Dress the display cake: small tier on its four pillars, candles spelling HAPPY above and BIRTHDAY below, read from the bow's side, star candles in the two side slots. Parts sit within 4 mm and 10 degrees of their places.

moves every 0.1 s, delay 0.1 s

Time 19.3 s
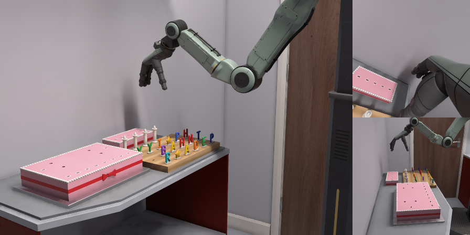C513 R475570710500600500430500572115t519487648i527625649m505626650r484626645e564556656

hold
R501500501
R501500502
B500500502
B500500503
R500500501 B499500503
R501500502500501500500 B499500504
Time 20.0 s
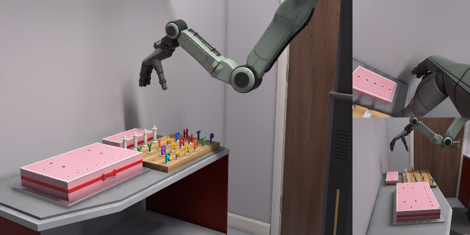C513 R475570710500600500430500571115t519487648i527625649m505626650r484626645e564556656

R502500503 B499500505
R502500504 B500500506
R502500506500501500500 B500500506
R502500507 B499500506
R503500507500501500500 B499500507
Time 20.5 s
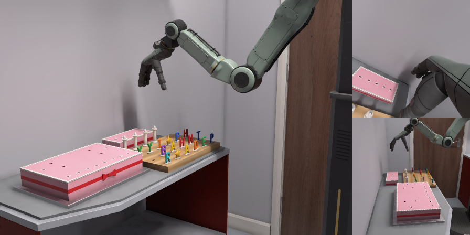C513 R474570709500600500430500571115t519487648i527625649m505626650r484626645e564556655

R505499507500501500500 B499500508
R505499508500502500500 B499500509
R504500509 B498500510
R504500510500502500500 B498500510
R505500511 B499500511
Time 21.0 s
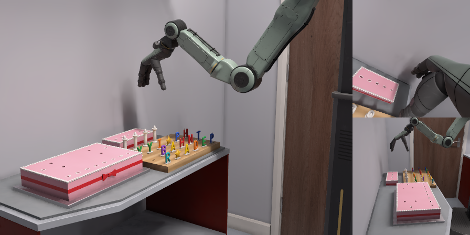C513 R474570708500600499429500571115t519487648i527625649m505626650r484626645e563556654

R506500512500502500500 B499500511
R505500512500502500500 B498500512
R506500513500502500500 B498500513
R507499514501503500500 B499500514
R507499514501503500500 B498500514
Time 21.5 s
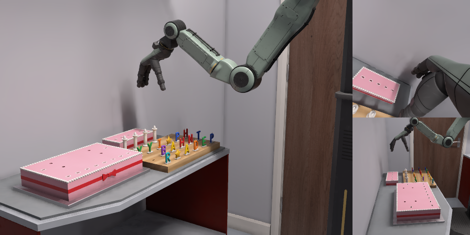C513 R473570707500600499429500570115t519487648i527625649m505626650r484626645e563556653

R506500515500502500500 B498500514
R508500517500503500500 B498500515
R508500517500503500500 B498500516
R508500517500503500500 B498500516
R508500518500503500500 B498500517
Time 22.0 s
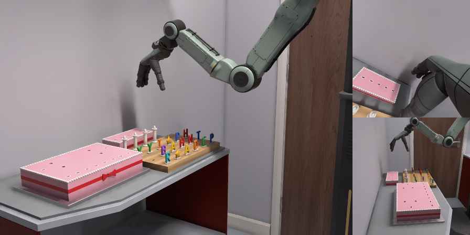C513 R473570706500600500428500570115t519487648i527625649m505626650r484626645e563555652

R508500518500503500500 B498500518
R509500519500503500500 B497500518
R510500520501504500500 B497500518
R511500521501504500500 B498500519
R510500521500504500500 B498500519
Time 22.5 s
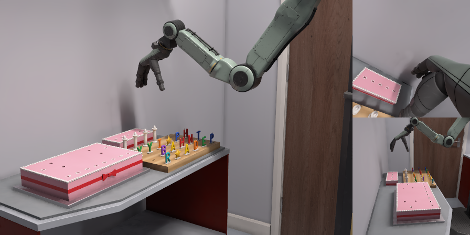C513 R472570705500600500428500570115t519487648i527625649m505626650r484626645e563555651

R509500522500504500500 B497500520
R510500522500504500500 B497500520
R511499522500504500500 B497500521
R511499523500504500500 B497500521
R511500524501504500500 B497500522
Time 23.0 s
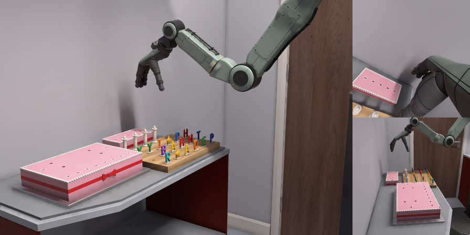C513 R472570704499600499428500569115t519487648i527625649m505626650r484626645e562554650

R511500525501504500500 B497500522
R511500525500504500500 B497500522
R512500525500504500500 B497500522
R513500525500504500500 B497500523
R512500526500505500500 B497500523
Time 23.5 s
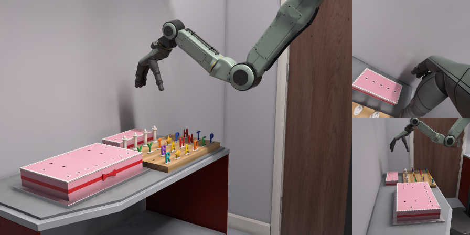C513 R472570704499600500427500569115t519487648i527625649m505626650r484626645e562553649

R511500526500505500500 B497500524
R512500526501505500500 B497500524
R513500527501505500500 B497500524
R513500527500504499500 B497500524
R513499528500504499500 B497500524
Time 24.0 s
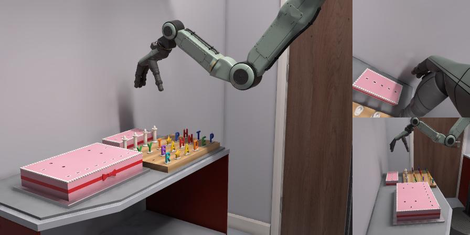C513 R471570703499600500428500569115t519487648i527625649m505626650r484626645e562552647

R513499528500505500500 B497500524
R513500528500505500500 B497500525
R513500528501505500500 B497500525
R513500528501505500500 B496500525
R513500528500505500500 B496500524
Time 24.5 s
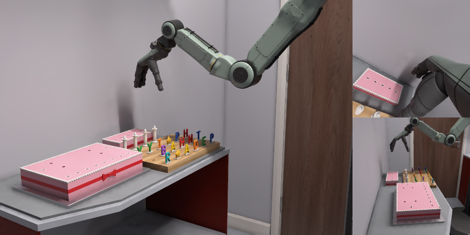C513 R471570703500600500427500569115t519487648i527625649m505626650r484626645e562551646

R514499529500505500500 B497500525
R513499529500505500500 B497500525
R512500528501505500500 B497500525
R513500528501505500500 B497500525
R514500528500505500500 B496500525
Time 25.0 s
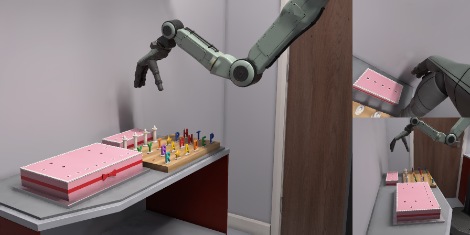C513 R470570703500600500427500568115t519487648i527625649m505626650r484626645e562549645

R514500529500505500500 B496500525
R514500529500505500500 B497500525
R513500528500505500500 B497500525
R512500529501505500500 B497500524
R513500529501505500500 B497500524
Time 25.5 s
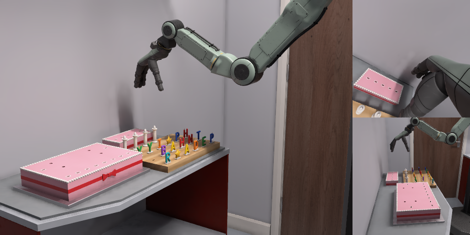C513 R471570703500600499427500568115t519487648i527625649m505626650r484626645e563548645

R514499528500505500500 B497500524
R514500528500505500500 B496500524
R513500528501505500500 B496500524
R513500527501505500500 B497500524
R512499527500505500500 B497500524
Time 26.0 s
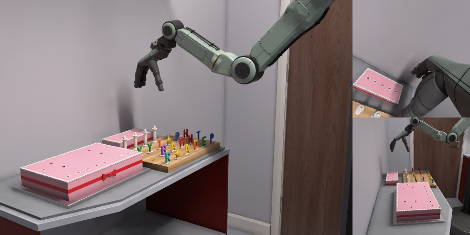C513 R471570703500600500427500569115t519487648i527625649m505626650r484626645e563546644

R512500527500505500500 B497500523
R513500527500505500500 B497500523
R513500527500504500500 B497500523
R512499527501504500500 B497500522
R512500526501505500500 B497500522
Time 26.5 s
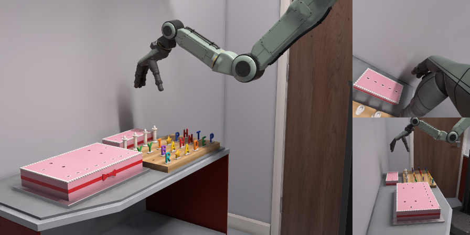C513 R471570703500600499427500568115t519487648i527625649m505626650r484626645e564544644

R512500525500505500500 B497500522
R512500525500504500500 B497500521
R512499525500504500500 B498500520
R512500525500504500500 B498500520
R511500524501504500500 B497500520
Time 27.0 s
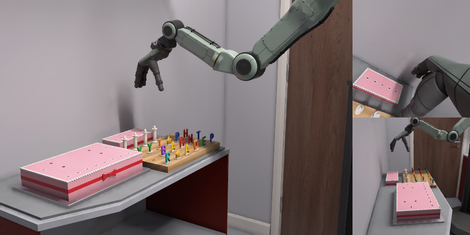C513 R471570703500600499427500569115t519487648i527625649m505626650r484626645e564543643

R511500523501504500500 B497500520
R511499523500504500500 B497500519
R511500522500504500500 B498500518
R510500522500504500500 B498500518
R510500521500504500500 B498500518
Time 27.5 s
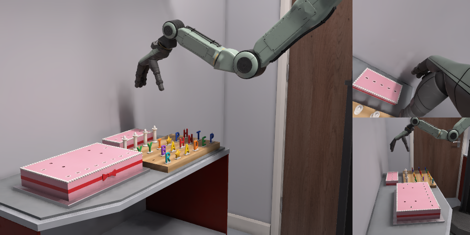C513 R472570704500600499428500569115t519487648i527625649m505626650r484626645e565541643

R509500520501504500500 B497500517
R510500520501504500500 B498500516
R510499520500503500500 B498500515
R509500520500503500500 B498500515
R508500518500503500500 B498500515
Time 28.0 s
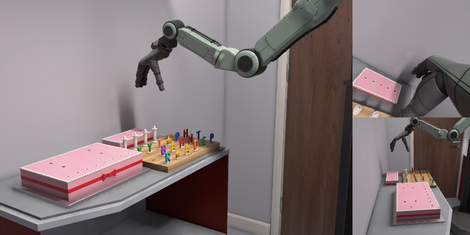C513 R472570705500600500428500569115t519487648i527625649m505626650r484626645e566540643

R508500516500503500500 B498500514
R508500516500503500500 B498500513
R508500516500503500500 B498500513
R508499516500503500500 B498500512
R507499515501503500500 B499500511
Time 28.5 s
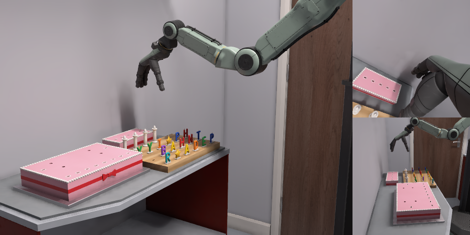C513 R472570705500600499428500570115t519487648i527625649m505626650r484626645e566539644

R507499514501502500500 B499500511
R506500512500502500500 B499500511
R506500512500502500500 B498500510
R506500512500502500500 B499500508
R506500512500502500500 B499500508
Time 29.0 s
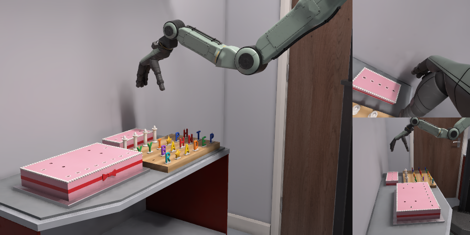C513 R473570706500600500429500570115t519487648i527625649m505626650r484626645e567538644

R505500511500502500500 B499500507
R504500509 B499500507
R505500508500501500500 B499500506
R504500507500502500500 B499500505
R504500507 B499500504
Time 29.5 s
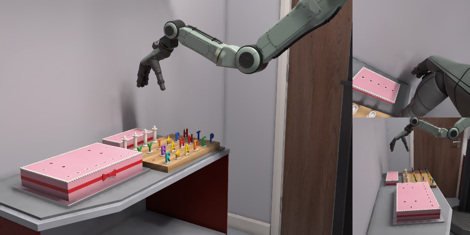C513 R473570707500600499429500570115t519487648i527625649m505626650r484626645e567537644

R503499507500501500500 B500500504
R503500505 B500500503
R502500503501501500500 B500500502
R502500503 B500500502
R502499503
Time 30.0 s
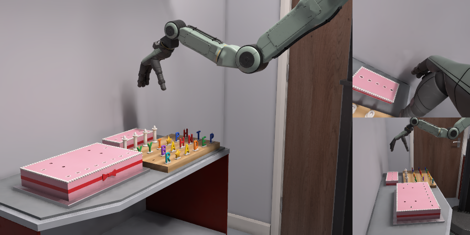C513 R474570708500600500430500571115t519487648i527625649m505626650r484626645e567537644

R503500505500501500500
R505500506
R505500505 B502500500
R504500504 B503500501
R503500503 B504500502
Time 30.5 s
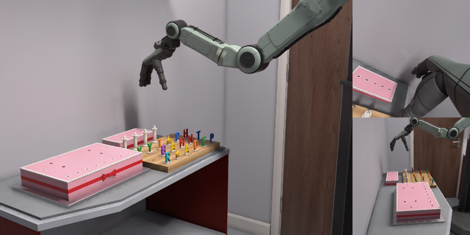C513 R475570710499600500430500571115t519487648i527625649m505626650r484626645e568537645

R504500503 B504500503
R506500504500501500500 B505500503
R508500506 B506500503
R509499507 B508500504
R509500508 B509500505
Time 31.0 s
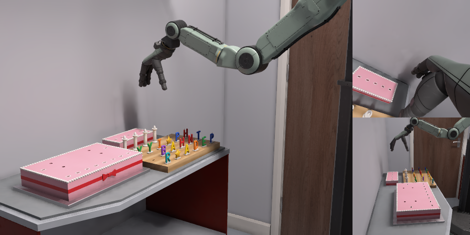C513 R475570710499600500430500571115t519487648i527625649m505626650r484626645e566539644

R509500508500501500500 B509500505
R511500510 B509500505
R513499512500501500500 B510500506
R514499513 B511500506
R514500512500501499500 B512500506
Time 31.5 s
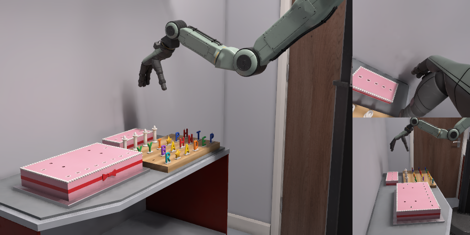C513 R474570709499600500429499571115t519487648i527625649m505626650r484626645e564540642

R514501513500502499500 B513500507
R515500514500502500500 B513500508
R517500515 B513500508
R518500516500501500500 B514500507
R518500517500502500500 B515500508
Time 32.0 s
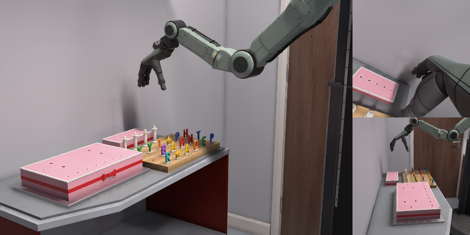C513 R474570708500600500429500571115t519487648i527625649m505626650r484626645e562541639

R518499517500502500500 B515500508
R518500517 B516500509
R519500518500502500500 B516500509
R520500518 B516500509
R521500519500502500500 B516500509
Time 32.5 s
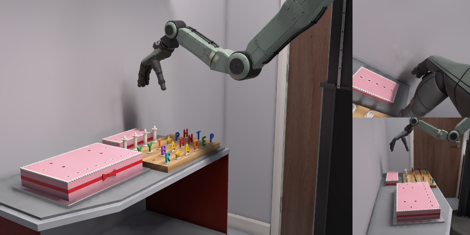C513 R474570708499600500429500571115t519487648i527625649m505626650r484626645e558542636

R521500519 B517500509
R520500519500502499500 B517500509
R520500519500502499500 B517500509
R520499519500502500500 B517500510
R521499520500502500500 B517500510
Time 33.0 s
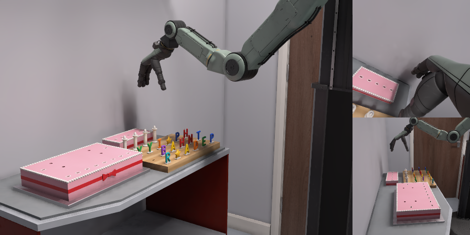C513 R474570708500600500429500571115t519487648i527625649m505626650r484626645e554543632

R521500520500502500500 B517500510
R521500520500502500500 B517500509
R521500519500502500500 B517500509
R521500519 B516500509
R521500519501502500500 B516500509
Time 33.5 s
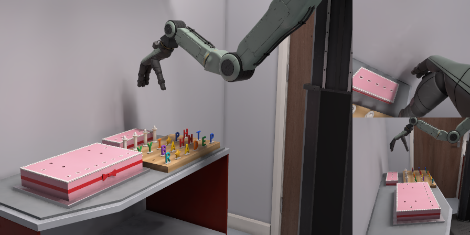C513 R474570708500600499429500571115t519487648i527625649m505626650r484626645e551543629

R520499519 B516500509
R519500518500502500500 B516500509
R518500518 B515500508
R518500517500502499500 B514500508
R519499517 B514500508
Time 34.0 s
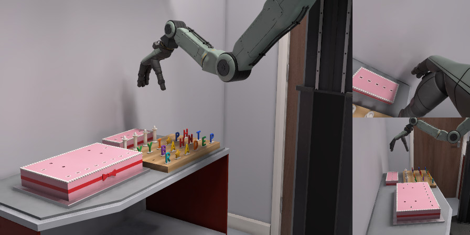C513 R474570709500600500429500571115t519487648i527625649m505626650r484626645e547542626

R518499517500502500500 B514500508
R517499516 B513500507
R515500514500501500500 B512500507
R516500515500502500500 B512500506
R515500514 B511500506
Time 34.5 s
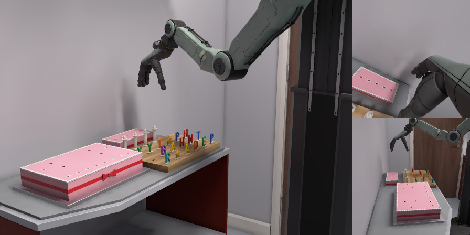C513 R474570709500600499429500571115t519487648i527625649m505626650r484626645e544541624

R514500513501501500500 B510500506
R512500511501501500500 B509500505
R512500510500502500500 B509500504
R511499510 B508500504
R509500509 B507500504
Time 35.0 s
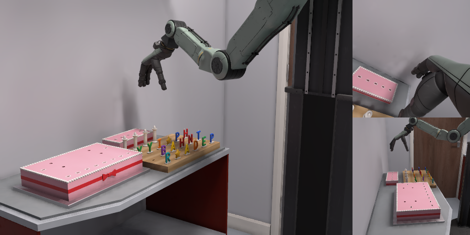C513 R475570710500600500430500571115t519487648i527625649m505626650r484626645e543540623

R508500508500501500500 B506500504
R508500507 B506500503
R507499506 B505500502
R506499505 B503500501
R505499504500501500500 B502500501
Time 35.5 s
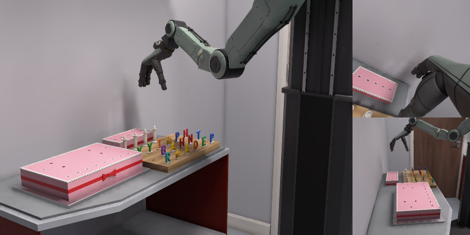C513 R475570710500600500430500571115t519487648i527625649m505626650r484626645e542539622

R504500503
R502500502 B501500500
R502500501
hold
hold
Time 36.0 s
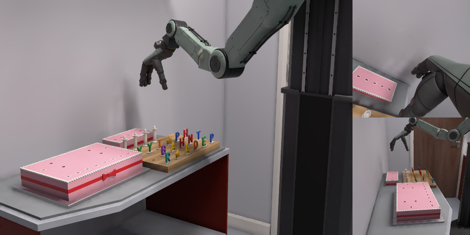C513 R476570710500600500430500572115t519487648i527625649m505626650r484626645e542539622

hold
hold
R500499500
Re499504502
Re499508503
Re498510503
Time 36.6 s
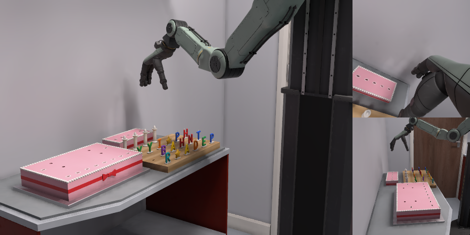C513 R476570710500600500430500572115t519487648i527625649m505626650r484626645e542541623

Re498510504
Re497512504
Re497513505
Re497512505
Re497511505
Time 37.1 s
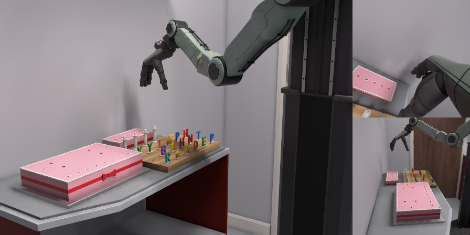C513 R476570711500600500430500572115t519487648i527625649m505626650r484626645e540547625

Re497511505
Re497511505
Re497511505
Re497510505
Re498507504
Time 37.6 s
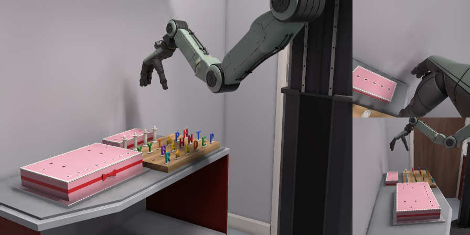C513 R476570711500600500430500572115t519487648i527625649m505626650r484626645e539554627

R500500500
Re499503501
hold
hold
hold
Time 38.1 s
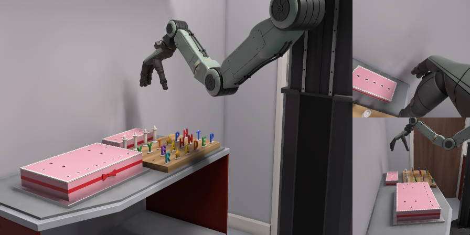C513 R476570711500600500430500572115t519487648i527625649m505626650r484626645e538555628

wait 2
Ri499500500m500492500r500498500
Ri496500500m500469494r500477500
Ri494500499m501441472r501439484
Ri494500499m502441447r502429448
Rm502465455r502455439
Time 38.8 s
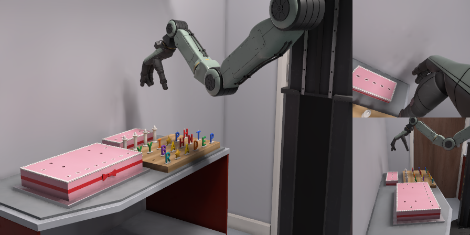C513 R476570711500600500430500572093t519487648i522624649m506574631r484577636e538555628

Rr502487457
Rm501497492r501498487
Rm501499493r501500495
hold
hold
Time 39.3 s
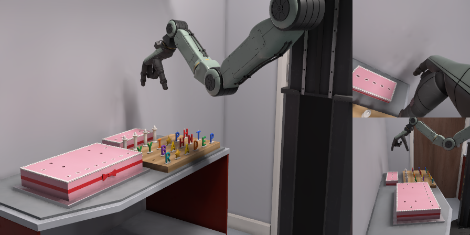C513 R476570711500600500430500572082t519487647i520625648m508552591r487548581e538555628

hold
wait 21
R498503494t500503501i500491502
R495506487500499500500t500506501i500487502
R490512476500497500500t500509501i500486501
R485517466500497500500t500510500i500489500
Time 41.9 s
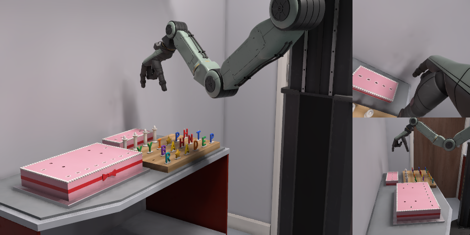C513 R474572707500600500430500571072t520492649i520614650m508552589r487549580e538559624

R482521460500496500500t500510500i500490500
R481521458500496500500t500510500i500490500
R482521457500496500500t500510500i500490500
R482522457499496500500t500511500i500490500
R482522458499496500500t500511500i500489500
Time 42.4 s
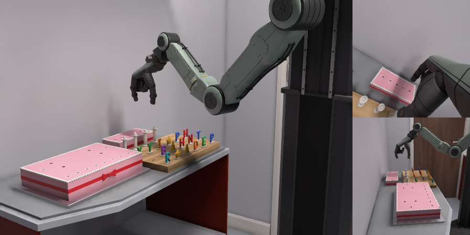C513 R464583684499600500424499566047t520508649i520597650m508552589r487549580e537571609

R481522458500496500500t500511500i500495500
R481522457500496500500t500510500i500495500
R482522457499496499500t500500499
R483521461499496500500t500508499i501487498m500500498r500500498
R485521466500496500500t500501500i500499500m500501500r499500500
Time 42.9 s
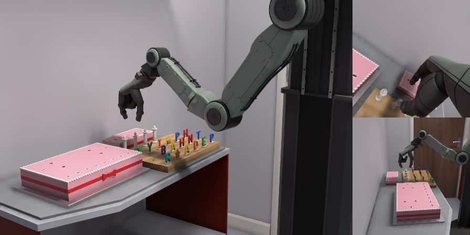C513 R454596661500600500420500560030t520520648i520587650m508552589r487549580e537579595

R491519479t500504500m500500501
R496515492r500500501
R500508499t500502500
R501503500
hold
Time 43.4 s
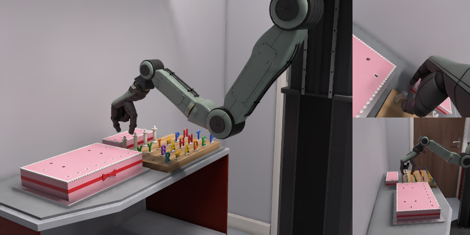C513 R450603653500600500418500558025t520525648i520586650m508552590r487549580e538582591

hold
R499511501t500501500i500498500
R498523502t500504500i500495500
R499527501
R499523500t499504500i500495500
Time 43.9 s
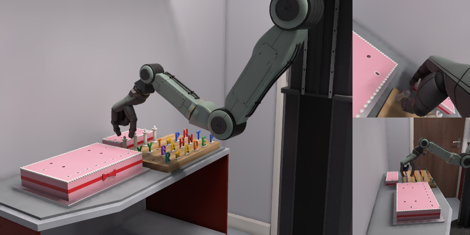C513 R450610654500600500418501558021t520528648i520583650m508552590r487549580e540583590

R500517500t499503500i500495500
R501510500t500503500i501495500
R500504500t500503500i501495500
R500501500t500503500i500495500
Rt500503500i500495500
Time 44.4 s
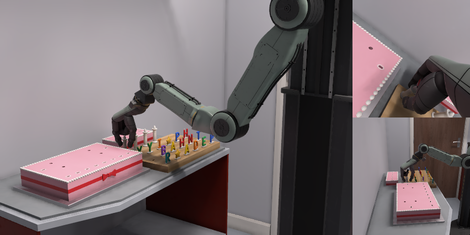C513 R450617654500600500418500558012t519533648i521576650m508552590r487549580e541584589

Rt500504500i500495500
Rt500504500i501495500
Rt500504500i501495500
Rt500504500i501494500
Rt500504500i501494500
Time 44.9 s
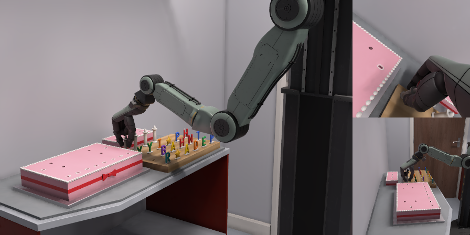C513 R450617654500600500418500558003t520538648i522568651m508552590r487549580e541584589

Rt500502500i500497499
Rt501505498i501494497m500500497r500500497
R500498499t501506498i501494497m500499496r500500496
R500494500t500509498i501491498m500500496
R500490500m500500496r500500497
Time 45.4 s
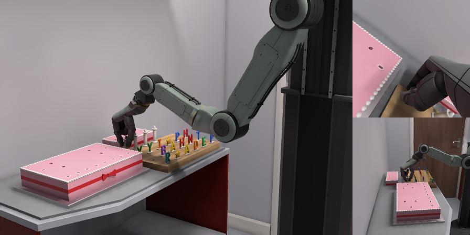C513 R450616654500600500418500558001t520539648i522567650m508552586r487549576e541584589

R500487500t501508498i501491497m500500496r500500497
R500483500m500500496r500500497
R500479499m500500496r500501497
R496473495m500500496r500501497
R490470488m500500497r500501497
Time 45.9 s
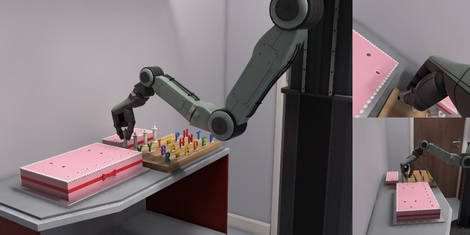C513 R449607653500600500418500558001t519539648i522566650m508552580r487549572e538582590

R480477477m500501497r500501497
R472488467
R467494462500499500500m500502498r500501498
R467497461
R467497461
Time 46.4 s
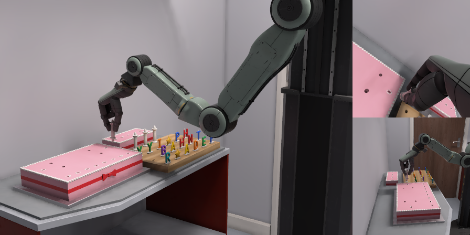C513 R436598638500600500418500557002t519539648i522566650m508554576r487551568e529579585

R467497461
R468497461499499500500
R468497461
R467497461
R467497462
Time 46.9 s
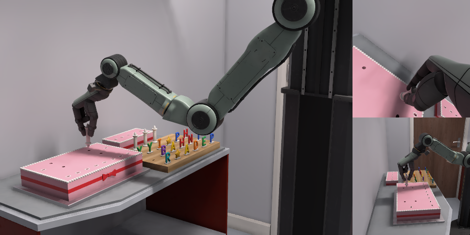C513 R417596616501600499417501556002t519539648i522566650m508554576r487551567e517573577

R467497461
R468498462500499501500
R470499464
R473501468
R484506480
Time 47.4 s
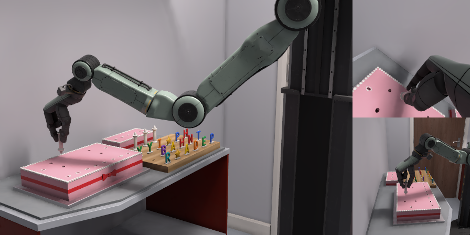C513 R399596595501600500417501556002t519539648i522566650m508554576r487551567e506564568

R494510492
R499508499
Rt503508498r500501500
hold
hold
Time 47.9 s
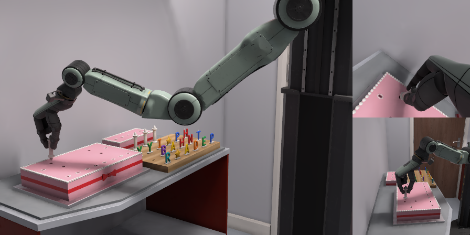C513 R396599592500600499417500556002t520539648i522566650m508554576r487552567e506564567

R500502501
R499503502
R499504502
R499505501
R499505501
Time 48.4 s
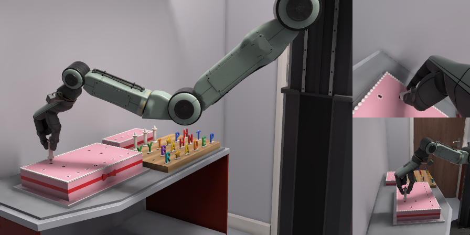C513 R396601592500600499417500556002t520539648i522566650m508554576r487552567e506564568

R499505501
R500505500
R501505500
hold
hold
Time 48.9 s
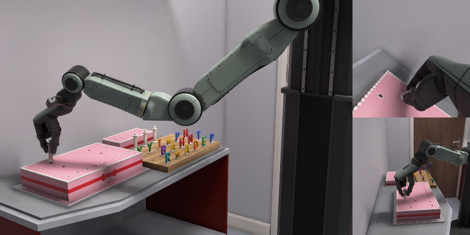C513 R396603593500600499417500556002t520539648i522566650m508554576r487552567e506565568

hold
R500503500t501504499i501496499
R500505500t500501500i500499500
Rt500499500i500501500
hold
Rt500499500i500501500
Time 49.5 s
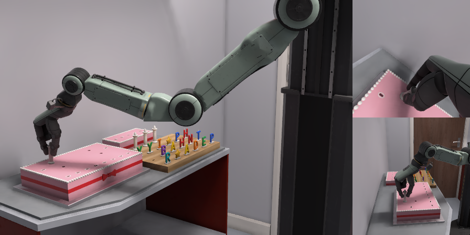C513 R396605593500600499417500556004t520538649i522568651m508554576r487552567e507565568

Rt500499500i500501500
Rt500495500i499505500m500500501r500500501
Rt500492500i498511500m500501504r500498505
Rt500490500i498513499m500498508r500499506
Rt500490500i499513499m500498509r500499506
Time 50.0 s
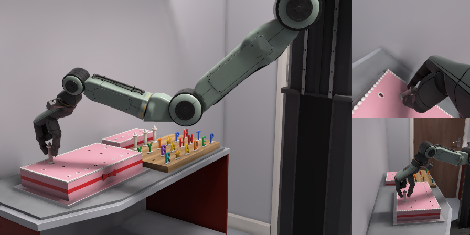C513 R396605593500600499417500556015t520531649i521576651m508555579r487551571e507565568

R500497500t500493500r500499506
R500494500t500497500r500498505
R500489500m499500503r500498504
R500485499t500502500r500499502
R500481499m500500503
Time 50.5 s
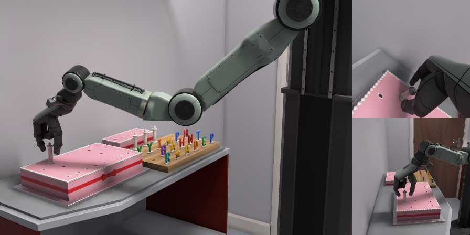C513 R396601593500600499417500556027t519524649i520586650m508552587r487548579e506564568

R501478501
R508478510
R517482520
R525493530
R530501537
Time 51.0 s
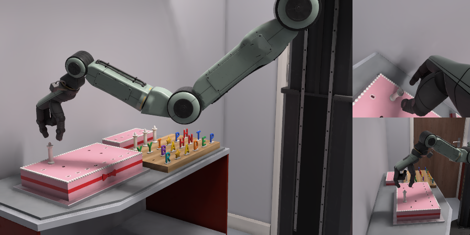C513 R401591598499600500417500556025t520525649i520586650m508552590r487548579e508566572

R533506540
R533506539
R533506539500501499500
R533506539
R533506539
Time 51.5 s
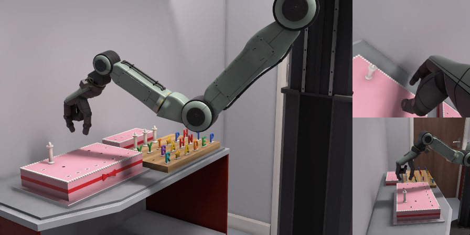C513 R419594620500600499417500556025t520525649i520586650m508552590r487548579e520574581

R532506540
R532506540
R533506539500501500500
R533505539
R533505539
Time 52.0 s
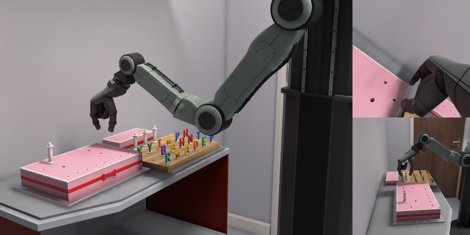C513 R437597642500600499418500557025t520525649i520586650m508552590r487548579e531579589

R533506539
R532506539
R530507537
R527508532501501500500
R517511520
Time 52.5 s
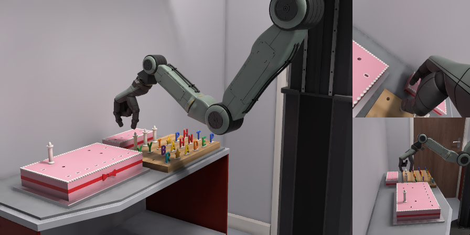C513 R455601663500600499418500557025t520525649i520586650m508552590r487548579e540580597

R507513507
R501509501500500499500
hold
hold
hold
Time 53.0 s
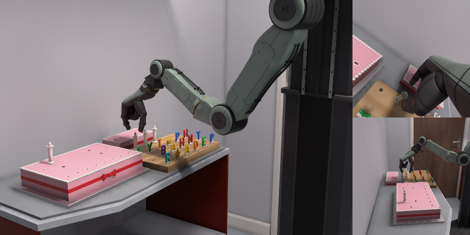C513 R458605667500600500418500557025t520525649i520586650m508552590r487548579e541580597

R501510500t500502500
R501521500t500505500i500496500
R501524500
R500521500t500504500i500496500
R500516499t500504500i500496500
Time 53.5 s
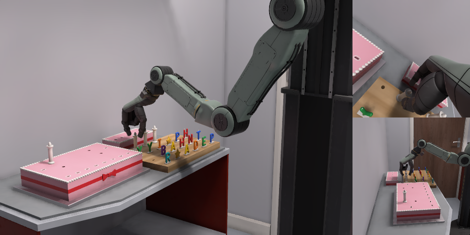C513 R458613667500600500418500557019t520530649i520583650m508552590r487548579e543582595

R500509499t500504500i500496500
R500504500t499504500i500496500
Rt499504500i500496500
Rt500504500i501496500
Rt500504500i500496500
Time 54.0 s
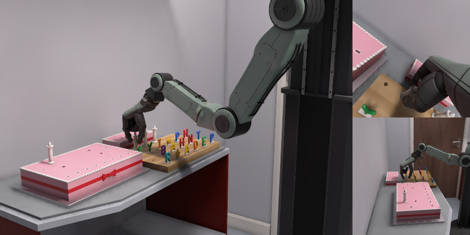C513 R458617667500600500418500557010t519536649i521577650m508552590r487548579e543583595

Rt500504500i500496500
Rt500504500i500496500
Rt500504500i501496500
Rt500505500i501495500
Rt500501500i500499500
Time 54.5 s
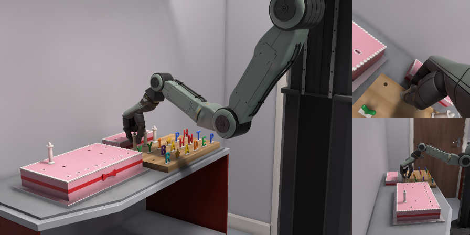C513 R458617667500600500418500557002t519541649i521572650m508552590r487548579e543583595

R501499500t500504498i500496498m500500499r500500499
R500497500t501508497i501493497m500499496r500500496
R500494500
R500490500m500500496r500500496
R500487500m500500496r500500497
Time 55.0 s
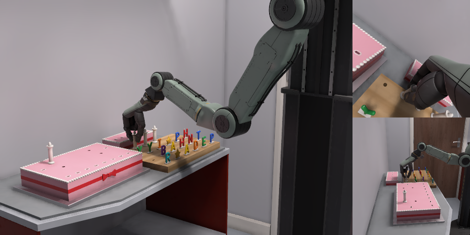C513 R458615667500600500418500557000t520542648i522571650m508552586r487548576e543582595

R500483500m500500496r500500497
R499480498m500500496r500501497
R494477491
R488475482m500500496r500501497
R480479471
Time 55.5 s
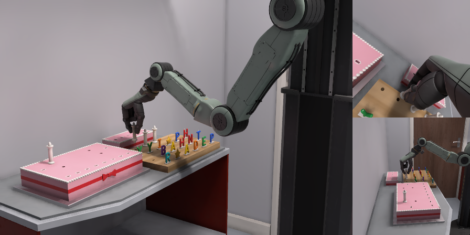C513 R457604664500600500418500557000t520543648i522571650m508552580r487549571e540581595

R473485462m500501497r500501498
R470489458
R471490458m500501498r500502498
R472492457
R473494456
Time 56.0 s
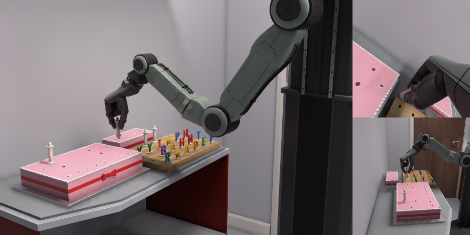C513 R441597643500600500418500558000t520543648i522571650m508553576r487551568e531580587

R473496455500499500500
R474497455
R475498454499499501500
R475499454
R475500454500499500500
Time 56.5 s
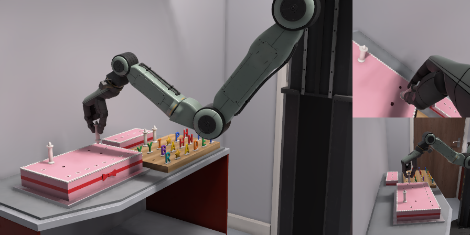C513 R427595618500600500418500557000t520543648i522571650m508554576r487552567e524578577

R476500454
R475500454
R475500455
R477501457
R480503462
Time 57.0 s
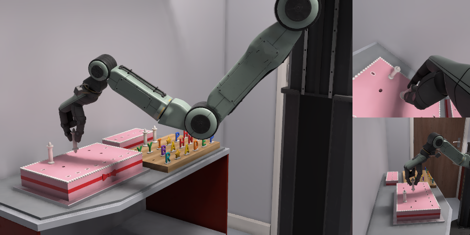C513 R413595593500600500417500556000t520543648i522571650m508554576r487552567e516574566

R488508476
R495511490
R499508498
hold
hold
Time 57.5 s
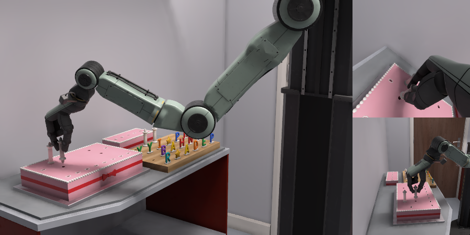C513 R408599584500600500417500556000t520543648i522571650m508554576r487552567e515573563

hold
R501504500
R502507500
R501508500
R499506500
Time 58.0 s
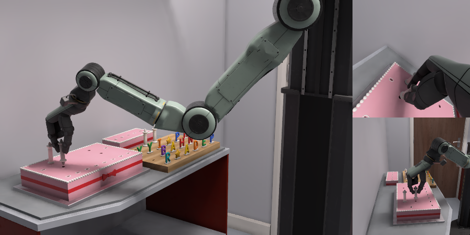C513 R408601584500600500417500556000t520543648i522571650m508554576r487552567e516574563

R500505500
R500504500
R501503500
hold
hold
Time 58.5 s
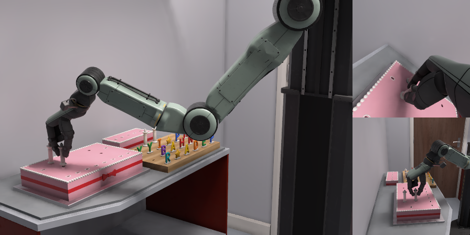C513 R408603584500600500417500556000t520543648i522571650m508554576r487552567e517575563

hold
R500502500t501503499i500497499
R500504500t501500500i500499500
R500504500t500499500i500501500
hold
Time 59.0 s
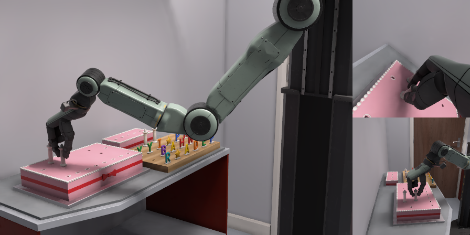C513 R408605584500600500417500556002t520541648i521572650m508554576r487552567e517575563

Rt500499500i500501500
Rt500499500i500501500
Rt500495500i500505500m500500501r500500501
Rt500491500i499509500m500500502r500498506
Rt500488500i498512500m500499509r500497508
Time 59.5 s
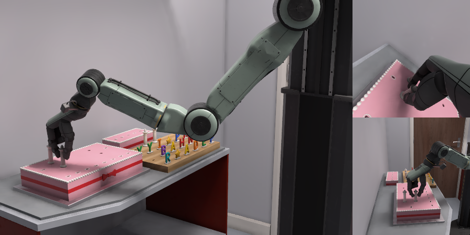C513 R408605584500600500417500556008t520538649i521576650m508553576r487552568e517575563

R500499500t500490500i499509500m500500507r500497508
R500497500i499505500m499500507r500499506
R500493500t500497500m499500506r500500504
R500489500m500499504
R500485499m500500503r500500501
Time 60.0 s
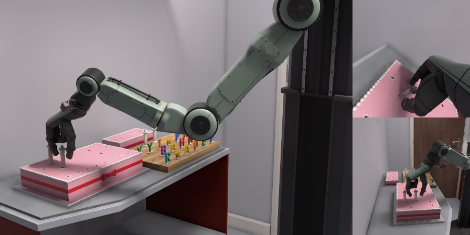C513 R408603584500600500417500556024t520526649i520587650m508552587r487548579e516574563

R500481499
R502479502
R507479512
R514481523
R521491534
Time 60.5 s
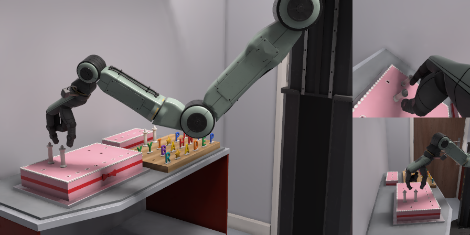C513 R410592587500600500417500556025t520526649i520587650m508552589r487548579e515573565

R526501542
R528505545
R528505546
R528506545
R527505545500501500500
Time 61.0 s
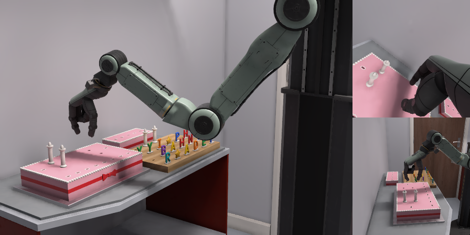C513 R425593611500600500417500556025t520526649i520587650m508552589r487548579e525579576

R527505545
R527505545
R528506545
R528505545
R528505545
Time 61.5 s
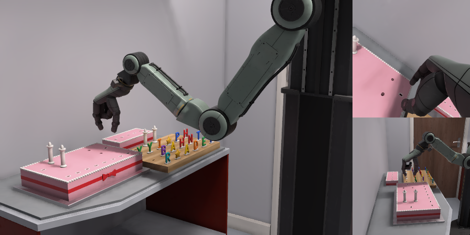C513 R441596636499600499418500557025t520526649i520587650m508552589r487548579e533581586

R527505545500501499500
R527505544
R527505545501501500500
R528505545
R528505544
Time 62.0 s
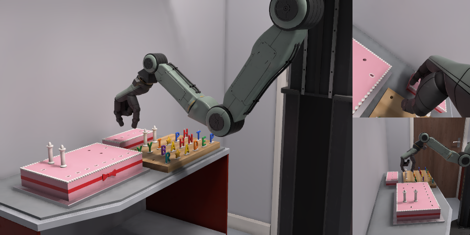C513 R456599661500600500418500558025t520526649i520587650m508552589r487548579e540580596

R526505542
R523507538
R515511524
R506513509
R501509501
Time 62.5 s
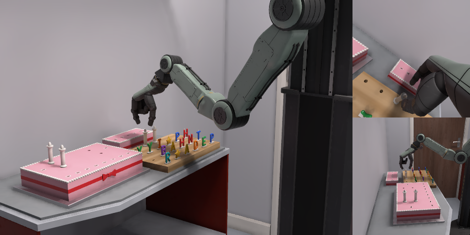C513 R468603679500600499418500558025t520526649i520587650m508552589r487548579e544579603

hold
hold
hold
R500510500t500501500i500499500
R500521500t500505500i500496500
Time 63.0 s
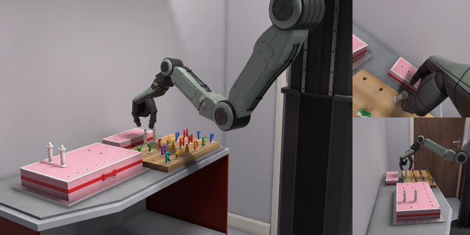C513 R467605680500600500418500558025t520526649i520587650m508552589r487548579e545579603

R500524499
R501522500t500504500i500496500
R501516500t500504500i501495500
R500509500
Rt499504500i500495500
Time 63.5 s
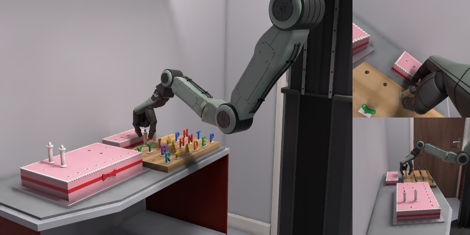C513 R468616679500600500418500558015t520532649i521581650m508552589r487548579e546581601

Rt500504500i500496500
R500500500t500504500i500495500
Rt500504500i500495500
Rt500504500i501495500
Rt500504500i501495500
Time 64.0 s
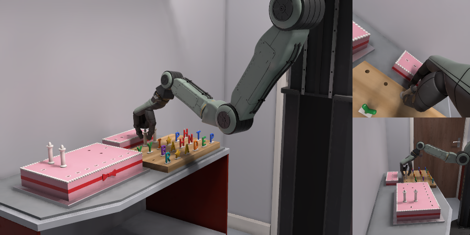C513 R468617679500600500418500558006t520538649i521574650m508552589r487548579e546581600

Rt500504500i501495500
Rt500504500i500495500
Rt500502499i500497499
R500499500t501506498i501494498m500500497r500500497
R500497500t501507497i501494497m500500496r500500496
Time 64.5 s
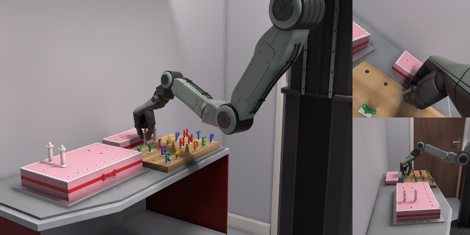C513 R468617679500600500418500558002t520540649i521570650m508553589r487548579e546581601

R500494500t501509498i501493498
R500490500m500500496r500500497
R500487500t500507498m500500496r500500497
R500483500i501492497m500500496r500500497
R499480498m500500496r500501497
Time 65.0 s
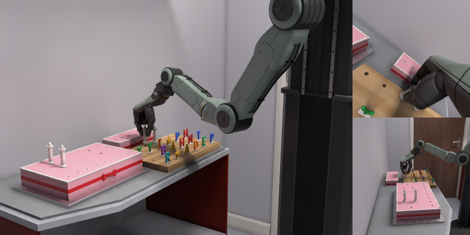C513 R467612679500600500418500558000t519542648i521570650m508553582r487548573e545580602

R494478492t501507498m500500496r500501497
R487477484
R477483474t501508498i501493498m500501497r500501497
R469491466
R467495463
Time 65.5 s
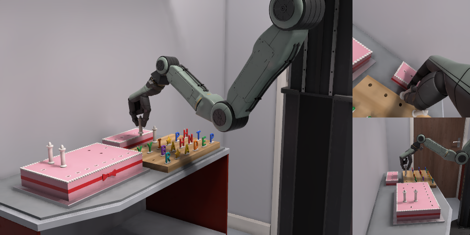C513 R460601671500600500418500558001t519542648i522570650m508554577r487550569e540579599

R467495463500499500500m500500499r499502499
R467494463
R467494463
R467494463499499500500
R468495463
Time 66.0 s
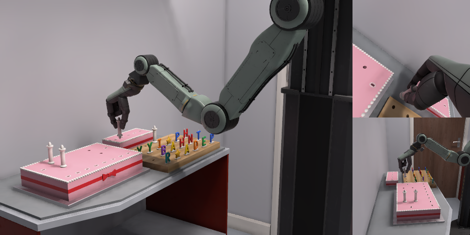C513 R441598650500600500418500557001t519542648i521570650m508554576r486552567e531578591

R468495463
R468494464500499501500
R470496466
R473499469
R483505481
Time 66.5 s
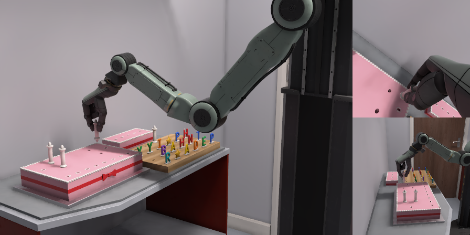C513 R424596631500600500417500556001t519542648i521570650m508554576r486552567e521574584

R494510493
R500508499
hold
hold
hold
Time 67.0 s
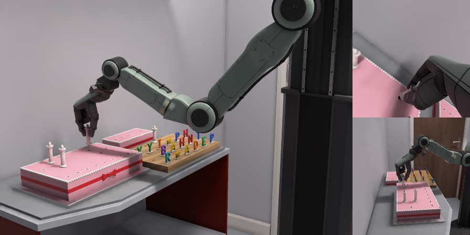C513 R421599627500600500417500556001t519542648i521570650m508554576r486552567e521574583

R501504500
R501508500
R500508500
R499505500
R499505500
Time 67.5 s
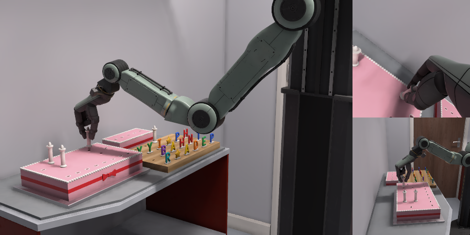C513 R421602627500600500417500556001t519542648i521570650m508554576r486552567e522575582

R500505500
hold
hold
hold
R500503500t501504499i501496499
R500505500t501500500i500499500
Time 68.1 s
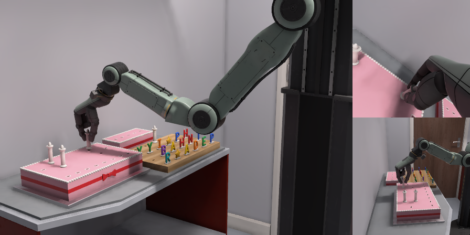C513 R420603627499600500417500556001t519542648i521570650m508554576r486552567e522575582

Rt500499500i500501500
hold
Rt500499500i500501500
Rt500499500i500501500
Rt500495500i499505500m500500501r500500501
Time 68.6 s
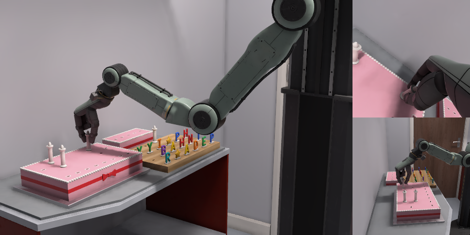C513 R420605627500600500417500556004t519540648i522572650m508554576r486552567e523576582

Rt500492500i499509500m500500502r500498505
Rt500489500i498511500m500499508r500499506
Rt500490500i499510500m500499505r500499506
R500497499m500499508r501499506
R500494499m500500506r501498505
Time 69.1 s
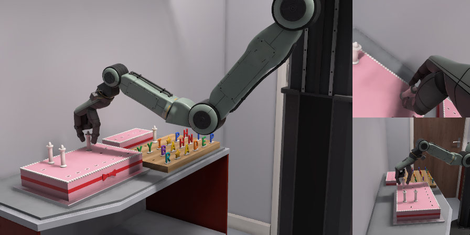C513 R420605627500600500417500556022t519527648i520585650m508553582r486550574e523576582

R500489500m500500506r500498504
R501485500
R501481500
R501479502
R508479510
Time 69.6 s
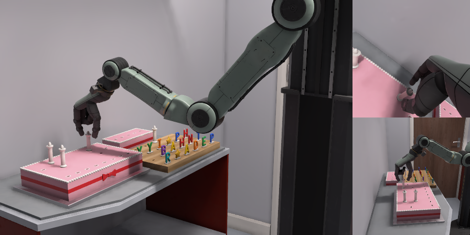C513 R421597627499600500417500556025t519526648i520587650m508552589r486548579e520574583

R517483519
R525492529
R531502537500501499500
R534506539
R534507539
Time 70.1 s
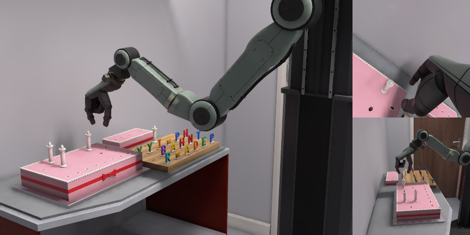C513 R433592642500600500417500556025t519525648i520587650m508552589r486548579e527575590

R533507539
R533506539500501500500
R534506539
R534507539
R533507539
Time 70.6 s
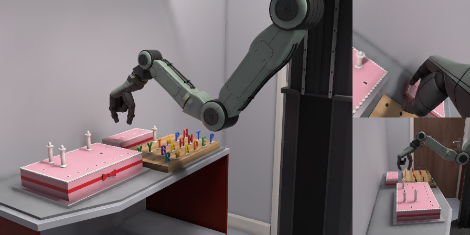C513 R452596663500600500418500557025t519525648i520587650m508552589r486548579e537577599

R533506539
R533506539500501500500
R533506538
R531507536
R527509532
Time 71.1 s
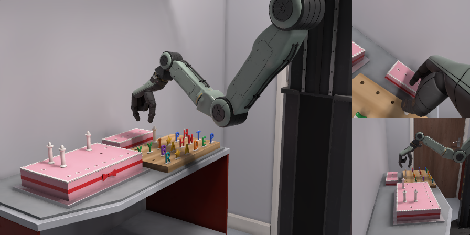C513 R470599685500600499418500558025t519525648i520587650m508552589r486548579e545576609

R517512520
R507512507
R501508501
hold
hold
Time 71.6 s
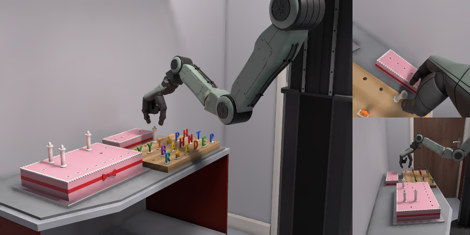C513 R477605692500600499418500558025t519525648i520587650m508552589r486548579e547576610

hold
R500510500t500502500i500497500
R500521499t500505500i500494500
R501525499i500494500
R501522500t500504500i500494500
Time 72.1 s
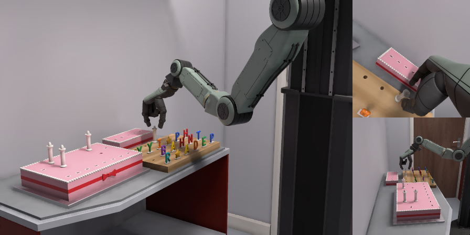C513 R477611692500600499418500558020t519529648i520583650m508552589r486548579e548577609

R500515500t500503500i501494500
R500509500t500503500i501494500
Rt500504500i501494500
Rt500504500i500494500
Rt500504500i500494500
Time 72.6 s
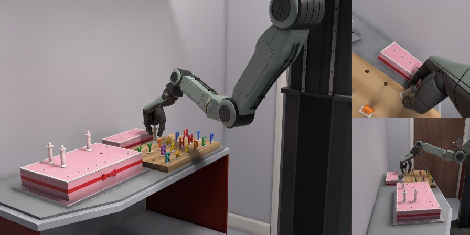C513 R477617692500600499418500558010t520534649i521573651m508552589r486548579e549578608

Rt500504500i501494500
Rt500504500i501494500
Rt500504500i501493500
Rt500502499i500496498
Rt500506498i501493497m500500497r500501497
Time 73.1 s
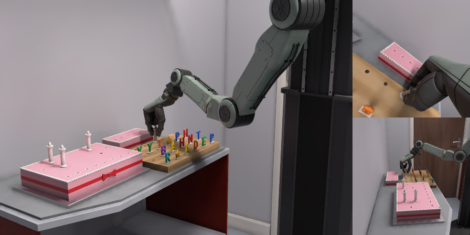C513 R477616692500600500418500558003t520538649i522567651m508552589r486548579e549578608

Rt500508498i501492497m500500496r500500496
Rt501509498m500500496
R500497499t501508498m500500496r500500497
R500494499i501491497m500500496r500500497
R500490500m500500496r500501497
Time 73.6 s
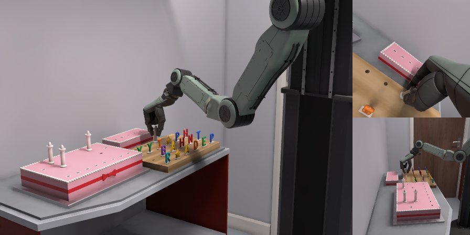C513 R477616692500600500418500558002t519539648i522567651m508553584r486549574e549578608

R500487500m500500496r500501497
R500483500
R499480499m500500497r500501497
R495477491
R489477481m500501497r500501497
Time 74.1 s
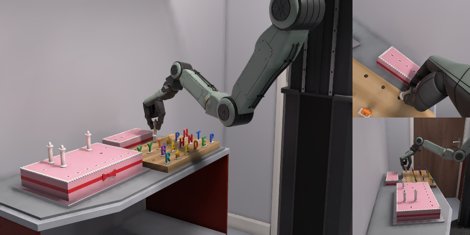C513 R476607691500600500418500558002t519539648i522567651m508553578r486550570e547577609

R481484468
R475492459
R474496455
R474496455500499500500
R474495456
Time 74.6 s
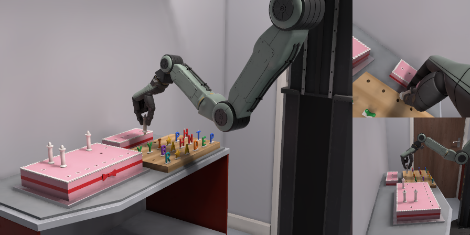C513 R464601671500600500418500558002t519539648i522567651m508554576r486551567e543581598

R474495456
R474495456
R474496455
R474495455499499500500
R474495456
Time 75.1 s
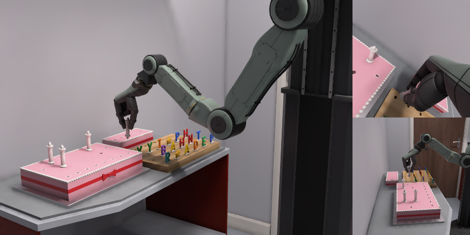C513 R450598647500600500418500557002t519539648i522567651m508554576r486551567e537582588

R474495456500499500500
R474495456
R475496458
R478499463499499500500
R487506476t502507498i501492497r500501500
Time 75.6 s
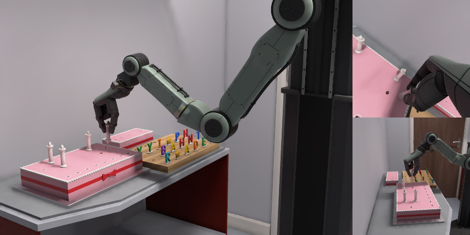C513 R435596623500600500417500556002t519539648i522567651m508554576r486551567e530581579

R495511490
R499508498
hold
hold
R501504500
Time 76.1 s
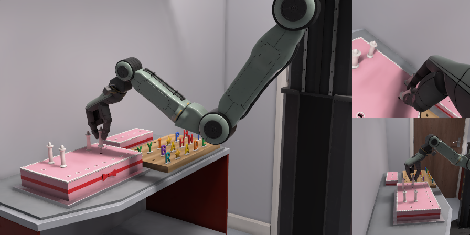C513 R433599618500600499417500556003t520538648i522566650m508554576r486552567e530582577

R501508501
R500508501
R499506501
R500505501
R501505500
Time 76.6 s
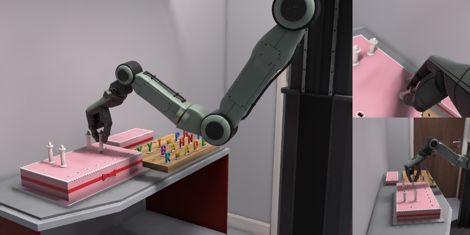C513 R433602619500600499417500555003t520538648i522566650m508554576r486552567e532583577

hold
hold
hold
R500503500t501504499i501496499
R500505500t499500500i500499500
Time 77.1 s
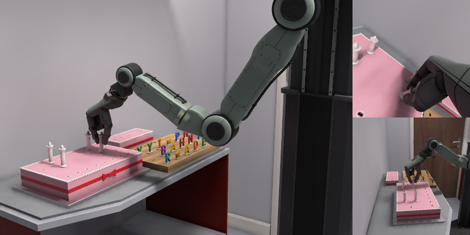C513 R433604619500600499417500555003t520538648i522567650m508554576r486552567e532583577

Rt500499500i500501500
hold
Rt501499500i500501500
Ri500501500
Rt500495500i499505500m500500501r500500501
Rt499492500i498512499m500500502r500498505
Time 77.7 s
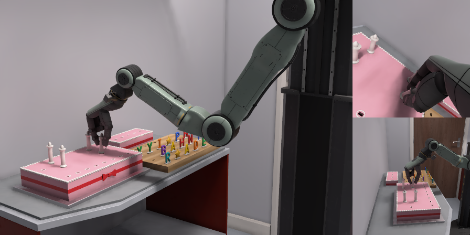C513 R433605619500600499417500555006t520536648i522569651m508554576r486552567e533583576

Rt499490500i498514499m500499508r501497508
Rt500490500i498513500m500499505r500497508
R500497500t500494500i499508500m500499508r500499506
R500494500t501498500m500500506r500500504
R500489500t500501500m500500506
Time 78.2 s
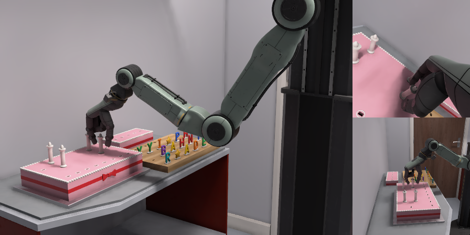C513 R433604619500600499417500556027t519523648i519586650m508552585r486548578e532583577

R500485500t500502500
R500481500r500500501
R500479502
R502481513
R505485526
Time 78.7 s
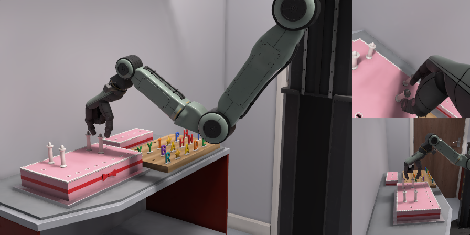C513 R433595620500600500417500555025t519525648i519587650m508552589r487548580e529580579

R507496539500501500500
R508508547
R509513550
R509512550
R509512549
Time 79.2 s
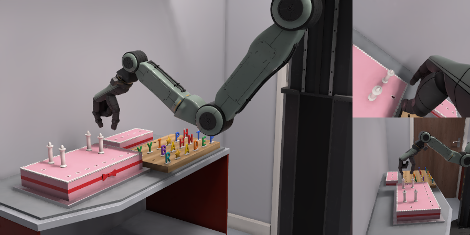C513 R437596643500600499417501556025t519525648i519587650m508552589r487548580e529577591

R509512549501501501500
R509513550
R509512550
R509512550
R509512550501501500500
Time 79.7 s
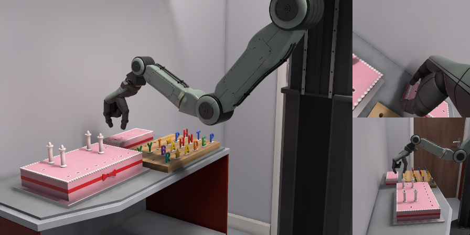C513 R442603671500600499418500557025t519525648i519587650m508552589r487548580e530570604

R509512550
R509512549
R508512545
R507513540501501501500
R504514526
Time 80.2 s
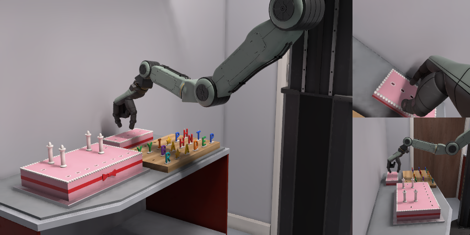C513 R447610698500600499418501557025t519525648i519587650m508552589r487548580e529557620

R501514511
R499509501
hold
hold
hold
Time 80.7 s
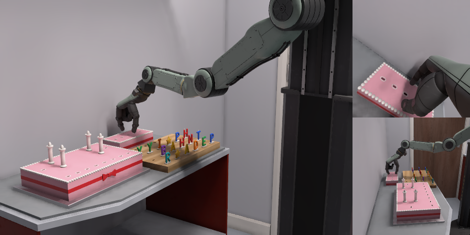C513 R448615702500600500418500558025t519525648i519587650m508552589r487548580e529555622

hold
Rt500497501i501504501m499500504
Rt500486503i502516503m498505524
Rt500474501i505525501m498529549
R501500500t501472499i506526499m499557552
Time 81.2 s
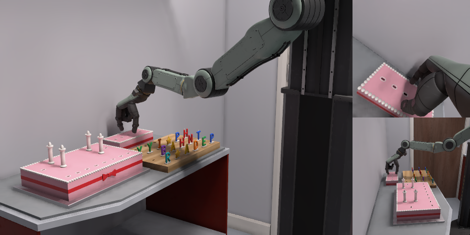C513 R448615702500600500418500558042t519515651i521599652m507554607r487548580e529555622

Rt500476496i507520497m502565531
Rt500487497i506512497m502538508
Rm502520500
hold
hold
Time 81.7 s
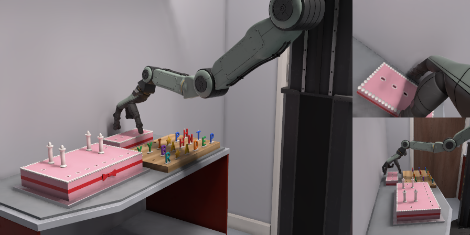C513 R448615702500600500418500558115t519488647i530621651m508623650r487548580e529555622

hold
hold
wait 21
R500506500
R500512500
R500518499
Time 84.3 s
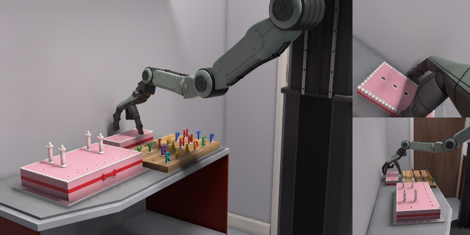C513 R448618702500600500418500558115t519487647i530620651m509626650r487548580e529555622

R500521500
R500519500
R500513500
R500507499
Ri501506498
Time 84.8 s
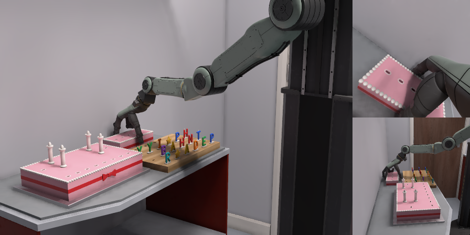C513 R448626702500600500419500558115t519487647i530621650m509626650r487548580e528553623

Ri501506498
Ri501506498
Ri500503499
Rt500506501i500499500m500498500
Rt500510501i500495501m500495500
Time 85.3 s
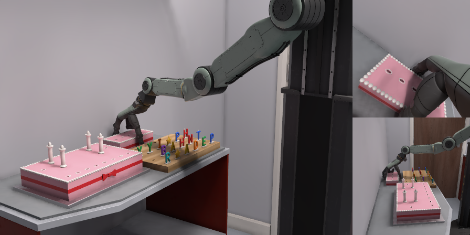C513 R448626702500600500418500558115t519489648i531625649m509626650r487548580e528553623

Ri500496501
Rt500506500i500502499m500495500
R501500500t500501500m500495500
Rm500495500
Rm500495500
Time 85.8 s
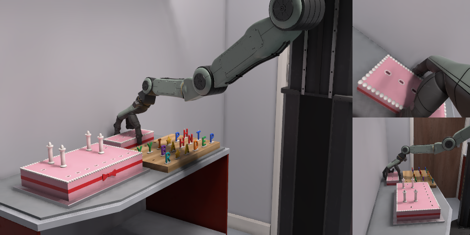C513 R448626702500600500418500558103t520496648i530618651m508617650r487548580e528553623

Rm500495500
Rm500495500
Rm500495500
Rm500495500
Rm500495500
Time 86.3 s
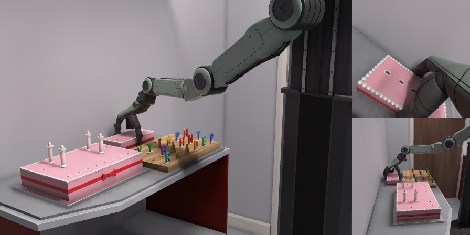C513 R448626702500600500418500558099t520496648i530618651m508609650r487548580e528553623

Rt500503501m499500500
Rt500510502i500502500m500498500r500500499
Rt500518502i500498501m500494500r500500496
Rt500522501i500494501m500490499
Rm500488499r500500496
R500498500r500500497
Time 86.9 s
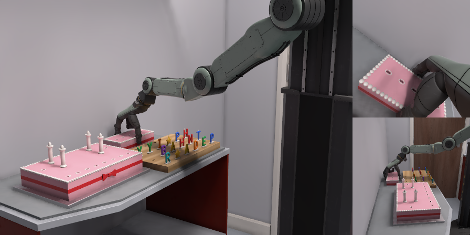C513 R448626702500600500418500558095t519499649i530617652m508609650r487548576e528553623

R500495500i500496501r500500497
R500490500t501521501i500497501r500501497
R500484499
R499475496r500501497
R498468491
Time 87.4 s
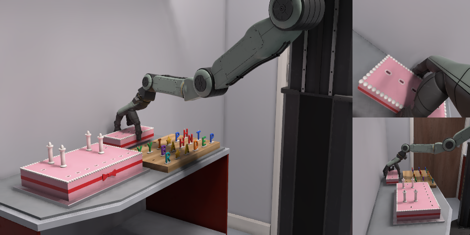C513 R448619702500600500419500558094t520500649i530617652m508609650r487550571e529556621

R498470480r500501497
R496474470
R495477462
R494477456r500501499
R493477451
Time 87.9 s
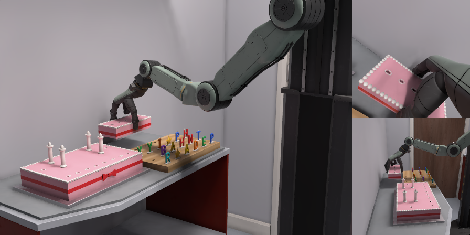C513 R445605685499600501419499558094t520500649i530617652m508609650r487551568e531567610

R493477450
R493477450
R493477449
R492477449
R490478450
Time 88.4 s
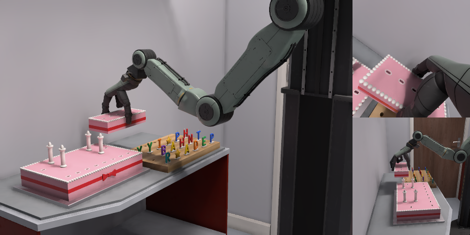C513 R441592657499600501419499558094t520500649i530617652m508609650r487551567e529574596

R488481449499500499500
R484484449
R479488450
R475492452
R472495453
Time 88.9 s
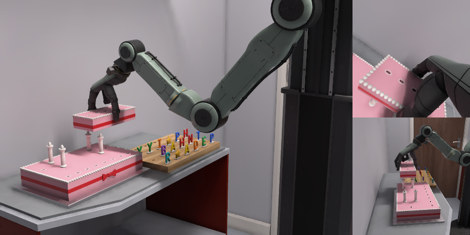C513 R432584630500600500419500558094t520500649i530617652m508609650r487551567e523575585

R470497454
R470499455
R471500457
R477503465
R488509480
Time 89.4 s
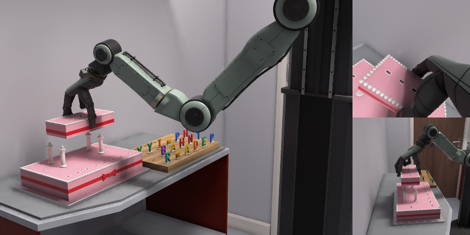C513 R416585607500600500419500558094t520500649i530617652m508609650r487551567e514571574

R496510493
R499505500
hold
R501500500
hold
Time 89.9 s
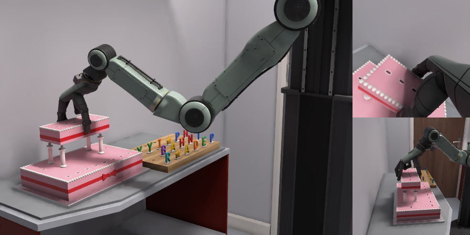C513 R414588605500600500419500558094t520500649i530617652m508609650r487551567e515572573

R500500500
R499501501
R498503501t499519501i499496501
R499505501
R500505500
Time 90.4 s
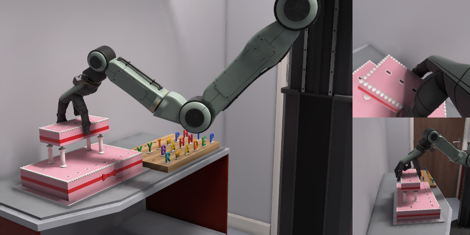C513 R414590605500600500419500558094t519500649i530617652m508609650r487551567e515572573

R501506500
R501506500
R500505500
R500503500
hold
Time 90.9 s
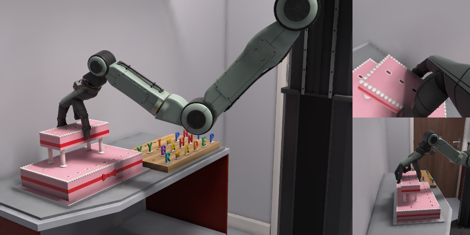C513 R414593605500600500419500558094t519500649i530617652m508609650r487551567e516573573

hold
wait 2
R500500500t500510501i500498501m500494500
Rt500501500i500499500m500499500
Rt500499500i500501500m500501500
hold
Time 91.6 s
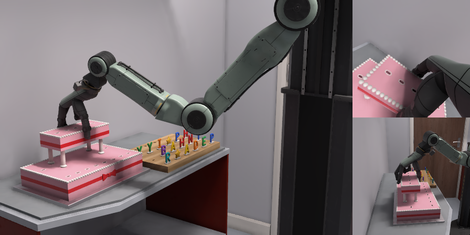C513 R414593605500600500419500558097t519497649i530617652m508610650r487551567e516573573

Rt500501500i500502499m500502500
Rt500500501
Rt500497501m500504500
Rt501493500i500506499m500511500r500498505
Rt501491498i501509498m500513500r500497508
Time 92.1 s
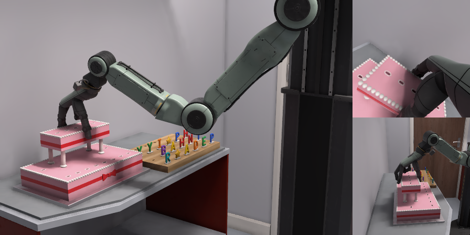C513 R414593605500600500419500558107t519491649i530618651m508616650r487551569e516573573

Ri501510497r500497508
Rt500497499i501504499r500499506
Rt500501500r500500504
R500498499
R500494499r500500502
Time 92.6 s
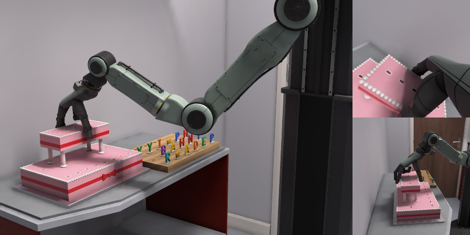C513 R414593605500600500419500558115t520487647i531625649m508625650r487548579e516573573

R500489500
R500484500i500501500
R500480500
R500479500
R500482500
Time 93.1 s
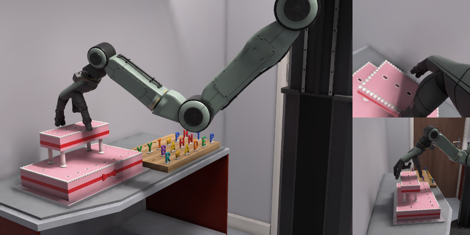C513 R414584605500600500419500558115t520487647i531625649m508625650r487548580e513570573

R500487500
R501492500
R500496500
hold
hold
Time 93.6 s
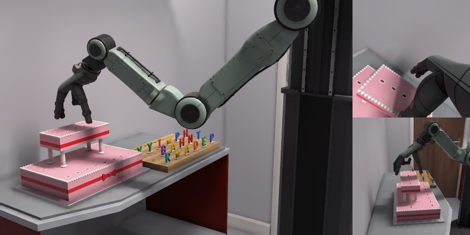C513 R414580605500600500419500558115t520487647i531625649m508625650r487548580e511569574

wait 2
Ri499500500m500496500
Ri496500500m498475495
Ri492500499m498443477
Ri492500499m500438449
Ri494500499m501462450
Rm501487471
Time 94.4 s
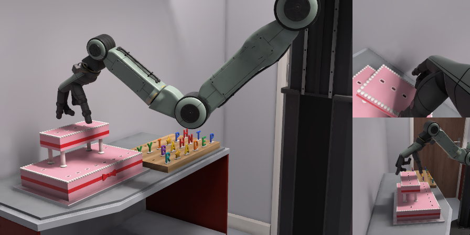C513 R414580605500600500419500558083t520487647i522621650m507558611r487548580e511569574

hold
Ri499505498m501498495
hold
hold
Rm500500499
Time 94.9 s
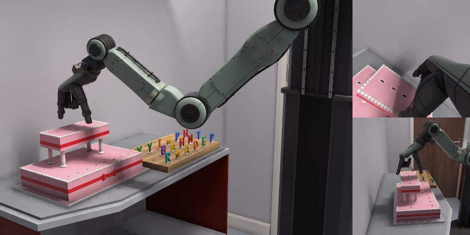C513 R414580605500600500419500558080t520487647i520620650m508552590r487548580e511569574

hold
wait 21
R505500506501501500500t500506502i500501500
R510500513t500510501i500497500
R517500524502501499500t500512501i500493500
R524500534504501498500t500511500i500491500
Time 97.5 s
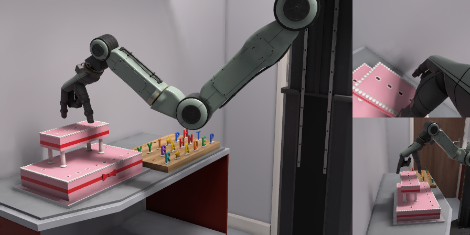C513 R418580611500600502419499559068t520497649i520616650m508552590r487548580e514570576

R529500540504501498500t499510500i499491500
R531500542504501498500t499510500i499491500
R532502541505501498500t500511500i500490500
R533504539505501498500t500511500i500490500
R536507536505501498500t500510500i500490500
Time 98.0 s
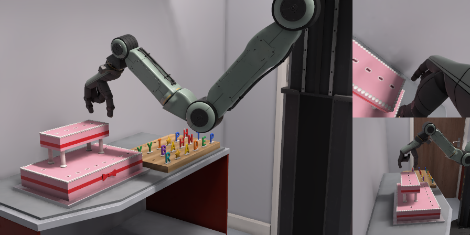C513 R436581634504599510420497560043t519514649i519600650m508552590r487548580e523575584

R539510532505501497500t500509500i500490500
R541514528505501497500t500509500i500489500
R542516525505501498500t500509500i500489500
R543518522505502498500t500510500i500494500
R544519521505502497500t500503500i501494500
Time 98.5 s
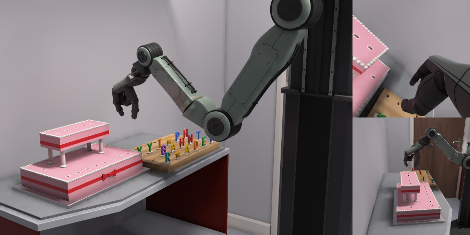C513 R459589650508598519421494562021t519528649i520584650m508552590r487548580e538584585

R544520521505501497500t500503500
R544520521505501498500t501502499i501495499r500500499
R544520521504501498500t501508498i501491498m500500497r500501497
R544519521504501498500t500501500i499500500m499500500r500501500
R544519521505501498500i499503501m500500501r500500501
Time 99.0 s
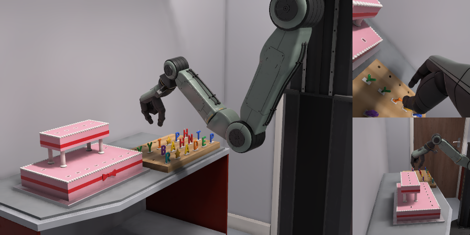C513 R484599662512595527422492562010t520535648i521576649m508552588r487549578e556592580

R543519521505502497500
R540519519505502497500i500501500
R536520517504501498500
R522518510
R509515504
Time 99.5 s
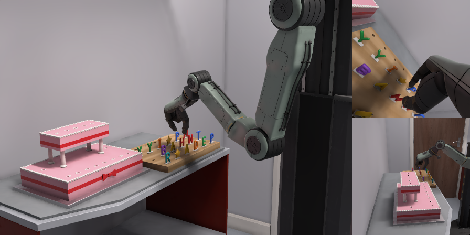C513 R504610671515593533423490563015t519532649i520580650m508552590r487548580e567595574

R501509501501500500500
R500504500
hold
hold
R500507500t500502500i500498500
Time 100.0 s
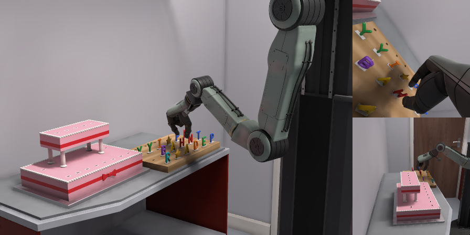C513 R504612671515593534423489563015t519532649i520580650m508552590r487548580e568595573

R499515500t500505500i500495500
R499517500t500505500
R500516499t500505500i501495500
R501512499t500504500i501495500
R500507500t500504500i501495500
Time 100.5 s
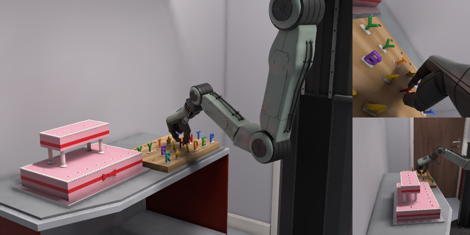C513 R504620671516593534423490563005t520539649i521573650m508552590r487548580e570596571

Rt499504500i500495500
R500500500t500504500i500495500
Rt500505500i500495500
Rt500505500i501495500
Rt500501499i500498499
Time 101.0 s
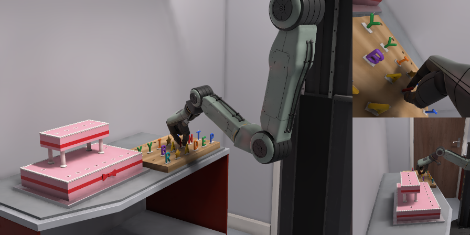C513 R504621671515593534423489563000t519544649i522567651m508552590r487548580e570596571

Rt501505498i501494498m500500498r500500499
R500497500t501508497i501492497m500499496r500500496
R500493500
R500488500m500500496r500500496
R500484500m500500496r500500497
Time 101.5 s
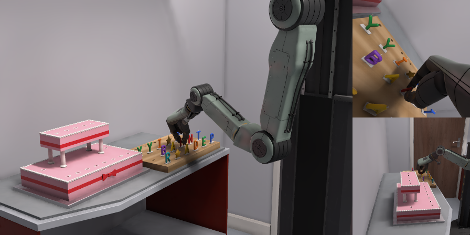C513 R504618672515593534423489563000t519546648i522564650m508552585r487548575e570596571

R500480500t501504499i501496499m500500496r500500497
R499476498t500501500i500498500m500500496r500501497
R493470491i500499500m500501498
R485467482500500499500i500498499
R477470472t500503499m500501501r500500501
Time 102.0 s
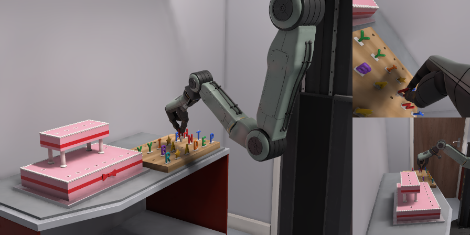C513 R501603667516593535423489563000t519546648i522564650m508553580r487549571e566595575

R472474464
R469476461t501504499i501496499r500501500
R469477462t501504499i501495499m500500499r500501499
R469476462t501505499m500500498r500501498
R469476461t501506498i501494498m500500497r500501497
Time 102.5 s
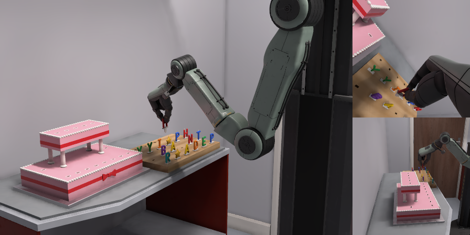C513 R485590647516592535423490563000t520547648i523563650m508553580r487550571e556593574

R469476461m500500497
R470477462m500501497r500501498
R469477462
R467478463
R464481464
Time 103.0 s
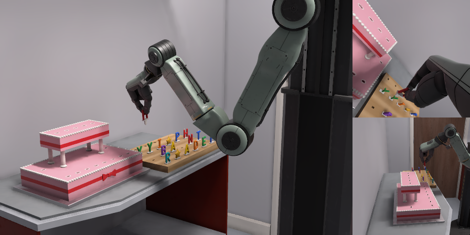C513 R467577626516592535423490563000t520547648i523563650m508554576r487552568e539588571

R461485466
R458490468
R455493471
R453497474
R452499475
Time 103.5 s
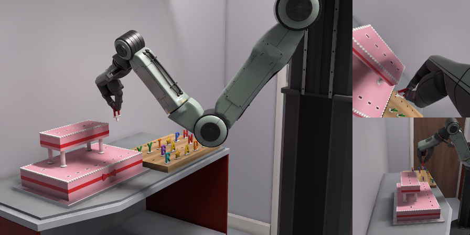C513 R443572609517592534423490563000t520547648i523563650m508554576r487552568e521578565

R451500475
R451500475
R452500476
R452500477
R453500477
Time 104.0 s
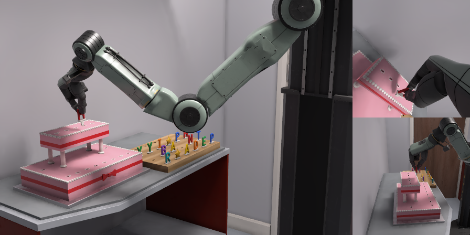C513 R416572595517592534423491564000t520547648i523563650m508554576r487552568e505564558

R458502480
R473508487
R489513495
R498510500
Rt502505499i500496499
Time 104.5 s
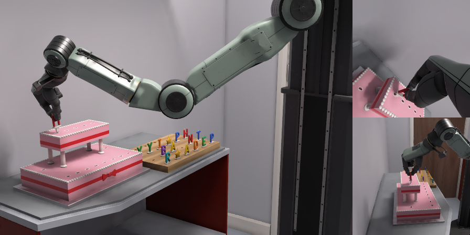C513 R403575589517592534423490563000t520547648i523563650m508554576r487552568e499557555

Rt502503500i500498500m500499501r500499501
R500501500t502502500m500499503r500499502
Rm500499504r500499503
R500500500t502503499r500499503
R501499501500501501500t502504499i501497498
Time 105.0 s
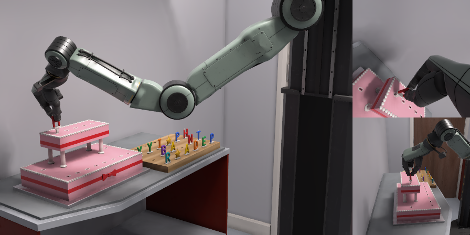C513 R403575589516593534423490563000t520546648i522563650m508553580r487550571e499557555

R502499502499504505500t501503499i500498499
R502498502499507508500m500500501
R502498501500506506500
R501499500500502502500m500500501r500500501
hold
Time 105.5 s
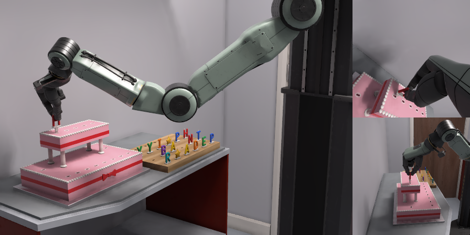C513 R404575590510594532429484569000t520547648i522564650m508553581r487550572e501559555

hold
hold
R501500499
R501501499
R501503499t501503499i500496499
R500504500r500500499
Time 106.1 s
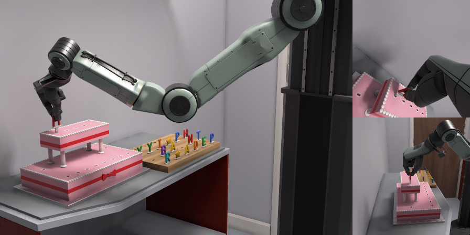C513 R404575589511594532429484569000t520547648i522564650m508553582r487550573e501559555

R500504500t501504499m500500499
R500503500
hold
hold
hold
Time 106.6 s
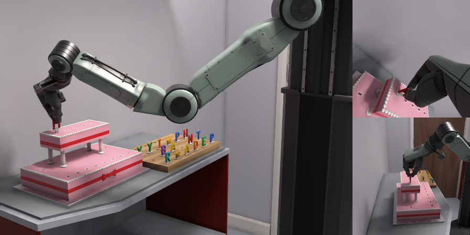C513 R404577589511594532429484569000t520546648i522563650m508553581r487550572e501560555

R500503500t500502499i500498499
R501507500t500499500i500499500
R501507500i500501500
R500505500i500501500
Rt501499500i500502500
Rt500499500
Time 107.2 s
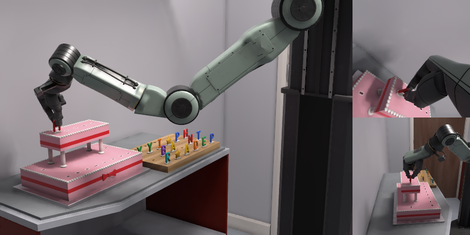C513 R404579589511594532429484569000t520545648i522564650m508553581r487550572e502561555

Rt500495500i499506500m500500501
Rt500492500i499512499m500500504r500499504
Rt500489500i498513500m500500506r500499506
Rt500490500i499510500m500500506r500499506
R500497500t500495500m500499504
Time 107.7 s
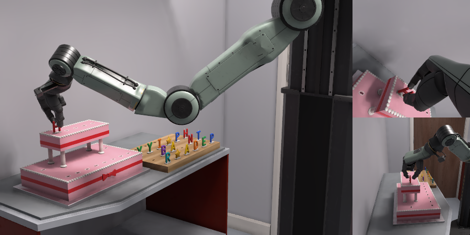C513 R404579589511594532429484569011t520535648i521577650m508553586r487549577e502561555

R500493500m500500502r500500502
R500489500m500500501
R500485500
R500481500
R502479501
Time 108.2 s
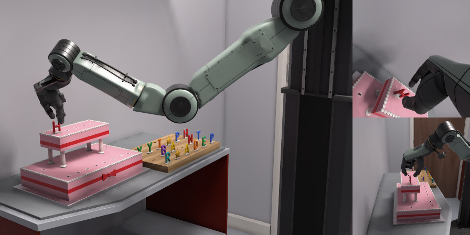C513 R404574589510594532429484569015t520532648i521580650m508552589r487549579e500558555

R512483507
R525489514
R536502520500499499500m500500501
R542513525
R544519527500500498500
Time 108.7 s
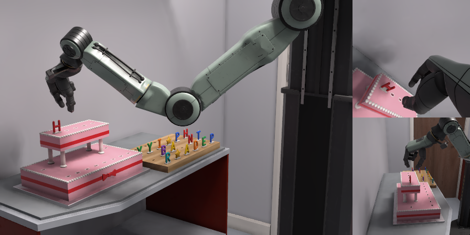C513 R416569596510594532428484568015t520532648i521580650m508552589r487549579e508568559

R544520526500500498500
R544520526501499498500
R545519526501499498500
R545519526
R545519526500500498500
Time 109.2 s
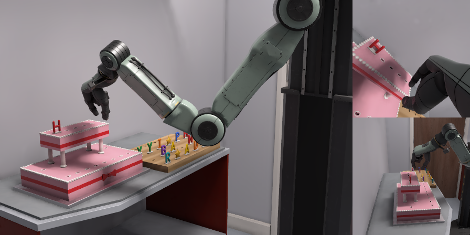C513 R441580610512594533427485567015t520532648i521580650m508552590r487549579e528583565

R544519526500499498500
R543519526
R544519526500500498500
R545519526
R544519525501499498500
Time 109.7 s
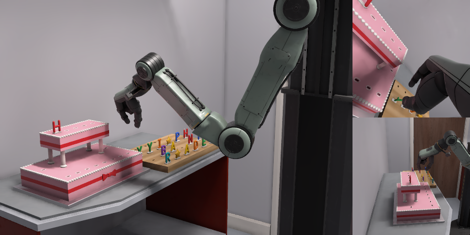C513 R465590625513593533426487566015t520532648i521580650m508552590r487549579e550592568

R544519525
R544518526
R544518526500499499500
R544519525500499498500
R543519525
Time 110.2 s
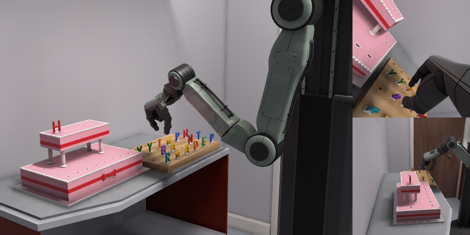C513 R490601639514593533424489564015t520532648i521580650m508552590r487549579e570597564

R541519524501500499500
R537518521501499499500
R524518513
R509516506
R501510501
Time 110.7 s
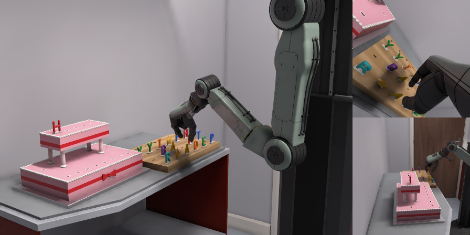C513 R508611649515593534423489563015t520532648i521580650m508552590r487549579e579597558

R500503500
hold
hold
hold
R499507500t500501500i500499500
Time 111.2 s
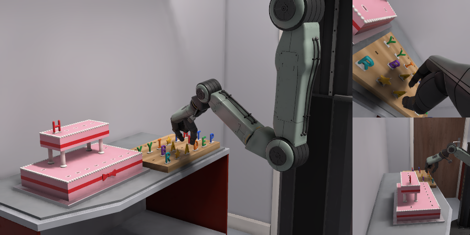C513 R509613649516593534423490563015t520532648i521580650m508552590r487549579e579598558

R499515500t500504500i500496500
R500517500
R501515500t499504500i500496500
R501512500t499504500i500496500
R500507500i501496500
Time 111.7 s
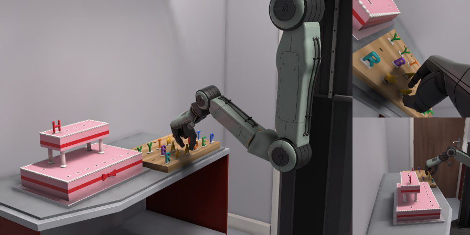C513 R509620650516593534423490563008t519536648i521575650m508552590r487549579e581598556

Rt500504500i500495500
R500501500t500504500i500496500
Rt500504500i500495500
Rt500504500i500495500
Rt500504500i501495500
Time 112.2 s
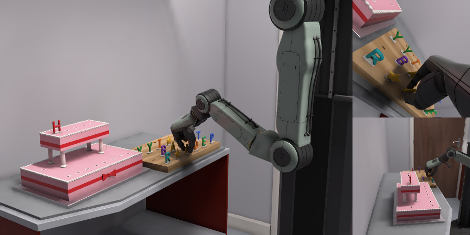C513 R509621650516593534423489563000t519542649i522568650m508552590r487549579e582598555

Rt500504500
Rt501502499i501496499m500500499
R500499500t501506498i501493497m500500496r500500497
R500496500i501492497
R500493500t501508498m500500496r500500496
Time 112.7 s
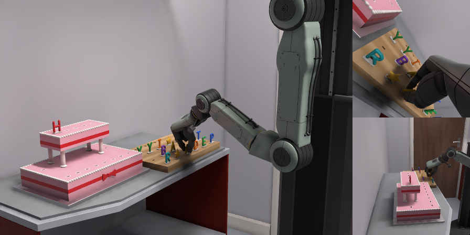C513 R509621650516593534423490563000t520544649i522565650m508552587r487549578e582598556

R500488500i501493498m500500496r500500497
R500484500m500500496r500500497
R500480500m500500496r500500497
R499476499m500500496r500501497
R492471494m500500496r500501497
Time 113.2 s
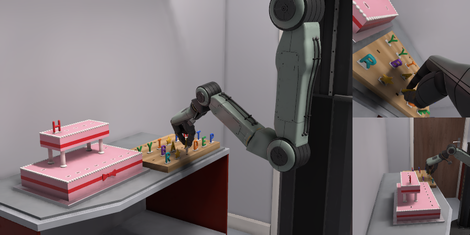C513 R509612650515593534423489563000t520544649i522566650m508553581r487549573e579597558

R483467489
R473468482m500501497r500501497
R465472477
R462474475
R462474474r500501499
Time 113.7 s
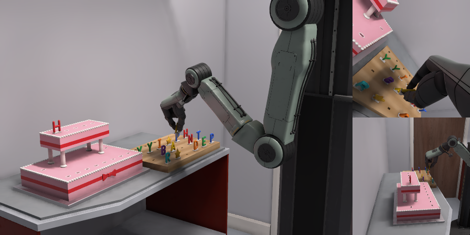C513 R495596641516592535423489563000t520544649i522566650m508554576r487551568e566596566

R463473474
R463474475
R462474475
R462474475
R461476475
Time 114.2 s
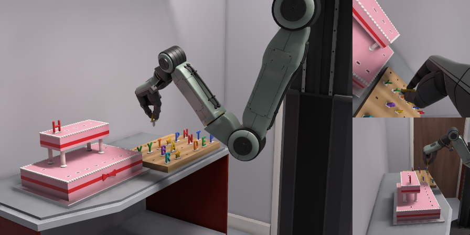C513 R474581627516593535423489563000t520544649i522566650m508554576r487551568e545590570

R459480475
R457485476
R455489478
R454493479
R453496480
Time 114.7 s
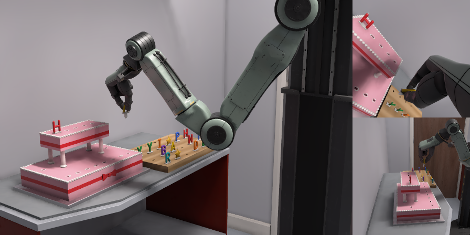C513 R450572614516593534423490564000t520544649i522566650m508554576r487551568e525580566

R452499480
R452500480
R452500481
R452500481
R455501482
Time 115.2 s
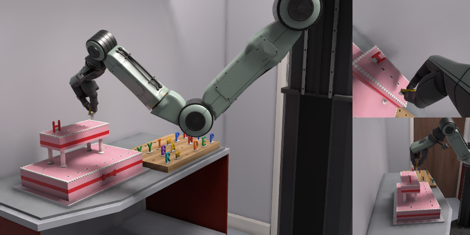C513 R423572603517592534424490564000t520544649i522566650m508554576r487551568e508567561

R460503484
R475509490
R490512496
R498509501
hold
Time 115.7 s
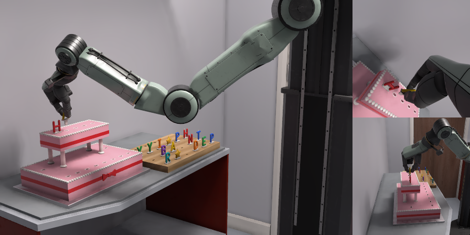C513 R409575597516592534423490563000t520544649i522566650m508554576r487551568e503561559

hold
R500500500500500500500
hold
R501501500
R501504500
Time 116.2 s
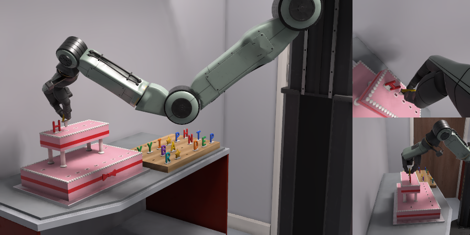C513 R409576597516593534423490563000t520544649i522566650m508554576r487551568e503562559

R501507499
R500508500
R499507501
R499505501
R500504500
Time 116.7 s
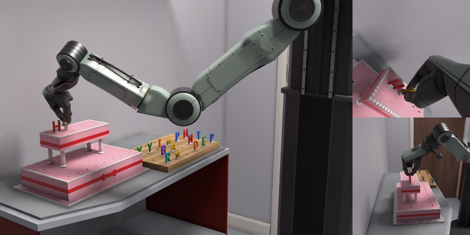C513 R409579597516593534423490563000t520544649i522566650m508554576r487551568e504563559

R501503500
hold
hold
hold
R500503500t500504499i500496499
R500506499t499500500i500499500
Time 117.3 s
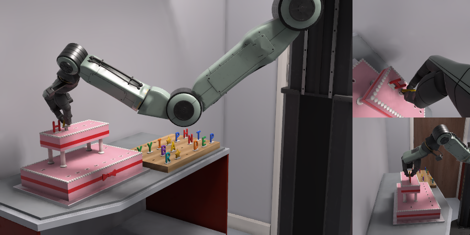C513 R409580597516593534423490563000t520544649i522566650m508554576r487551568e504563559

R500507499t500499500i500501500
R500505500
Rt501499500i500501500
Ri500501500
Rt500495500i499506500m500500501r500500501
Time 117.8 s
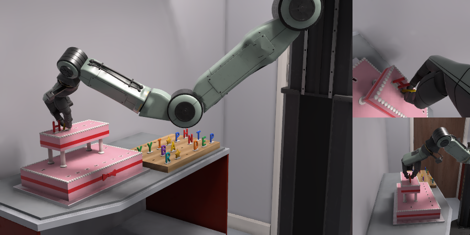C513 R409583597516593534423490563000t520542649i522567651m508554576r487551568e505564559

Rt500492500i499509500m500500502r500498505
Rt500490500i499511500m500499508r500499506
Rt500494500m500499506r500499507
R500497500m500497506r500499506
R500494500m500498505r500498505
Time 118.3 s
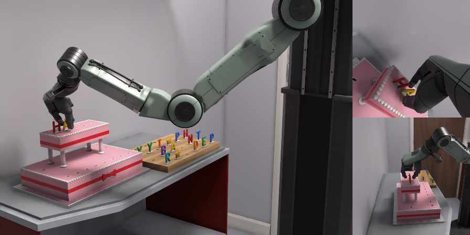C513 R409583597516593534423490563014t519532649i521579651m508552583r487550575e505564559

R500489500r500499503
R501485500
R500481500m499501502r500500501
R502479501
R510481510
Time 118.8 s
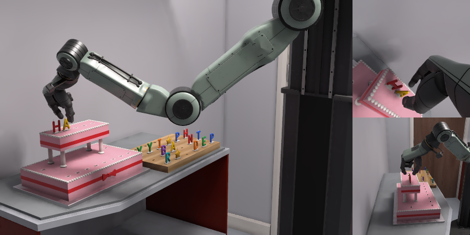C513 R409575597516593534423490563015t519532649i521580651m508551588r487548580e502561559

R519488520m500501501
R527500530
R533510536m500501501
R536516538
R535516537
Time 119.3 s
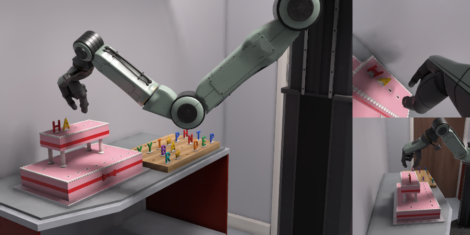C513 R422574612516593534423490563015t519532649i521580651m508552589r487548580e512571567

R535516537
R535516537
R535516538
R535516538
R535516537
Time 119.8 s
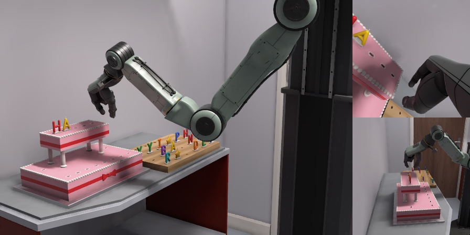C513 R442583632516593534423490563015t519532649i521580651m508552590r487548580e528581575

R535515537
R535515537
R535516537
R536516538
R535516538
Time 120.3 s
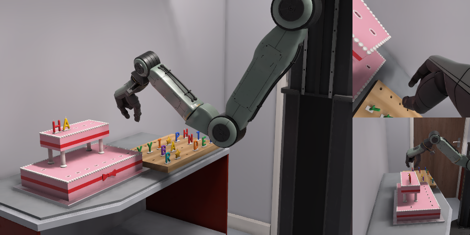C513 R462592653516593534423490563015t519532649i521580651m508552590r487548580e542587581

R535515537
R535515537
R535516537
R535515537
R536515537
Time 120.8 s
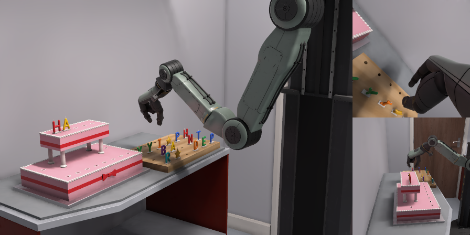C513 R481600674516593534423490563015t519532649i521580651m508552590r487548580e553589586

R535516537
R533516535
R529516531
R519516520
R508515508
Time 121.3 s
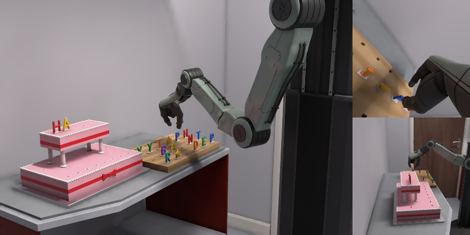C513 R499609693516593534423490563015t519532649i521580651m508552590r487548580e559589590

R501509501
R499502499
hold
hold
R500507500t500503500i500496500
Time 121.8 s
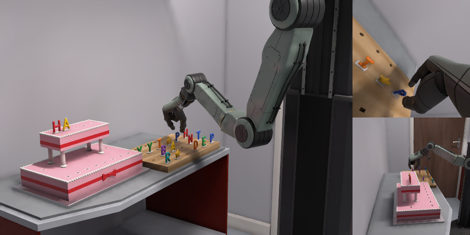C513 R500613694516593534423490563015t519532649i521580651m508552590r487548580e560590590

R499515500t500506500i500493500
R499517500i500493500
R500515500t500505500i501493500
R501511500t500505500i501493500
R501507500t500505500i501493500
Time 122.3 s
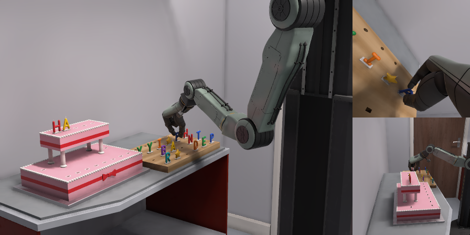C513 R500620694516593534423490563004t520539649i521571651m508552590r487548580e561591588

Rt500505500i501493500
Rt500505500i501494499
Rt500501499i500496499
Rt500505498i501493498m500500498r500500499
Rt501508497i502490497m500499496r500500496
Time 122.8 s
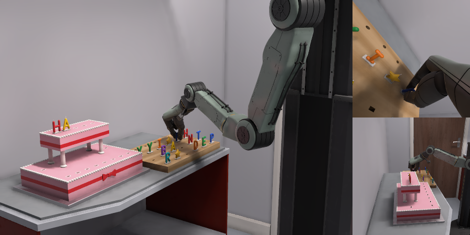C513 R500621694516593534423490563000t520542649i522565651m508552590r487548580e561591588

Ri502491497
R500497499t501509498i501491497m500500496r500500496
R500493499m500500496r500500497
R500488500m500500496r500500497
R500484500m500500496r500501497
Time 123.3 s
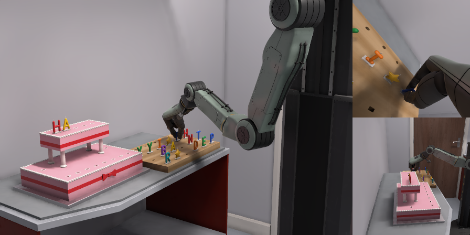C513 R500619694516593534423490563000t520543649i522564651m508552583r487548574e561590588

R500479500
R499475499m501500496r500501497
R491471492
R481469484m500501497r500501497
R472472475
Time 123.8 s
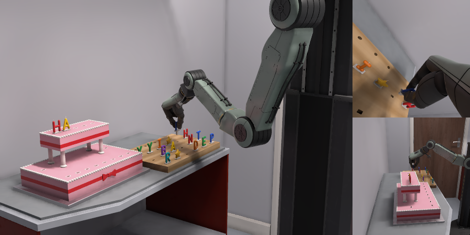C513 R497605691516593535423489563000t520543649i522564651m509552577r487550570e557589591

R465477468
R462478466m500501499r500501499
R462479466
R462479466
R462479466
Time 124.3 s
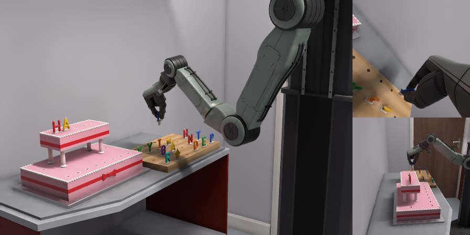C513 R477593674516592535423490563000t520543649i522564651m508554576r487551567e546586588

R462479466
R462479466
R462480466
R462480466
R462480465
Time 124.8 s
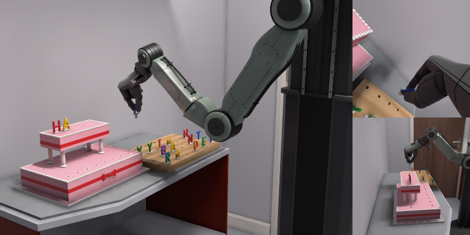C513 R456581655516592535424490564000t520543649i522564651m508554576r487551567e531580584

R462481464
R463484462
R465487460
R466492458
R467495457
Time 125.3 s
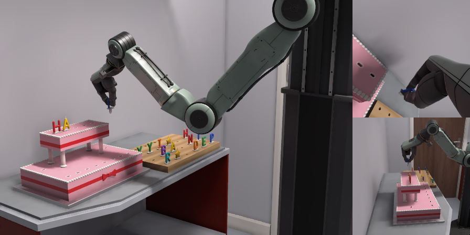C513 R435572634516592534424490564000t520543649i522564651m508554576r487551567e516572576

R468498456
R469499455
R470501456
R473502461
R483507475
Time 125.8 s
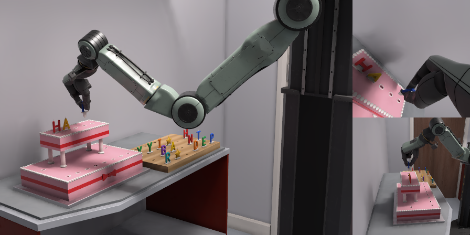C513 R418572610517592534424490564000t520543649i522564651m508554576r487551567e506565564

R493512490
R499509498
hold
R500500500
hold
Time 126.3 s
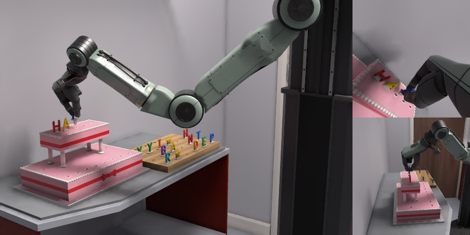C513 R414576605516593534423490563000t520543649i522564651m508554576r487551567e506565563

R500501500
R501504500
R502507500
R500507501
R498506502
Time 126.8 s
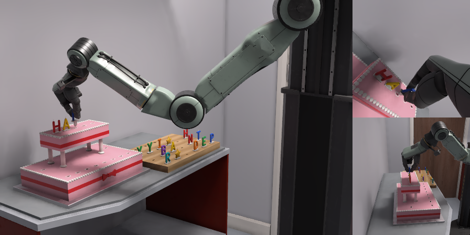C513 R415578605516593534423490563000t520543649i522564651m508554576r487551567e507566563

R499505501
R501505500
hold
hold
hold
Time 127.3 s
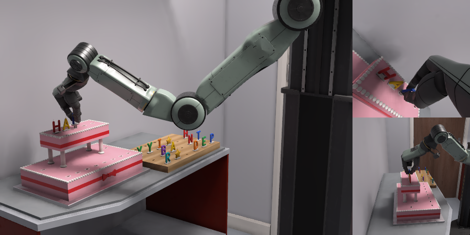C513 R414580605516593534423490563000t520543649i522564651m508554576r487551567e508567563

hold
R500503500t501504499i501496499
R500507500t501500500i500499500
R500507500t500499500i500500499
R500505500t500499500i500500499
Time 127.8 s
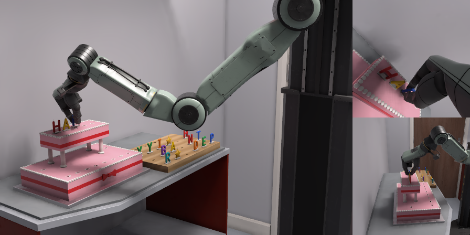C513 R414582605516593534423490563000t520542649i522565651m508554576r487551567e508567563

Rt500499500i500501500
Ri499505500
Rt500496499i499510500m500500501r500500501
Rt500493499i498515499m500499506r500498506
Rt500490499i498519498m500498509r500499506
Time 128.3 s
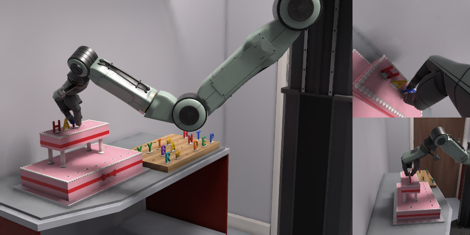C513 R414583605516593534423490563006t519537649i521571651m508553578r487550569e509568563

Rt500493500i499510499m500499505r500499507
R500497500t500497500m500498505r500499506
R500493500t500501500i500498500m500499504r500499505
R500489500r500499503
R500485500m500501502
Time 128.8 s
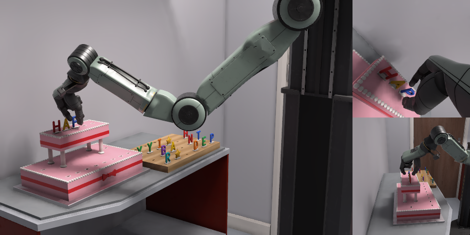C513 R414580605516593534423490563015t519531648i520581650m508551587r487549579e508567563

R500481500m500501502r500500501
R502479501
R512481507m500501502
R523487516
R534498524
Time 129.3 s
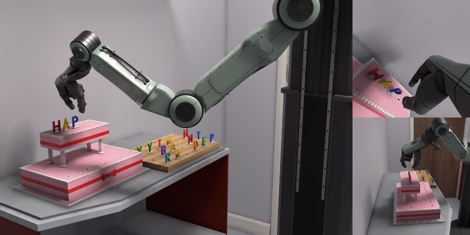C513 R419571609516593534423489563015t519532648i520581650m508552589r487549580e508566565

R541509528
R543515529
R543515529
R543515530
R542514530
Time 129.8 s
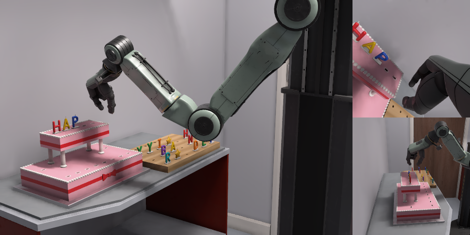C513 R443578625515593534423489563015t519532648i520580650m508552589r487549580e525580572

R542514530
R543515529
R543515529
R543514529
R543514530
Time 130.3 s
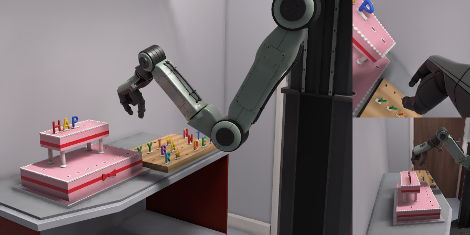C513 R467585641515593534423489563015t519532648i520580650m508552589r487549580e543588576

R543515530
R543515529
R543515529
R543514529
R543514530
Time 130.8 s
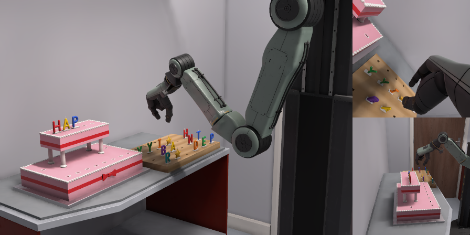C513 R491594657516593534423490563015t519532648i520580650m508552589r487549580e559593576

R543514530
R543514529
R542514529
R543515529
R543515529
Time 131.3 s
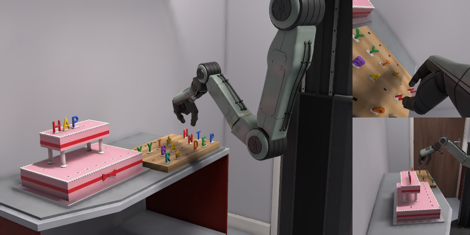C513 R515602674516593534423490563015t519532648i520580650m508552589r487549580e569595576

R543515529
R540514528
R536515525
R523515515
R509515506
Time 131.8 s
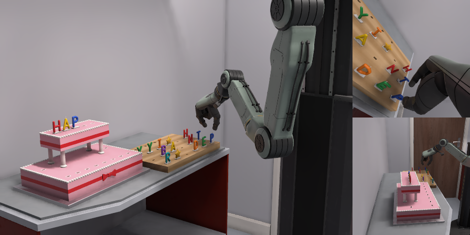C513 R535610687515593534423490563015t519532648i520580650m508552589r487549580e574595578

R502509501
hold
hold
hold
hold
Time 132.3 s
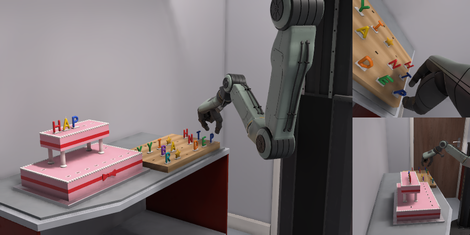C513 R535612687516593534423490563015t519532648i520580650m508552589r487549580e575595577

R499507500t500502500i500498500
R499515500t500504500i500497500
R500517500
R500516500t500503500i500497500
R500511500t500503500i500497500
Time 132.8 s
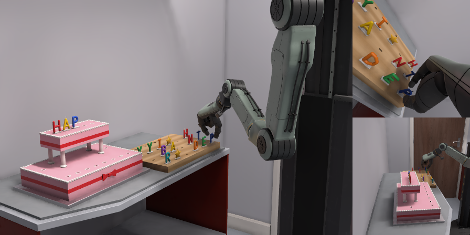C513 R535619688516593534423490563010t520536648i521577650m508552589r487549580e575596575

R500507500i500497500
Rt500503500i501497500
Rt500503500i501497500
Rt500503500i500497500
Rt500503500i500497500
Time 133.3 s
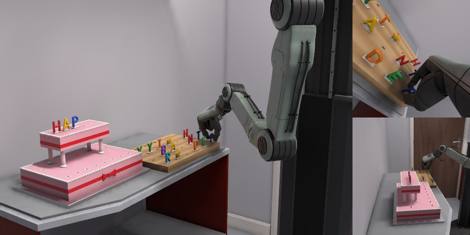C513 R535621688516593534423490563003t520540648i521573650m508552590r487549580e575596574

Rt500503500i500497500
Rt499503500i500497500
Rt499503500i500497500
Rt500503500i501496500
R500497500t500503500i500496500
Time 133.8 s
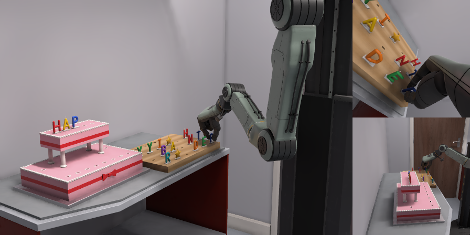C513 R535621688516593534423490563000t519544648i522568650m508552590r487549580e575596574

R500493500t500501500i500499500
R500488500t501505498i501496498m500500498r500500498
R500484500t501507497i501494497m500499496r500500496
R500480499t501506498
R499475499t501506498i501494498m500500496r500500496
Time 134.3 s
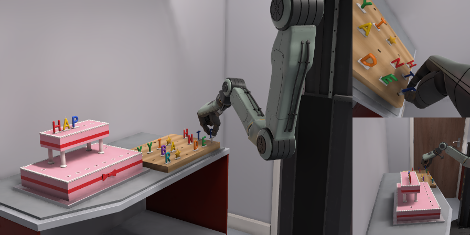C513 R535614687516593534423490563000t520545648i522567649m508552586r487549576e575595576

R493468496m500500496r500500497
R484464490m500500496r500500497
R471471481m500500496r500501497
R460481474
R455487470m500500496r500501497
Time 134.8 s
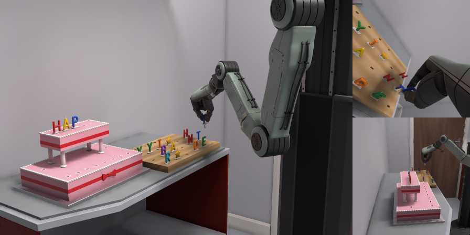C513 R523598680516592534423490564000t520545648i522567649m508552580r487550571e570594579

R455488470
R455488471m500501497r500501497
R455489471
R454489470
R454488470
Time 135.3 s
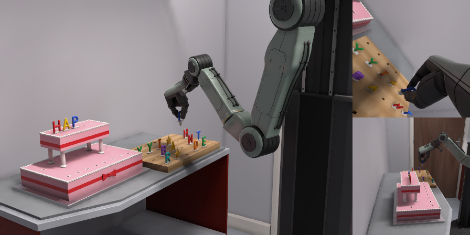C513 R498592663516592535424490564000t520545648i522567649m508553576r487551568e560593578

R455488471
R456488471
R455488470
R455489470
R455489470
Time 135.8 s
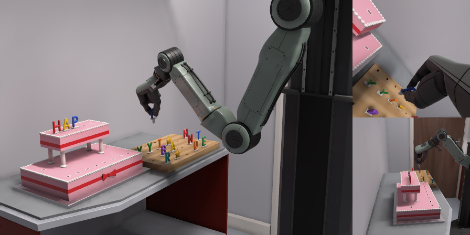C513 R472585647516592534424490564000t520545648i522567649m508553576r487551568e545589578

R455488471
R455488471
R455488470
R455488470
R455488470
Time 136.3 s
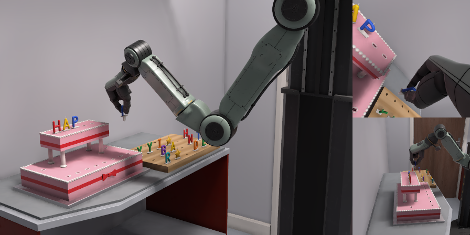C513 R447579631517592534424490564000t520545648i522567649m508553576r487551568e527581574

R455488470
R456488471
R457489472
R461491474
R475501483
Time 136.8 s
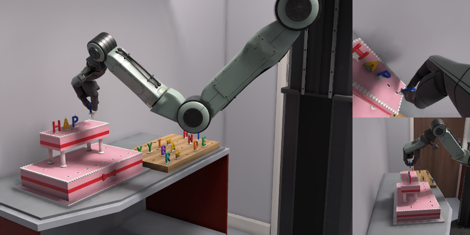C513 R423573615517592534424490564000t520545648i522567649m508553576r487551568e510568568

R489510493
R498509499
hold
hold
hold
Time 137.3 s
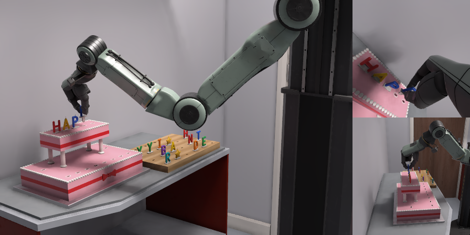C513 R420576613516593534423490563000t520545648i522567649m508553576r487551568e509568567

R501504500
R502508500
R501508501
R499506501
R499505500
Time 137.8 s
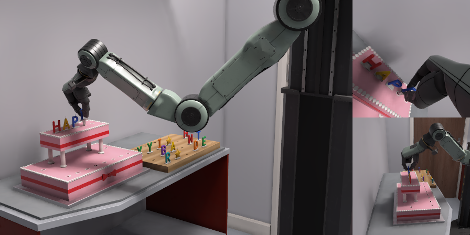C513 R420579613516593534423490563000t520545648i522567649m508553576r487551568e511569567

R500505500
hold
R501501500
hold
hold
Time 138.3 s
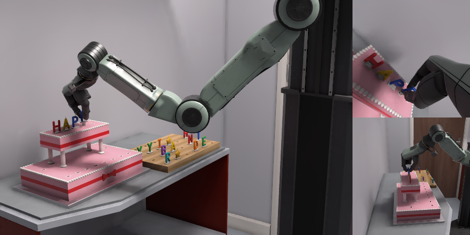C513 R420580613516593534423490563000t520545648i522567649m508553576r487551568e511570567

R500503499t500504499i500495499m500501499r500501500
R500507499t500501500i500498500m500501500
R500507500t500499500i501500500m500499500r500499500
R500504500i500501500m500499501r500499500
R500502500
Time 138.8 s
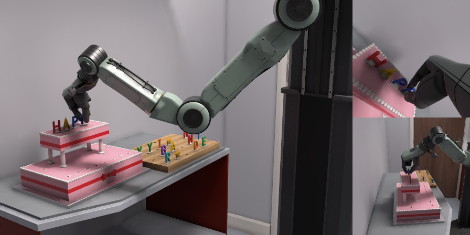C513 R420583613516593534423490563000t519544648i522568650m509553576r487551568e512571566

Rt500499500i499501500
Rt500497500i499503500
Rt500492500i499508499m500500502r500499503
Rt500490500i499510500m500497505r500499506
R500499500m500499508r500500508
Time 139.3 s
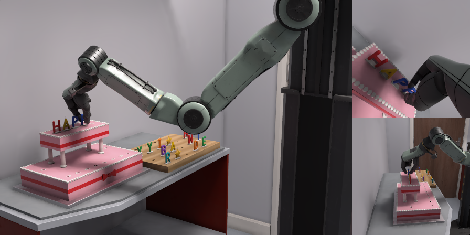C513 R420583613516593534423490563008t519537648i521576649m509552579r487549571e512571566

R501496500t500496501m500500505r500499507
R501493500m500500504r500499505
R500489500m499500503r500499503
R500486500i500501500r500500502
R500482500m500500503
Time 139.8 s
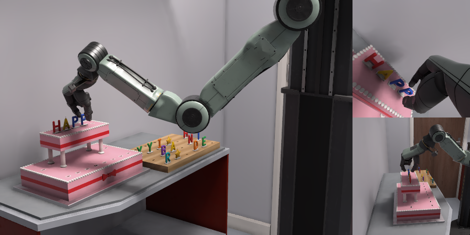C513 R420579613516593534423490563014t519533649i521580650m508551586r487548579e511569567

R502480501m500501502
R511485508m500501502
R523495516
R532511522t500499500m500501501
R537523525
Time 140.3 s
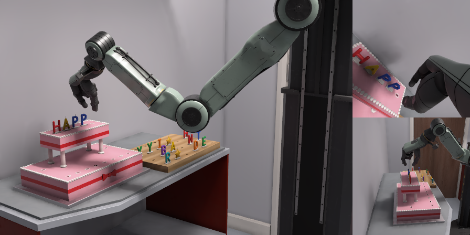C513 R429574619516593534423490563015t519532649i521581650m508552589r487549580e515572570

R539528527
R538529527
R539529527
R538529526
R538530526
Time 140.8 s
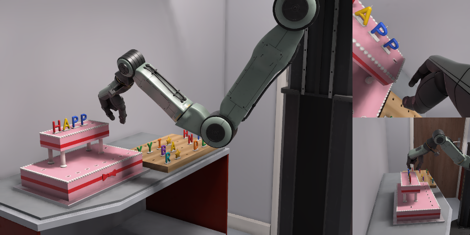C513 R451590634516593534423490563016t519532649i521581650m508552589r487549580e535585573

R536532524
R528537519
R519540513
R509533506
R503522502
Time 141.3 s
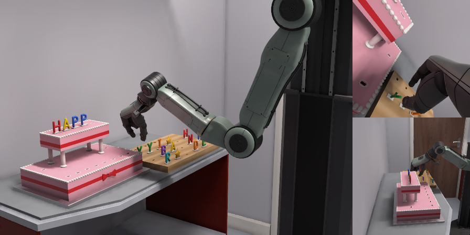C513 R464610643516593534423490563016t519532649i521581650m508552589r487549580e551592572

R501510500
R500503500
hold
hold
R500507500t501503500i500499500
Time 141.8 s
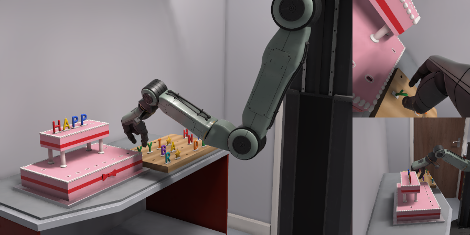C513 R464613643516593534423490563016t519532649i521581650m508552589r487549580e552592571

R500515500t501506500i500496500
R500518500t500506500
R500516500t500506500i500495500
R500511500t500505500i500495500
R500507500t500505500i500495500
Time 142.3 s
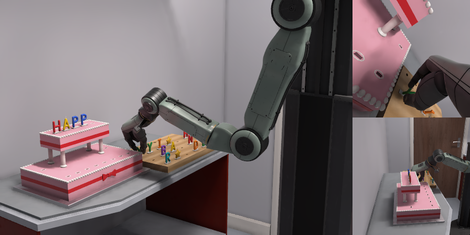C513 R464621643516593534423490563005t520540649i521575650m508552589r487549580e554593570

Rt500505500i501495500
Rt500505500i501495500
Rt500505500i501495500
Rt500506500i501495500
Rt500503499i500498499
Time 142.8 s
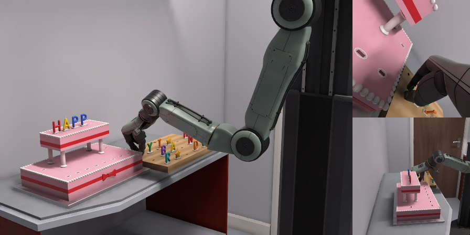C513 R464621643516593534423490563000t520546650i522569651m508553589r487549580e554593570

Rt500506497i500494497m500500498r500500498
R500497500t501508497i501492497m500500496r500500496
R500493500t501508497
R500488500m500500496r500500497
R500484500m500500496r500500497
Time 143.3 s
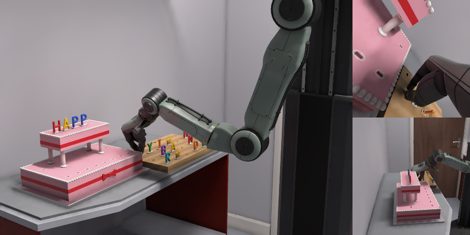C513 R464618643516593534423490563000t520547649i522568650m508553585r487549575e554593570

R500479500m500500496r500500497
R499475500m500500496r500500497
R494471497m500500496r500501497
R487467492
R478466487m500500497r500501497
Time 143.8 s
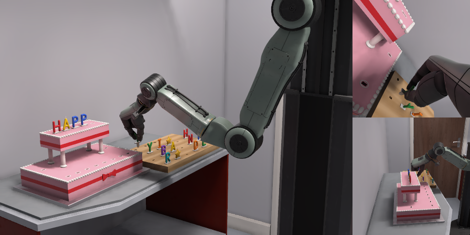C513 R461604642516593534423489563000t520547648i522568650m508553579r487550571e547591573

R471468482
R468469481m500501498r500501498
R467469481
R468469481
R468469481
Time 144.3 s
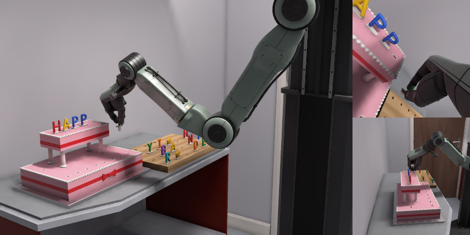C513 R444586632516593534423490564000t520547648i522568650m508554576r487551568e529582574

R468469481
R468470481
R470479482
R474489484
R485501490
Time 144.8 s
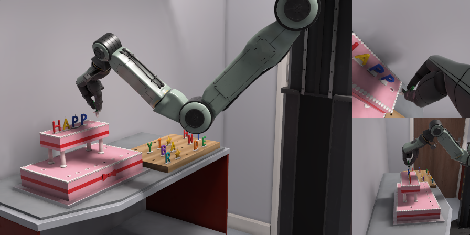C513 R427574622517593534423490564000t520547648i522568650m508554576r487551568e513570571

R495509497
R500508500
hold
hold
hold
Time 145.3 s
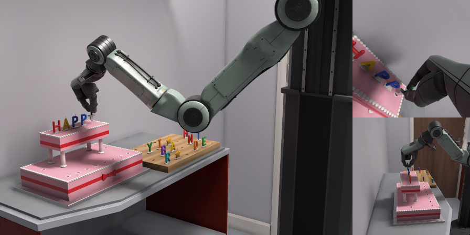C513 R426576621516593534423490563000t519547648i522568650m508554576r487551568e513571571

R502501501
R503502501
R502503501
R500504500
R499506500
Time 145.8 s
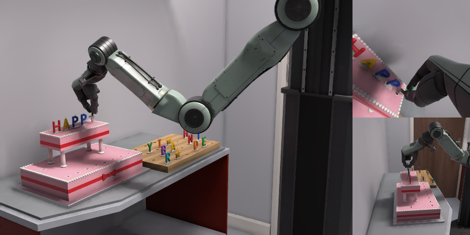C513 R426577621516593534423490563000t519547648i522568650m508554576r487551568e514572571

R498506501
R499505501
R501504500
R501503499
hold
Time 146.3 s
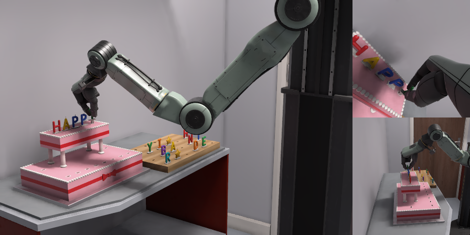C513 R426580621516593534423490563000t519547648i522568650m508554576r487551568e515572570

R500500500
hold
Rt502505498i501494498r500501499
R501503500t500502500i500498500r500501500
R501507500t500499500i500501500r500499500
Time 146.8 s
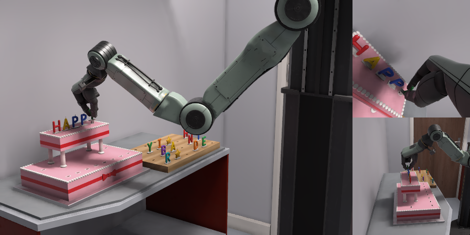C513 R426581621516593534423490563000t519546648i522569650m508554576r487552567e515573570

R500507500r500499501
R499504500t500499500i500501500
R500502500t500499500i500501500
Rt500497500i499503500
Rt500492500i499506500m500499503r500499503
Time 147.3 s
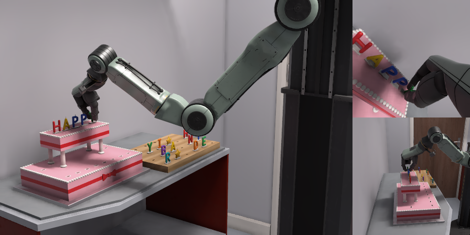C513 R426583621516593534423490563000t519544649i522571650m508554576r487551568e516573570

Rt500489500i498509500m500497505r500499506
Rt500491500i499508500m500499508r500499507
Rr500499507
R500497500m500500503r500499505
R500494500m500500503
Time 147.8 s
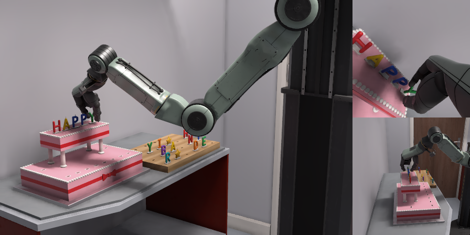C513 R426582621516593534423490563014t519533649i520581650m508552584r487549578e516573570

R500489500i500499500
R500485500m500500503r500500501
R500481500m500500503
R502480500
R512485505m499501502
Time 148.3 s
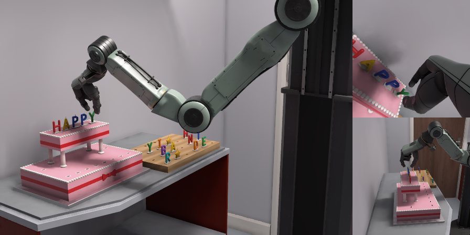C513 R426574621516593534423490563014t519533649i520580650m508552589r487548580e513570571

R524494510
R534510514
R539522516
R541528518
R541528517
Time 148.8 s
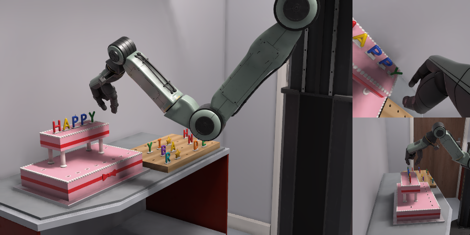C513 R445580629516593534423489563015t519533649i520580650m508552590r487548580e527581573

R541528517
R541528517
R541528517
R541528518
R541528518
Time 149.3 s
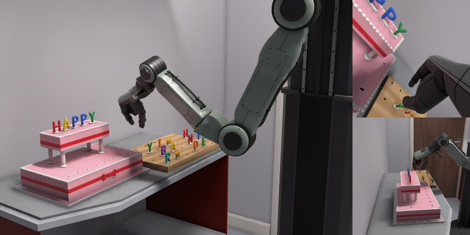C513 R467596639516593534423490563015t519533649i520580650m508552590r487548580e549591572

R540528517
R538527516
R534526514
R521522508
R507517503
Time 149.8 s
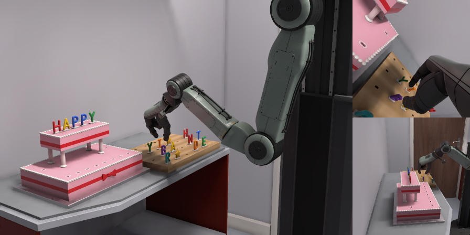C513 R486610646516593534423490563015t519533649i520580650m508552590r487548580e566596567

R501509500
R500503500
hold
hold
R500507500t500502500i500497500
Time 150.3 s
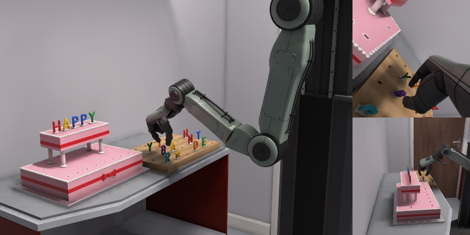C513 R486612646516593534423490563015t519533649i520580650m508552590r487548580e567596566

R499514500t500505500i500494500
R500517500i500494500
R500516500t501504500i501493500
R500511500t500504500i501493500
R500506500t500504500i501493500
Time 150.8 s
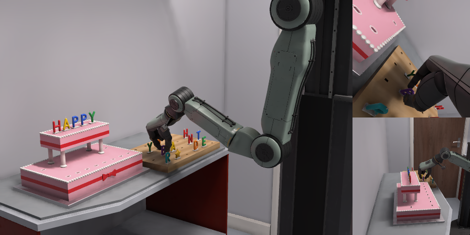C513 R486620646516593534423490564004t520539649i521571651m507553590r487548580e569597564

Rt500504500i501493500
R500501500t500504500i501493500
Rt500504500
Rt500501500
Rt501506498i501493498m501500498r500500498
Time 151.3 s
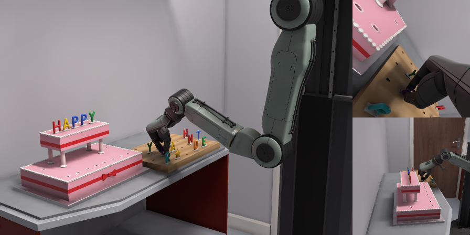C513 R486621647516593534423490563000t519542649i522564651m507553590r487548580e570597564

Rt501509497i501492497m501499496r500500496
R500497499
R501493499t501508498m500500496r500500496
R501488500i501495498m500500496r500500497
R500484500m500500496r500500497
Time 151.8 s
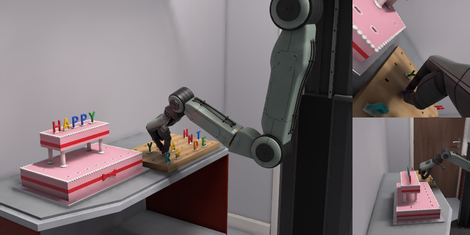C513 R486618646516593534423490563000t519540649i523561650m508552584r487548574e569597565

R500479500m500500496r500501497
R498476499
R492474491t501510497i500497499m500500496r500501497
R484474481
R475480471m500501497r500501497
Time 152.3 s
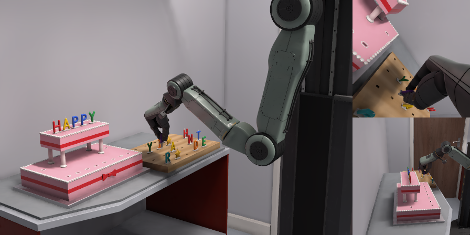C513 R483605642516593534423489563000t519540649i522562650m508552578r487550570e563595567

R469487464
R466491461
R466492461m500501499r499501499
R467493461
R467494461
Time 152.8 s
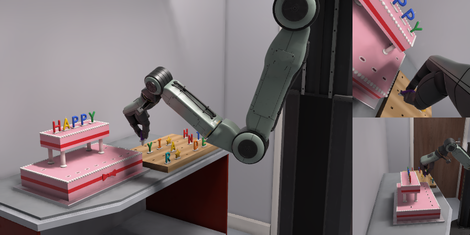C513 R464599621516592535423490564000t519541649i522562650m508554576r486551567e551593565

R467495460
R467497459
R468499459
R468499459
R468499459
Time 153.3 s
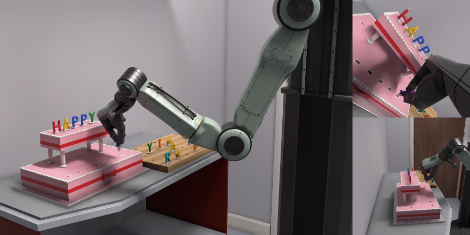C513 R446598599516592535424490564000t519541649i522562650m508554576r486551567e537588559

R469500459
R469500459
R468499459
R468499459
R469500459t503510497
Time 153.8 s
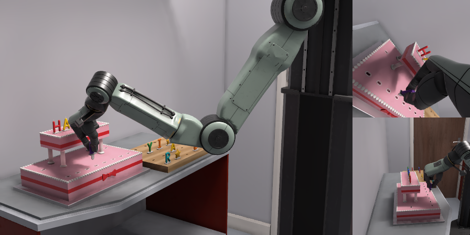C513 R428598576517592535424490564000t519541649i522562650m508554576r486551567e523579549

R470501461
R474503465
R484508478
R494511492
R499508499
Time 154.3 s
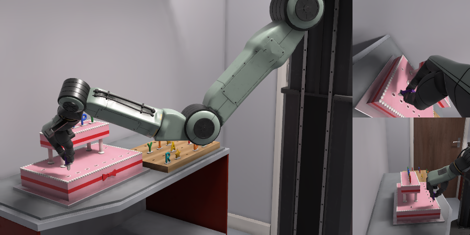C513 R417601561517592535423490564000t520541649i522562650m508554576r486551567e514572542

hold
hold
hold
R500504501
R499507501
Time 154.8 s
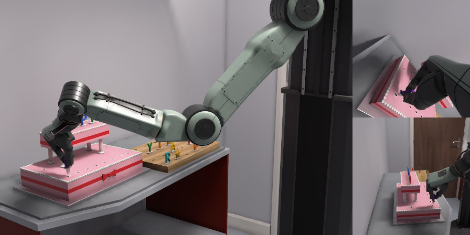C513 R417602561516593534423490563000t520541649i522562650m508554576r486551567e515572543

R499507501
R498506501
R499505501
R500504500
R501503500
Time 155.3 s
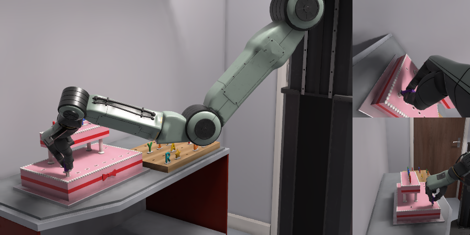C513 R416606562516593534423490564000t520541649i522562650m508554576r486551567e515572543

hold
hold
R500503499t501507498i500497499
R500506499t500502500i500499500
R500507500t500499500i500501500
R500505500
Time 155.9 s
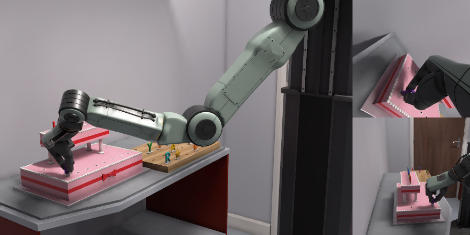C513 R416608562516593534423490563000t519540649i522562650m508554576r486551567e516573543

Ri500501500
Rt501500500i499503501
Rt500498499i499505501
Rt500494499i498512501m500499504r500499504
R500500500t500491500i499512498m500499507r500499506
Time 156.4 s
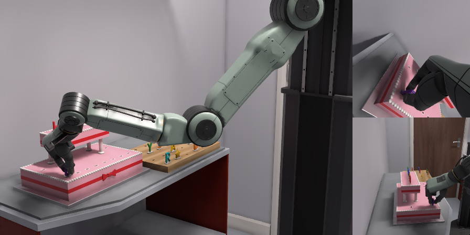C513 R416609562516593534423490563002t520537649i522564651m508554576r486551567e516573543

Rt500490500i498519499m500500507r501499506
R500497500t500494500i499511499m500497505r501499506
R500493500t500498500i499505500m500498505r500499506
R500489500t500501500i500499500m500499504r500499505
R500485500t500503500r500499503
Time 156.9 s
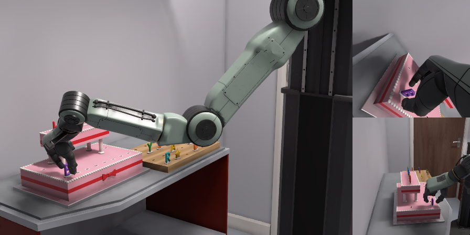C513 R416607562516593534423490563020t519527648i520581650m508551586r486549578e515573543

R500481500t500503500m499501502
R502479502t500503500
R510478510m500501502
R519479521
R528488531t500501500
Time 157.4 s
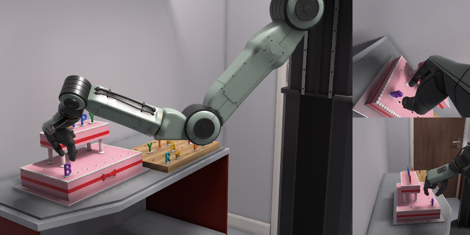C513 R419596565516593534423490563016t520531648i520581650m508552589r487548580e516574545

R535496538
R537500541
R537501541
R538501541
R537501541
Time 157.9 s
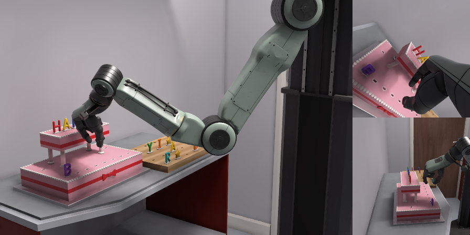C513 R438594586515593534423490563015t520532648i520581650m508552589r487548580e532585555

R537500541
R537501541
R535502542
R533503543
R530505545
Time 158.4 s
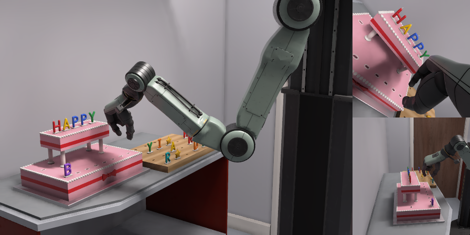C513 R459594609516593534423490563015t520532648i520581650m508552589r487548580e547592563

R526508547
R522510549
R518512550
R516513551
R516513551
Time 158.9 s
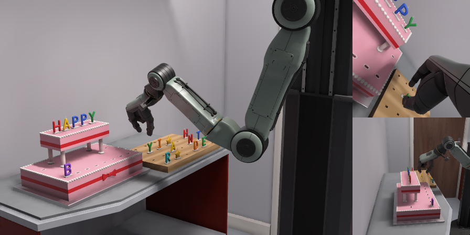C513 R472600636516593534423490563015t520532648i520581650m508552589r487548580e555593570

R515513551
R514514550
R514514548
R513514543
R508516528
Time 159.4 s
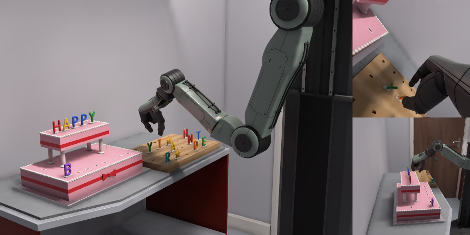C513 R480607663516593534423490564015t520532648i520581650m508552589r487548580e556592578

R503515511
R500509502
hold
hold
R499508500t500501500i500499500
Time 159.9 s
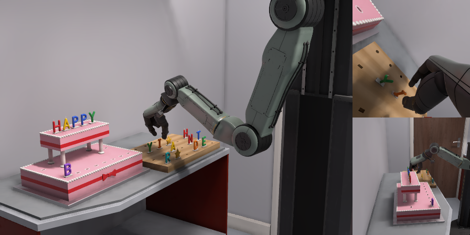C513 R482612668516593534423490563015t520532648i520581650m508552589r487548580e557592578

R499515500t500504500i500496500
R500517500
R500515500t499504500i500495500
R500511500t500503500i501495500
R500507500t500503500i501495500
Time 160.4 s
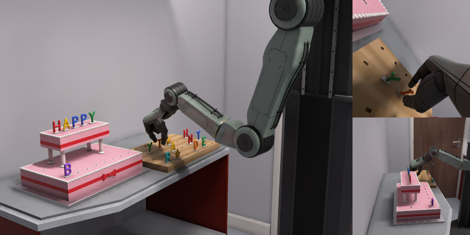C513 R482620669516593534423490564008t519536648i521576650m508552589r487548580e559593577

Rt500503500i500495500
Rt500504500i500495500
Rt500504500i501495500
Rt500504500i501495500
Rt500504500i501495500
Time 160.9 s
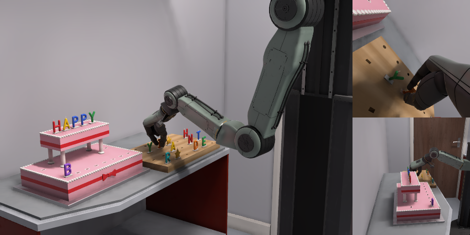C513 R482621669516593534423490563000t520542648i522568650m508552590r487548580e559593577

Rt500504500i501495500
Rt500502499i500497499m500500499
Rt501506498i501493497m500500497r500500497
R500497500t501507498m500500496r500500496
R500493500t501509498i501492498m500500496
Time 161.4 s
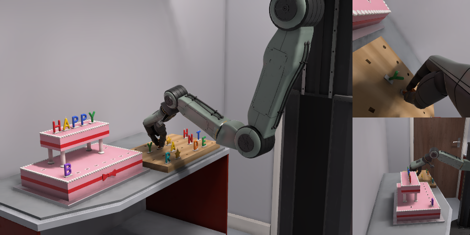C513 R482621669516593534423490563000t520543649i522565650m508552587r487548578e559593577

R500488500m500500496r500500497
R500484500i501492497m500500496r500500497
R500479500t501507498m500500496r500500497
R500476498m500500496r500501497
R496475486m500500496r500501497
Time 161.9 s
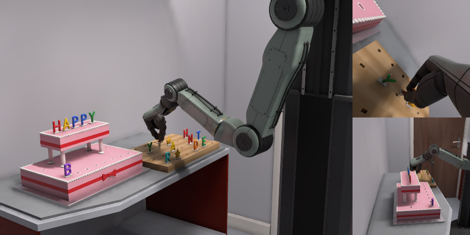C513 R482612668516593534423489563000t520544649i522565650m508552581r487548573e557592579

R492475472
R488482459m500501497r500501497
R485490451
R484493447
R484493446m500501499r500502499
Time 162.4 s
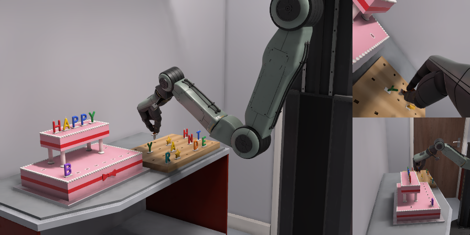C513 R476602649516592535423489563000t520544649i522565650m508554576r487550568e556593572

R484494447
R483495447
R480495447
R477496449
R473497452
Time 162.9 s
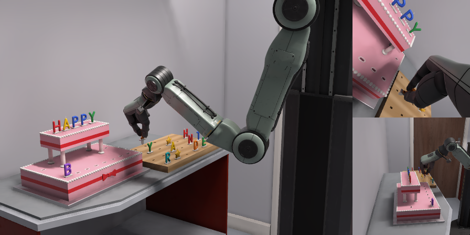C513 R466599620516592535423489563000t520544649i522565650m508554575r487552568e552593564

R468498454
R465499456
R463499458
R462499460
R462499460
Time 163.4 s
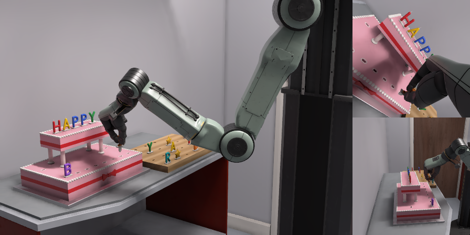C513 R447598595516592535424490564000t520544649i522565650m508554575r487552568e537588557

R463500459
R463500459
R464500461
R467502465
R479508478
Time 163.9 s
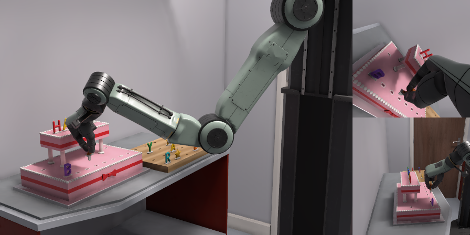C513 R426598573517592535424490564000t520544649i522565650m508554575r487552568e520577547

R492512491
R498509499
hold
hold
hold
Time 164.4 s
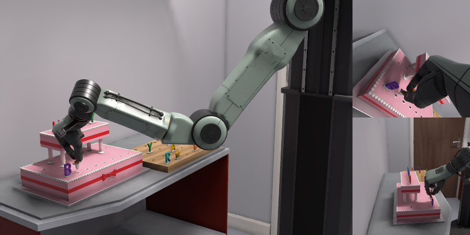C513 R422602569516593534423490563000t520544649i522565650m508554575r487552568e520577547

R501504499
R502507499
R500507500
R498506501
R499506501
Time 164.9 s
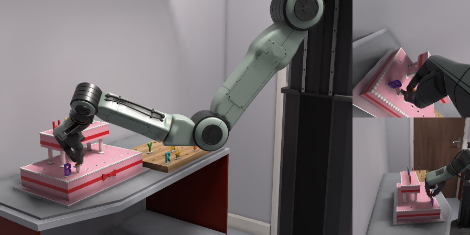C513 R422605569516593534423490563000t520544649i522565650m508554575r487552568e520577547

R501505500
R501502500
hold
hold
hold
R500504500t501504499i501496499
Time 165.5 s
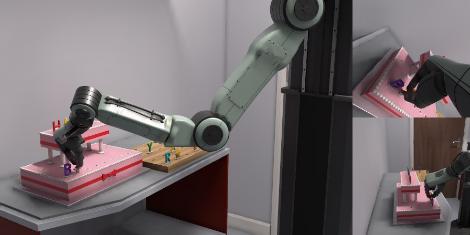C513 R422606569516593534423490563000t520544649i522565650m508554575r487552568e521578547

R500507500t501500500i500499500
R500507500t500499500i500501500
R500505500
Rt500499500i500501500
Rt500499500i500501500
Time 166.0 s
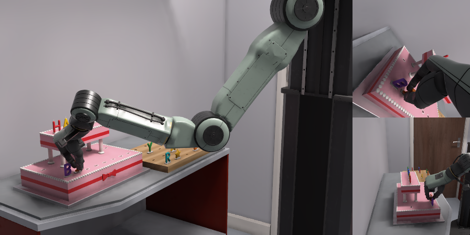C513 R422609569516593534423490563000t520542649i522567650m508554575r487552568e521578547

Rt500495500i499505500m500500501r500500501
Rt500493500i499509500m500500502r500498505
Rt500490500i498512500m500499505r500499506
Rt500494500m500498509r500499506
R500497500m500499505r500499506
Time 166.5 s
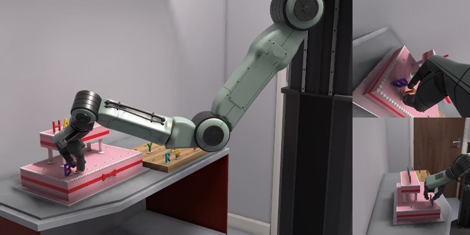C513 R422609569516593534423490563013t519533649i521578650m508554579r487551573e521578547

R501493500m500498505r500498505
R500489500m500499504r500498504
R500485500r500499502
R500481500m500500503
R502479501m499501502
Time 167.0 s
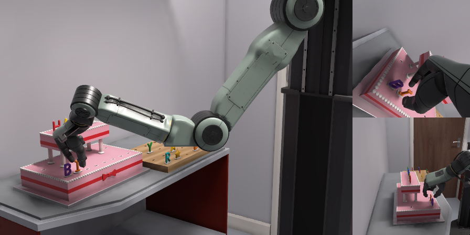C513 R422603569516593534423490563015t519532649i520581651m508551587r487548579e520577547

R510479508
R521483517m500501501
R531494526
R538505531
R541509533
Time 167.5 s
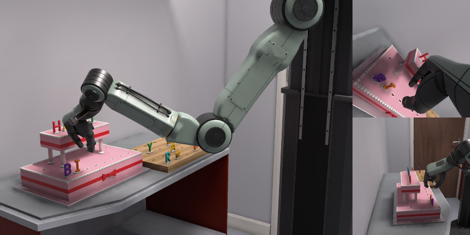C513 R433596578515593534423490563016t519532649i520581651m508552589r487548580e529583552

R540509533
R540509533
R540509533
R540509533
R540509533
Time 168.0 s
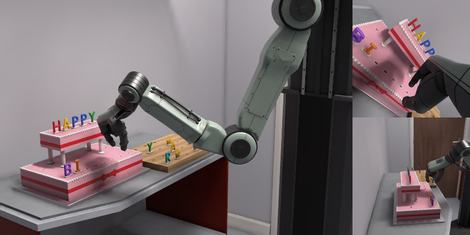C513 R456601596515593534423490563016t519532649i520581651m508552589r487548580e549593558

R540509532
R541508533
R540508533
R540509532
R538510531
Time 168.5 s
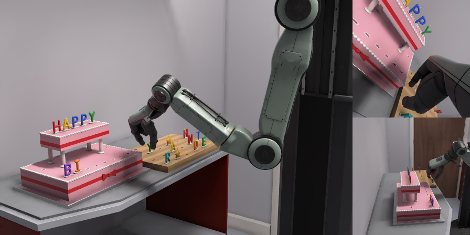C513 R478606614516593534423490563016t519532649i520581651m508552589r487548580e569597560

R533510527
R521512517
R508514507
R501509501
R500503500
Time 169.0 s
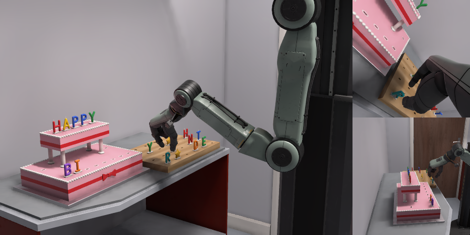C513 R490612624516593534423490563016t519532649i520581651m508552589r487548580e578597558

R500500500
hold
R500501500t500503500i501496500
R500507500t500506500i501493500
R500514500t500506500i501493500
R500517500t500505500i501493500
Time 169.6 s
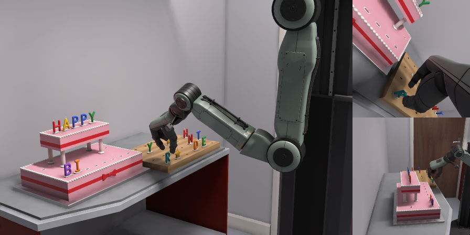C513 R490615624516593534423490563009t520536649i521576651m508552589r487548580e580598557

R500516500t500505500i501493500
R500511500t500505500i501493500
R500506500t500505500i501493500
R500503500t500505500i501494500
Rt500502499i500496499
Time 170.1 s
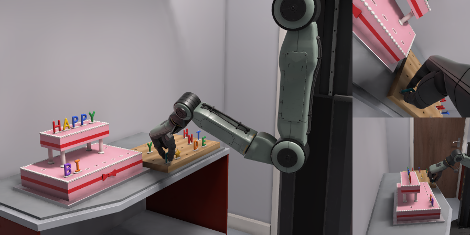C513 R490621624516593534423490564000t520543649i522566651m508552589r487548580e581598556

Rt501505498i501493498m500500499r500500499
Rt501509497i501490496m500500496r500500496
hold
Ri501491497m500500496r500500496
R500496500m500500496r500500497
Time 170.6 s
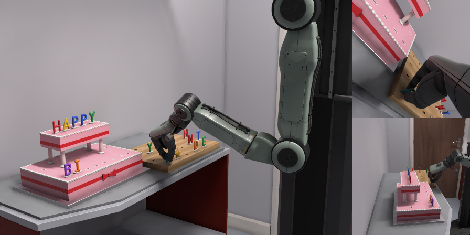C513 R490621624516593534423490563000t519543649i522565651m508553585r487548575e581598556

R500492500m500500496r500500497
R500488500m500500496r500501497
R500484500
R500480500m500500496r500501497
R498477498
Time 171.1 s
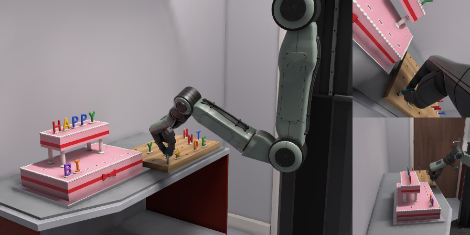C513 R490614624516593534423490563000t519543649i522565651m508553579r487549571e579598557

R489475492m500501497r500501497
R478476484
R467483475
R460492470r500502499
R458495468
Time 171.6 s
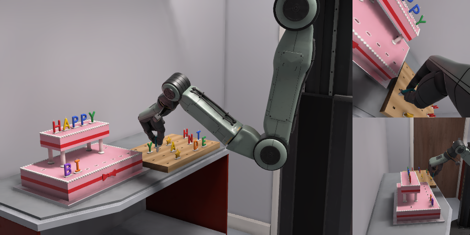C513 R477603614516592535423490563000t519543649i522565651m508554576r487551568e565596561

R458495467
R458495467
R458495467
R458495468
R457495468
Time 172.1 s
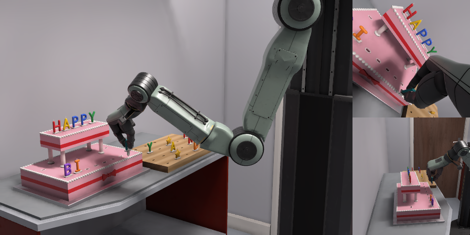C513 R453601596517592535424490564000t519543649i522565651m508554576r487552567e544591558

R458495468
R458495467
R460495469
R464498472
R477505482
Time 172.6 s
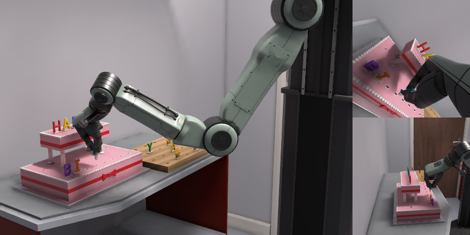C513 R430599579517592535424490564000t519543649i522565651m508554576r487552567e525581551

R491511493
R499508499
R501503500
hold
hold
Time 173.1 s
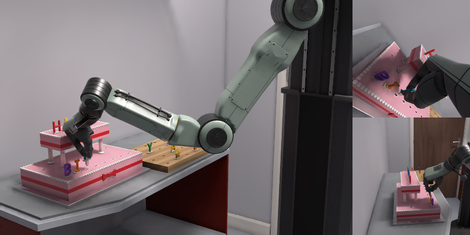C513 R428602577516593534423490563000t519543649i522565651m508554576r487552567e524581550

R500504501
R500507501
R500507501
R498506501
R499506501
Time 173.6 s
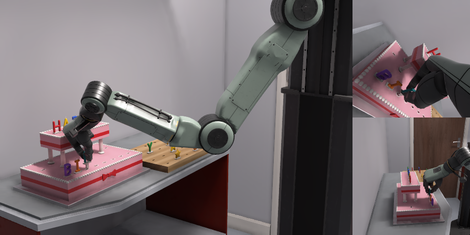C513 R428605578516593534423490563000t519543649i522565651m508554576r487552567e525581550

R500505500
hold
hold
hold
R501503500t501504499i501496499
R501507500t499500500i500499500
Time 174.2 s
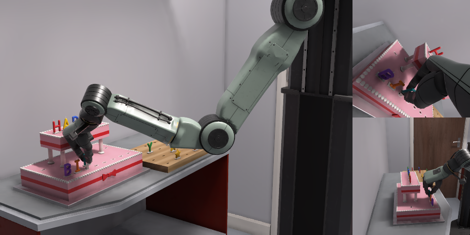C513 R428606578516593534423490563000t519543649i522565651m508554576r487552567e526581551

R500507500t500499500i500501500
R500505500t500499500
Rt500499500
Ri500501500
Rt500495499i499505499m500500501r500500501
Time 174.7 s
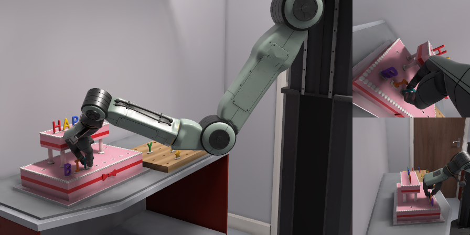C513 R428609578516593534423490563000t519541649i522566651m508554576r487552567e526582551

Rt501492500i498513500m500498504r500498505
Rt500490500i498513500m500499509r500499506
Rt500493500i499509500m500500506r500499506
R500497500t500497500m500500503r500499506
R500493500t501500500m500500503r500498505
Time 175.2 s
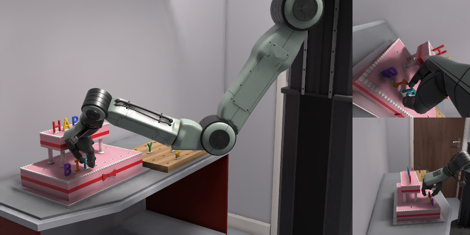C513 R428609578516593534423490563016t519531649i520580650m508553584r487551574e526582551

R500489500t501501500r500498504
R500485500m500500503
R500482500t500501500m499500503
R501479501r500500501
R508478510m500500502
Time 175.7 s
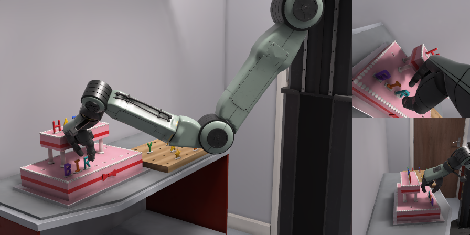C513 R428601578516593534423490563015t520532649i520581650m508552588r487548579e524580550

R517481522
R526492534
R532501541
R534505543
R533505542
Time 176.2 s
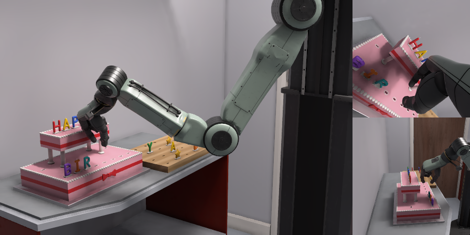C513 R440596594516593534423490563015t520532649i520581650m508552589r487548580e534586558

R533506543
R533506543
R534505543
R533505543
R533505542
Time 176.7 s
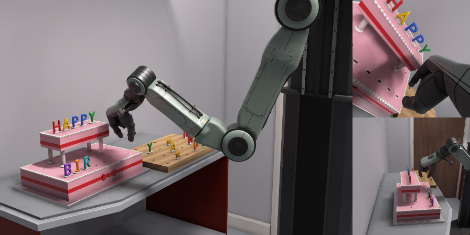C513 R459599617516593534423490563015t520532649i520581650m508552589r487548580e549592565

R533505542
R534505542
R534505543
R533505543
R533505542
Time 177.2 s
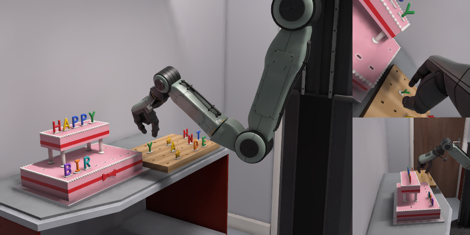C513 R478602641516593534423490563015t520532649i520581650m508552589r487548580e559594570

R534505543
R533505543
R533505543
R533505542
R533505542
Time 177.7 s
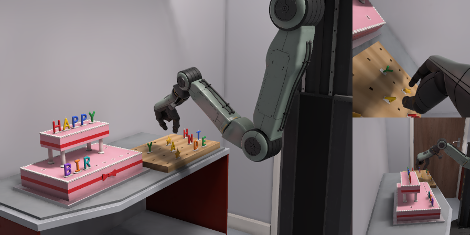C513 R497605665516593534423490563015t520532649i520581650m508552589r487548580e565595575

R533504543
R534505543
R533505542
R532505540
R529507536
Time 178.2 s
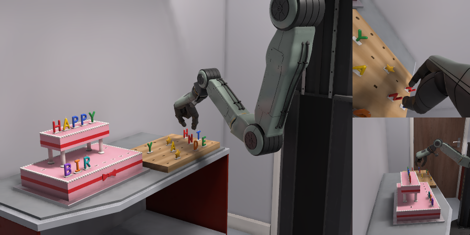C513 R515608688516593534423490563015t520532649i520581650m508552589r487548580e567593585

R518511523
R507513509
R502508501
hold
hold
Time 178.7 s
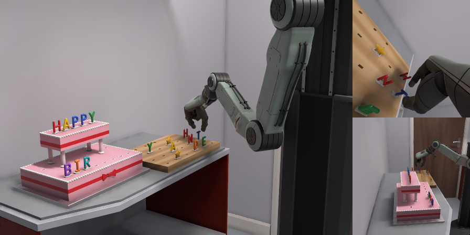C513 R522612697516593534423490563015t520532649i520581650m508552589r487548580e569592587

hold
R499508501t500501500i500497500
R499515501t500505500i501494500
R500517500i501493500
R500516499t500504500i501493500
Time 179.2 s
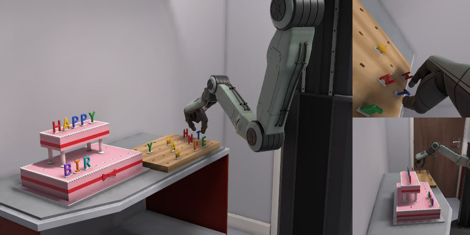C513 R522617697516593534423490563010t520535649i521577651m508552589r487548580e569593586

R500512499t500504500i501494500
R500506500t500504500i501494500
R500502500t499504500i500494500
Rt499504500i500494500
Rt500504500i501494499
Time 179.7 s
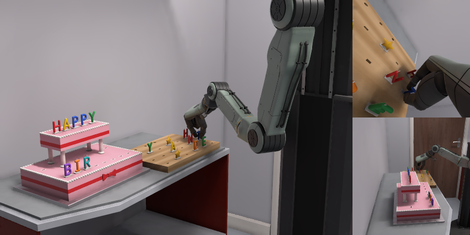C513 R522621697516593534423490563000t519541649i522567651m508552590r487548580e569593585

Rt500505500i500497499
Rt501503499i501495499r500500499
Rt501507497i501491497m500500497r500500497
R500497500i502489496m500499496r500500496
R500493500t501509498i502490497m500500496r500500496
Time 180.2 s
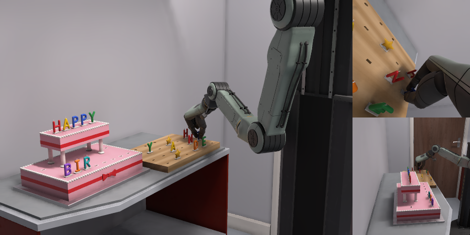C513 R522621697516593534423490563000t519542649i522564651m508552588r487548578e569593585

R500487500m500500496r500500497
R500483500t501509498m500500496r500500497
R500480500m500500496r500500497
R500476499m500500496r500501497
R495470493m500500496r500501497
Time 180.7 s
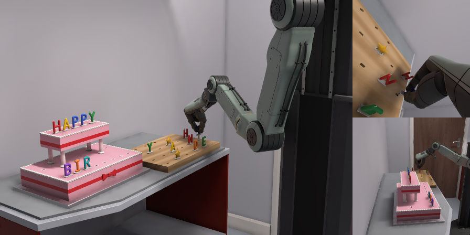C513 R522612697516593534423490563000t519543649i523564651m508552581r487548572e568592588

R488468485
R479478473m500501497r500501497
R471490464
R468497459
R468499459i501491497m500501499r500502499
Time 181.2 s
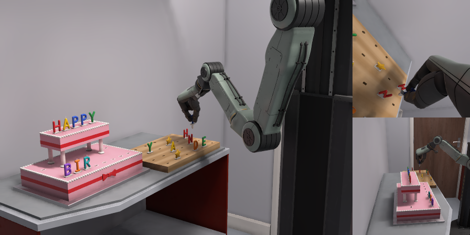C513 R511601684516592535423489563000t519543649i523564651m508553576r487550568e565593583

R468499459
R468499459
R468499459
R468499459
R468499459
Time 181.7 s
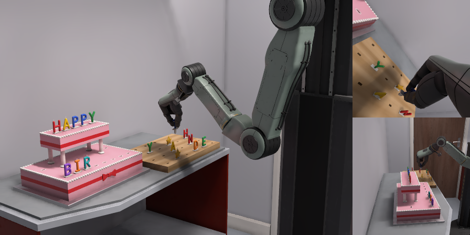C513 R493600661516592535424489564000t519543649i522564651m508554576r487552567e562594574

R469499459
R469499459
R468499460
R468499459
R468499459
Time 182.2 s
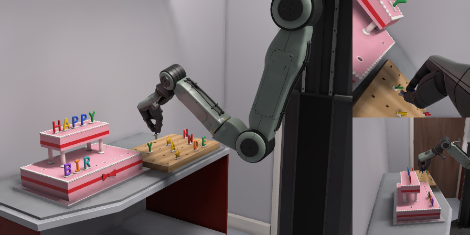C513 R476600638516592535424490564000t519543649i522564651m508554576r487552567e556594568

R468498460
R468499460
R468499459
R468499459
R468498459
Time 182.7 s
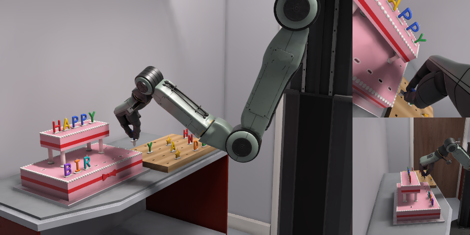C513 R458599615516592535424490564000t519543649i522564651m508554576r487552567e545591563

R469498459t502509497
R469499459
R469499460
R470500462
R473502466
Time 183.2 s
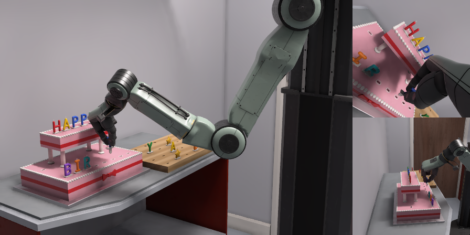C513 R440598593516592535424490564000t519543649i522564651m508554576r487552567e532585556

R483507478
R494511491
R499508499
hold
hold
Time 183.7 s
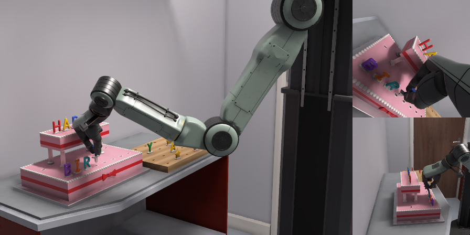C513 R433602585516592534423490564000t519543649i522564651m508554576r487552567e529584554

hold
R500504500
R500508501
R499508502
R498505502
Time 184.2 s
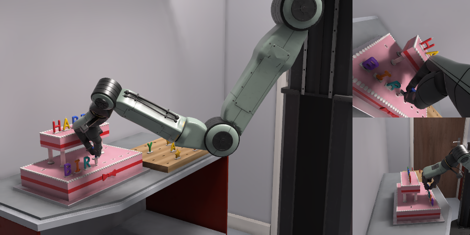C513 R433604585516593534423490563000t519543649i522564651m508554576r487552567e530584554

R499505500
R501505499
hold
hold
hold
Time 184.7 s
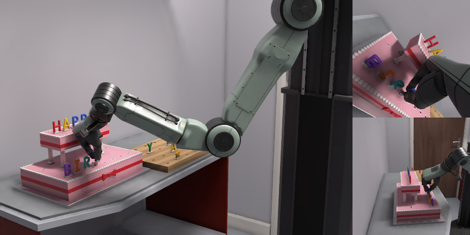C513 R433606586516593534423490563000t519543649i522564651m508554576r487552567e530584554

hold
R500504500t501504499i500496499
R500507500t501500500i500499500
R500506500t500499500i501500500
R500504500i500501500
Rt500500499i500502500
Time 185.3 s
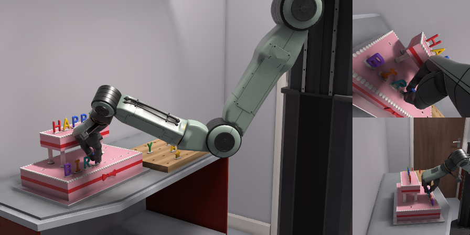C513 R433609586516593534423490563000t519541649i523564651m508554576r487552567e531585554

R501501500t500500499
Rt500496499i499510500m500500501r500500501
Rt500492500i498511498m500499506r500498505
Rt500489500i497518498m500498509r500499506
Rt500493501i498512500m500499509r500499506
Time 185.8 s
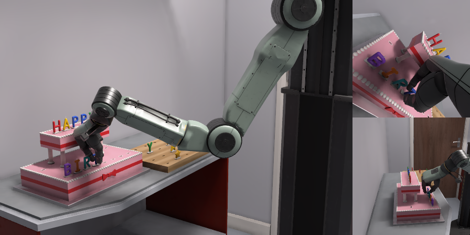C513 R433609586516593534423490563009t519534648i521572649m508553580r487551571e531585554

R500497500t500498500i499506501m500500506r500499506
R500493500t500501500r500498505
R500489500t500502500m500500503r500498504
R500485500t500502500i500499500
R500481500
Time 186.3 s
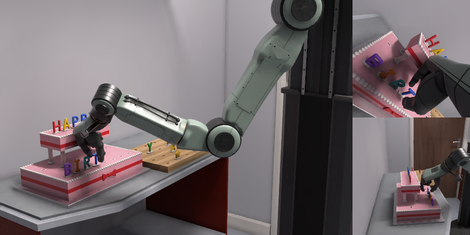C513 R433606586516593534423490563017t519531649i520581650m508552588r487548579e530584554

R501479501
R507478509
R516479519
R525487530
R532496537
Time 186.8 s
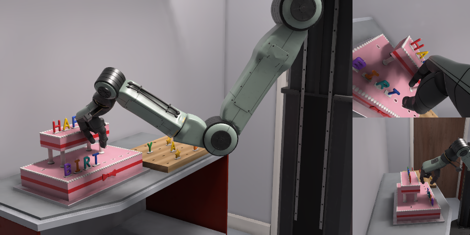C513 R438594591516593534423490563015t519532649i520581650m508552589r487548579e531585557

R534500540
R533501540
R532502540
R531502541
R529503542
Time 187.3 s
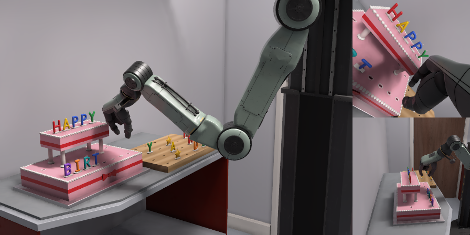C513 R456595613516593534423490563015t519532649i520581650m508552589r487548579e545591565

R528505543
R527505544
R525506544
R524507545
R524507545
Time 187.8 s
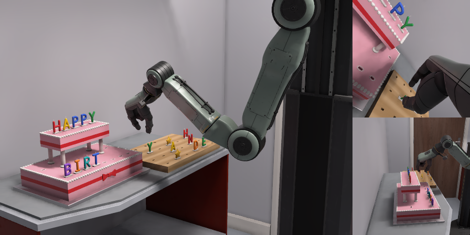C513 R472597638516593534423490563015t519532649i520581650m508552589r487548579e553593571

R524507545
R524507545
R524507545
R524507545
R524507544
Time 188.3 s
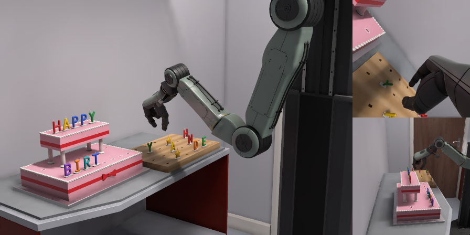C513 R485602663516593534423490563015t519532649i520581650m508552589r487548579e557592579

R524507544
R524506545
R524506545
R524507545
R524507544
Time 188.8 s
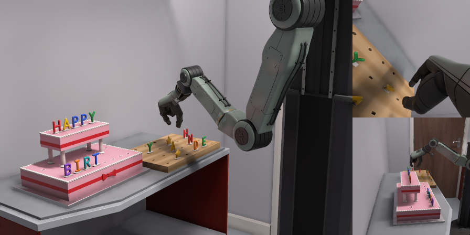C513 R499606688516593534423490563015t519532649i520581650m508552589r487548579e559590590

R523508542
R520509536
R512511523
R504513509
R500508501
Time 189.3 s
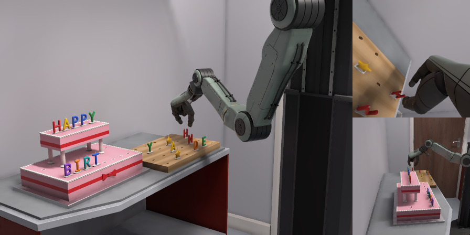C513 R509611706516593534423490563015t519532649i520581650m508552589r487548579e561587598

hold
R500500499
hold
R500501500t500501500i500498500
R500507500t500504500i500494500
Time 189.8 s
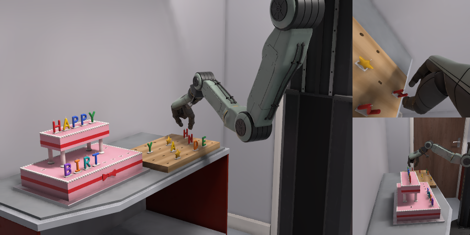C513 R509613706516593534423490563015t519532649i520581650m508552589r487548579e561587597

R500514500t500504500i501494500
R500517500t500504500i501494500
R500516500t500504500i501494500
R500511499t500504500i500494500
R500506499t500504500i500494500
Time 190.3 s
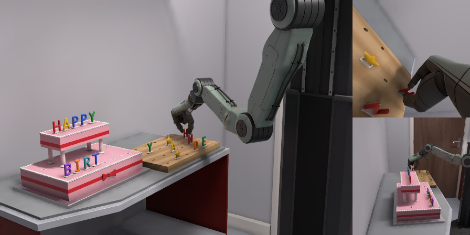C513 R509620706516593534423490564005t519538649i521572650m508552589r487548579e562588596

R500503500t500504500i501494500
R500501500t500504500i501494500
Rt500504500i501495500
Rt500501500i500497499
Rt500504498i501493497m500500499r500501499
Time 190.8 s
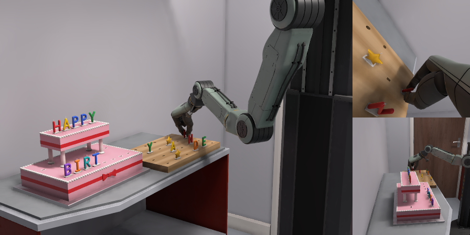C513 R509621706516593534423490563000t520542649i522565651m508552589r487548579e562588595

Rt501508497i501492497m500500496r500500496
Rt501510497i501495498
Rm500500496r500500496
R501497499t501509498m500500496r500500497
R500493499m500500496r500500497
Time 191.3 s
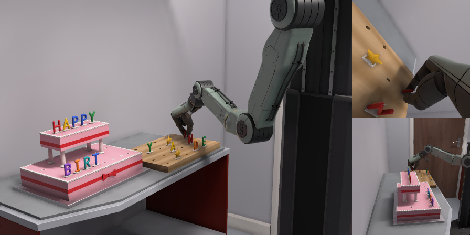C513 R509621706516593534423490563000t520540649i523562650m508552584r487548574e562588595

R500487500m500500496r500501497
R501483500
R501479500i500497498m500500496r500501497
R499476498
R493475489t502510497m500501498r500501498
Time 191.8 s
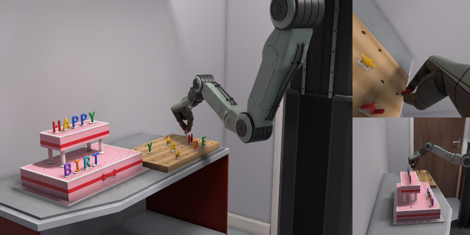C513 R509612706516593534423490563000t519540649i523561650m508552578r487550570e561587597

R487477477
R481485465i500498499m500502499r500502498
R478493457
R476496454
R475496455
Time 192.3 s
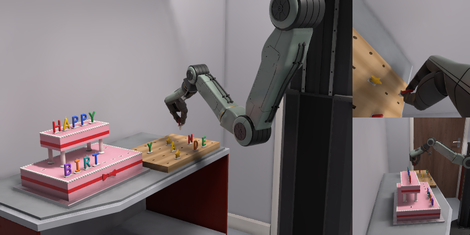C513 R499604689516592535423489563000t519540649i523561650m508554576r487552567e559590588

R475497455
R476497454
R476496454
R476496454
R476497454
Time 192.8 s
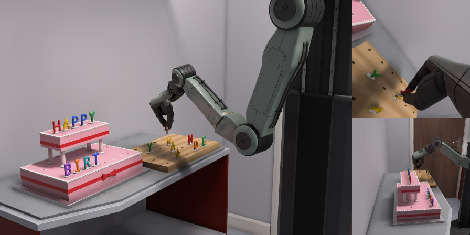C513 R486601664516592535423489563000t519540649i523561650m508554576r487552567e557593577

R475497455
R475496455
R476497454
R476497454
R475496455
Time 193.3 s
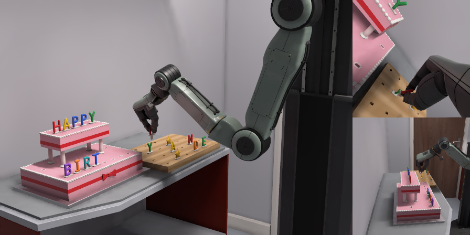C513 R472600638516592535423489563000t519540649i523561650m508554576r487552567e554593569

R474496455t503511497i500499499
R472497456
R471499457
R470499458
R468499459
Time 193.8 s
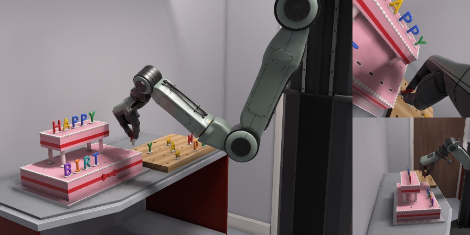C513 R457598614516592535423489563000t520540649i523561650m508554576r487552567e544591563

R467499460
R468501462
R472503468
R483508480
R494511492
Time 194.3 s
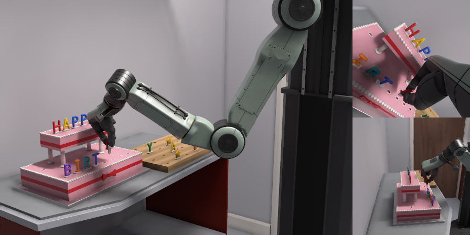C513 R440599594516592535424490564000t520540649i523561650m508554576r487552567e533586557

R499508498
hold
hold
hold
R500502501
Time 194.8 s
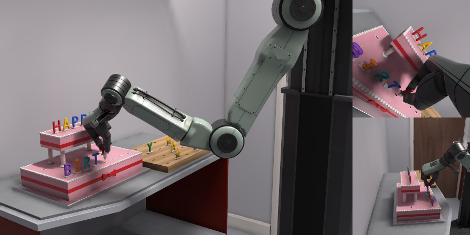C513 R439602593516593534423490563000t520540649i523561650m508554576r487552567e534586557

R500503502
R500504501
R500505500
R499505500
R498505501
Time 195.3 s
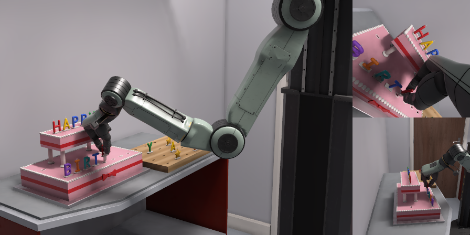C513 R439604593516593534423490563000t520540649i523561650m508554576r487552567e534587557

R499505501
R500505500
hold
hold
hold
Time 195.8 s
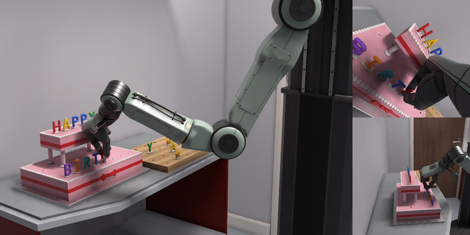C513 R439606594516593534423490563000t520540649i523561650m508554576r487552567e535587557

hold
R500504500t502508498
R500507500t501503499i500499500
R501507500t500499500i500501500
R501505500
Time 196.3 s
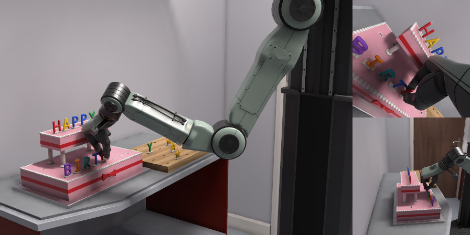C513 R439608594516593534423490563000t520539649i522562650m508554576r487552567e536587557

R500502500i500501500
Rt500499500i499502501
Rt500497500i499505502
Rt500494500i498510501m500499504r500498504
Rt500492500i498516501m500498508r500497507
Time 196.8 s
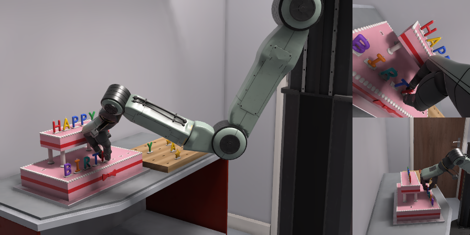C513 R439609594516593534423490563004t519536649i522565651m508554576r487552567e536587557

Rt500492500i498516500m500498509r500497508
R500497500i498514499m500500507r500499507
R500494500i499504498m499500505r500500505
R500489500t500500499i500500499r500500503
R500485500t500502499m500500502r500500502
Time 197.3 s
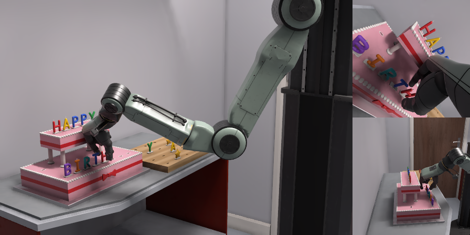C513 R439607594516593534423490563020t519527649i520581650m508552588r487549578e535587557

R500481500t500502500
R502479501t500503500
R511479509
R521483519t500503500
R532493528
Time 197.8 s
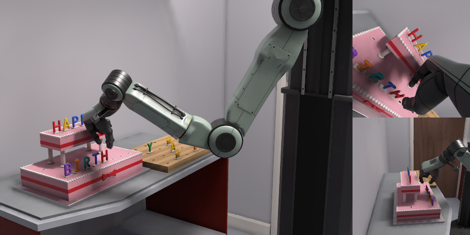C513 R442597596516593534423490563017t519531648i520580650m508552589r487548580e535587559

R539503534t500501500
R541508537
R541508537
R541508536
R540508535
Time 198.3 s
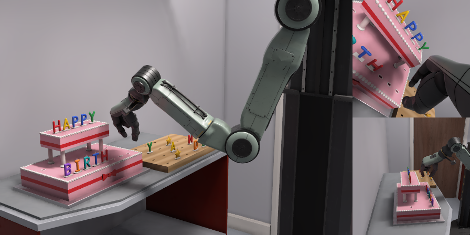C513 R463599615516593534423490563015t520532648i520580650m508552589r487548580e553593564

R541507536
R541507536
R541508536
R540508536
R540507536
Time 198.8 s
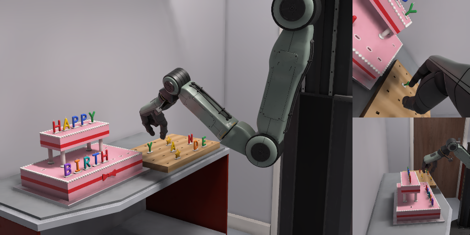C513 R486603635516593534423490563015t520532648i520580650m508552589r487548580e568596564

R541507536
R541507536
R540508535
R539508534
R535509531
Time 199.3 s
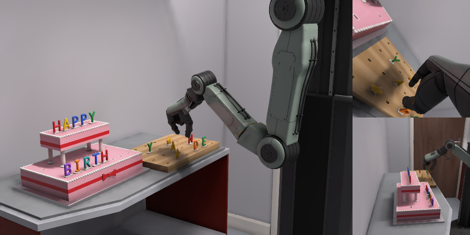C513 R509607655516593534423490563015t520532648i520580650m508552589r487548580e575597563

R522512520
R509514508
R502509501
hold
hold
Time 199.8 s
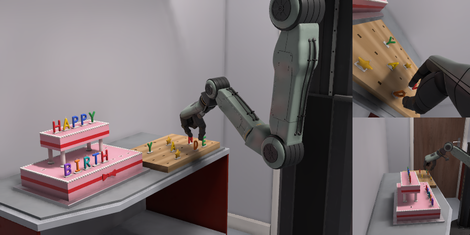C513 R517612662516593534423490563015t520532648i520580650m508552589r487548580e577597562

hold
R500508500t500501500i500497500
R500515500t500504500i501494500
R500517500i501494500
R499515500t500504500i501494500
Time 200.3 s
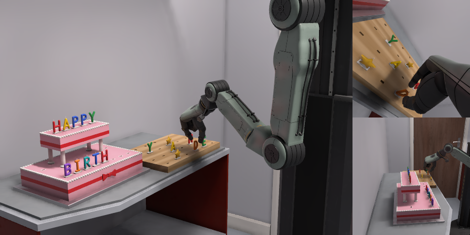C513 R517617662516593534423490563011t520534648i521576650m508552589r487548580e578597560

R500511500t500503500i501494500
R500507500t500503500i501494500
Rt500504500i501494500
Ri500494500
Rt499504500i500494500
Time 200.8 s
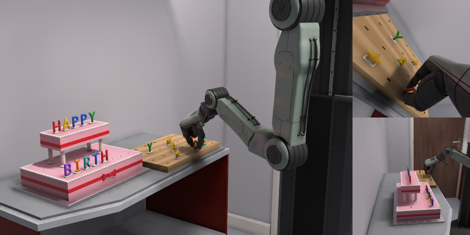C513 R517621662516593534423490563001t520540648i522567651m508552589r487548580e579597559

Rt499504500
Rt500501500
Rt501504499i501494498m500500499r500500499
R500497500t501507498i502490497m500500496r500500496
R500493500i501492497
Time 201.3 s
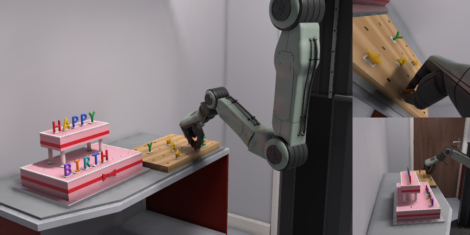C513 R517621662516593534423490563000t520541649i522564651m508552588r487549579e579597559

R500488500t501509497i502491497m500500496r500500496
R500484500m500500496r500500497
R500479500t501508498m500500496r500500497
R499477499i501491497m500500496r500501497
R491475493
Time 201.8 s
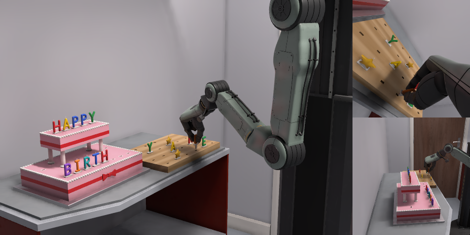C513 R517612662516593534423489563000t520542648i523563651m508553581r487549573e577597562

R481477484m500500496r500501497
R471484476
R465492470m500501497r500501497
R462496467
R462497467
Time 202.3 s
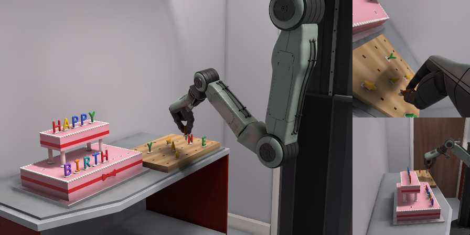C513 R503603650516592535423490564000t520542649i523563651m508553576r487550568e572597564

R462497468r500501499
R462497467
R462496467
R462496467
R462496468
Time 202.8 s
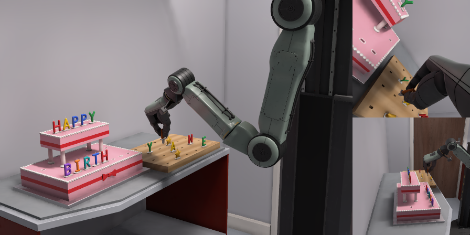C513 R482602632516592535424490564000t520542649i523563651m508554576r487552567e562596565

R462496468
R462496467
R462496467
R462496468
R463496468
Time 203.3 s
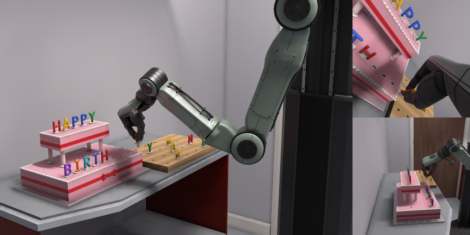C513 R460599614516592535424490564000t520542649i523563651m508554576r487552567e547592563

R465497469t503508498
R469500473
R481506484
R493511494
R499508499
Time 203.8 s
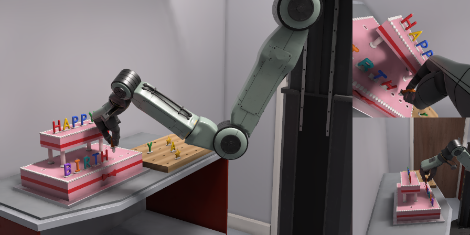C513 R445600601517592535424490564000t520542649i523563651m508554576r487552567e538588560

hold
hold
hold
R500504500
R501508500
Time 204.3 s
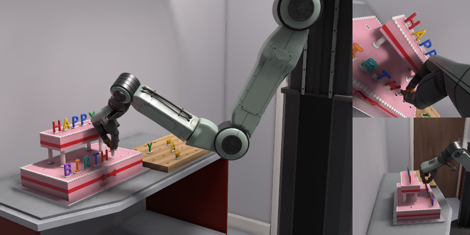C513 R445602601516593534423490563000t521542649i523563651m508554576r487552567e539588560

R500508501
R498506502
R499505501
R501504500
R501503499
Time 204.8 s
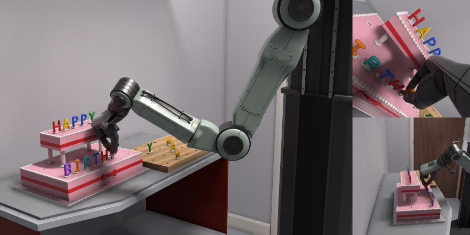C513 R445606601516593534423490563000t521542649i523563651m508554576r487552567e540589560

hold
hold
hold
R500503500t501504499i500496499
R500506500t500501500i500499500
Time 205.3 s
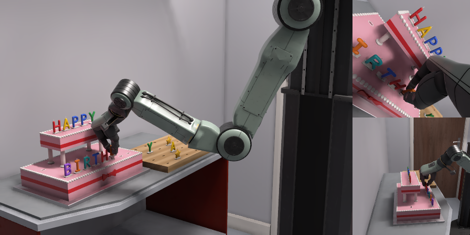C513 R445606601516593534423490563000t521542649i523564651m508554576r487552567e540589560

R500507500t500499500i500500499
R500505500t500499500i500500499
Rt500499500i500504501
R501501500i499507501
Rt501496499i500508499m500500501r500500501
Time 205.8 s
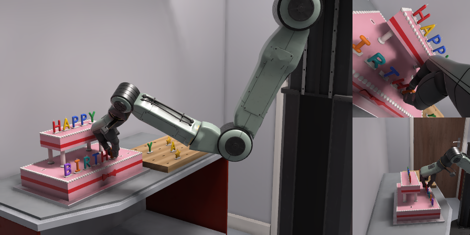C513 R445609601516593534423490563001t520539649i523564651m508554576r487552567e541589560

Rt500493500i498514499m500499506r500498506
Rt499490500i498513499m500500507r500497508
Rt499493500i498510500m500497506r500497508
R500497500t499497500m500500506r500499506
R500493500t500501500m500500506r500500504
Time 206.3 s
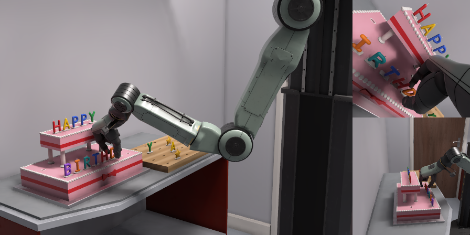C513 R445609601516593534423490563017t520530649i520580650m508551584r487548576e541589560

R500489500t500502500
R500485500t500502500
R500481500
R501479501
R509480510m499500501
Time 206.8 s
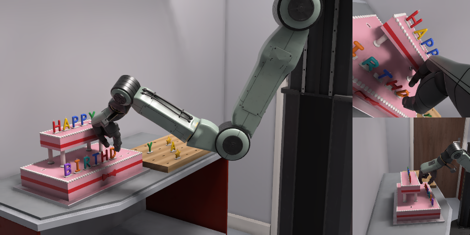C513 R445601601516593534423490563016t519532649i520581650m508552589r487548579e538588560

R518484521
R527495531
R532505537
R534510540
R534510540
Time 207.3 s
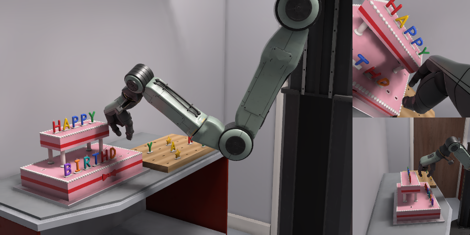C513 R458598616516593534423490563015t519532649i520581650m508552590r487548579e547592565

R534510539
R534510539
R534510540
R534509539
R535510539
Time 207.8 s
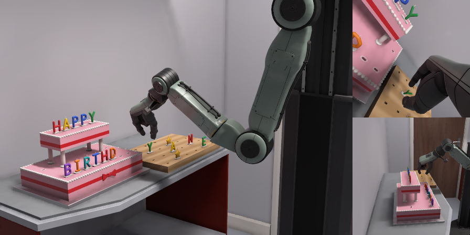C513 R477603638516593534423490563015t519532649i520581650m508552590r487548579e560595568

R534510539
R532510537
R529511533
R519513521
R507514508
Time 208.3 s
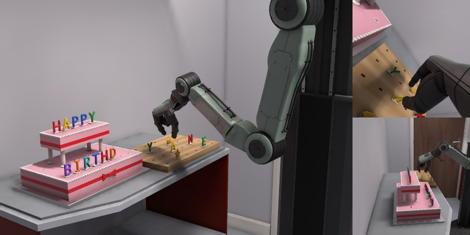C513 R494609658516593534423490563015t519532649i520581650m508552590r487548579e567596570

R501509501
hold
hold
R499507500t500502500i500497500
R499515501t500505500i500494500
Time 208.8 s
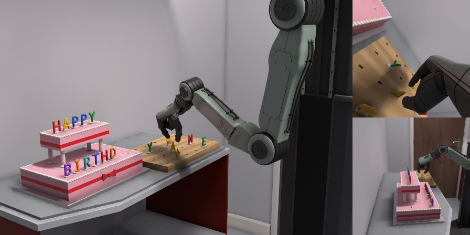C513 R495613659516593534423490563015t519532649i520581650m508552590r487548579e568596569

R500518500t500505500i501494500
R500515500t500505500i501494500
R500511499t500505500i501494500
R500507499t500505500i500494500
R500503500t500505500i501494500
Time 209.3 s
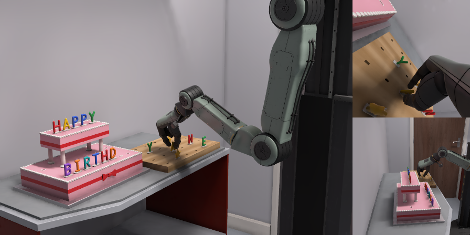C513 R495621659516593534423490564003t520540649i522571651m507552590r487548579e570596567

Rt500505500i501494500
Rt500505500i501494500
Rt500501499i500497499
Rt500505498i500494497m501500498r500500499
Rt501508497i501492497m501500496r500500496
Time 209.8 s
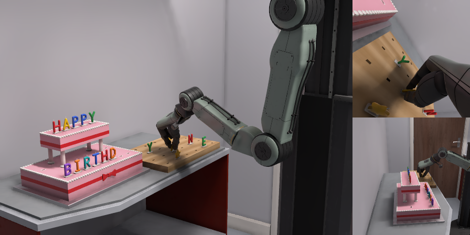C513 R495621659516593534423490563000t520543649i522566651m507552590r487548579e570596567

R500497500
R500493500t501508498m500500496r500500496
R500488500m500500496r500500497
R500484500m500500496r500500497
R500479500m500500496r500501497
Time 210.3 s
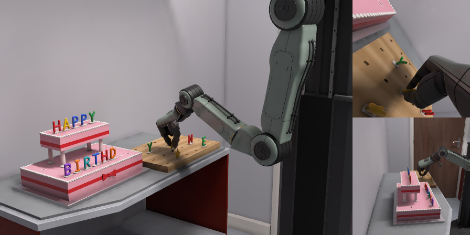C513 R495617659516593534423490563000t520544649i522566651m508552583r487548573e569596568

R499477498
R491475490m500500496r500501497
R482475480
R473483469m500501497r500501498
R466491462
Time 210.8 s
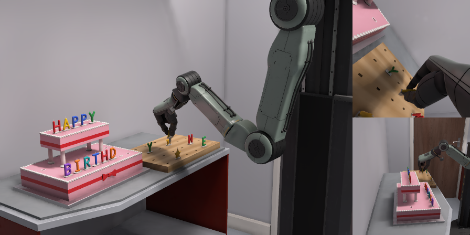C513 R489604653516593534423489563000t520544649i522566651m508553577r487550569e563595570

R464494459m500501499r500502499
R465494459
R465494460
R465495460
R465495460
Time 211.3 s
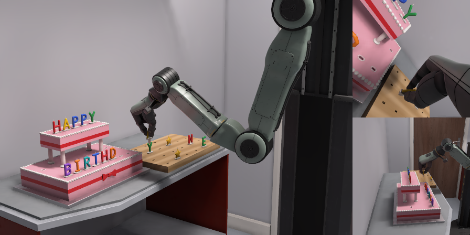C513 R470601631516592535424490564000t520544649i522566651m508554576r487552568e553593567

R465494460
R466494461
R469497465
R481505478
R492511491
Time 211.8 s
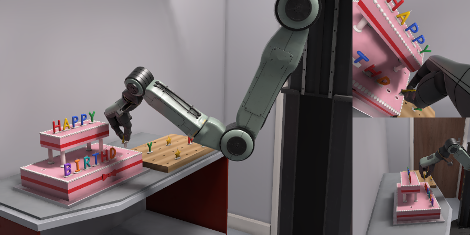C513 R451599610516592535423490563000t520544649i522566651m508554576r487552568e542590562

R499509499
hold
hold
hold
R500504499
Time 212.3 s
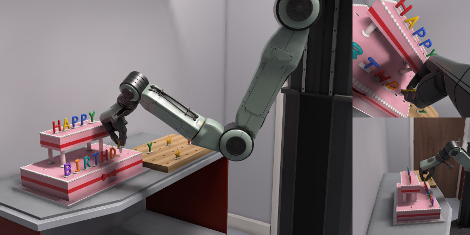C513 R450602609516593534423490563000t520544649i522566651m508554576r487552568e543590562

R500507499
R500508501
R499507501
R499505501
R500504500
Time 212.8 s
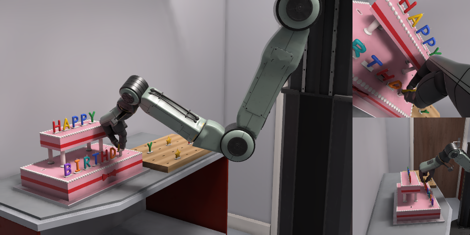C513 R450605609516593534423490563000t520544649i522566651m508554576r487552568e544590562

hold
hold
hold
R500504500t501504499i501496499
R500507500t501500500i500499500
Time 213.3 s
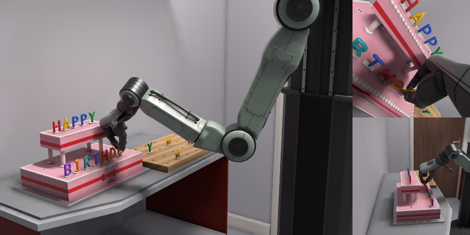C513 R450606609516593534423490563000t520544649i522566651m508554576r487552568e544591562

R501507500t500499500i500501500
R500504500
R500502500t500499500i500501500
Rt500499500i500501500
Rt500495500i499505500m500500501r500500501
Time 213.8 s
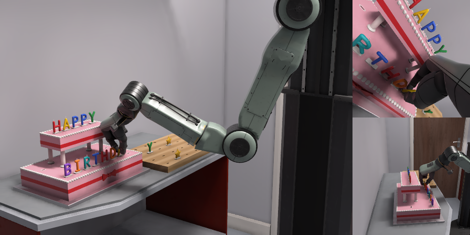C513 R450609609516593534423490563000t520542649i522567651m508554576r487552568e545591562

Rt500492500i499510500m500501504r500498505
Rt500490500i498512500m500499505r500497508
Ri499508499m500498509r500497508
R500497500t500497500m500499505r500499506
R500493500m499501504
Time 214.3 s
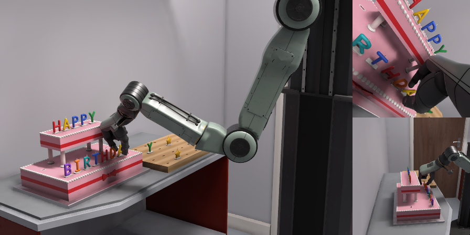C513 R450609609516593534423490563015t519531649i520579650m508552584r487548577e545591562

R500489500t500501500m499500503r500500502
R500486500m500499504
R500482500m500500502
R502478501m500500502
R510478508
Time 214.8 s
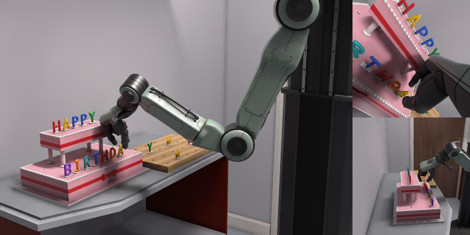C513 R450601609516593534423490563015t520532649i520580650m508552589r487548579e542590562

R518480518m500500501
R525492531
R528505541
R525513546
R520516548
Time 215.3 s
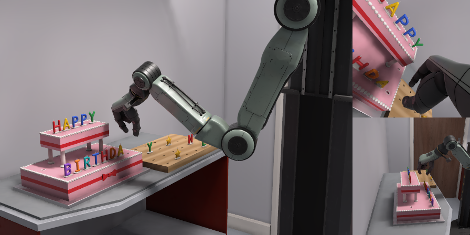C513 R462597624516593534423490563015t520532649i520580650m508552590r487548579e549592568

R517518549
R515518549
R514518547
R513519541
R508518526
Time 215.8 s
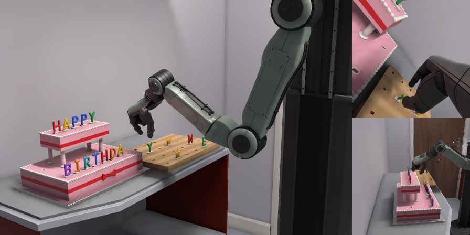C513 R471607651516593534423491564015t520532649i520580650m508552590r487548579e553592575

R503516510
R501509502
R500503499
hold
hold
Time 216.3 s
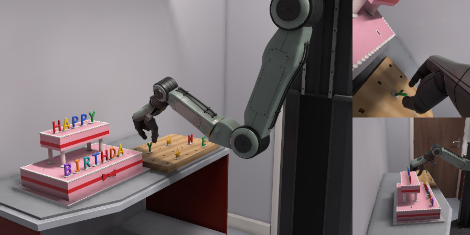C513 R473612656516593534423490563015t519532649i520580650m508552590r487548579e555593575

R500508500t500502500i500499500
R500516500t500505500i500496500
R500518500t500505500
R499515500t500505500i500496500
R500512500t500505500i501496500
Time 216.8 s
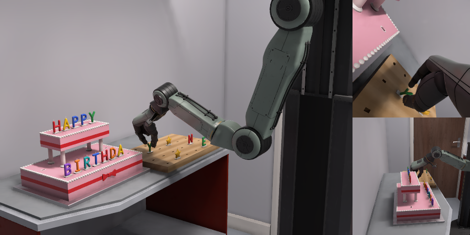C513 R473619656516593534423490564008t520537649i521577650m508552590r487548579e557593573

R500507500t500504500i501496500
R500503500t500505500i501496500
Rt500505500i500496500
Rt500505500i500496500
Rt500505500i500496500
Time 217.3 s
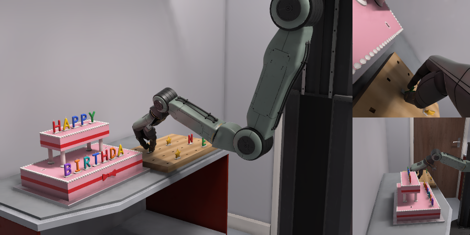C513 R473621656516593534423490563000t520544649i522571650m508552590r487548579e557593573

Rt499503500i500495500
Rt500503499i500497499m500500499
R500497500t501507497i501494497m500500497r500500497
R500493500t501508497i501494497m500500496r500500496
R500488500t501509497i501493498m500500496
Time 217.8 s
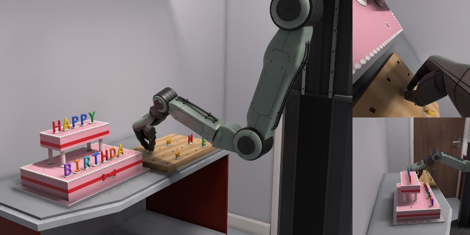C513 R473620656516593534423490563000t520546649i522569650m508552588r487548578e557593573

R500484500m500500496r500500497
R500479500t501508498m500500496r500500497
R499476498m500500496r500500497
R495474488m500500496r500501497
R490474476m500500496r500501497
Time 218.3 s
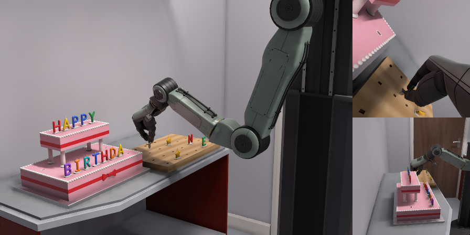C513 R472610655516593534423489563000t520547649i522569650m508553581r487548573e554592575

R485480463
R481487454m500501497r500501497
R479491451
R479492451
R480493453r500502499
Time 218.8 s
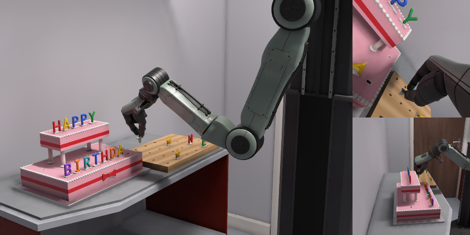C513 R463601632516592535423489563000t520547649i522569650m508554577r487550568e548592568

R482495458
R489503473
R495510489
R499509497
hold
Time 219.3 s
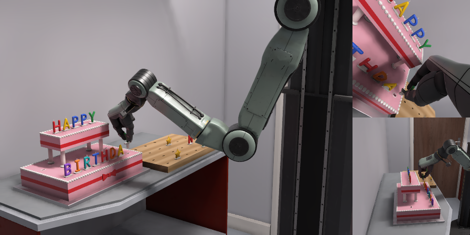C513 R456602617516592535423490564000t520547649i522569650m508554576r487552567e546591564

hold
hold
R501504500
R502508500
R500508501
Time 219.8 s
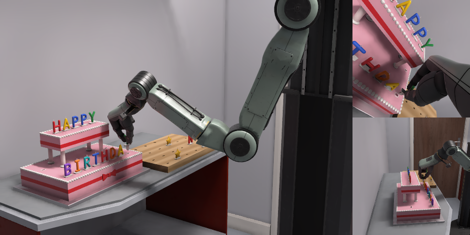C513 R456604617516593534423490563000t520547649i522569650m508554576r487552567e548592564

R499506501
R499505500
R500505500
R500503500
hold
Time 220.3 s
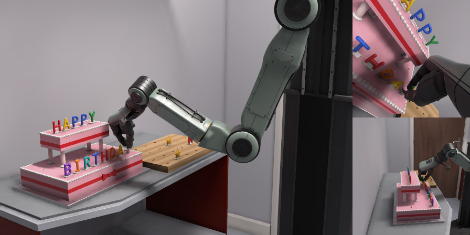C513 R456607617516593534423490563000t520547649i522569650m508554576r487552567e548592564

hold
R500503499t501506498i501494498
R501507499t500502499i500498499
R501507500t500499500i500501500
R500505500
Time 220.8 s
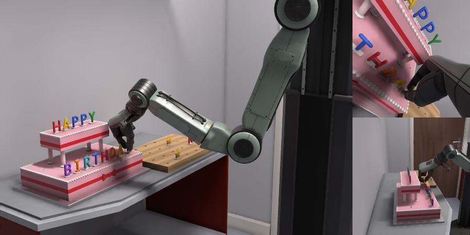C513 R456609617516593534423490563000t520546649i521569650m508554576r487552567e549592564

Rt500499500i500501500
Ri500501500
Rt500497500i499503500
Rt500492500i499506500m500500502r500498503
Rt500489500i499509500m500497505r500497507
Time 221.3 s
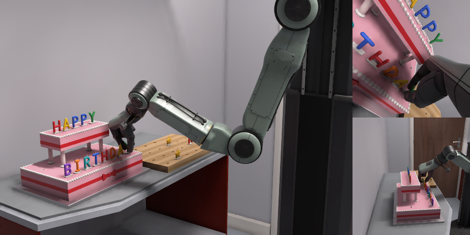C513 R456610617516593534423490563002t519542649i521573650m508554577r487551568e550592564

Rt500490500i499508500m500499508r500497508
R500497500m500500504r500499507
R500493500i500501500m500500503r500500505
R500489500m500500503r500500503
R500485500r500500502
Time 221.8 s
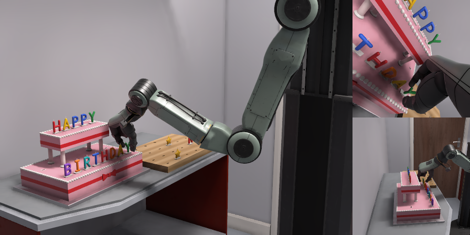C513 R456607617516593534423490563015t519532649i520581650m508552585r487549579e549592564

R500481500m500500503
R502479501m500500503
R511482505501500499500
R522487510502500499500m500501502
R533499515502500498500
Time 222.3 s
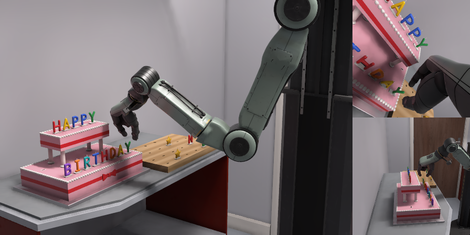C513 R461597619516592536423489563015t519532649i521581650m508552589r487549580e548592565

R540510518503500497500
R542515519504500497500
R542515519504500497500
R542515518504500498500
R542515518503500498500
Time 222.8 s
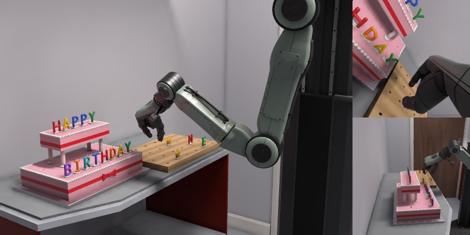C513 R484604629520589541422489562015t519532649i521580650m508552589r487549580e568597562

R539516517503501497500
R533516515503501497500
R520516509
R507513503501500500500
R501508501501500500500
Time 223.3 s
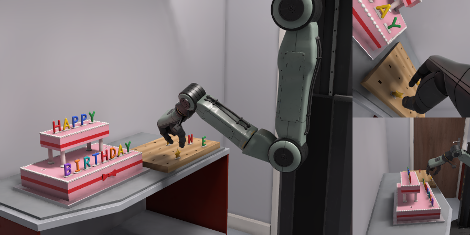C513 R499612636523587544422489562015t519532649i521580650m508552589r487549580e581598557

R500503500
hold
hold
R500507500t500503500i500498500
R500514500t500506500i500495500
R500516500i500495500
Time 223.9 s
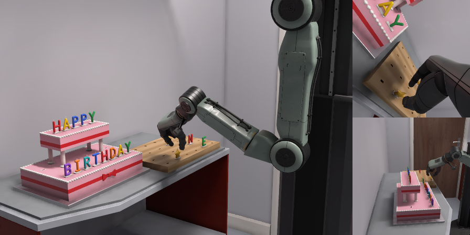C513 R499615636523587544422489562013t519533649i521579650m508552589r487549580e582598556

R500515501t500505500i500495500
R500511500t500505500i501495500
R500506500t500505500i501495500
R500503500t500505500i501495500
R500501500t500505500i500495500
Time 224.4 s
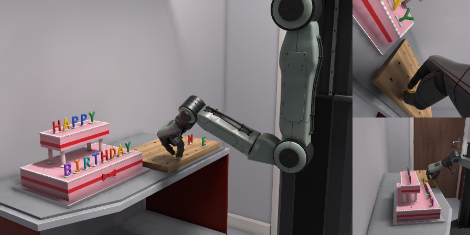C513 R498621636523586544422489562001t519542649i522571650m508553589r487549580e583597555

Rt500505500i500495500
Rt500503499i500497499
Rt501506497i501493497m500500497r500500498
Rt501508497i501492497m500499496r500500496
R500497500t501509497m500500496
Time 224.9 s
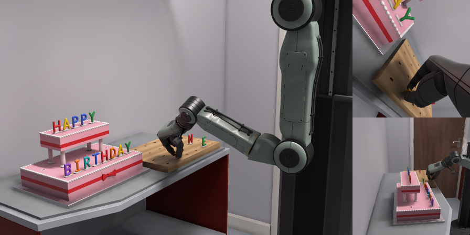C513 R498621636523587544422489562000t519544649i522568650m508553588r487549578e583597555

R500493500m500500496r500500497
R500488500i501492498m500500496r500500497
R500483500t501508498m500500496r500500497
R500479500m500500496r500500497
R498476499m500500496r500501497
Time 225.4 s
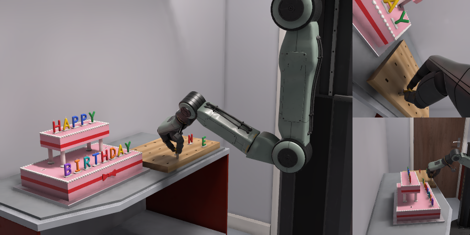C513 R498615636523587545422489562000t519544648i522568650m508553581r487549573e581598556

R490472494
R479470489m500501497r500501497
R467473483
R459478478
R456480476m500501499r500502499
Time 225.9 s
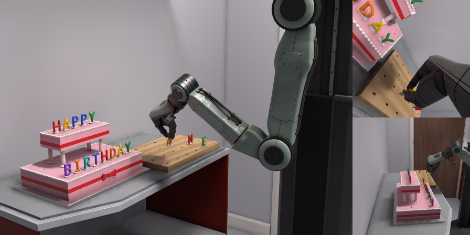C513 R487601630523586545422489562000t519544649i522568651m508554576r487550569e566596562

R456480476
R457481474
R458483472
R460487468
R462490465
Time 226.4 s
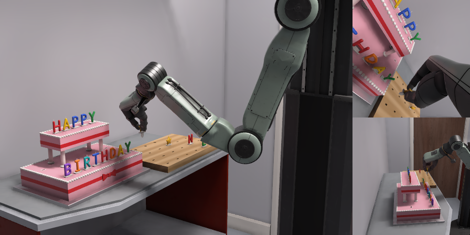C513 R463590616523586545423489562000t519545649i522568651m508554576r487552568e543590562

R464493461
R467496458
R469499457
R469500457
R469500456
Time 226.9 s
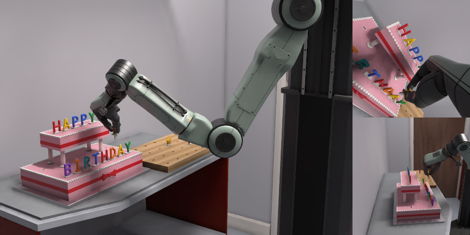C513 R444588593524586545423489562000t519545649i522568651m508554576r487552568e529583553

R470499456
R470500456
R469500457
R468500458
R467501461
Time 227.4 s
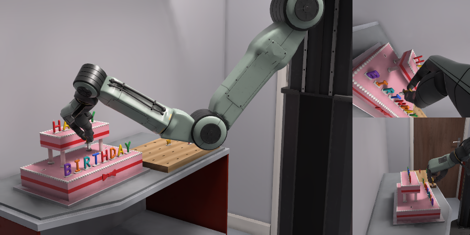C513 R427588569524586545423489562000t519545649i522568651m508554576r487552568e515572542

R464505475
R463508491
R463510505
R465512519
R468513527
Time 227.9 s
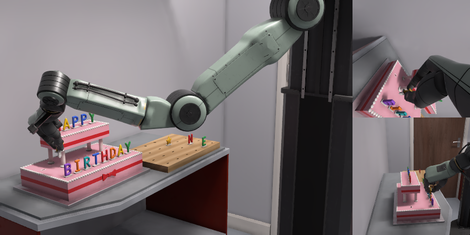C513 R407592562524586545423489562000t519545649i522568651m508554576r487552568e500556539

R474513527
R478511524
R481511521
R487513515
R493515508
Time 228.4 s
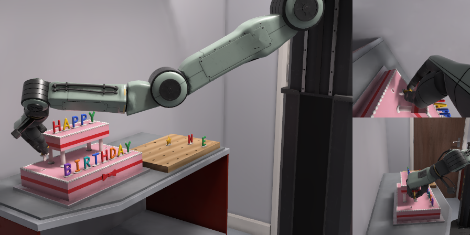C513 R394599574524586545423489562000t519545649i522568651m508554576r487552568e491543544

R498510504
hold
R500500501
hold
hold
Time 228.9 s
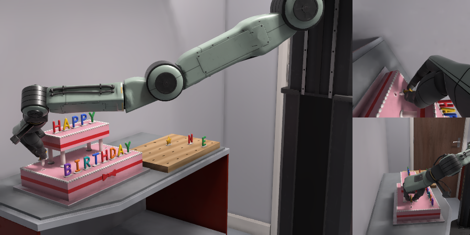C513 R393602575523587544422489562000t519545649i522568651m508554576r487552568e490542545

R501504501
R502507501
R501507501
R500505501
R499505501
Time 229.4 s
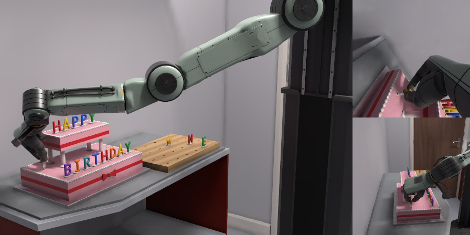C513 R393605576523587544422489562000t519545649i522568651m508554576r487552568e490542545

R498505501
R499505501
R500504500
hold
R500501500
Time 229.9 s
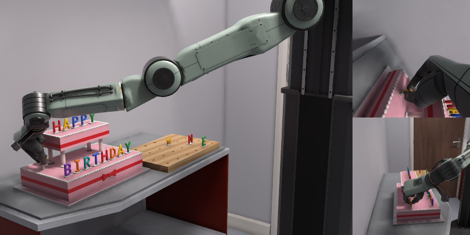C513 R393607576523587544422489562000t519545649i522568651m508554576r487552568e489539545

hold
hold
R500503500t502505499i501494498
R500507500t500502499i500498499
R500507500t499500500i500501500
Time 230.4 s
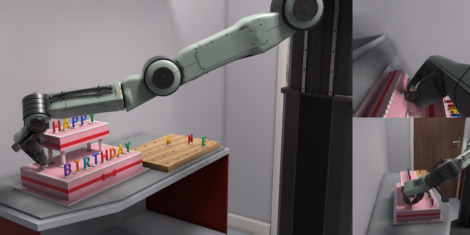C513 R393608576523587544422489562000t519544649i522568650m508554576r487552568e488536545

R501505500t500499500
R501504500i500501500
Rt501499500i500501500
Rt500497500i499503500
Rt500493500i499507500m500498503r500498503
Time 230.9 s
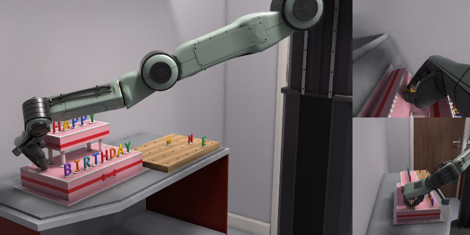C513 R393610576523587544422489562001t519542649i521570651m508554576r487552568e487535545

Rt500491500i499509500m500499504r500499506
R499499500t500492500i499508500m500499509r500499506
R499497500t500496500i499504500m499500506r500499506
R500493500r500498505
R501489500m500500503r500498504
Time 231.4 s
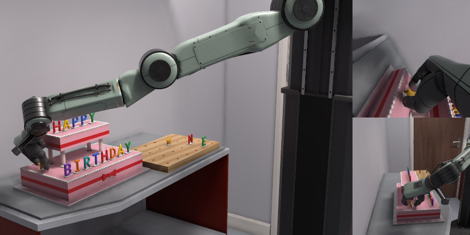C513 R393609576523587544422489562015t519532649i520581651m508553584r487550576e488536545

R501485500r500499503
R500481500m500500503
R500478500m500500503
R501469501
R502459501m500500502
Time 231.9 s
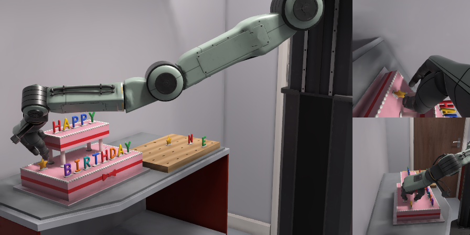C513 R393599576523587544422489562015t519532649i520581651m508552588r487548580e491544545

R503451503
R506451507500500500500
R512461516499500500500
R517473523498500501500
R520483529497500502500
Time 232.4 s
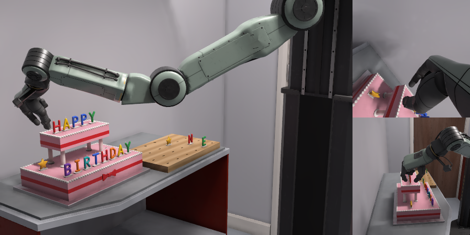C513 R397576581522588543422489562015t519532649i520581651m508552589r487548580e494549549

R525490536496501502500
R529496541495501502500
R530499543495500503500
R531500544496500503500
R531500545496501503500
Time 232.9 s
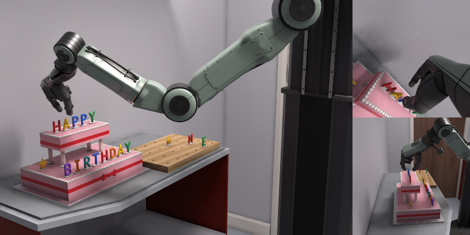C513 R412572602516592535423489563015t519532649i520581651m508552589r487548580e505564562

R531500545495501503500
R531500545495500503500
R532502545496500502500
R533505543496501502500
R535509541496501503500
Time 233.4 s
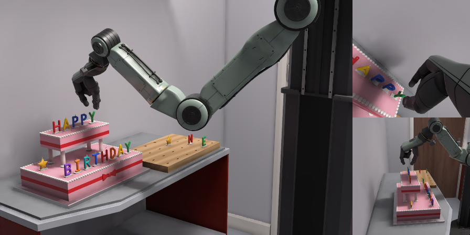C513 R429573626511596527423490564015t519532649i520581651m508552589r487548580e516572577

R536513539495500503500
R536516537495500503500
R536519535495500503500
R537523533496500503500
R537524532496501503500
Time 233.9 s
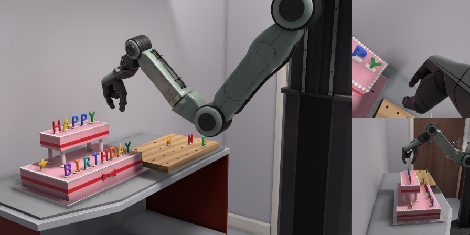C513 R449581646504598518424492564015t519532649i520581651m508552589r487548580e533581586

R537524532495501503500
R537523532495500503500
R537524532496500503500
R537524532496500503500
R537524532495500503500
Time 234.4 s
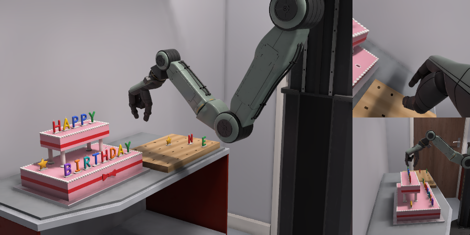C513 R470595664498600509425493565015t519532649i520581651m508552589r487548580e549586591

R537523532496500504500
R537524532496501503500
R535523530496501503500
R528522525497500503500
R516520514498500501500
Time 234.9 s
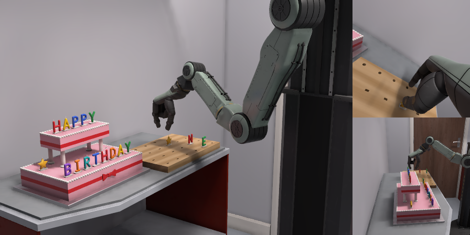C513 R489608680492600501425493566015t519532649i520581651m508552589r487548580e559587596

R506515505
R501507500
R500502499
hold
hold
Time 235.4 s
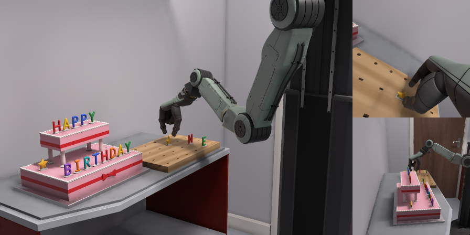C513 R492613683491600499425494566015t519532649i520581651m508552589r487548580e560588595

R500507500t501503500i501495500
R499514500t501506500i501493500
R500516500i501492500
R500514500t500505500i501493500
R500511500t500504500i501493500
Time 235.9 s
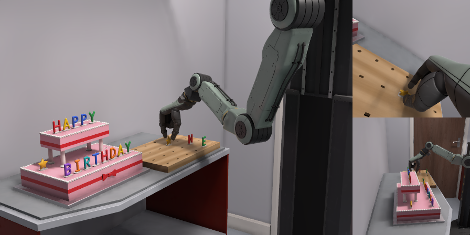C513 R492619683492600499425494566006t520538649i521573651m508552590r487548580e561588594

R500506500t500504500i501493500
R500503500t500505500i501493500
Rt499501500i500496499
Rt500505498i501494497m500500499r500500499
Rt501508497i501491496m500499496r500500496
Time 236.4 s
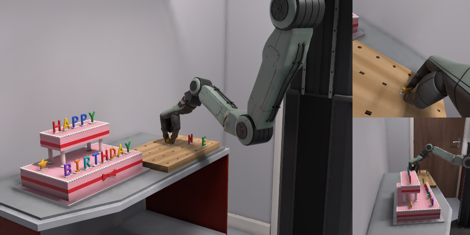C513 R492621683491600499425494566000t519540649i522566651m508552590r487548580e561589593

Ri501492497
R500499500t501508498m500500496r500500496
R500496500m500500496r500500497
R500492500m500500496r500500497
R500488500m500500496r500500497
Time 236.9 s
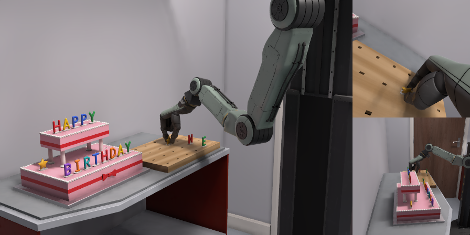C513 R492621683491600499425494566000t520542648i522566650m508552583r487548574e561589594

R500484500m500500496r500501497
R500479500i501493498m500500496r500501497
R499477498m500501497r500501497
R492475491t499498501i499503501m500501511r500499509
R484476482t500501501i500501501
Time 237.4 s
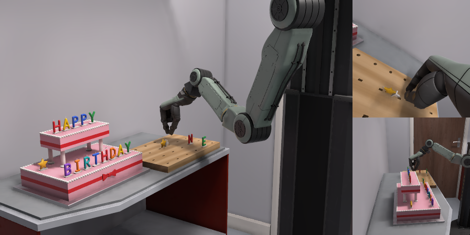C513 R491610682491600500426494566000t520545648i523561649m508552578r487549570e559587596

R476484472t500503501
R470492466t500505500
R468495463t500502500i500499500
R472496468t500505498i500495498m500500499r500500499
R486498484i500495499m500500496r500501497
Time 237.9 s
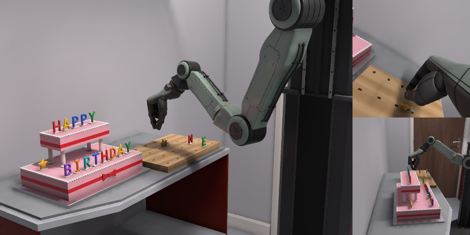C513 R476603665492600500425494566000t520547649i522563651m508553589r487548579e554588589

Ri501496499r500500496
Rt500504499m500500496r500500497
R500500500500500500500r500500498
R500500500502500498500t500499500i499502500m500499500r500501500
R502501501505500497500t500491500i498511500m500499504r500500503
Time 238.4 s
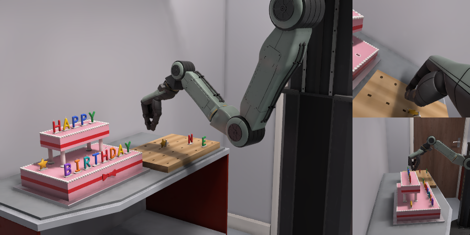C513 R474603663492600500426494566000t519547649i523562650m508553584r487549575e553588589

R504502503508500495500t500487500i498516500m500500505r500500505
R505503504511500492500
R506503505513500490500r500500502
R506504505513500490500
R506504505514499490500
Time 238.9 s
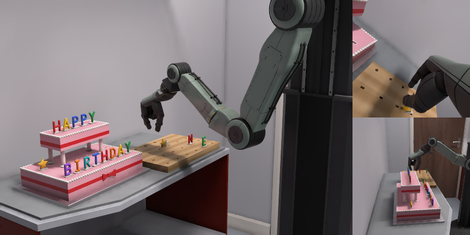C513 R477604666506598519425492565012t519534649i521578650m508553589r487549580e553590584

R506504505514499490500
R507505505514500490500
R507506505514500490500
R506505505514500490500
R506505505514500490500
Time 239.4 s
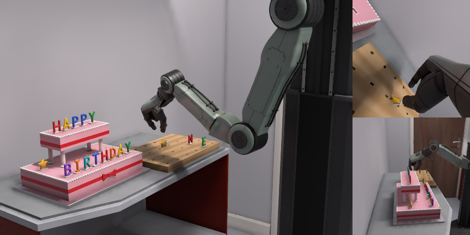C513 R482606670524587543422490562013t519534649i521579650m508553589r487549580e555592578

R505506504513499491500
R504507503510499493500
R503511502506500496500
R502512502
R501507501500500500500
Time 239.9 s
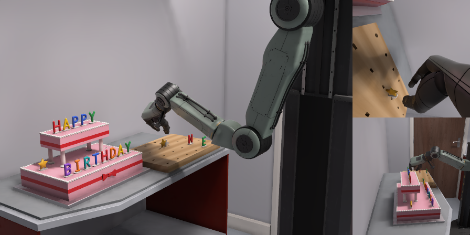C513 R485611673534574558421489560013t519534649i521579650m508553589r487549580e557593574

hold
hold
R500501500
R500507500
R500513500
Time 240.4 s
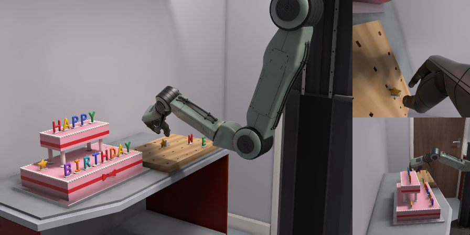C513 R485613673534574558421489560013t519534649i521579650m508553589r487549580e557593574

R500518500
R500521500
R500517499
R500511500
R500505500
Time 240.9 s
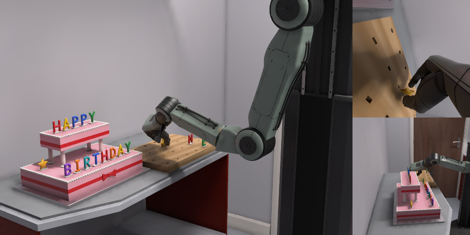C513 R485622673534574558421490560013t519534649i521579650m508553589r487549580e559594573

hold
hold
hold
Rt500502500i500497500
Rt500506500i500494500
Ri501494500
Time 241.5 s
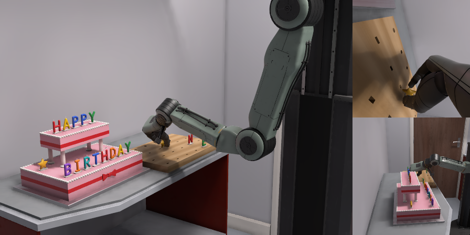C513 R485622673534574558421489560009t519536649i521576651m508553589r487549580e559594573

Rt500505500i501493500
Rt500504500i501494500
Rt500504500i501494500
Rt500505500i501493500
Rt500503499i500495498r500500499
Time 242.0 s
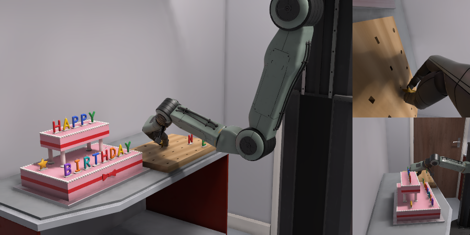C513 R485622673534574558421489560000t519542649i522568652m508553589r487549580e559594573

Rt501507497i501492496m500500497r500500497
Rt501508497m500499496r500500496
Rt501510497i501492497m500500496r500500496
Rt501509498m500500496r500500497
R500499500m500500496r500500497
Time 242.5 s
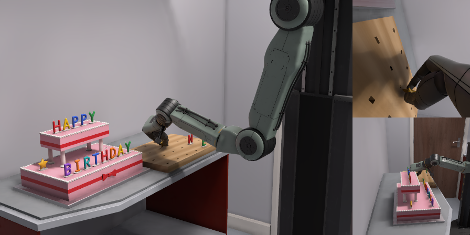C513 R485622673534574558421489560000t519542648i522567650m508553584r487549575e559594573

R500497500m500500496r500500497
R500495500m500500496r500501497
R500493500m500500496r500501497
R500491500
R500488500m500501497r500501497
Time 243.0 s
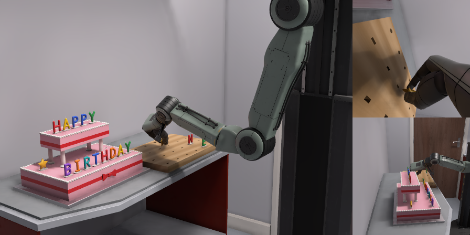C513 R485619673534574558421489560000t519542649i522567650m508553578r487550570e559594573

R500487500
R500486500
R500485500t502508498r499501499
R501490500
hold
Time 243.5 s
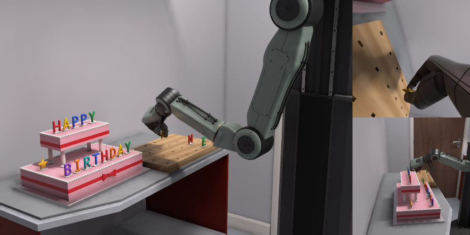C513 R485612673534574558421489560000t519542649i522567650m508554576r486551567e557593574

R500500500
hold
hold
R497498497498500501500
R493497494495500503500
R486495490491500506500
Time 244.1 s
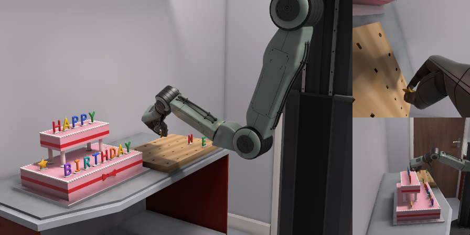C513 R483612672532577555421490560000t520542649i522567650m508554576r486551567e556593575

R481493487487500508500
R478492485485500510500
R477492484484500510500
R478493483484500510500
R478492484484500511500
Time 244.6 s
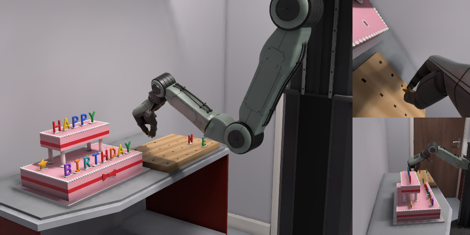C513 R471609662517593532422493563000t520542649i522567650m508554576r486551567e550590580

R477492484484500511500
R477493484483500510500
R477494484483499510500
R478494484484500510500
R478494484484500510500
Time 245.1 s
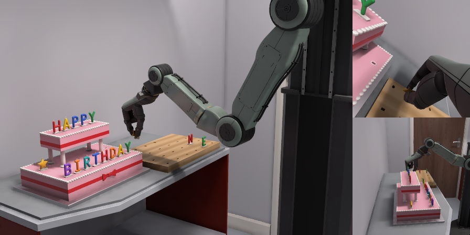C513 R457605652498600502423497564000t520542649i522567650m508554576r486551567e544586586

R478494484484500511500
R478494484484500511500
R477495484484500510500
R477495484484500510500
R478495484484500511500
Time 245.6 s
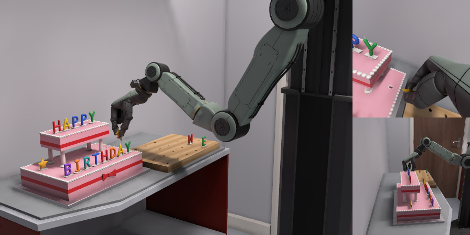C513 R443602642479593471423502564000t520542649i522567650m508554576r486551567e541583591

R481497486485500510500
R485500489487500509500
R490506493492500506500
R494512495
R497509497
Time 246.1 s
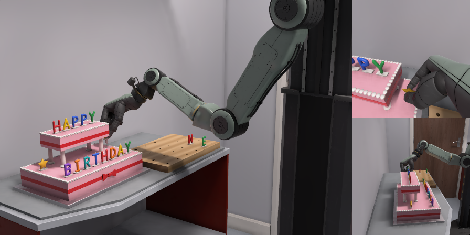C513 R435603635468583455423505563000t520542649i522567650m508554576r486551567e541583591

hold
hold
hold
hold
R500502500
R501504500
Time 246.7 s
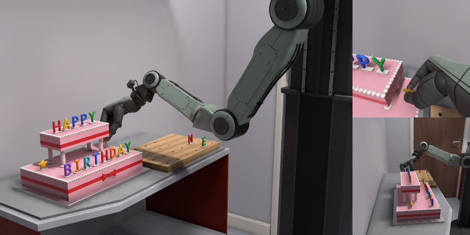C513 R435604635467583455423504563000t520542649i522567650m508554576r486551567e541583591

R501505500
R500505500
R500504500
R500504500
hold
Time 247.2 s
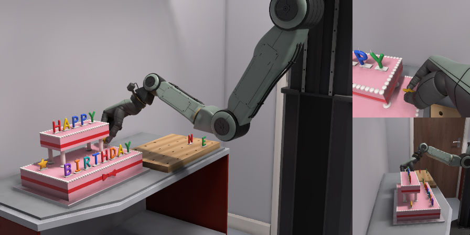C513 R435607635467583455423504563000t520542649i522567650m508554576r486551567e542584591

R500501500
hold
hold
R500503500t501507498i501494499
R500507500t500502500i500498500
R501507500t500499500i500500499
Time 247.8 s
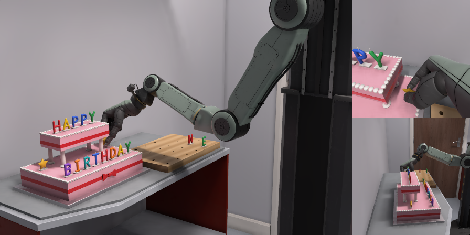C513 R435608635468583455423504563000t520542649i522568651m508554576r486551567e542584590

R500504500i500500499
R500502500t500499500i500501500
Ri500501500
Rt500497500i499503500
Rt500494500i499507500m500499503r500499503
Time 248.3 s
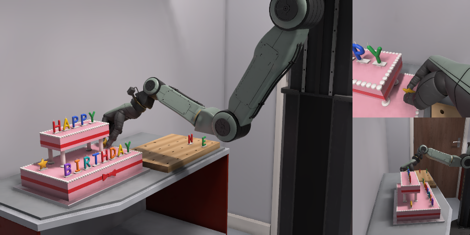C513 R435610635467583455423504563002t519540649i522569650m508554576r486551567e542584590

Rt500491500i499510500m500500505r500499506
Rt500490500i498512500m500497507r501499506
R500497500t500490500i499512500m500499508r501499507
R500494500t500490500i499511500r500499506
R500489500m499502504r500499505
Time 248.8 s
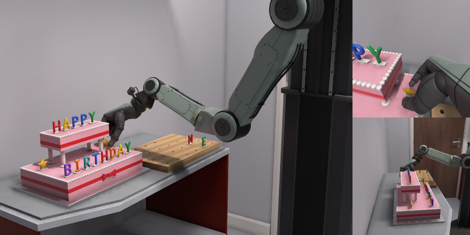C513 R435609635467583455423504563023t519526649i520585650m509551585r487549576e542584590

R500485500m499500503
R500481500m500500502
R501478499
R505476499501500500500
R510476498503499500500m500500501
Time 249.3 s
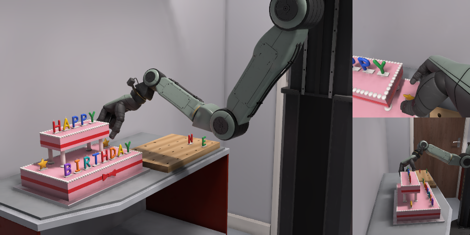C513 R435599635467583455423504564031t519521649i519591650m508552589r487549580e541583592

R512481497509497501500
R512488496514495502500
R514492494516495502500
R517492494516495502500
R519491494516494502500
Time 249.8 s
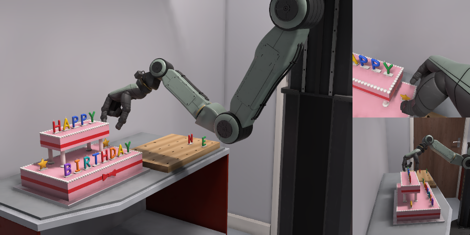C513 R443592634467591473419488558031t519521649i519591650m508552590r487549580e546587586

R519491494516494503500
R519492494516494502500
R519492494516495502500
R519491494516495502500
R520492494516494502500
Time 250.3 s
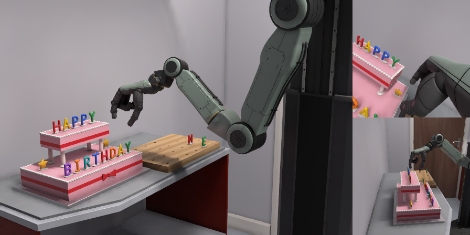C513 R453587632465593499415468542031t519521649i519591650m508552590r487549580e556592577

R520492494516494502500
R520492494516495502500
R519492494516495503500
R519493495516495503500
R519493495515495502500
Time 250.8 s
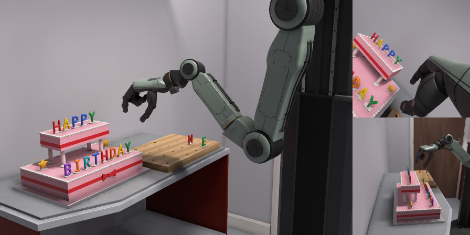C513 R464582630459588524414454520031t519521649i519591650m508552590r487549580e568596568

R517494496514495501500
R512496497510497501500
R507498498506498501500
R503499499
hold
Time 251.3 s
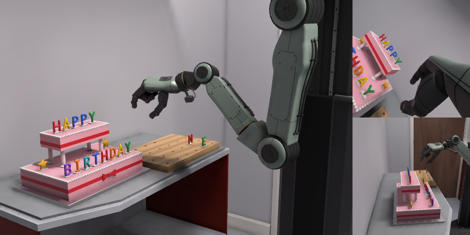C513 R471579628455581538414450505031t519521649i519591650m508552590r487549580e575597562

R500500500500500500500
hold
hold
hold
hold
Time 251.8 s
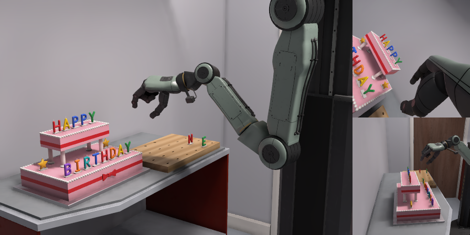C513 R471579628455581538414449505031t519521649i519591650m508552590r487549580e575597562

hold
hold
hold
hold
hold
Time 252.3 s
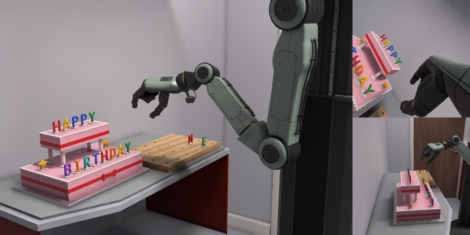C513 R471579628455581538414450505031t519521649i519591650m508552590r487549580e575597562

done
